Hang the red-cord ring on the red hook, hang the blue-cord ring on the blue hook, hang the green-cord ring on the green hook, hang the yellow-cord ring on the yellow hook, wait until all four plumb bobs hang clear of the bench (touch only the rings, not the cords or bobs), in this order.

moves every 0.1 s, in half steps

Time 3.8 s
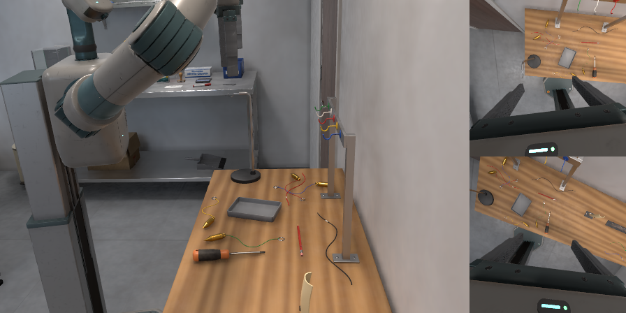C521 R495546509500600500512500401128e469518439 L500544613500600500513500401128e461509682

R496498501 L496498501
hold
R499504506500502500460 L491498508500500500460
R507520517500506498460e501492506 L479500518500500500460e477488518
R515538530500512498460e497484509 L461500533500500500460e453476535
R524556543499518496460e496476513 L446498548e429464547
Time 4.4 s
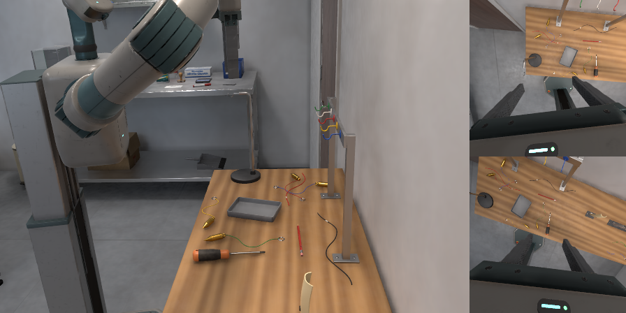C521 R497550511500600500508500400065e469517439 L496544615500600500512500401123e458507684

R529570552499524496460e510486521 L431498559e412462556
R535582559499526496500e527498528 L422498567500500500460e412474562
R542592564501530496500e541510535 L419498571500500500460e418492567
R547602569501532494500e550516542 L419498571500500500460e427510568
R550608574501534494500e555522547 L421500571500500500482e433520567
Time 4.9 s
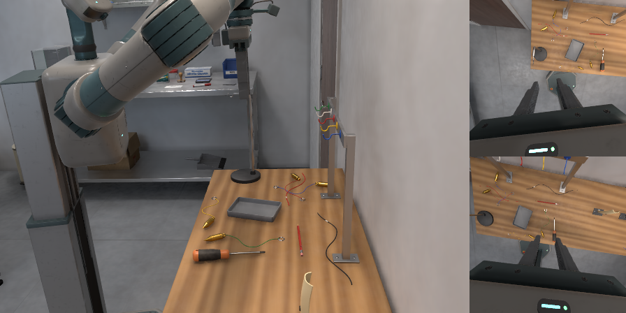C521 R505567523503600499489499401040e473516445 L482544629501600500513500401048e441503696

R550610576503536493500e558524555 L422500567e438524562
R550612576503536493500e565536558 L428498562e443524555
R550614576503538491500e568544561 L436498552500500502500e451522545
R550614576503538491500e566546565 L450498539
R550616578505540491500e563544570 L470498524
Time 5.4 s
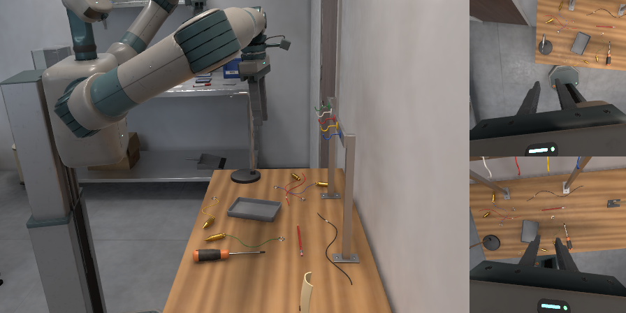C521 R516590538507600498464501407040e486523457 L469544640500600500512500401040e429507707

R552614578505540493500
R552616576505540493500
R552614576505540491500
R550616576505540491500
R550614576506540491500e550556585
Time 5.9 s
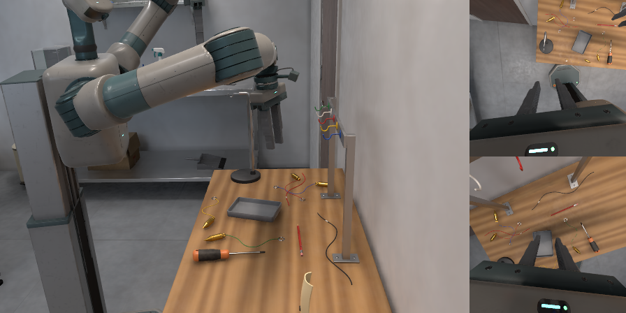C521 R526613554511599498440505420040e497532472 L469544641500600500512500401040e428507708

R550616576506540491500
R552614576506538491500
R552616576507538493500
R552616574507538493500
R552614574507538493500
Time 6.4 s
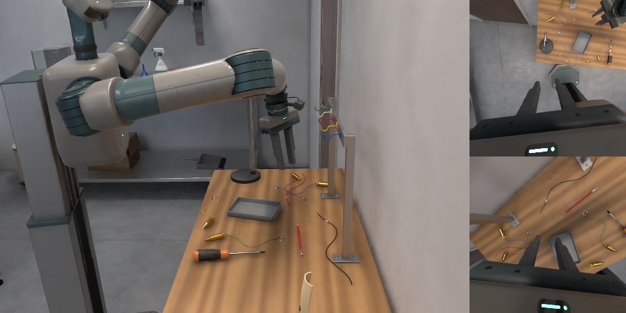C521 R537637569514599498421510439040e506545489 L469544641500600500512500401040e428507708

R549612572506536491500
R547610569506534491500e518580590
R544606565507530493500e511574587
R541600562507528493500e508576582
R538592552505526493500
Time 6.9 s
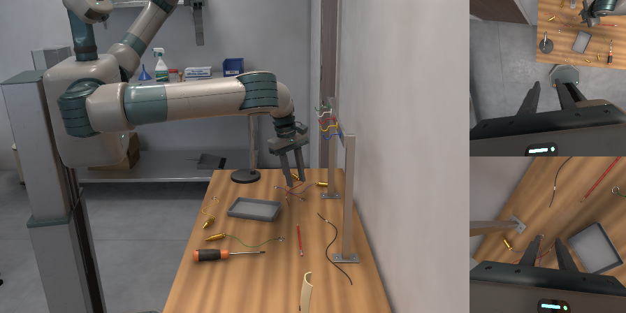C521 R546659583518598498410515458040e509560507 L469544641500600500512500401040e428508708

R532582545505522495500
R522568533503516495500
R513542518
hold
R502504500502502498500
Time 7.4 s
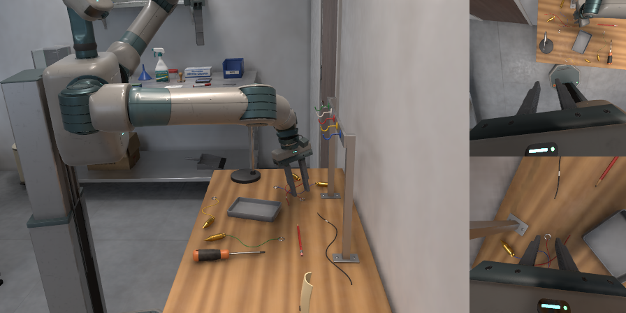C521 R550669588520598497407518466040e509570516 L469544641500600500512500401040e428507709

hold
hold
hold
hold
hold
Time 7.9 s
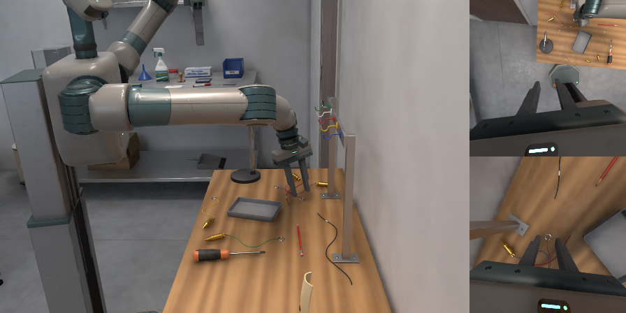C521 R550669588520598498407518467040e509570516 L469544641500600500512500401040e428507709

R497496496 L495498495
hold
L495496495
hold
hold
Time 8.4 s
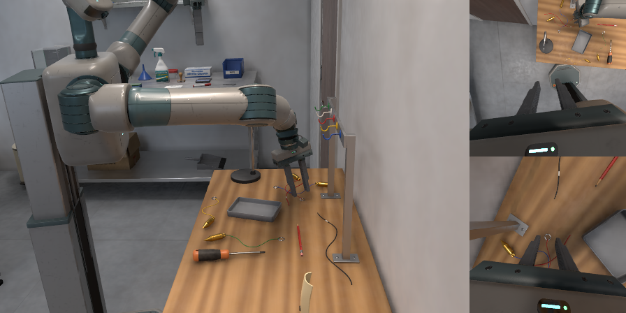C521 R550669588520598498407518467040e509570516 L468544641500600500513500401040e428507709

hold
hold
hold
hold
hold
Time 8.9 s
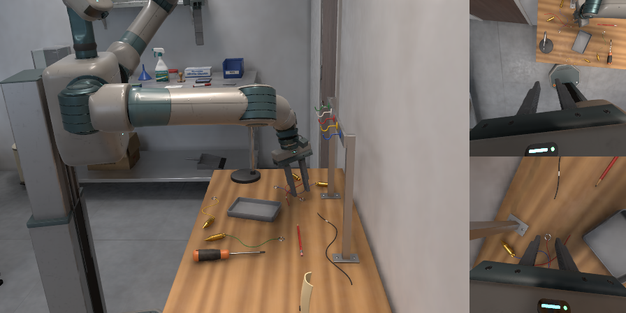C521 R550669588520598498407518467040e509570516 L468544641500600500512500401040e428507709

hold
hold
hold
hold
hold
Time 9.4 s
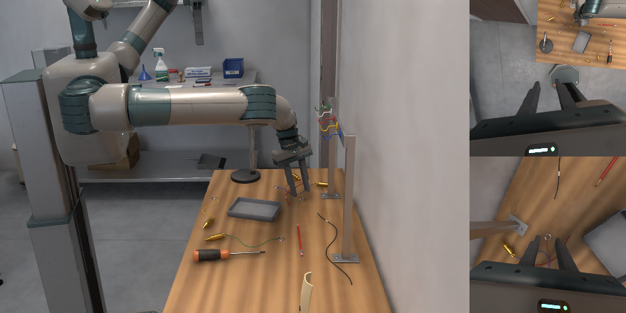C521 R550669588520598498407518467040e509570516 L468544641500600500512500401040e428507709

hold
hold
hold
hold
hold
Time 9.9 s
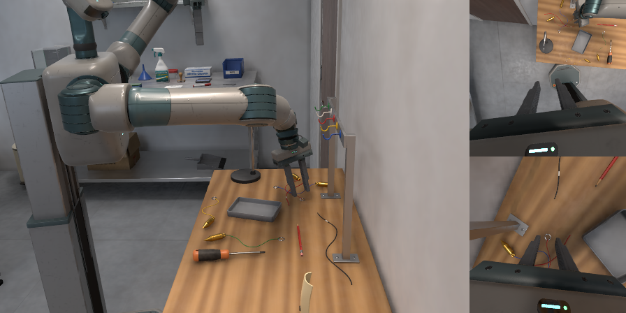C521 R550669588520598498407518467040e509570516 L468544641500600500512500401040e428507709

hold
hold
hold
R502508498502500512500
R508516497502500524500
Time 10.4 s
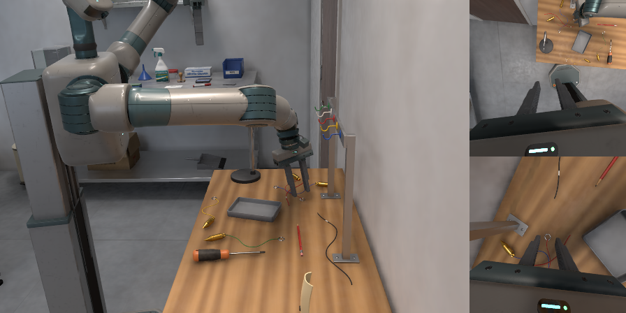C521 R550670588517598498407516467040e509570516 L468544641500600500512500401040e428507709

R508524497504500532500
R504524497503500530500
R500524498504500522500
R500524498502500514500
R498518498
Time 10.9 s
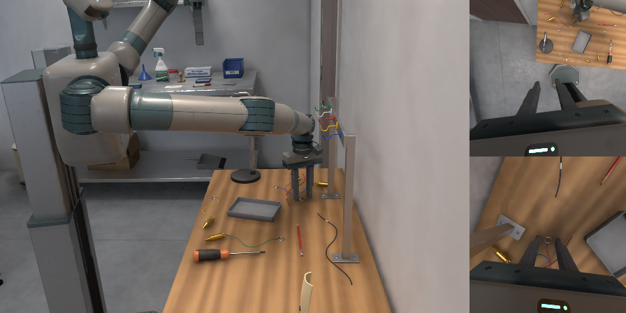C521 R552675588500600500406500467040e508578519 L468544641500600500512500401040e428506709

R498510498
hold
hold
hold
R500498498500500500485
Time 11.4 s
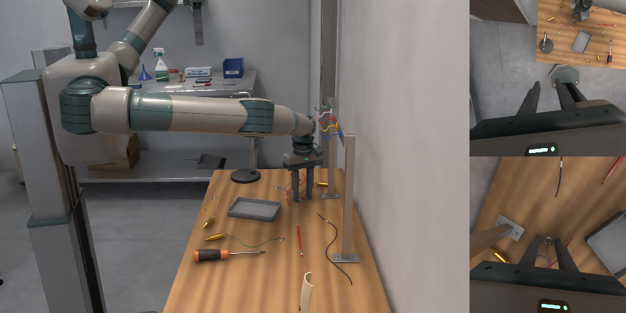C521 R551676588500600500406500467039e508579520 L468544641500600500512500401040e428507709

R500498498500500500474
hold
hold
hold
R497498496500500500494
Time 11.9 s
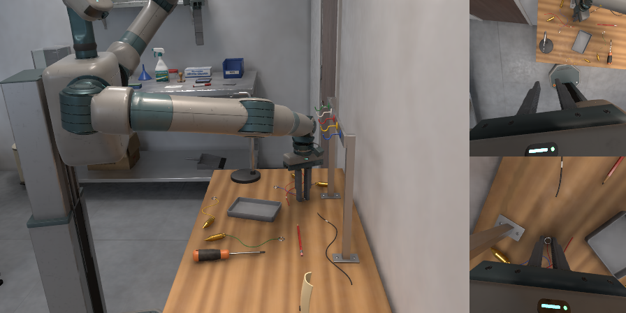C521 R552676588500600500406500467019e508579520 L468544641500600500512500401040e428507709

hold
hold
hold
R498498498
R497496494
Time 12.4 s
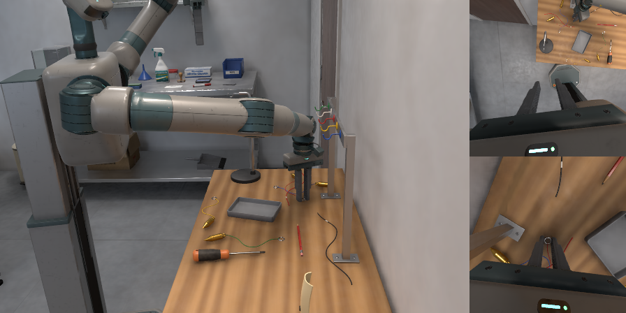C521 R552676588500600500406500467019e508579520 L468544641500600500512500401040e428506709

R497492484
R498488468
R502490441
R502492420
R500496407
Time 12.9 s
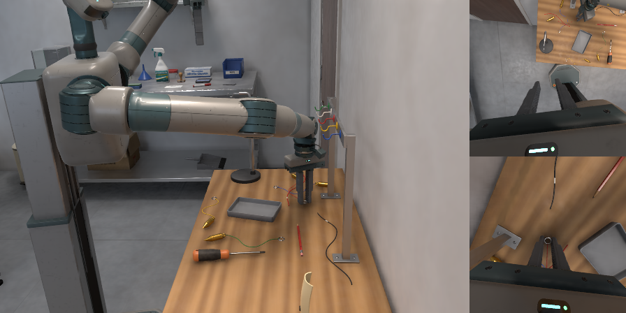C521 R552674579500600500406500467019e509577513 L468544641500600500512500401040e428506709

R497496403
R495496401
R492496400
R490498400
R491500406500500500500e491486424
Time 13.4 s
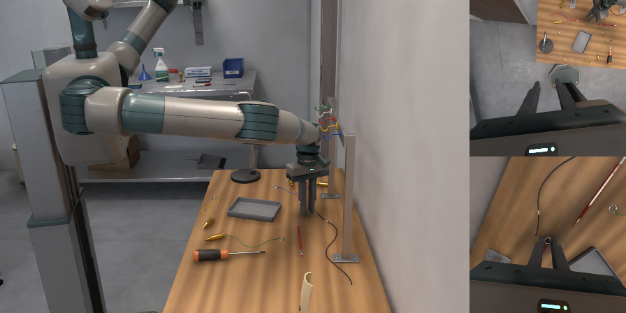C521 R551674559500600500406500467019e508575494 L468544641500600500512500401040e428507709

R492500420e491490439
R494500442
R494498467
hold
hold
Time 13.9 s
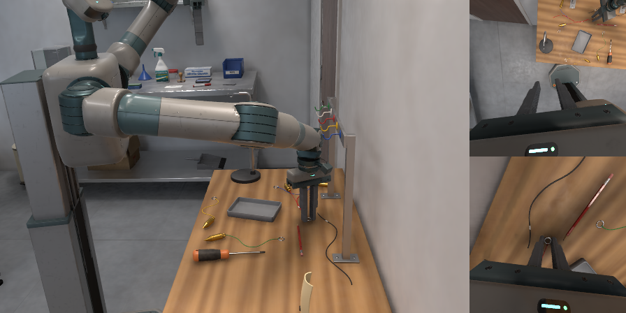C521 R550674550500600500406500467019e507573485 L468544640500600500512500401040e428507708

hold
hold
hold
hold
hold
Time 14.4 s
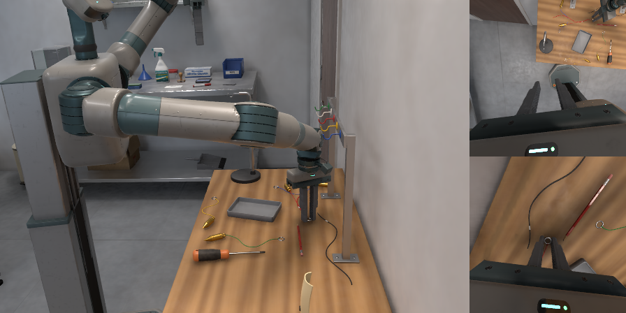C521 R550674550500600500406500467019e507573485 L468544641500600500512500401040e428507708

hold
hold
hold
hold
hold
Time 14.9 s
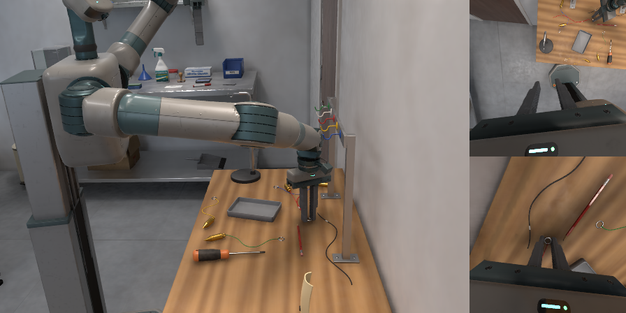C521 R550674550500600500406500467019e507573485 L468544641500600500512500401040e428507708

hold
hold
hold
hold
hold
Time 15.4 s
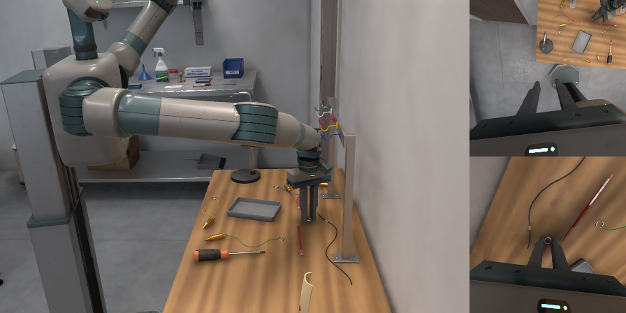C521 R550674550500600500406500467019e507573485 L468544641500600500512500401040e428507708

hold
hold
hold
hold
hold
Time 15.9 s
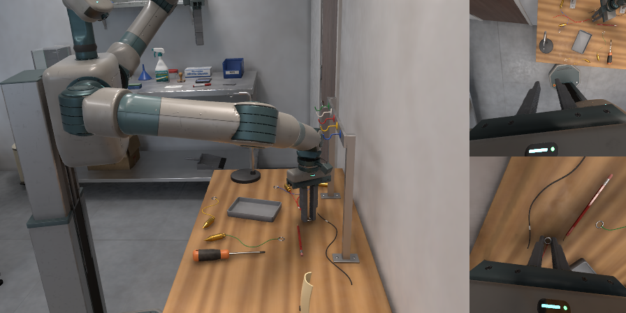C521 R550674550500600500406500467019e507573485 L468544641500600500512500401040e428507708

hold
hold
hold
hold
hold
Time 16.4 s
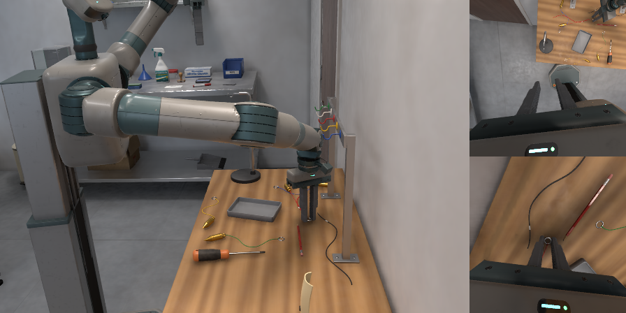C521 R550674550500600500406500467019e507573485 L468544641500600500512500401040e428507708

hold
hold
hold
hold
hold
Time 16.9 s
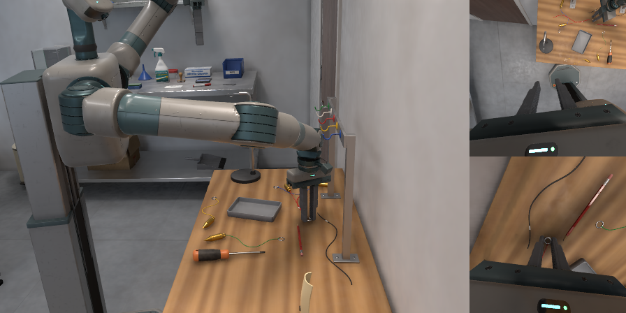C521 R550674550500600500406500467019e507573485 L468544641500600500512500401040e428507708

hold
hold
hold
hold
hold
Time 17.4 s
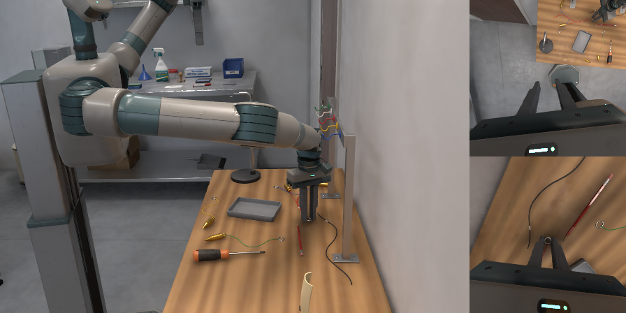C521 R550674550500600500406500467019e507573485 L468544641500600500512500401040e428507708

hold
hold
hold
hold
hold
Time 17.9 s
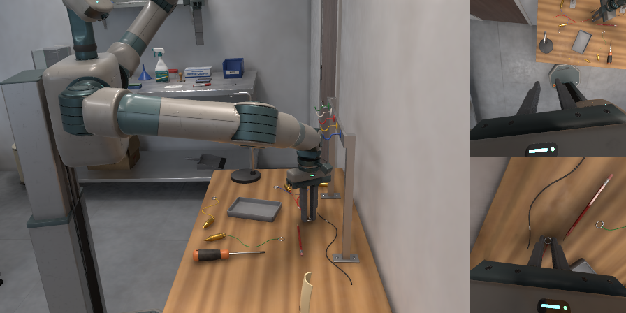C521 R550674550500600500406500467019e507573485 L468544641500600500512500401040e428507708

hold
hold
hold
hold
hold
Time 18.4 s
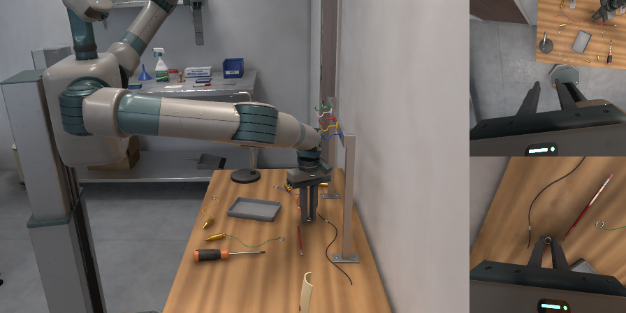C521 R550674550500600500406500467019e507573485 L468544641500600500512500401040e428507708

hold
hold
hold
hold
hold
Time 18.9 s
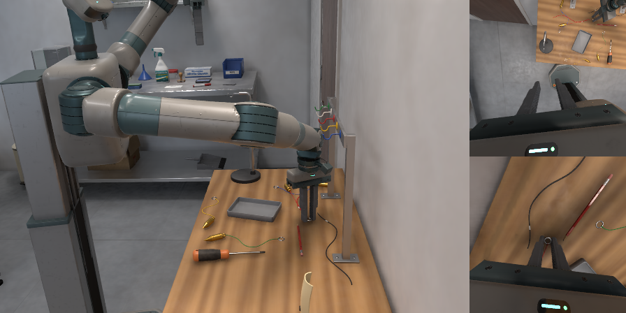C521 R550674550500600500406500467019e507573485 L468544641500600500512500401040e428507708

hold
hold
hold
hold
hold
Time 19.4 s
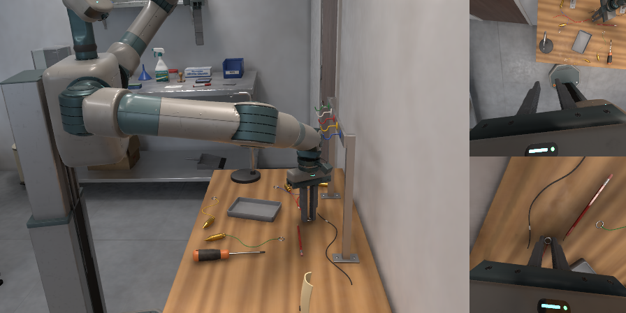C521 R550674550500600500406500467019e507573485 L468544641500600500512500401040e428507708

hold
hold
hold
hold
hold
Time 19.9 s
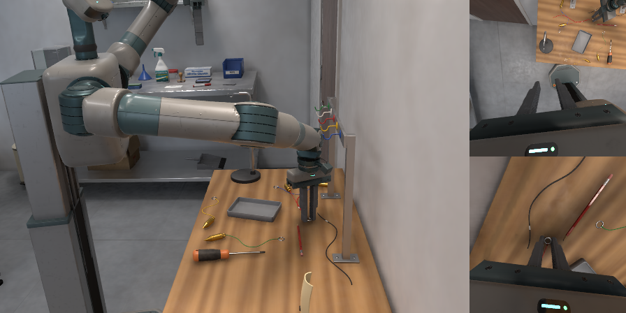C521 R550674550500600500406500467019e507573485 L468544641500600500512500401040e428507708

hold
hold
hold
hold
hold
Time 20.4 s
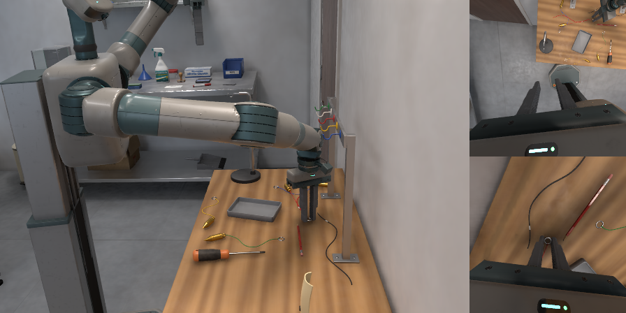C521 R550674550500600500406500467019e507573485 L468544641500600500512500401040e428507708

hold
R494496513
R493492530500500498500
R488486557499498492500
R486480580497496484500
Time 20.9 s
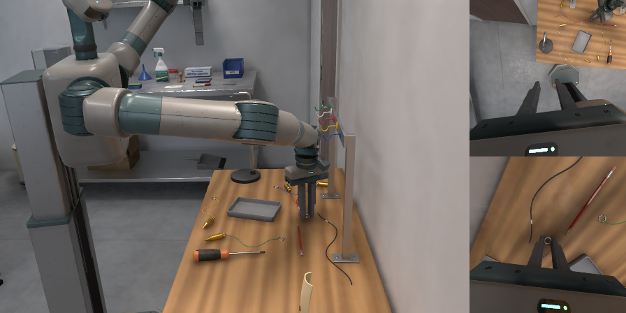C521 R549673556502600500406502467019e507573488 L468544640500600500512500401040e428507708

R485474600496492478500
R488470614496490476500
R493466621496488478500
R497462622496486478500
R503454621497484480500
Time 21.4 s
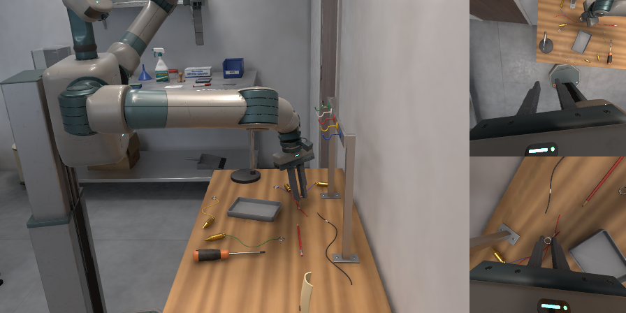C521 R548667578517599497410514459019e509569504 L468544641500600500512500401040e428507708

R506446617497482480500
R511432608495482483500
R515418595493482483500e490454595
R517400574493482485500
R518388556493482485500
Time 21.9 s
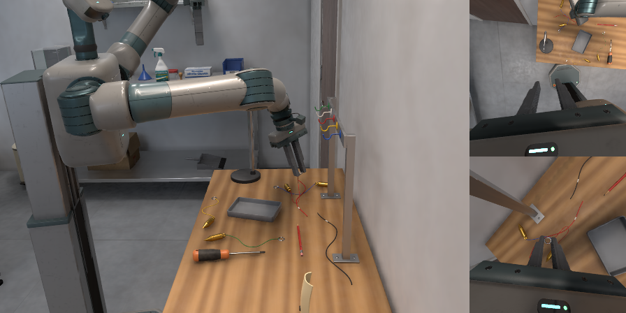C521 R551652598528596496418522448019e509561523 L468544641500600500512500401040e428507708

R518376533493482485500
R515372518491482485500 L497498494
R511372506492480487500
R506376501490480488500
R504382499490480488500
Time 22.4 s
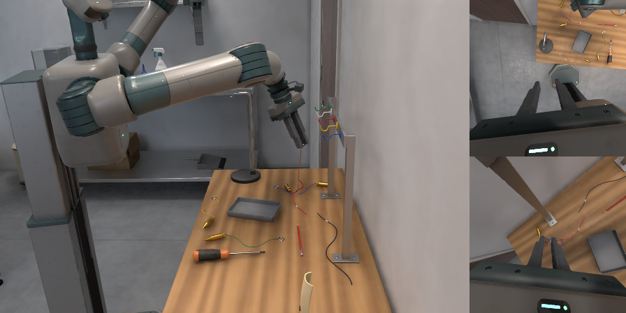C521 R554628602538592495428526436019e506546526 L468544641500600500512500401040e428507708

R500390500490482488500
R500404498490482488500
R498418498488482488500
R500436498488482488500
R500452498488482488500
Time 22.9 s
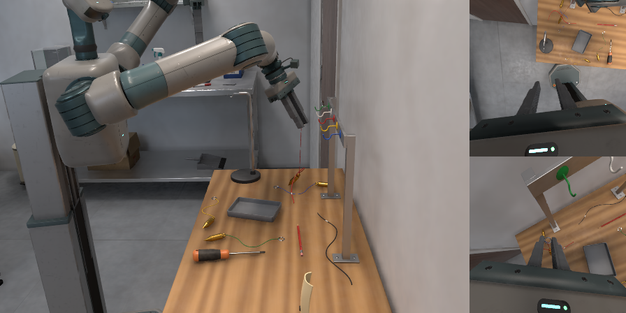C521 R555611602546588493439526425019e504534526 L468544641500600500512500401040e428507708

R498468498488482488500
R498474498488482488500
R498466498488482488500
R499450496488482488500
R503424481488482488500e482448489
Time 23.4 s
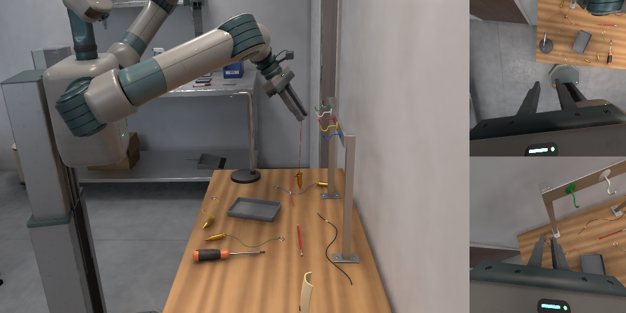C521 R555604602554584492451524416019e502529526 L468544641500600500512500401040e428507708

R506402464486482488500
R501398449486482490500
R492406443486484490500
R481424436486484490500
R468438435486484490500
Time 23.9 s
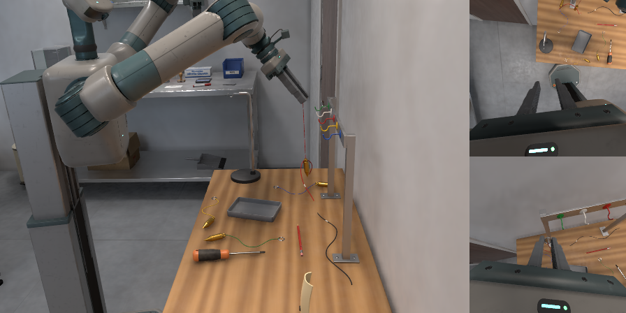C521 R554586593561579491463519409019e497516518 L468544640500600500512500401040e428507708

R460454426486484490500
R458466412486484490500
R469478394486484490500
R481486380486484492500
R497494370486484492500
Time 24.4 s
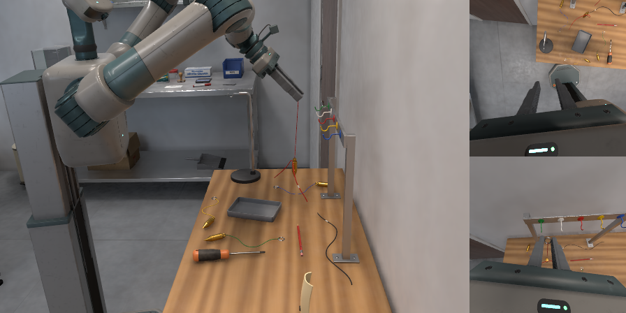C521 R548581574568573492475512404019e493509500 L468544641500600500512500401040e428507708

R510500370486486492500e480500386
R518506381486486492500e482508398
R518512397486488492500e485512413
R516516418486488492500e490516431
R512518433487490494500e492518445
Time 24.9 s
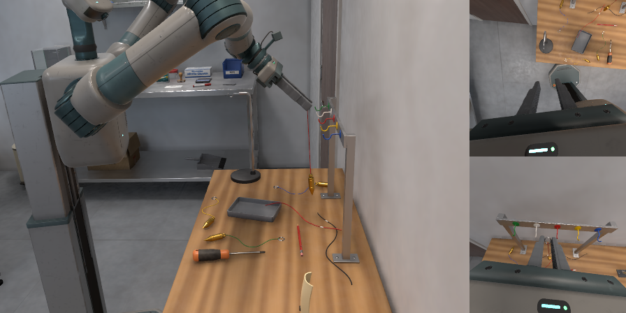C521 R552583553572569492485504401019e489510480 L468544640500600500512500401040e428507708

R511518447489490494500e495518458
R511518457e498516466
R507512472495496497500
R503506483
hold
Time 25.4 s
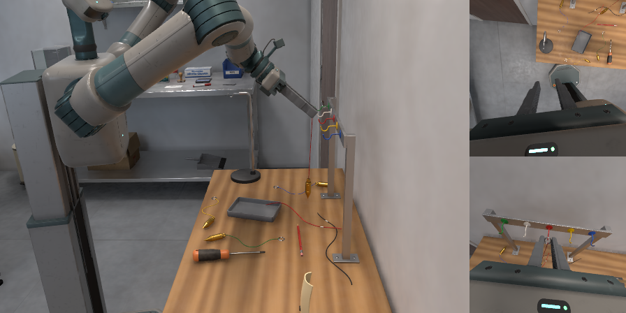C521 R554586546574567492489500401019e489512473 L468544640500600500512500401040e428507708

hold
hold
hold
hold
hold
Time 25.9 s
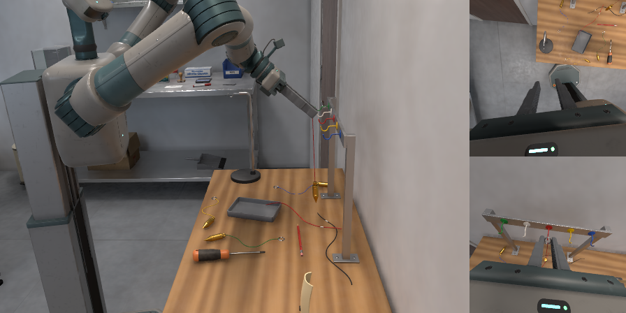C521 R554586546574567492489500401019e488512473 L468544640500600500512500401040e428507708

R504508497
R510518498
R516528497
R518532497
R516530497500498500500
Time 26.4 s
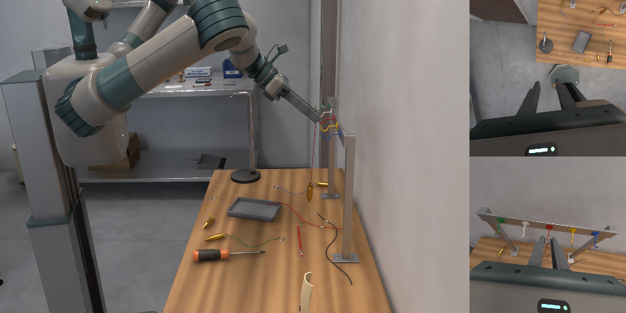C521 R556591546574567492489500401019e490515474 L468544640500600500512500401040e428507708

R509524496
R504514497
R502508498500500500521
hold
hold
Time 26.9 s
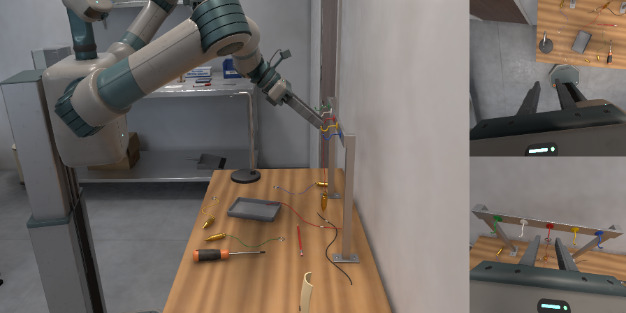C521 R558594546574567492489500401040e492517474 L468544640500600500512500401040e428507708

hold
hold
hold
hold
hold
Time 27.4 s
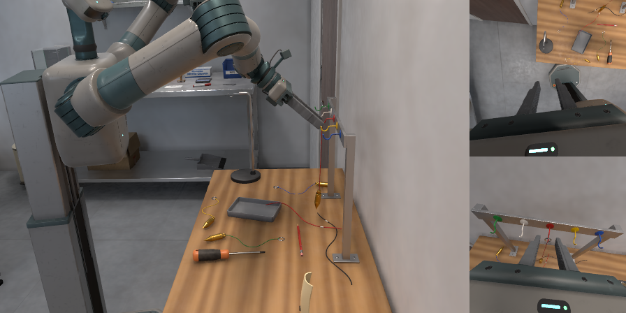C521 R558594546574567492489500401040e492517474 L468544640500600500512500401040e428507708

hold
hold
hold
hold
hold
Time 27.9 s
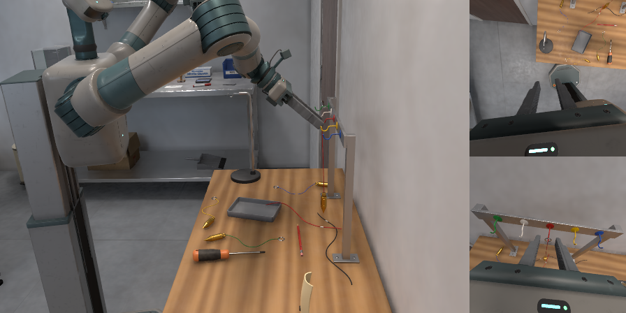C521 R558594546574567492489500401040e492517474 L468544640500600500512500401040e428507708

hold
hold
hold
hold
hold
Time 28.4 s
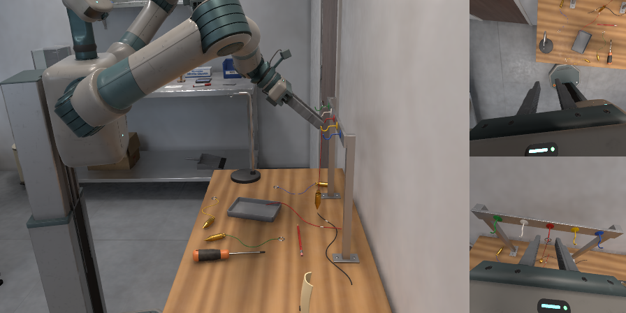C521 R558594546574567492489500401040e492517474 L468544640500600500512500401040e428507708

hold
R487492498
R476482500
R460468501
R446460505502502500500
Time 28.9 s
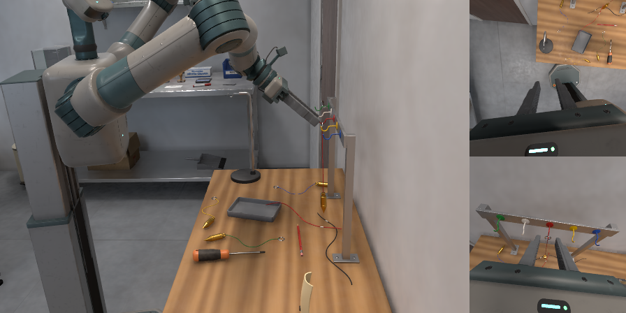C521 R554591546574567492489500401040e491516473 L468544640500600500512500401040e428507708

R441466512513510502500
R443480520523522504500
R451500531536534508500e508500525
R458518540546546510500e520512533
R464534547555554513500e527526538
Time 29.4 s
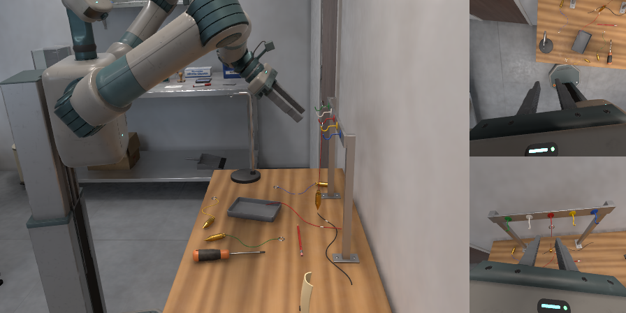C521 R544589552570571492470519407040e490513476 L468544640500600500512500401040e428507708

R467544553559562514500
R471552556560568516500
R474558559560570516500
R476564561560572516500
R479570563558574516500
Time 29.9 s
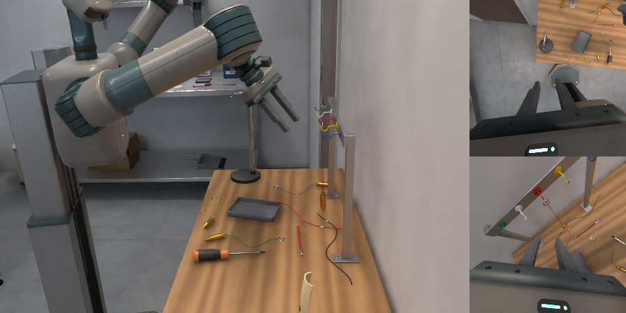C521 R539601563558581493430546445040e498522485 L468544641500600500512500401040e428507708

R479574567556576517500e539566558
R482576568552578517500
R482578568549580516500
R484580568548582516500
R484580570546582516500
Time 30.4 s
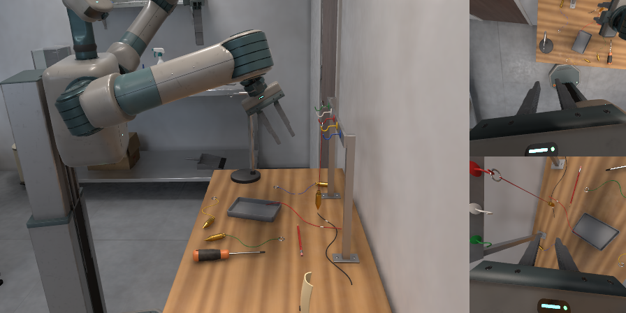C521 R536616577545589495411545507040e505536497 L468544641500600500513500401040e428507708

R484582570542584517500
R486582568540584517500
R486582568538586518500
R486582568535586516500e511580563
R486582568531588517500e507578562
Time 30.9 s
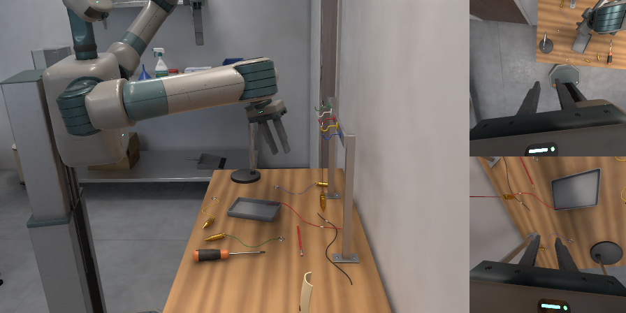C521 R534633591531595496429526565040e509552509 L468544641500600500512500401040e428507708

R488580567529588517500e503578564
R487578565527588517500e501580563
R487576563524590518500e497576562
R488574561522590519500 Le504502499
R488572559518590519500
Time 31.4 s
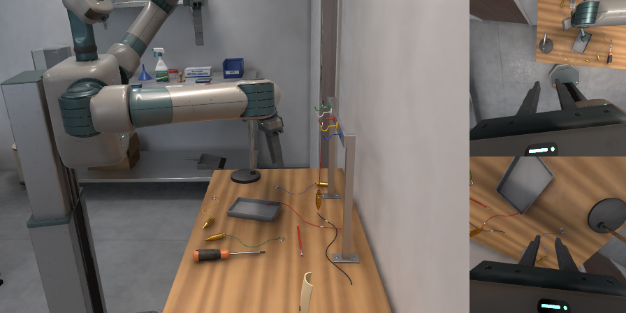C521 R532649605516599498479506598040e509567522 L468544641500600500512500401040e428508708

R490566557515590518500
R489562551513586518500
R490556546509582517500
R492546538507570515500
R491538532504558513500
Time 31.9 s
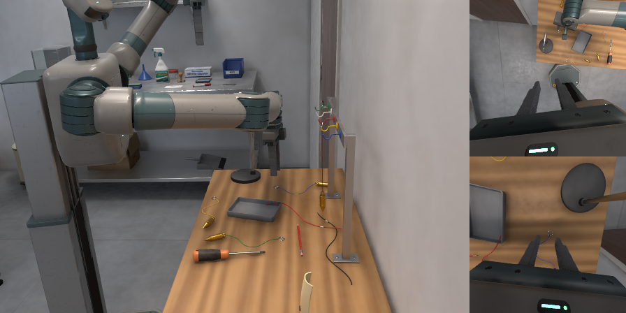C521 R531661614503600499535500594040e506578533 L468544641500600500512500401040e428507708

R495524519503538508500
hold
hold
hold
hold
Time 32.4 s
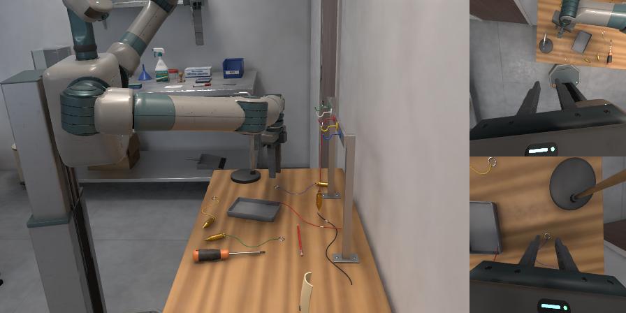C521 R530663617500600500546500589040e505581536 L468544641500600500512500401040e428507708

hold
hold
hold
R499518496
R501538496
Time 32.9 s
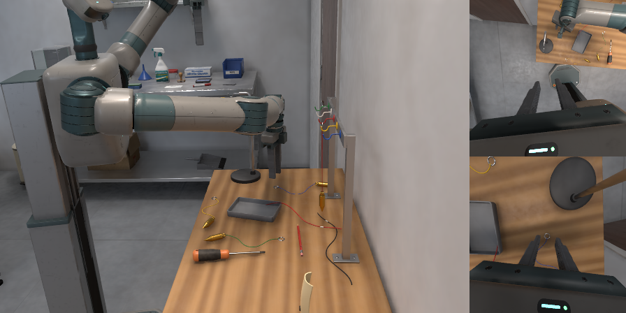C521 R530664616500600500546500589040e505582536 L468544641500600500512500401040e428507708

R501558496
R503562495
R501552496
R499536496
hold
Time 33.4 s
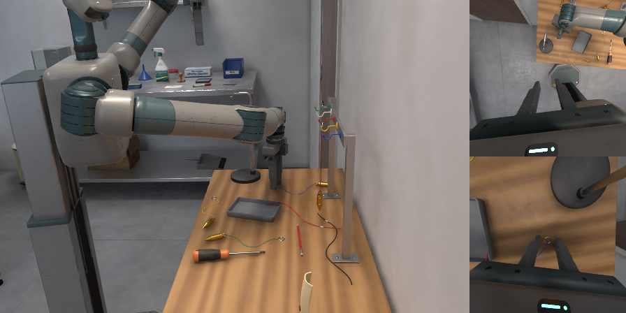C521 R531675616500600500546500589040e503588537 L468544641500600500512500401040e428507708

R500508498
hold
R500500498500500500484
hold
hold
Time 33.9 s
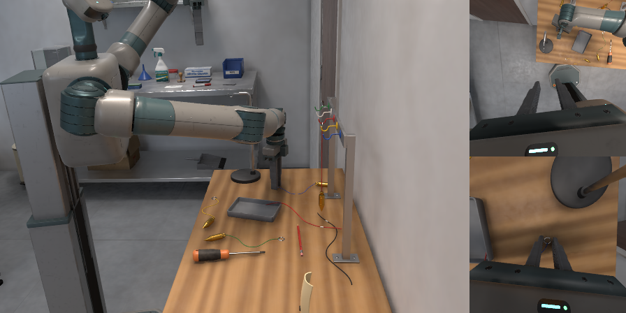C521 R531676616500600500546500589024e503589538 L468544641500600500512500401040e428507708

hold
hold
R497498496500500500490
hold
hold
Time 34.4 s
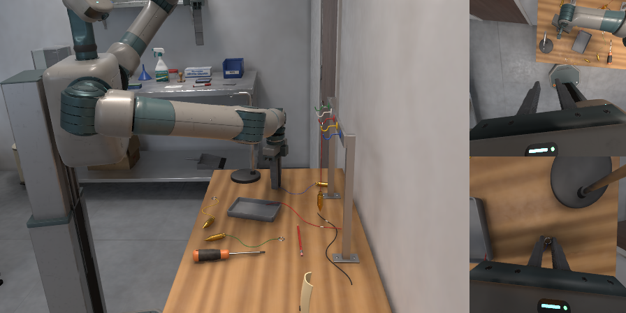C521 R531676616500600500546500589019e503589538 L468544641500600500512500401040e428507708

hold
R498498498500500500494
hold
R498498498
hold
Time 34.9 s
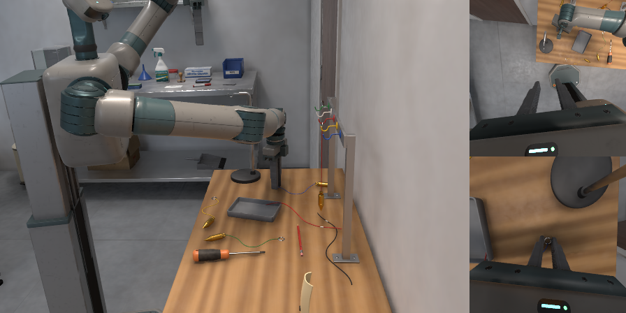C521 R531676616500600500546500589019e503589538 L468544641500600500512500401040e428507708

hold
hold
hold
R500484498
R504466497
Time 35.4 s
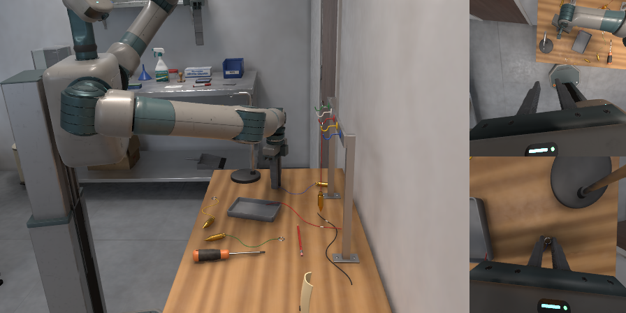C521 R531675616500600500546500589019e503588538 L468544641500600500512500401040e428507708

R515440495502494498500
R530420495501486496500
R543404492501476494500
R555396492501470492500
R563390491500464490500
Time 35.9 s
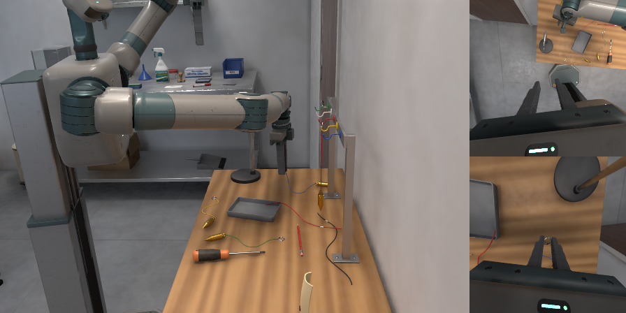C521 R539658615504600501534498594019e505579536 L468544641500600500512500401040e428507708

R567388490498458488500
R567388490498454488500
R563388489496452487500
R547386488496450487500
R528386485493448485500
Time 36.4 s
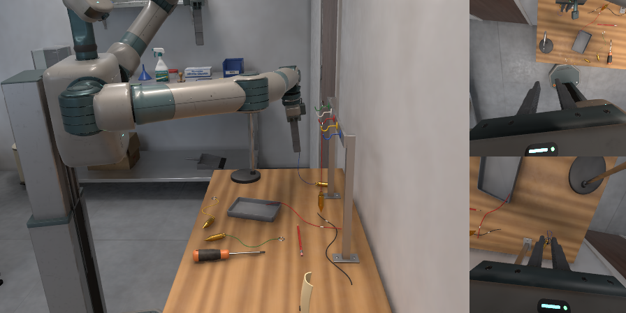C521 R551636614512599501503499600019e506566536 L468544641500600500512500401040e428507708

R501398484491446485500
R481410483489444486500
R465424484489444486500
R459432485487442486500
R459434485485442486500
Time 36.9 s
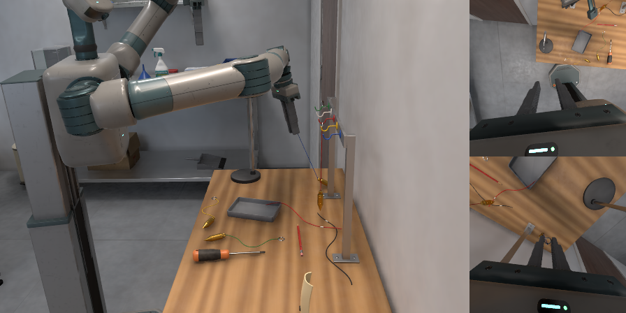C521 R547620611522598500465508593019e507554530 L468544641500600500512500401040e428507708

R459436485483442487500
R465440486483442487500
R474444488481444487500
R484448491479444487500
R493446493479444487500
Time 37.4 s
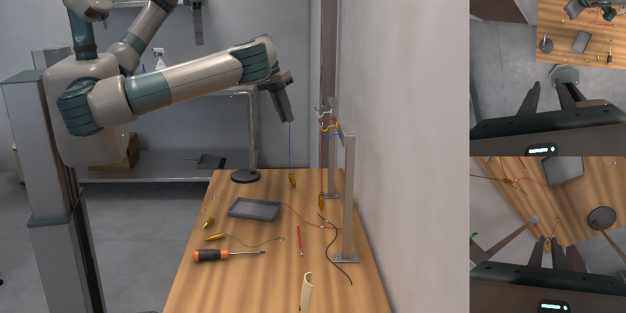C521 R542609609531595499433523571019e506544526 L468544641500600500512500401040e428507708

R490444492478442488500
R488440488478444488500
R484434476476444488500
R484428464476444488500
R487430449474444488500
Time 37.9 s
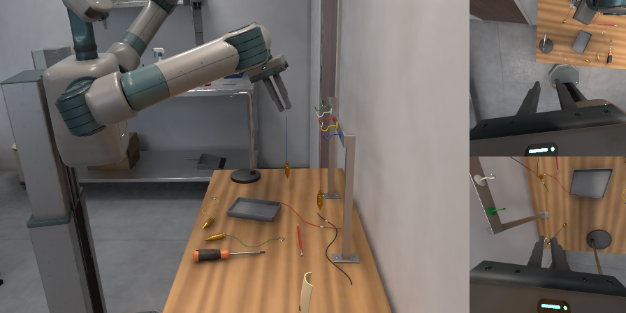C521 R540597606540592498414538535019e504535523 L468544641500600500512500401040e428507708

R491436437474444488500
R497446423471446487500
R501456413469446487500
R505464400467448488500
R506470387468448489500
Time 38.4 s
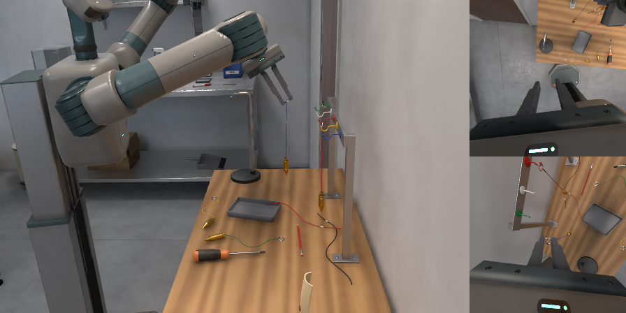C521 R540587590549587496413549492019e502527509 L468544641500600500512500401040e428507708

R505474377468450489500
R504478371466450490500
R502480372465450488500
R502484374463452488500
R501486378464452490500e466490390
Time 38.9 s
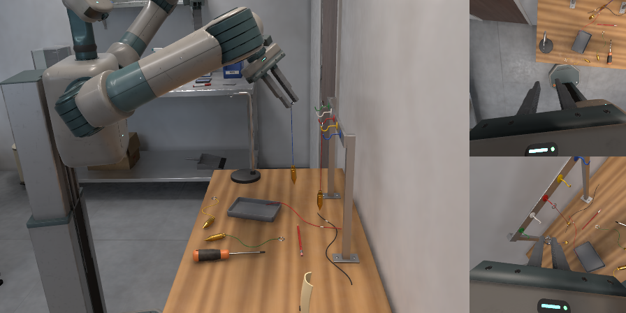C521 R541583565558582495427549452019e498523486 L468544640500600500512500401040e428507708

R501488382462454491500e463490395
R501492382462454491500
R505492381462456491500
R509496379462458491500
R513496378462460491500
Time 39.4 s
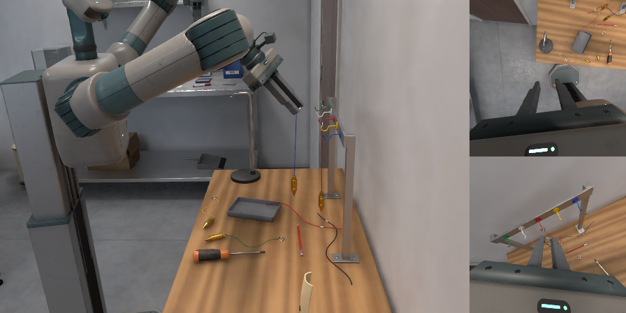C521 R542582542565576494450536421019e490523464 L468544640500600500512500401040e428507708

R515498379462460491500e447520398
R516502385462462491500e444518400
R518504395462464492500
R518506407464468492500
R519510422466470492500
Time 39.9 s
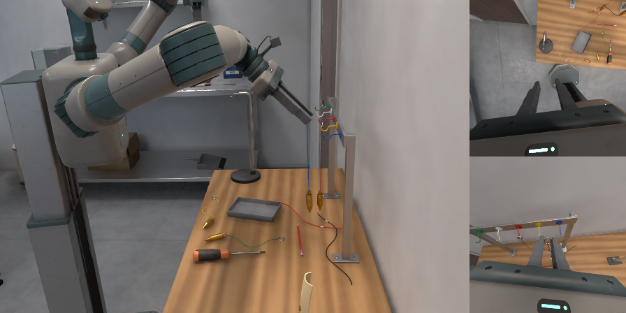C521 R546583521570571493474516405019e479527445 L468544640500600500512500401040e428507708

R519514434468474493500
R517516444473476495500
R512514455479482496500
R507510472487488496500
hold
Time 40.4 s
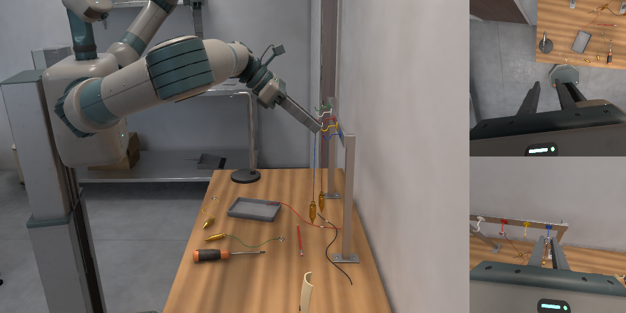C521 R549586511574567492488501401019e474531437 L468544640500600500512500401040e428507708

hold
hold
hold
hold
hold
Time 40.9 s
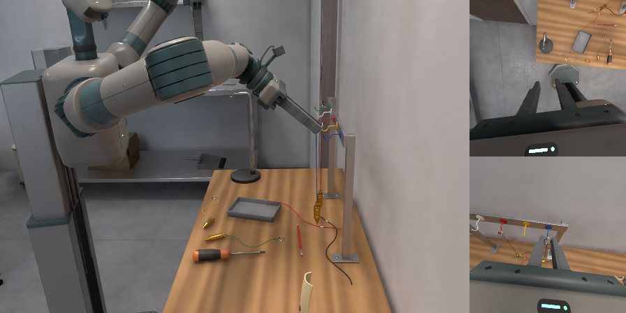C521 R550586511574567492489501401019e474532436 L468544640500600500512500401040e428507708

hold
hold
R504508501498498500500
R511518502
R516528501
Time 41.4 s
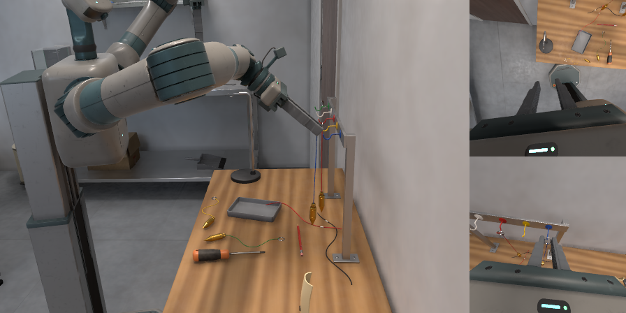C521 R551588511574567492489500401019e474532436 L468544640500600500512500401040e428507708

R518532501
R516528499
R510522498
R504512499
R502508500500500500521
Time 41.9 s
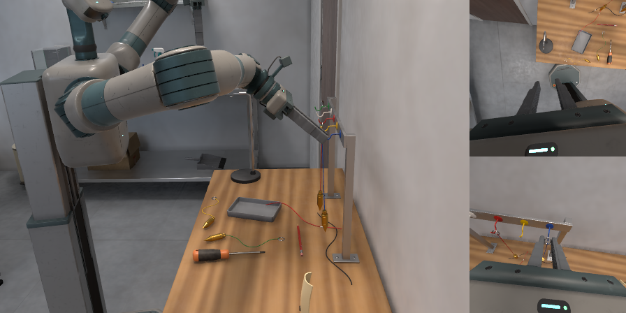C521 R554593511574567492489500401020e476535437 L468544640500600500512500401040e428507708

hold
R498502500
hold
hold
hold
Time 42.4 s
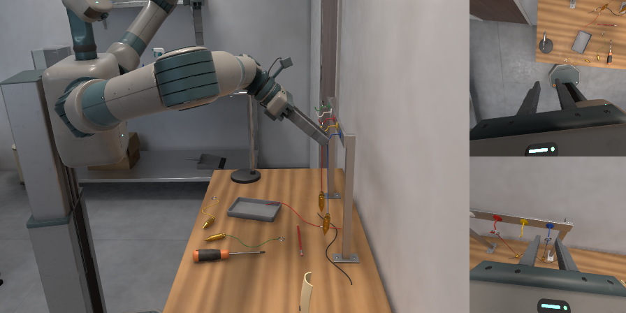C521 R554594511574567492489500401040e476536437 L468544640500600500512500401040e428507708

hold
hold
R488490500
R478482502
R460468503e487478496
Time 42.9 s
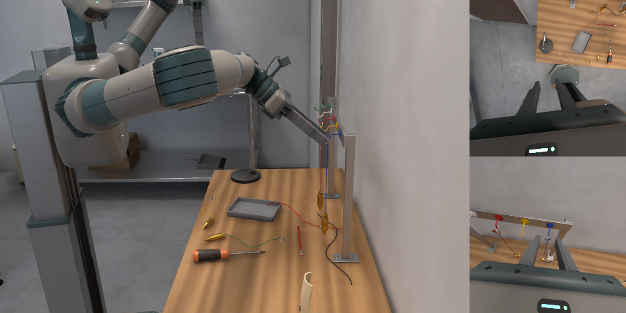C521 R552593511574567492489500401040e476535437 L468544640500600500512500401040e428507708

R446462507e485472497
R442476518507504503500
R446504530512510510500
R457540546519518517500
R468570559524524522488
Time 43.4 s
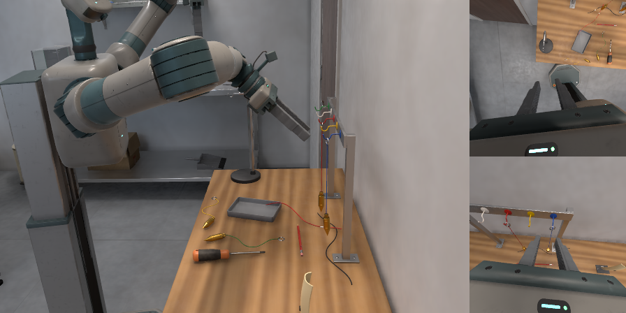C521 R542592516570571493483506402040e476532438 L468544640500600500512500401040e428507708

R475592567527530526500
R480608573530534529500e569534569
R483618576532538531500e570544573
R486624580532540533500e568556573
R490630579533544535500e566568574
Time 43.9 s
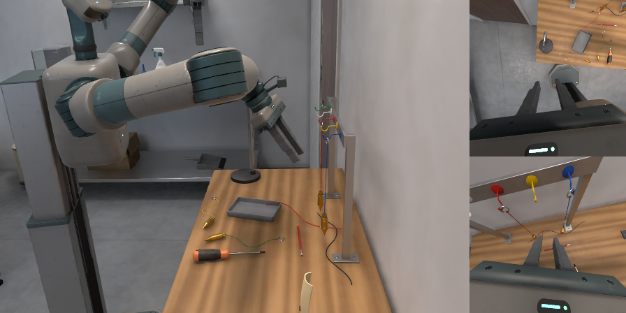C521 R540615531552585494457519412028e489538452 L468544640500600500512500401040e428507708

R492630579531546535500e560572575
R495632576527548536500
R495632576525548536500
R497630576522546535500
R497628576520546533500
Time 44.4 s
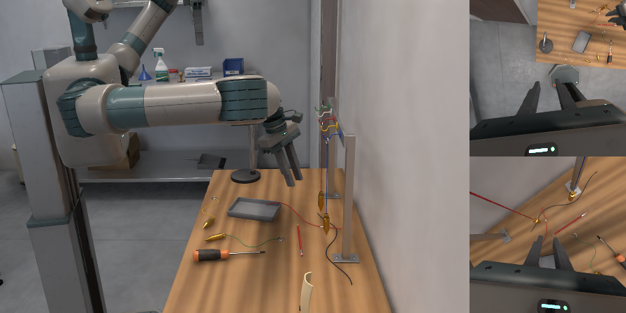C521 R539641546527596496426518435028e500554467 L468544640500600500512500401040e428507708

R498622571515544530500
R497614565513540528500
R498598557508534525500
R498580547507528519500
R499552531504518511500
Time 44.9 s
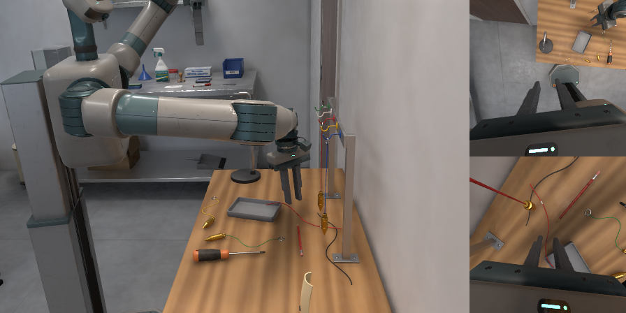C521 R540662559509600499410507457028e506570481 L468544641500600500512500401040e428507708

R499528516
hold
hold
hold
hold
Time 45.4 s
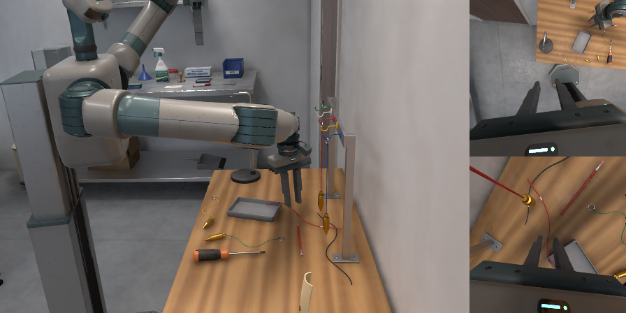C521 R540665560507600499409506459028e506573484 L468544640500600500512500401040e428507708

hold
hold
R497498496
R499498496
R499498496
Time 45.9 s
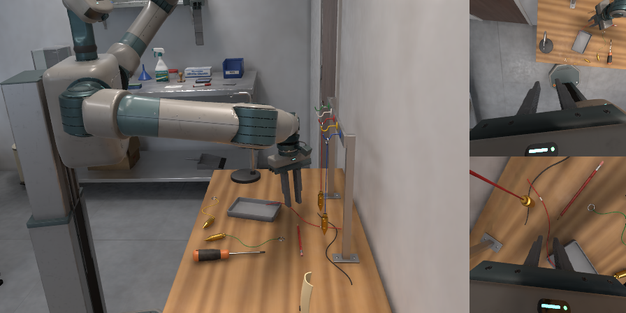C521 R540665560507600499409506459028e506573484 L468544640500600500512500401040e428507708

hold
hold
hold
hold
R498516498
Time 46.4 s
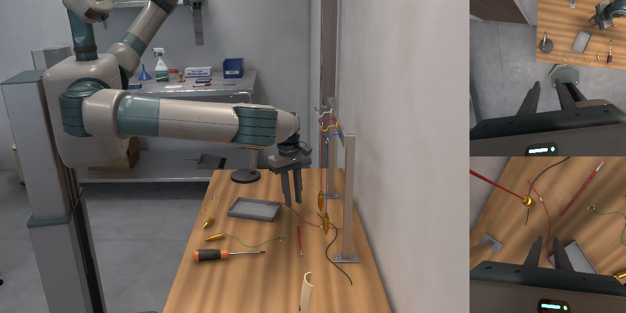C521 R540665560507600499409506459028e506573484 L468544640500600500512500401040e428507708

R498532498500500500496e499518506
R498544498e500524510
R500544498e500524512
R500530498
R500516498
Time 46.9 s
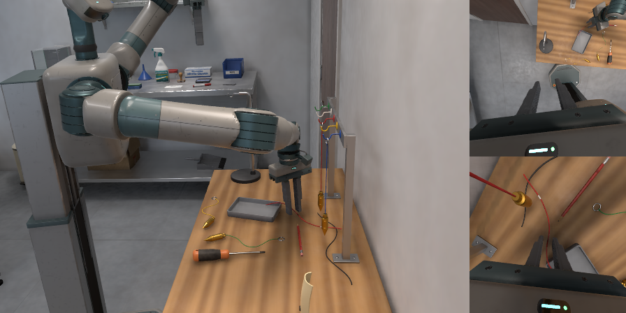C521 R540672560507600499409506459024e506577485 L468544641500600500512500401040e428507708

hold
R498500498502500500476
hold
R498498498
R498498498500500500500
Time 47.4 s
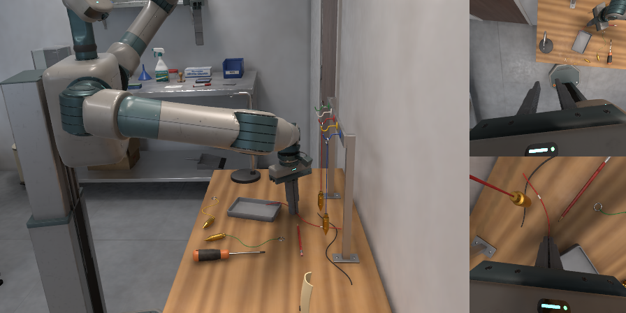C521 R540673560507600500409506459001e506577485 L468544640500600500512500401040e428507708

hold
hold
hold
hold
R496484501
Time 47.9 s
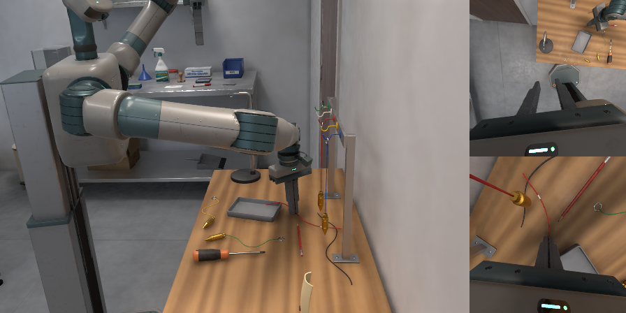C521 R540673559507600499409506459001e506577485 L468544641500600500512500401040e428507708

R494468503
R490454514500506500500
R484450527500512500500
R479456552502526500500
R479468575504540499500
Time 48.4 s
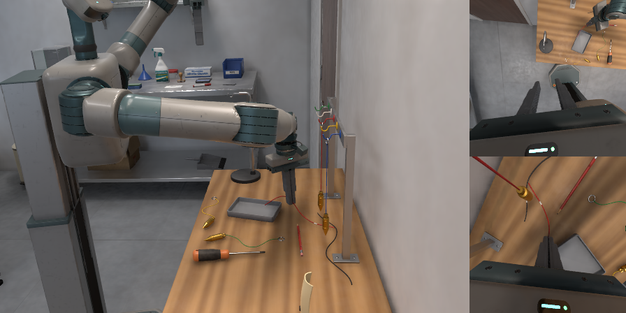C521 R538665565507600499406507467001e507573487 L468544640500600500512500401040e428507708

R487482598504556499500
R499494610504566499500
R515502619506574499500
R530508621506580499500
R542514621506580499500
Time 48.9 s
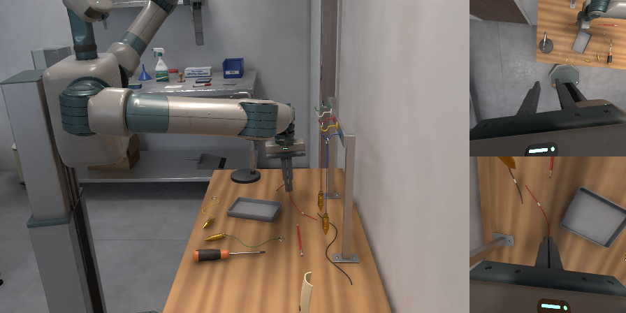C521 R540665587507600499401507514001e509576507 L468544641500600500512500401040e428507708

R547518618506580499500
R549528613506574499500
R547532607506568497500
R542538598506556497500
R538536587505544495500
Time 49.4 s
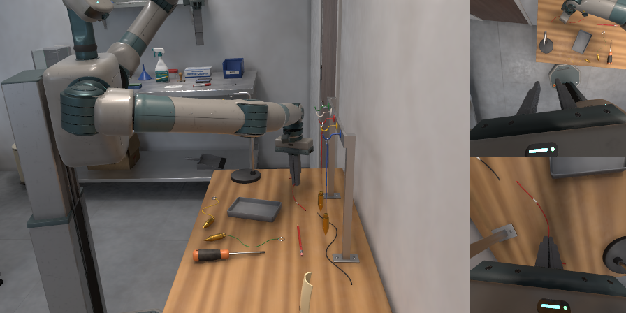C521 R550671609505600499419505558001e505583535 L468544641500600500512500401040e428507708

R528532566503530495500
R521524547501518496527
R511516527
R506506511502504498500
hold
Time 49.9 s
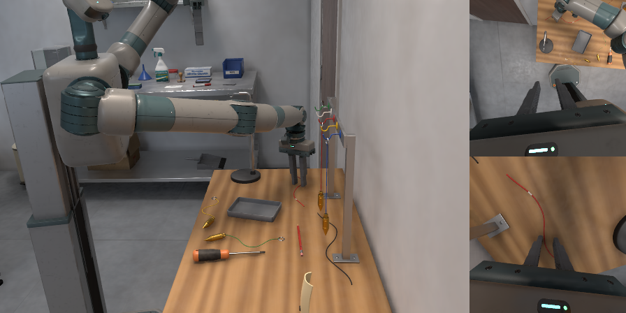C521 R553675618507600499426506567028e498588552 L468544641500600500512500401040e428507708

R500498498
hold
hold
hold
hold
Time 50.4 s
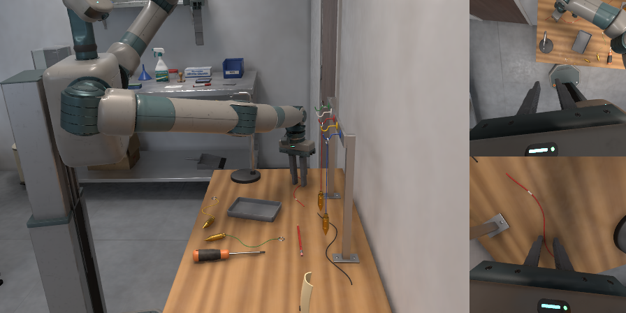C521 R553675618507600499426506567028e498588552 L468544641500600500512500401040e428507708

hold
hold
hold
R498484498500500500512
R498468498
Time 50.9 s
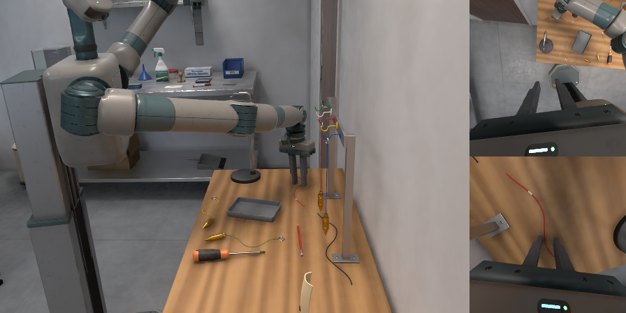C521 R553674618507600499426506567040e498587552 L468544641500600500512500401040e428507708

R498446498
R495432493500498500500
R490432477500488500500
R482440456498474500500
R472454432496456501500
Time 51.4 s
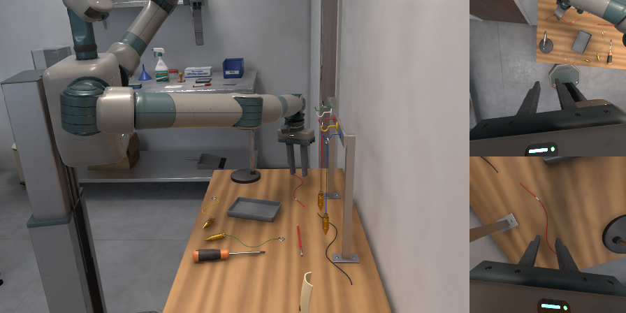C521 R552663614507600499421506561040e502580545 L468544641500600500512500401040e428507708

R464464413496442501500
R459476394494432501500
R457482382494422503500
R455490370492416503500e518476361
R453496362493410505500e512476362
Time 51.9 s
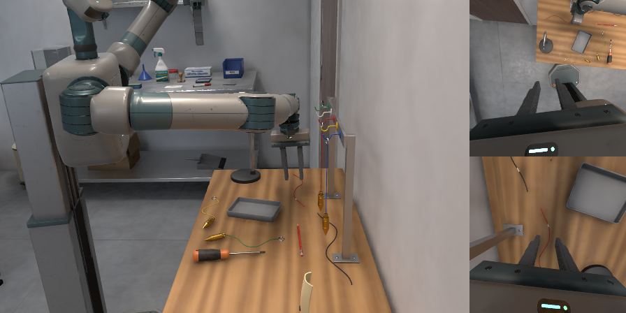C521 R545659593508600499401508515040e509575519 L468544641500600500512500401040e428507708

R454500358493406505500e503482359
R456504355493404507500
R456506353493402507500
R458506353495402507500
R458508353495402507500
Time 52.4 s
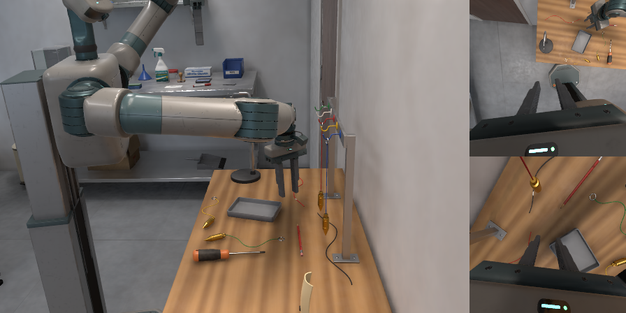C521 R536660565505600499413504451040e508571490 L468544641500600500512500401040e428507708

R458510353497404507500
R461510359497406507500
R462510365497412507500e457492384
R465510374497418507500e458490398
R468510386499426504500
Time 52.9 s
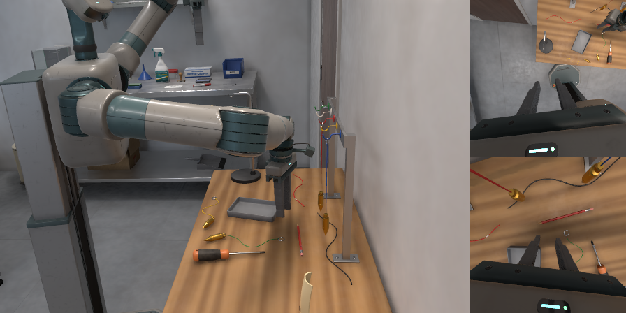C521 R529662538502600500457501410040e500570464 L468544640500600500513500401040e428507708

R470508402499436504500
R476504421499448504500
R485502448498466502500
hold
hold
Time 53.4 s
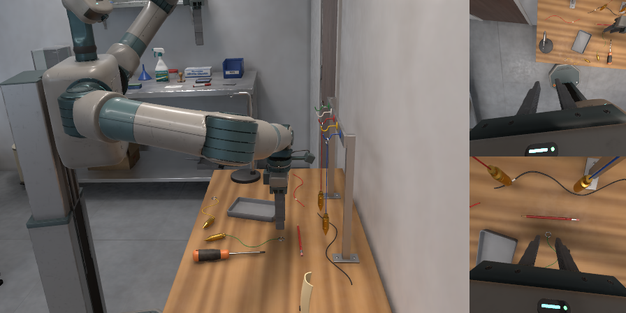C521 R526663526500600500484500401040e493569452 L468544640500600500512500401040e428508708

hold
hold
hold
hold
hold
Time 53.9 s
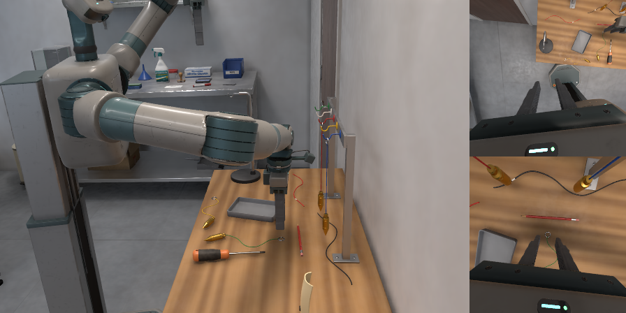C521 R526663526500600500485500401040e493569452 L468544640500600500512500401040e428508708

hold
hold
hold
hold
hold
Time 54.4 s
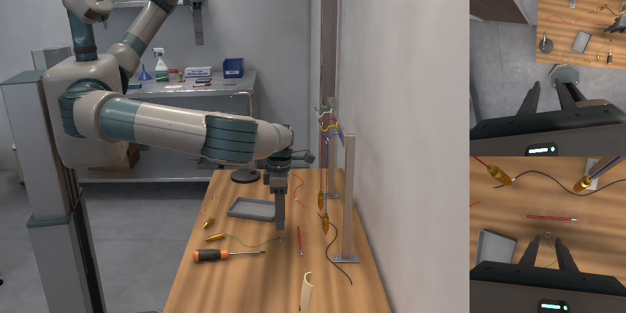C521 R526663526500600500485500401040e493569452 L468544640500600500512500401040e428508708

R498520500
R498542500
R498560500
R500562500
R500552500
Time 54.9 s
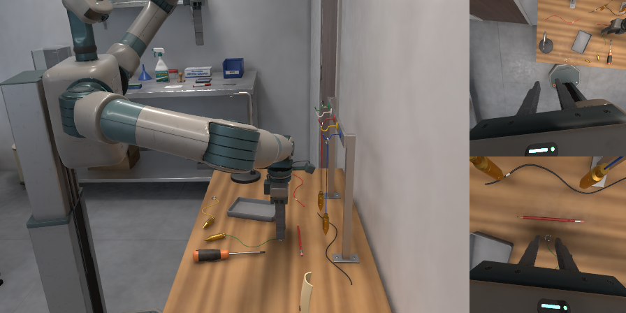C521 R526672526500600499485499401040e494574453 L468544640500600500512500401040e428508708

R498536500502500500500
R498520498
hold
hold
R498500500500500500484
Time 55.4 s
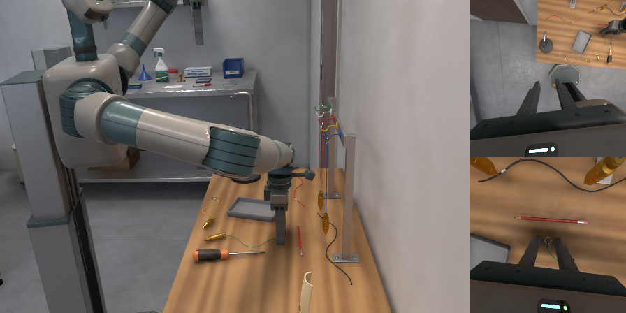C521 R526676526500600500485500401040e494577453 L468544640500600500512500401040e428508708

hold
hold
hold
R498500500500500500489
hold
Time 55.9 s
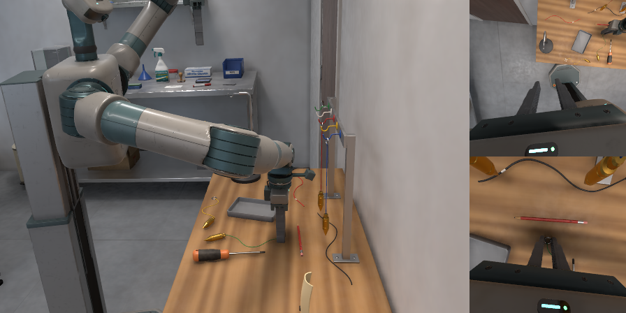C521 R526676526500600500485500401019e494577454 L468544640500600500512500401040e428508708

hold
hold
R498500500500500500494
hold
hold
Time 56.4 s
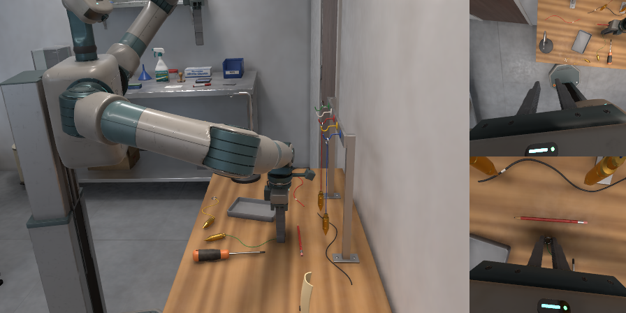C521 R526676526500600500484500401019e494577454 L468544640500600500512500401040e428508708

hold
R498498500
R498486500
R494472503
R491448508500500498500e502470500
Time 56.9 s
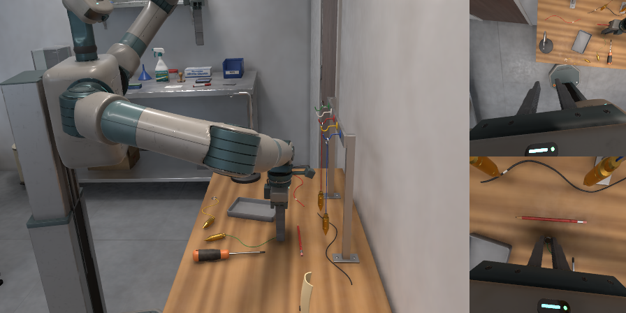C521 R526674526500600500485500401019e494576454 L468544640500600500512500401040e428508708

R484430513499500496500e502458498
R480412522499500492500e504448501
R475404529498500490500
R473396531498500490500
R473394533498498488500
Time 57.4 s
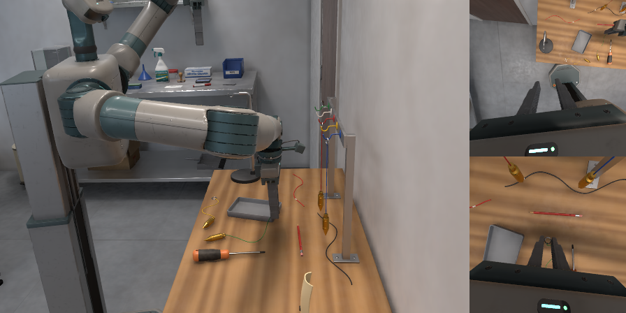C521 R522656531506600499485500401019e494566453 L468544640500600500512500401040e428508708

R481394530498498488500
R490398526500498486500
R505404519500500486500
R518412511499500484500e499446506
R525420506497498484500
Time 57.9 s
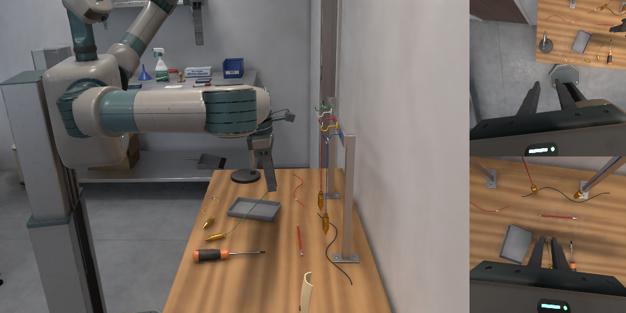C521 R522637535516599498485501401019e494556455 L468544640500600500512500401040e428508708

R525426504497498484500
R521430502497498482500
R516430501497500482500
R516422501497500482500
R518412501497500482500
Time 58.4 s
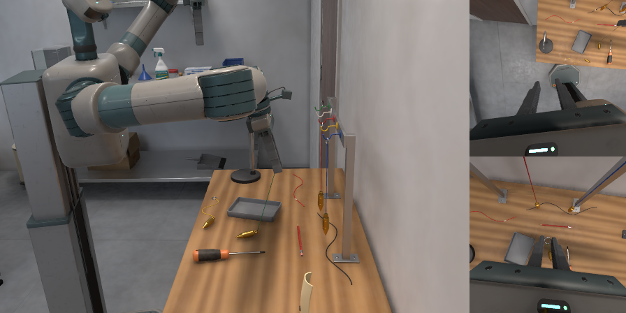C521 R526622536527596497486500401019e493547455 L468544640500600500512500401040e428507708

R514408501497498482500
R510412500499498482500
R504420499499498482500e488454500
R504426499499500482500
R510430500497500482500
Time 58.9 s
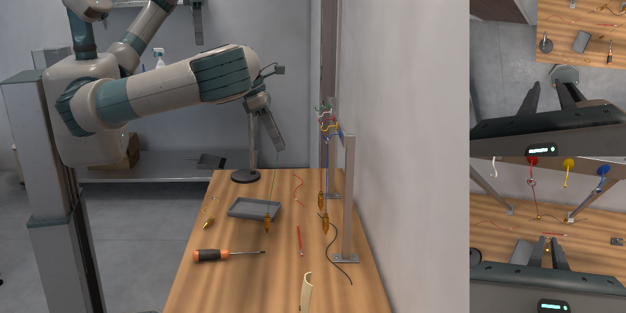C521 R529606536539592496487501401019e491538455 L468544640500600500512500401040e428507708

R520432500497500482500
R533430502497498482500
R542428507497498480500
R541434515497500480500
R535440526497500480500
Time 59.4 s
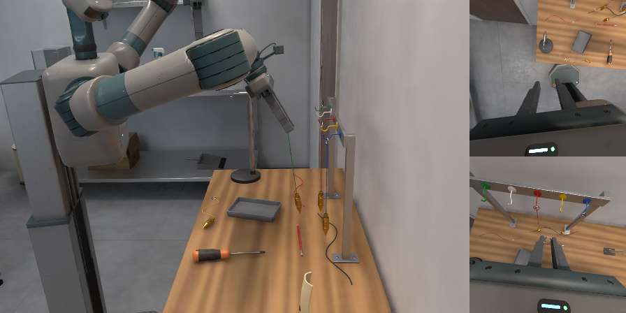C521 R536593538550587494488500401019e490531457 L468544640500600500512500401040e428507708

R528448542499500482500
R524454553499498482500
R526462565499498482500e520472566
R530468576497498480500
R536474589497500482500
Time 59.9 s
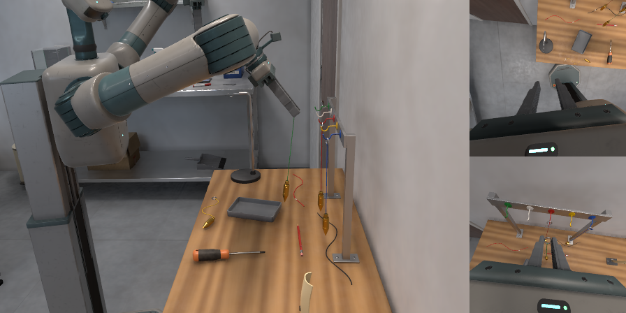C521 R542585549560580493489500401019e493526468 L468544640500600500512500401040e428507708

R542480600499500482500
R545486604499500482500
R547490603499498482500
R541496596499498484500
R537500585500498486500
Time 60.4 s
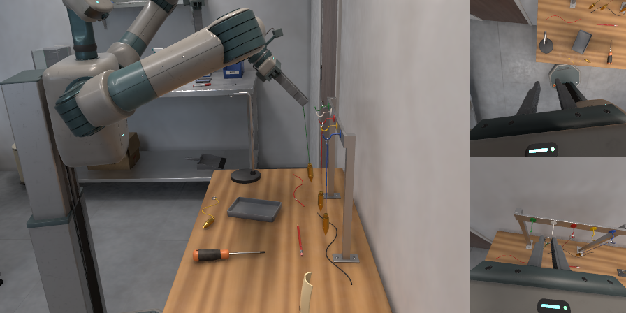C521 R551583570568573491488499401019e499524489 L468544641500600500512500401040e428507708

R531506570500498486500
R526510554500498488500
R524514543500498490500
R522512531501500492500
R516508520501500494500
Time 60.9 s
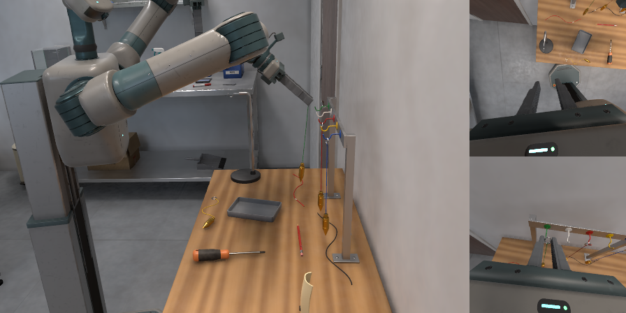C521 R557586580573568492489499401019e502527501 L468544641500600500512500401040e428507708

hold
hold
hold
hold
R502508498
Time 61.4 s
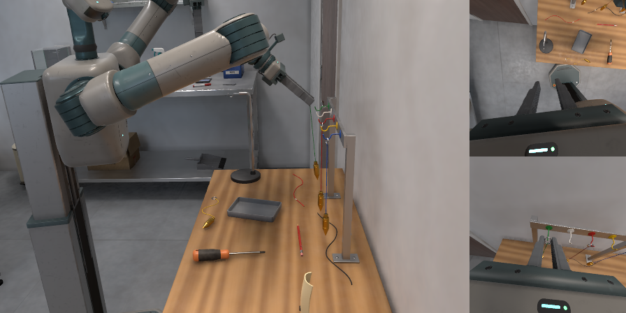C521 R558586581574567492489500401019e502527503 L468544641500600500512500401040e428507708

R508520497
R513530496
R517532495
R515528495
R511522494
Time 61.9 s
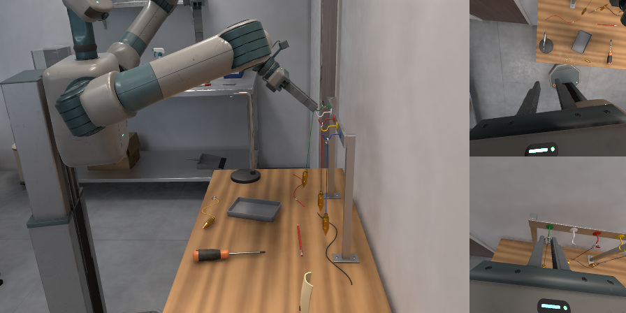C521 R561592581574567492489500401019e504531503 L468544641500600500512500401040e428507708

R505514495
R501508496502498500521
hold
R498500498
R498500498500500500500
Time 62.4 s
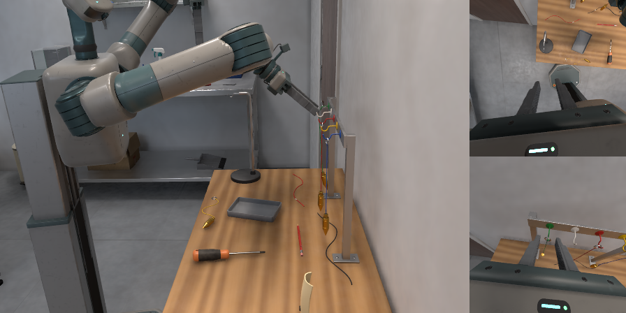C521 R561594580574567493490501401040e504532502 L468544641500600500512500401040e428507708

hold
hold
hold
hold
hold
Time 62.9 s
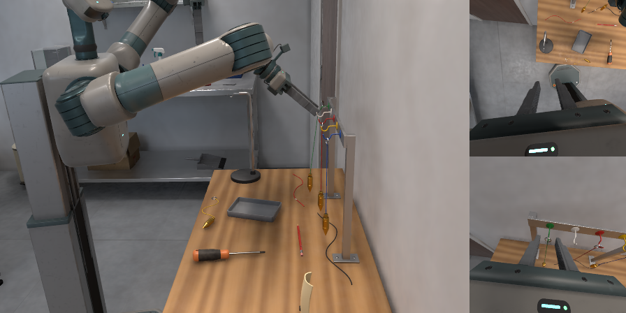C521 R561594580574567492490500401040e504532502 L468544641500600500512500401040e428507708

R487490498
R478482500
R460468501
R444458504
R436452503
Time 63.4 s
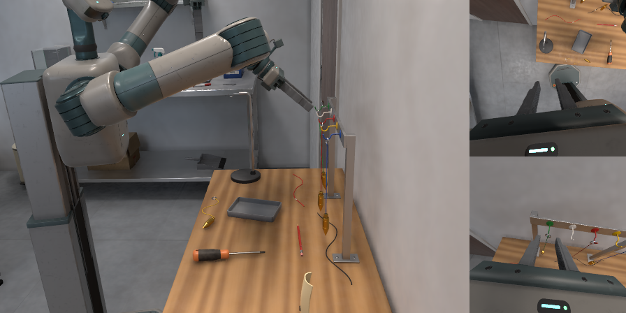C521 R555589581574567493490500401040e503529502 L468544641500600500512500401040e428507708

R432452504
R436458503
R440464503
R447470501
R457474499
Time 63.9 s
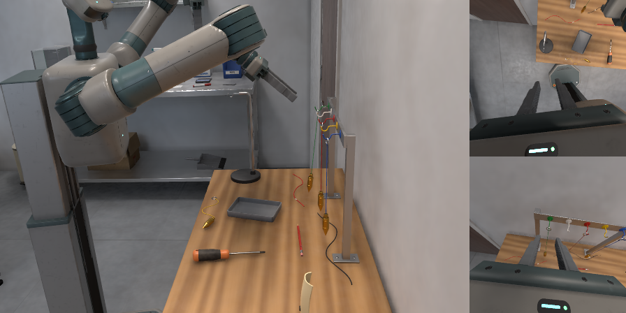C521 R543582582574567493490500401040e501523504 L468544641500600500512500401040e428507708

R471482499
hold
hold
hold
hold
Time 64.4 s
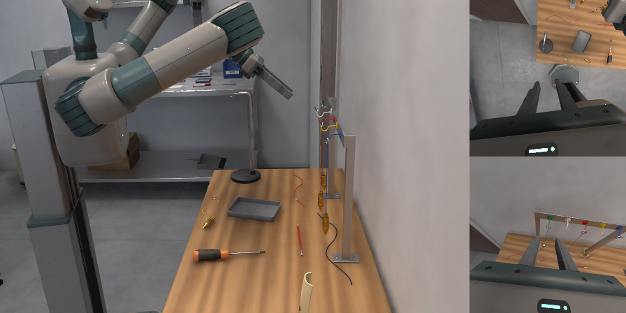C521 R541580583574567492490500401040e500521504 L468544641500600500512500401040e428507708

hold
B495497500
B484491500
B471483500
B460477500
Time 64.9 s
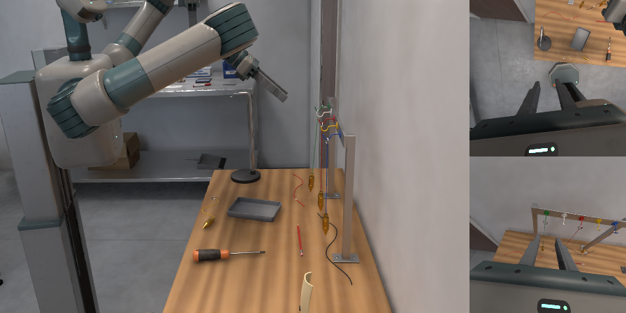C521 R534581578573567492490500401040e494521500 L462545636499600500513500401040e422507704

B453473500
B451473500
B456475500
B465480500
B478487500
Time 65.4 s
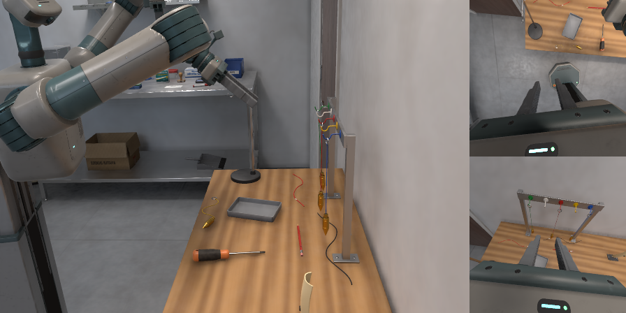C521 R511580560574567493490501401040e473521484 L438543618500600500512500401040e401507688

B491495500
hold
hold
hold
hold
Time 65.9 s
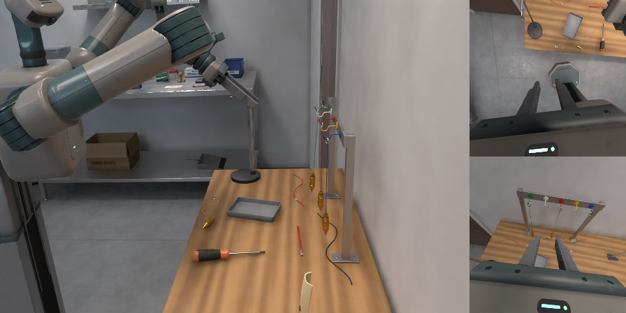C521 R512581561574567492490500401040e471521482 L439544619499600500513500401040e399507686

hold
hold
hold
hold
hold
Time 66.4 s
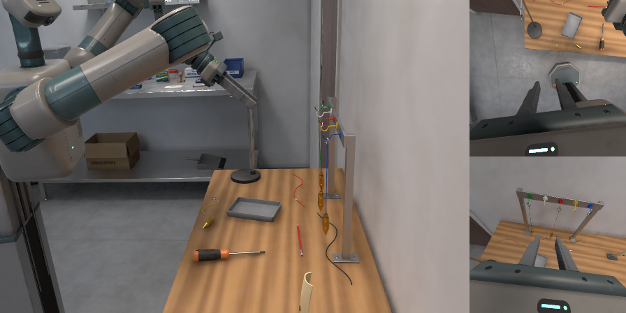C521 R512580561574567492490500401040e470521482 L439544618500600500512500401040e398507686

hold
hold
hold
hold
hold
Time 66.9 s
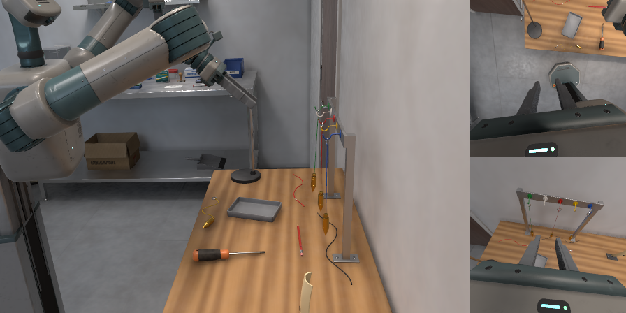C521 R511580560574567492490500401040e470521482 L438544618500600500512500401040e398507686

hold
hold
hold
hold
hold
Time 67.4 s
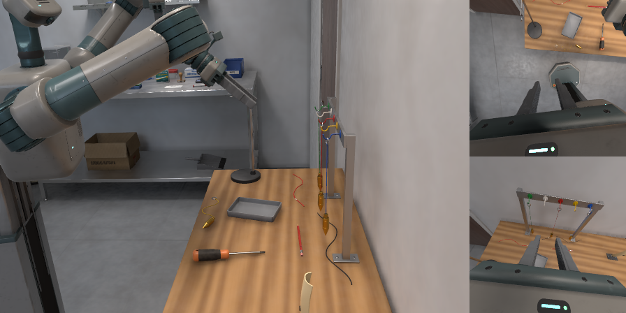C521 R511580561574567492490500401040e470521482 L438544618500600500512500401040e398507686

R496504476 L503516493500490500500
R494510452 L509536492500480500500
R492516422 L516560487500468500500
R491520402 L521576482500458500500e515516503
R490526384 L525590479500450500500e519518503
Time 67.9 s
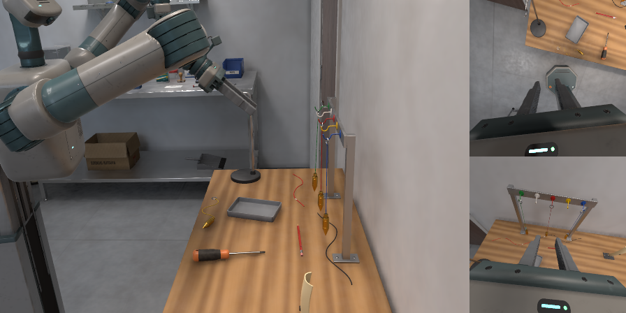C521 R511583549574567493490500401040e470522473 L441554617499600500530500405040e400509687

R488528372 L527604479500444500500e523520502
R486532364 L531614480500438498500e529524501
R487532358 L533622480500434498500e536526496
R486534354 L535628478500430498500e541526493
R486532354 L536632475500428498500e547528490
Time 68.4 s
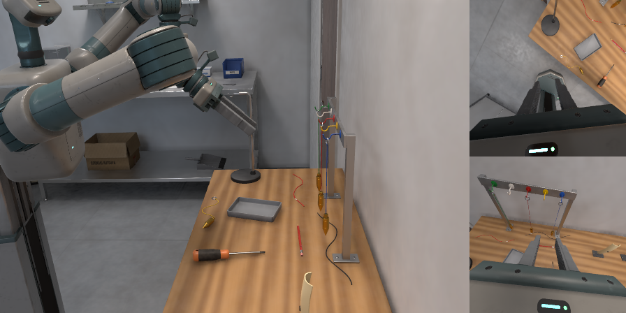C521 R508590522574567493490501401040e465528447 L448577613499600500568501427040e405513686

R484534353 L536634475500426498500e554530484
R484534354 L536636475500426498500e558534482
R485532358 L539638477500424498500e563536477
R486532362 L539640477498424498500e566540474
R485530371 L539640477498422498500
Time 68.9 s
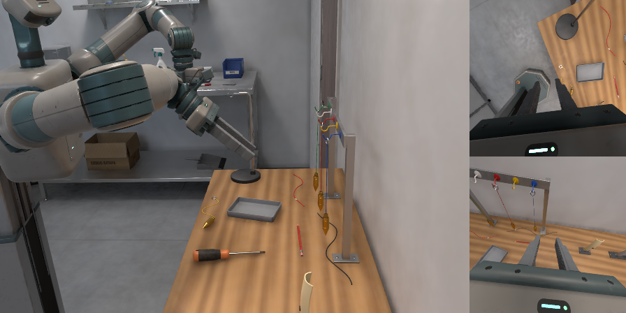C521 R506596494574567493490501401040e450537418 L456605608499600501596501471040e417519682

R485528381 L539638479498422498500
R486524399 L539638479500424498500
R487518417 L539636479500426498500e572558461
R491512447 L537634479500428498500e570560459
L537632479500428498500e568562458
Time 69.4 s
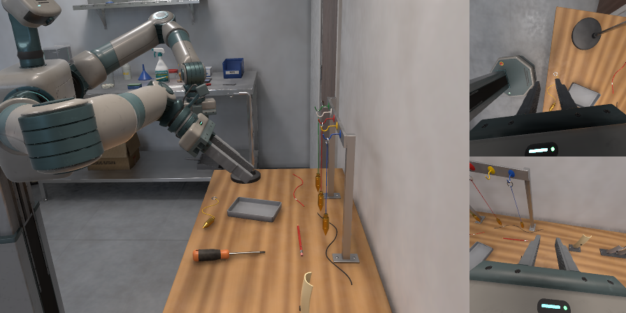C521 R504601476574567493490501401040e433547400 L464633604499600500598501522040e431530675

L535626482500432498500
L534620484500434498500
L532610484500440498500
L528598485500446498500
L524584488500454498500e530572485
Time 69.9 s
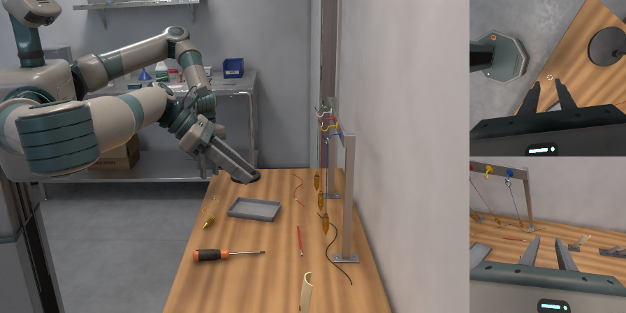C521 R504601475574567493490500401040e432547399 L471656600499600501580500560040e442543668

L519568491500462498500e521574492
L511544494e512558498
L504522497500488498500
hold
hold
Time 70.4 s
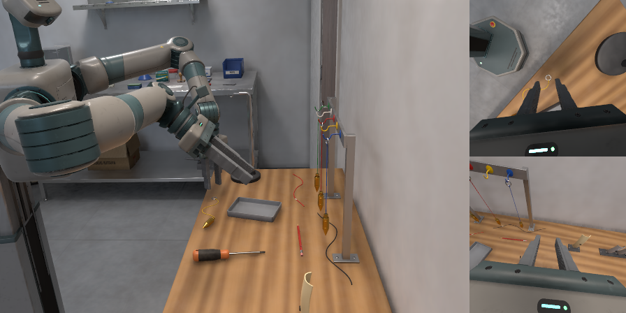C521 R504601475574567493490500401040e432547399 L473663599500600500571500571040e445553667

hold
hold
hold
hold
R499496504 L499498504
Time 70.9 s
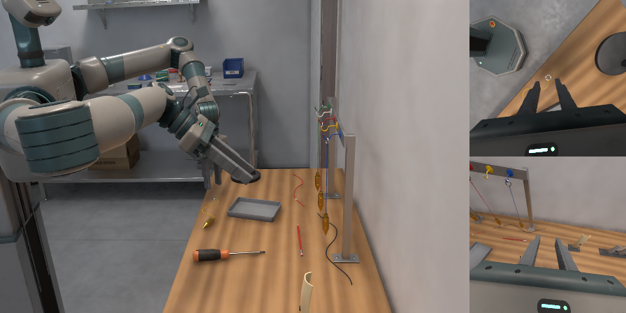C521 R504601475574567493490500401040e432547399 L473663599500600500571500571040e445553667

L499498506
hold
R496498503
R496498503
hold
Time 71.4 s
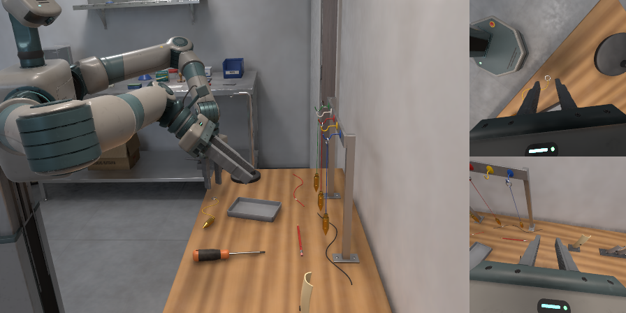C521 R504601476574567493490500401040e432547399 L473663600500600500571500571040e445553668

hold
hold
L498520500500502500500
L498542500498506500500
L496562503498510500500
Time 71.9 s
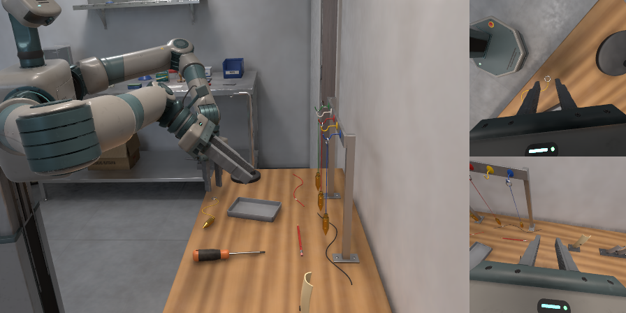C521 R504601476574567493490500401040e432547399 L473667600500600500572500569040e445555667

L496566503498512500500
L496554503
L496538501
L498520500500502498500
hold
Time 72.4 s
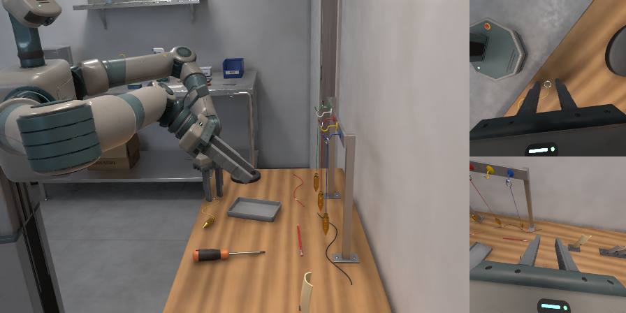C521 R504601476574567493490500401040e432547399 L473676600500600500575501566040e446562667

hold
L498500500500500500484
hold
hold
hold
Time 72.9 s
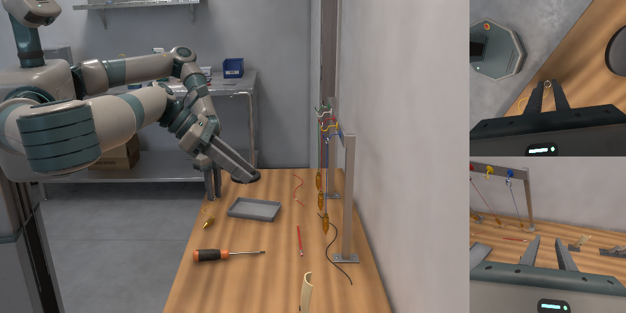C521 R504601476574567493490500401040e432547399 L473676600500600500575500566024e446562666

L496500501500500500489
hold
hold
hold
L496500501498500500494
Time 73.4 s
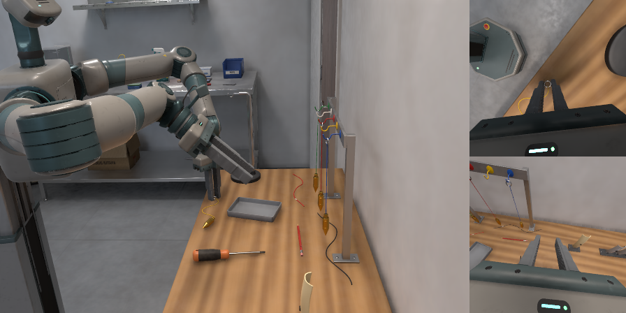C521 R504601476574567493490500401040e432547399 L473676600500600500575500566019e446562666

hold
L498494500
L498482498e503486493
L499462492500502498500
L501440482501506496500
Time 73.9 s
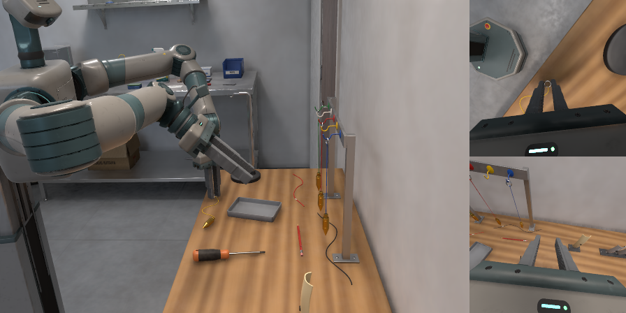C521 R504601476574567493490500401040e432547399 L473673599500600499576500565019e446560666

L501422469501514496500
L502410455501520494500
L502406443501526492500
L503406435500530490500e515438461
L504408428500532488500e516436454
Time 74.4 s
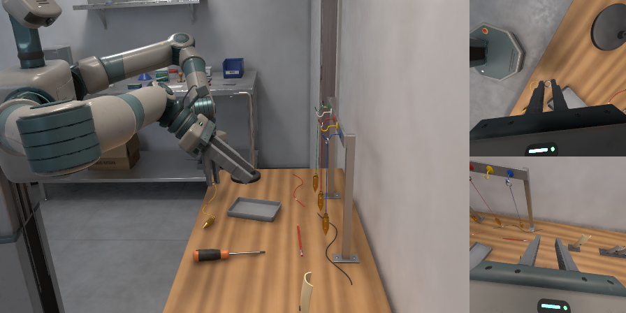C521 R504601476574567493490500401040e432547399 L474655589506600500585495553019e448549662

L503410426500534488500e516434451
L501412423502538487500e515440449
L500412421501540486500e514442443
L500414419503542485500
L498414419505542485500
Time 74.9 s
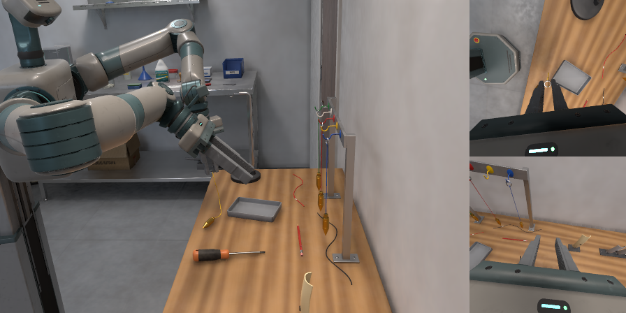C521 R504601476574567493490500401040e432547399 L475638573515599498595486529019e451536651

L494414422505542485500
L489414425505542485500
L484414432507542483500e496436444
L477410437507544483500e491432447
L471408440509544482500e485428448
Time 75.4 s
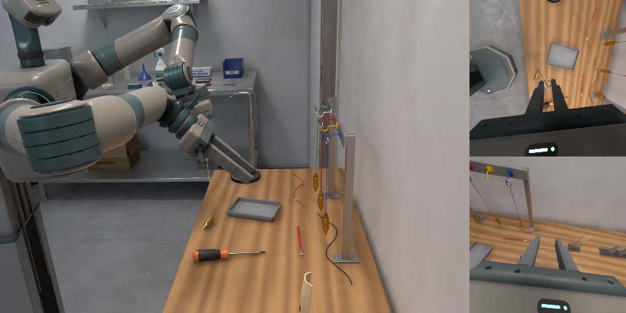C521 R504601476574567493490500401040e432547399 L473621559525597497597474499019e451524640

L467406439511544484500e482428446
L466404437511544484500e480428443
L464404435513544483500
L471404438513542481500
L486408442515542481500
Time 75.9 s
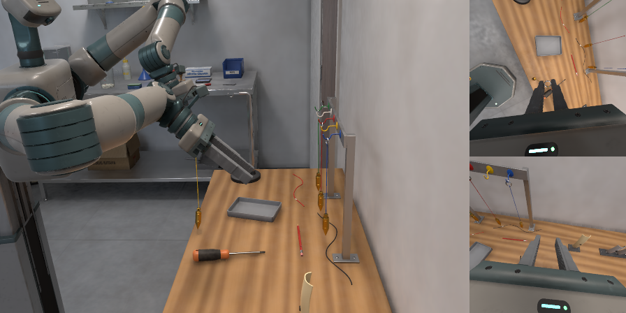C521 R504601475574567493490500401040e432547399 L467602546536593496588465468019e446509628

L505414450515542481500
L527424459517542483500
L545438468517542483500
L565450476517542481500e495492485
L580462482519540480500e500500488
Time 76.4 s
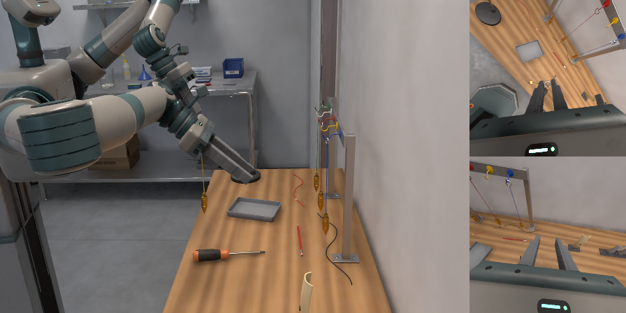C521 R504601476574567493490500401040e433547400 L475589538545589495570461440019e443502622

L595470485519540480500e506508489
L605476485521540480500
L613482484521540480500
L617486483523538480500
L617490483523538480500
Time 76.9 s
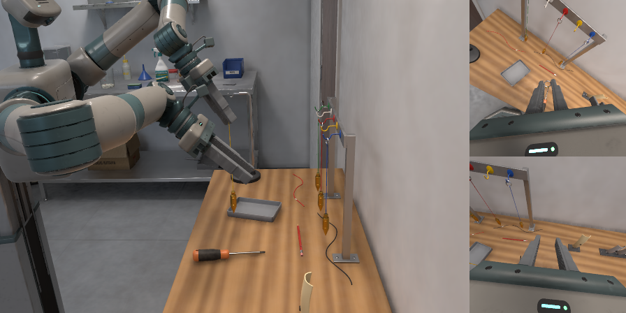C521 R504601476574567493490500401040e432547400 L496585534554584494546464419019e445505620

L615492486523536480500
L614496488523536480500e522528474
L616496492525534479500
L618498491525534479500
L621500493525532479500
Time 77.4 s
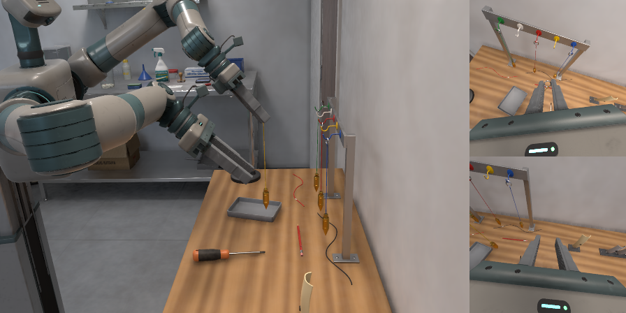C521 R504601476574567493490500401040e433547400 L520585531563577493521475405019e450510614

L621500493523530480500
L615500494523530482500
L604502494523528482500
L593500496523526482500
L578502494522522484500
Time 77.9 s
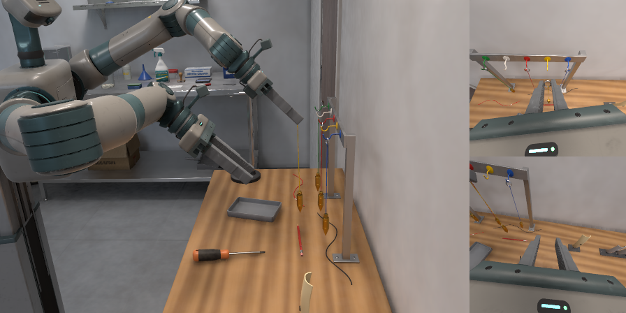C521 R504601476574567493490500401040e433547400 L542586530570571493499490400019e454518609

L566500496518520487500
L554500496514516489500
L540500497510512490500
L522498500
hold
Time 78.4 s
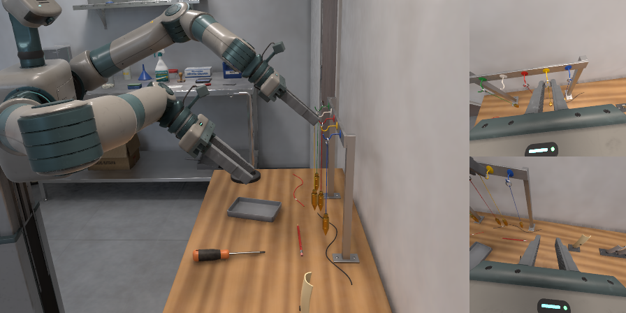C521 R504601476574567493490500401040e432547400 L552586529574567492490499401019e456522605

L500496502
hold
hold
hold
L502510502
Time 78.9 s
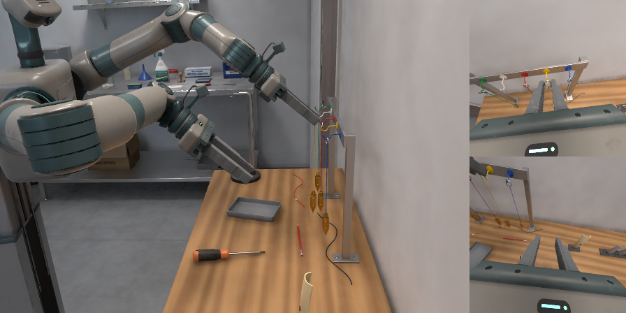C521 R504601476574567493490500401040e432547400 L552586529574567492490499401019e456522604

L509520503502500500500
L513530502
L516532501e511528482
L514528501e509524484
L509522503
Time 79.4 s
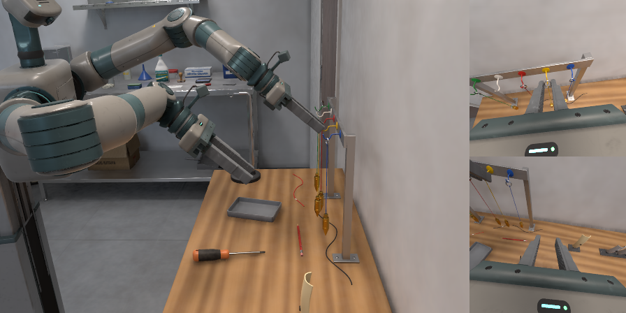C521 R504601476574567493490500401040e432547400 L555592529574567493490500401019e458526602

L504514501
L500506502500500500521
hold
hold
hold
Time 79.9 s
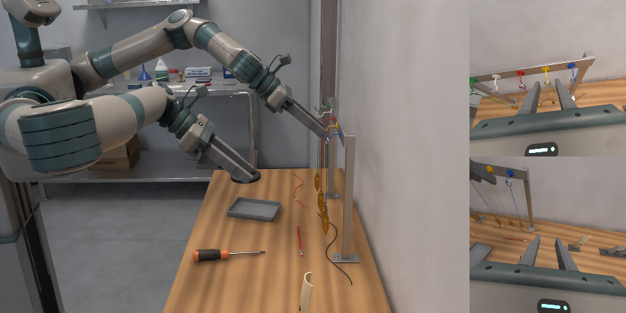C521 R504601476574567493490500401040e433547400 L556594529574567493490500401040e458527602

hold
hold
hold
L496498503
hold
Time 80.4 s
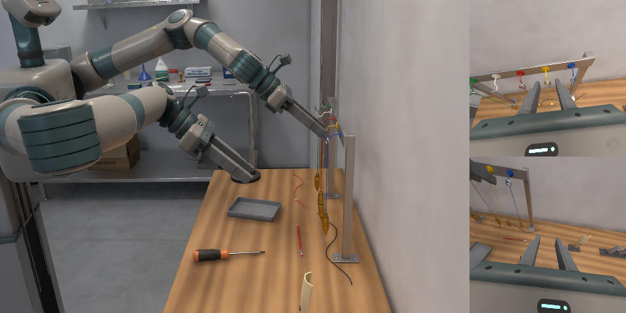C521 R504601476574567493490500401040e433547400 L556594528574567493490500401040e458527602

hold
hold
L487492504
L475484507
L455468508
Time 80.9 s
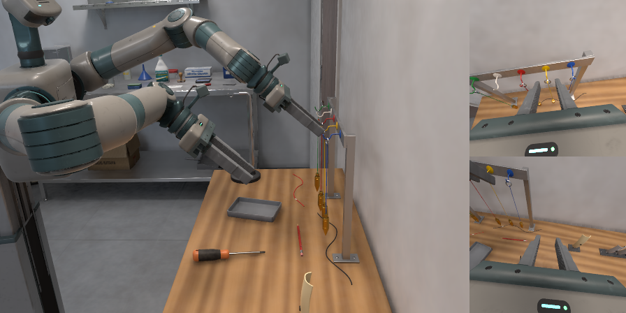C521 R504601476574567493490500401040e433547400 L554593529574567493490501401040e458526602

L435454510
L417444511
L406438510
L409440512
L419446510
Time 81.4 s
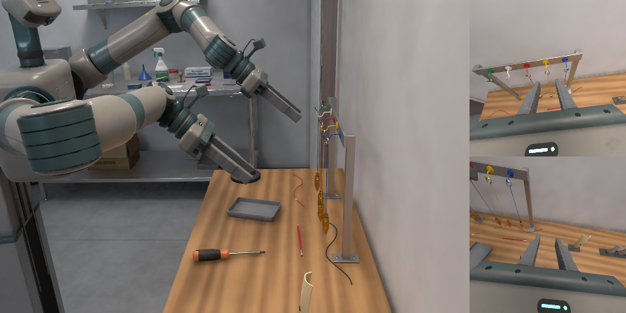C521 R504601476574567493490500401040e432547399 L538582531574567492490500401040e453514609

L445464508
L468480504
hold
hold
hold
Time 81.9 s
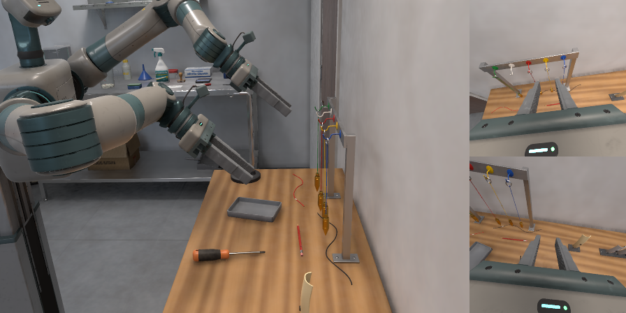C521 R504601476574567493490500401040e432547399 L533579531574567493490500401040e450510611

hold
hold
hold
hold
hold
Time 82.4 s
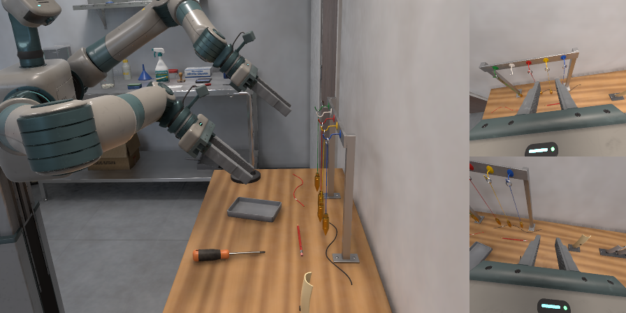C521 R504601476574567493490500401040e433547400 L533579531574567493490500401040e450510611

hold
hold
hold
hold
hold
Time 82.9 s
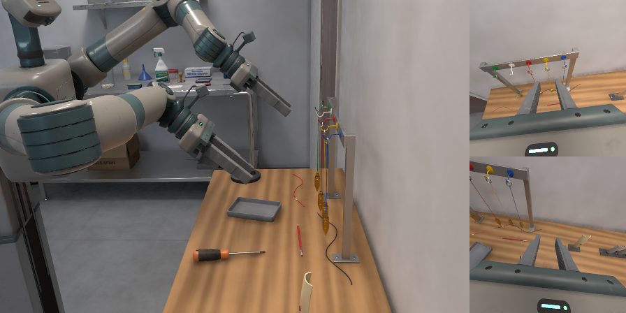C521 R504601476574567493490500401040e433547400 L533579531574567493490500401040e450510611

hold
hold
hold
hold
hold
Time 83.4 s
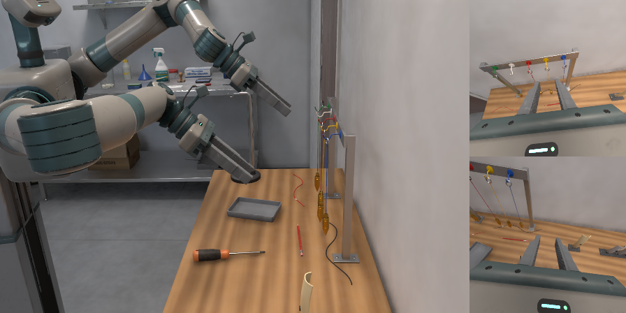C521 R504601476574567493490500401040e433547400 L533579531574567493490500401040e450510611

hold
hold
hold
hold
hold
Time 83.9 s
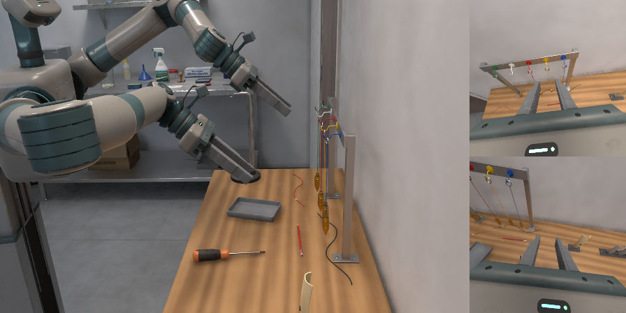C521 R504601476574567493490500401040e433547400 L533579531574567493490500401040e450510611

hold
hold
hold
hold
hold
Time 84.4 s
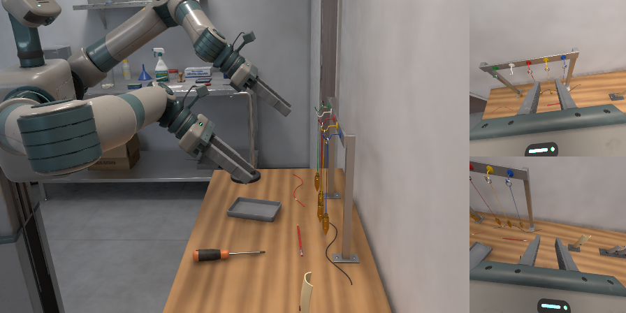C521 R504601476574567493490500401040e433547400 L533579531574567493490500401040e450510611

hold
hold
hold
hold
hold
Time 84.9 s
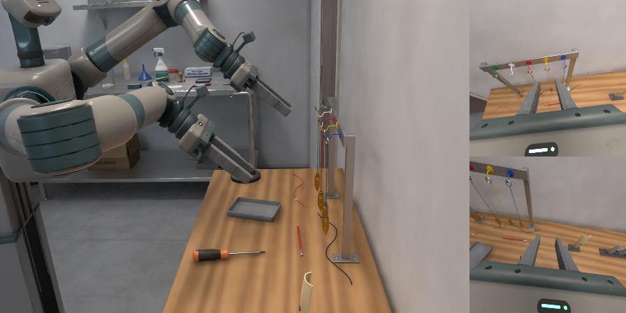C521 R504601476574567493490500401040e433547400 L533579531574567493490500401040e450510611

hold
hold
hold
hold
hold
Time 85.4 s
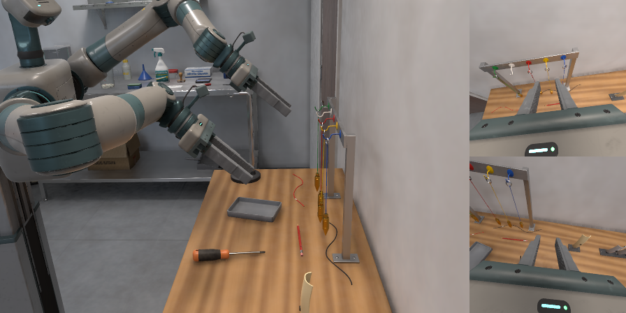C521 R504601476574567493490500401040e433547400 L533579531574567493490500401040e450510611

hold
hold
hold
hold
hold
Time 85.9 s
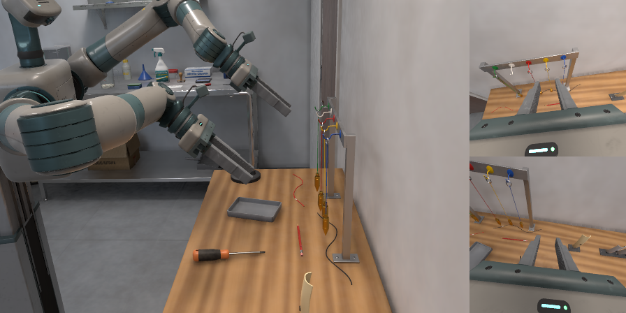C521 R504601476574567493490500401040e433547400 L533579531574567493490500401040e450510611

hold
hold
hold
hold
hold
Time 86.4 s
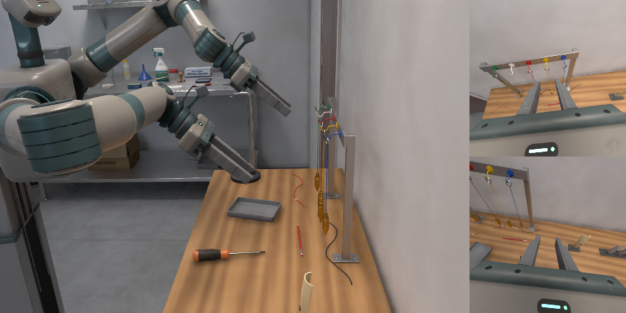C521 R504601476574567493490500401040e433547400 L533579531574567493490500401040e450510611

hold
hold
hold
hold
hold
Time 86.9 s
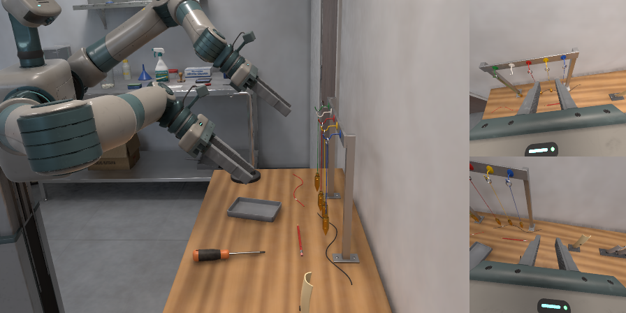C521 R504601476574567493490500401040e433547400 L533579531574567493490500401040e450510611

hold
hold
hold
hold
hold
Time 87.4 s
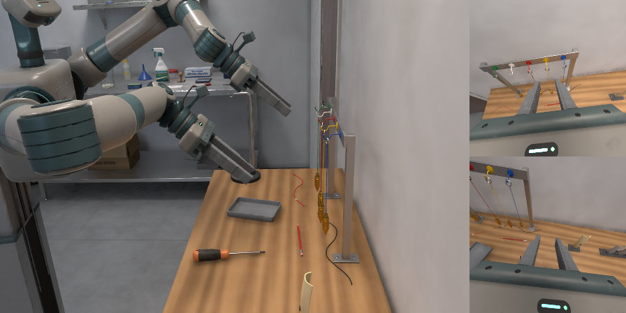C521 R504601476574567493490500401040e433547400 L533579531574567493490500401040e450510611

hold
hold
hold
hold
hold
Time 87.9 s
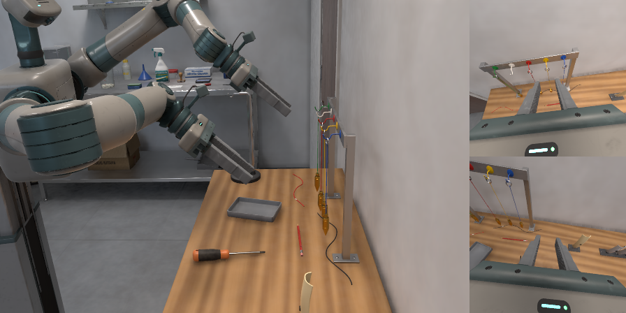C521 R504601476574567493490500401040e433547400 L533579531574567493490500401040e450510611

hold
hold
hold
hold
hold
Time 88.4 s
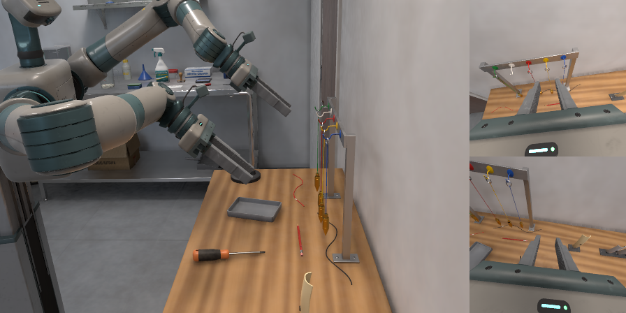C521 R504601476574567493490500401040e433547400 L533579531574567493490500401040e450510611

hold
hold
hold
hold
hold
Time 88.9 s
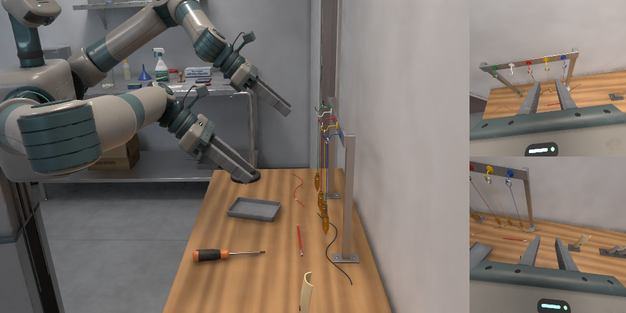C521 R504601476574567493490500401040e433547400 L533579531574567493490500401040e450510611

hold
hold
hold
hold
hold
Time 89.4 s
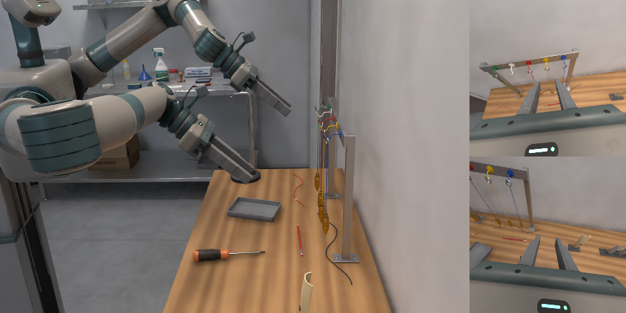C521 R504601476574567493490500401040e433547400 L533579531574567493490500401040e450510611

hold
hold
hold
hold
hold
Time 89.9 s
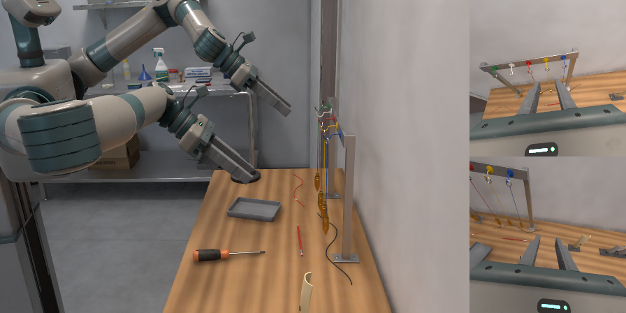C521 R504601476574567493490500401040e433547400 L533579531574567493490500401040e450510611

hold
hold
hold
hold
hold
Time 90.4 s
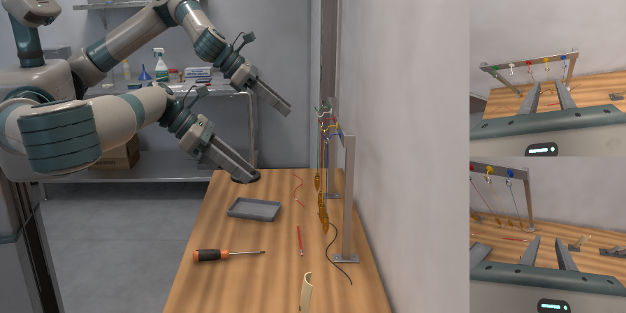C521 R504601476574567493490500401040e433547400 L533579531574567493490500401040e450510611

hold
hold
hold
hold
hold
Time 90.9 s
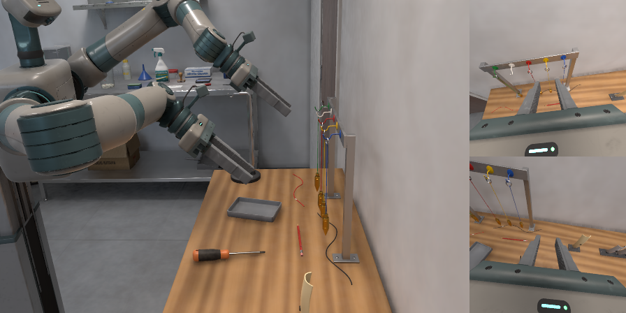C521 R504601476574567493490500401040e433547400 L533579531574567493490500401040e450510611

hold
hold
hold
hold
hold
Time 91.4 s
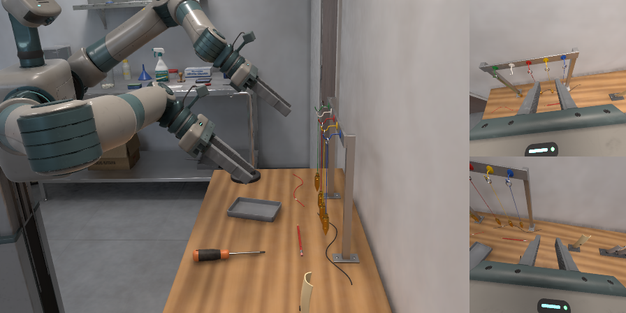C521 R504601476574567493490500401040e433547400 L533579531574567493490500401040e450510611

hold
hold
hold
hold
hold
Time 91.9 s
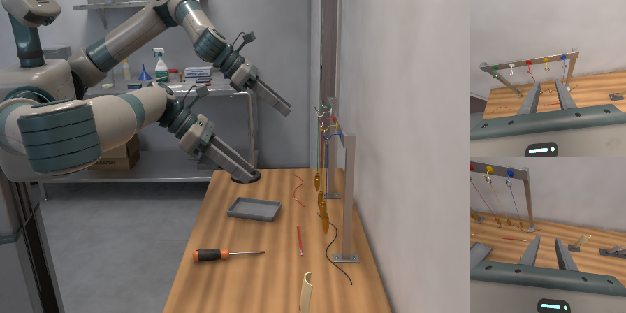C521 R504601476574567493490500401040e433547400 L533579531574567493490500401040e450510611

hold
hold
hold
hold
hold
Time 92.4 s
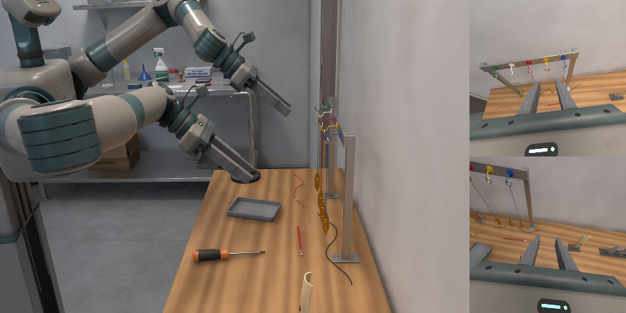C521 R504601476574567493490500401040e433547400 L533579531574567493490500401040e450510611

hold
hold
hold
hold
hold
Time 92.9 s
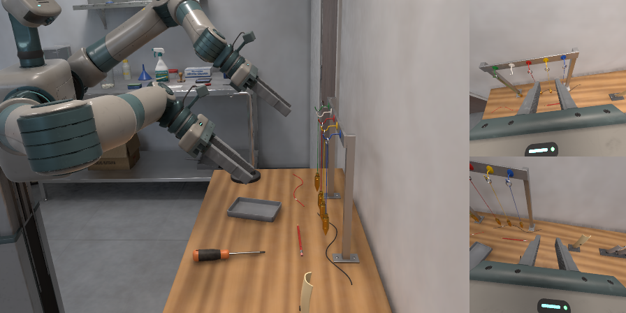C521 R504601476574567493490500401040e433547400 L533579531574567493490500401040e450510611

hold
hold
hold
hold
hold
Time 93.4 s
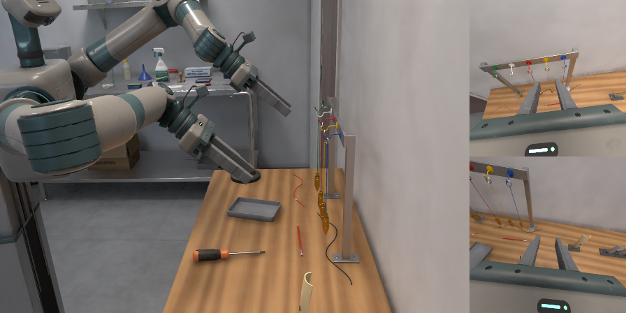C521 R504601476574567493490500401040e433547400 L533579531574567493490500401040e450510611

hold
hold
hold
hold
hold
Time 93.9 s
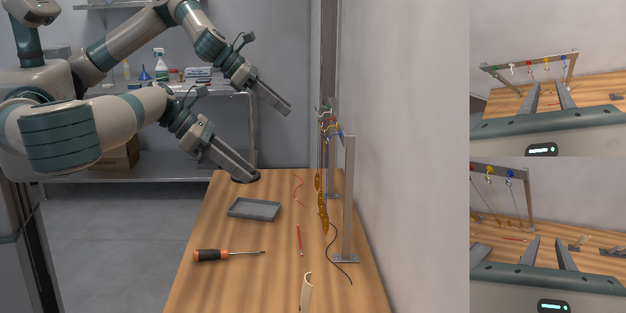C521 R504601476574567493490500401040e433547400 L533579531574567493490500401040e450510611

hold
hold
hold
hold
hold
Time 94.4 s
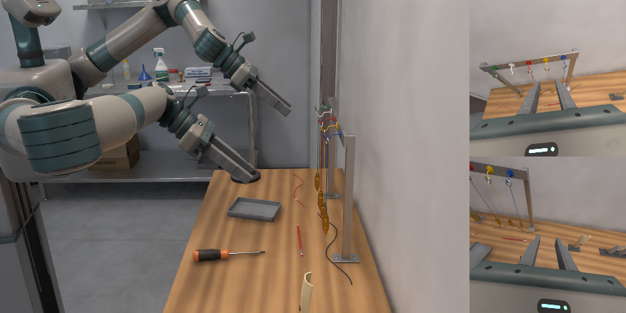C521 R504601476574567493490500401040e433547400 L533579531574567493490500401040e450510611

hold
hold
hold
hold
hold
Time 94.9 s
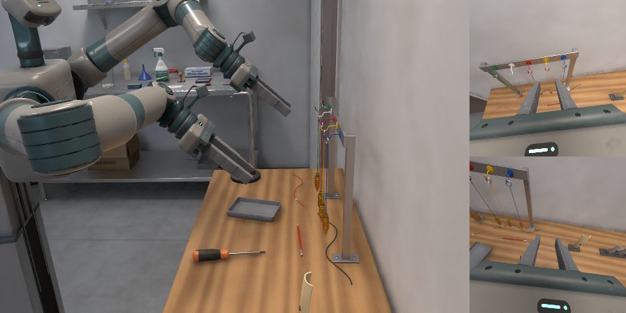C521 R504601476574567493490500401040e433547400 L533579531574567493490500401040e450510611

hold
hold
hold
hold
hold
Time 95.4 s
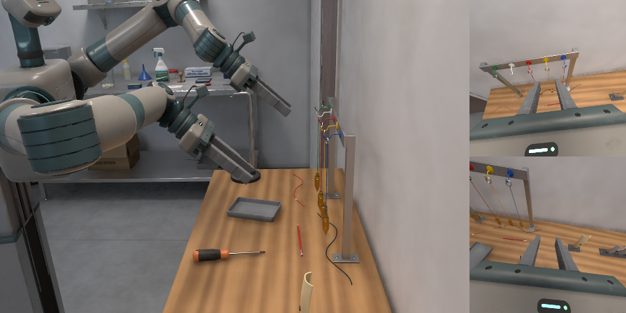C521 R504601476574567493490500401040e433547400 L533579531574567493490500401040e450510611

hold
hold
hold
hold
hold
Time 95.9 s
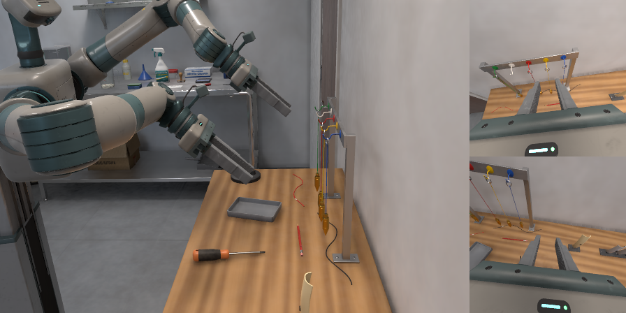C521 R504601476574567493490500401040e433547400 L533579531574567493490500401040e450510611

hold
hold
hold
hold
hold
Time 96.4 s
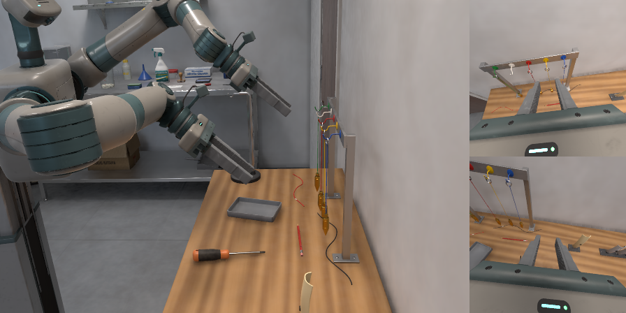C521 R504601476574567493490500401040e433547400 L533579531574567493490500401040e450510611

hold
hold
hold
hold
hold
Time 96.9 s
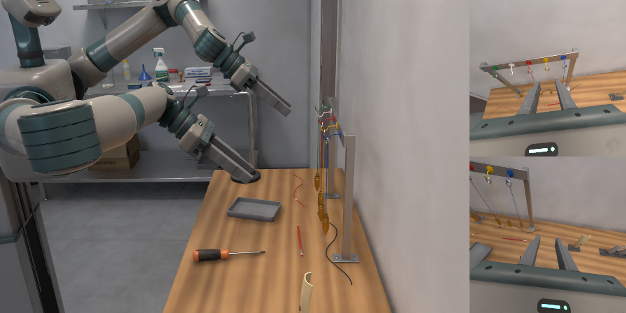C521 R504601476574567493490500401040e433547400 L533579531574567493490500401040e450510611

hold
hold
hold
hold
hold
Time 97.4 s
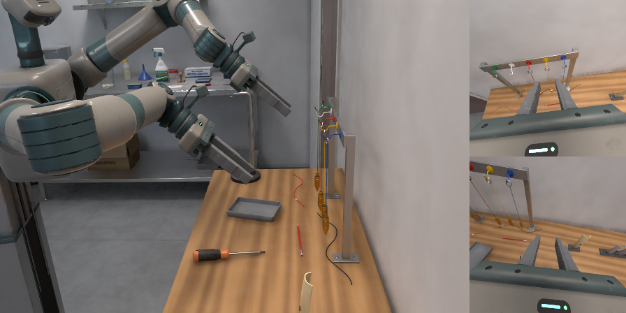C521 R504601476574567493490500401040e433547400 L533579531574567493490500401040e450510611

hold
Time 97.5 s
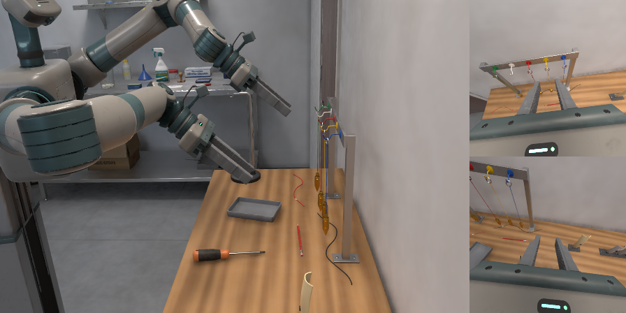C521 R504601476574567493490500401040e433547400 L533579531574567493490500401040e450510611

hold
hold
hold
hold
hold
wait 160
done
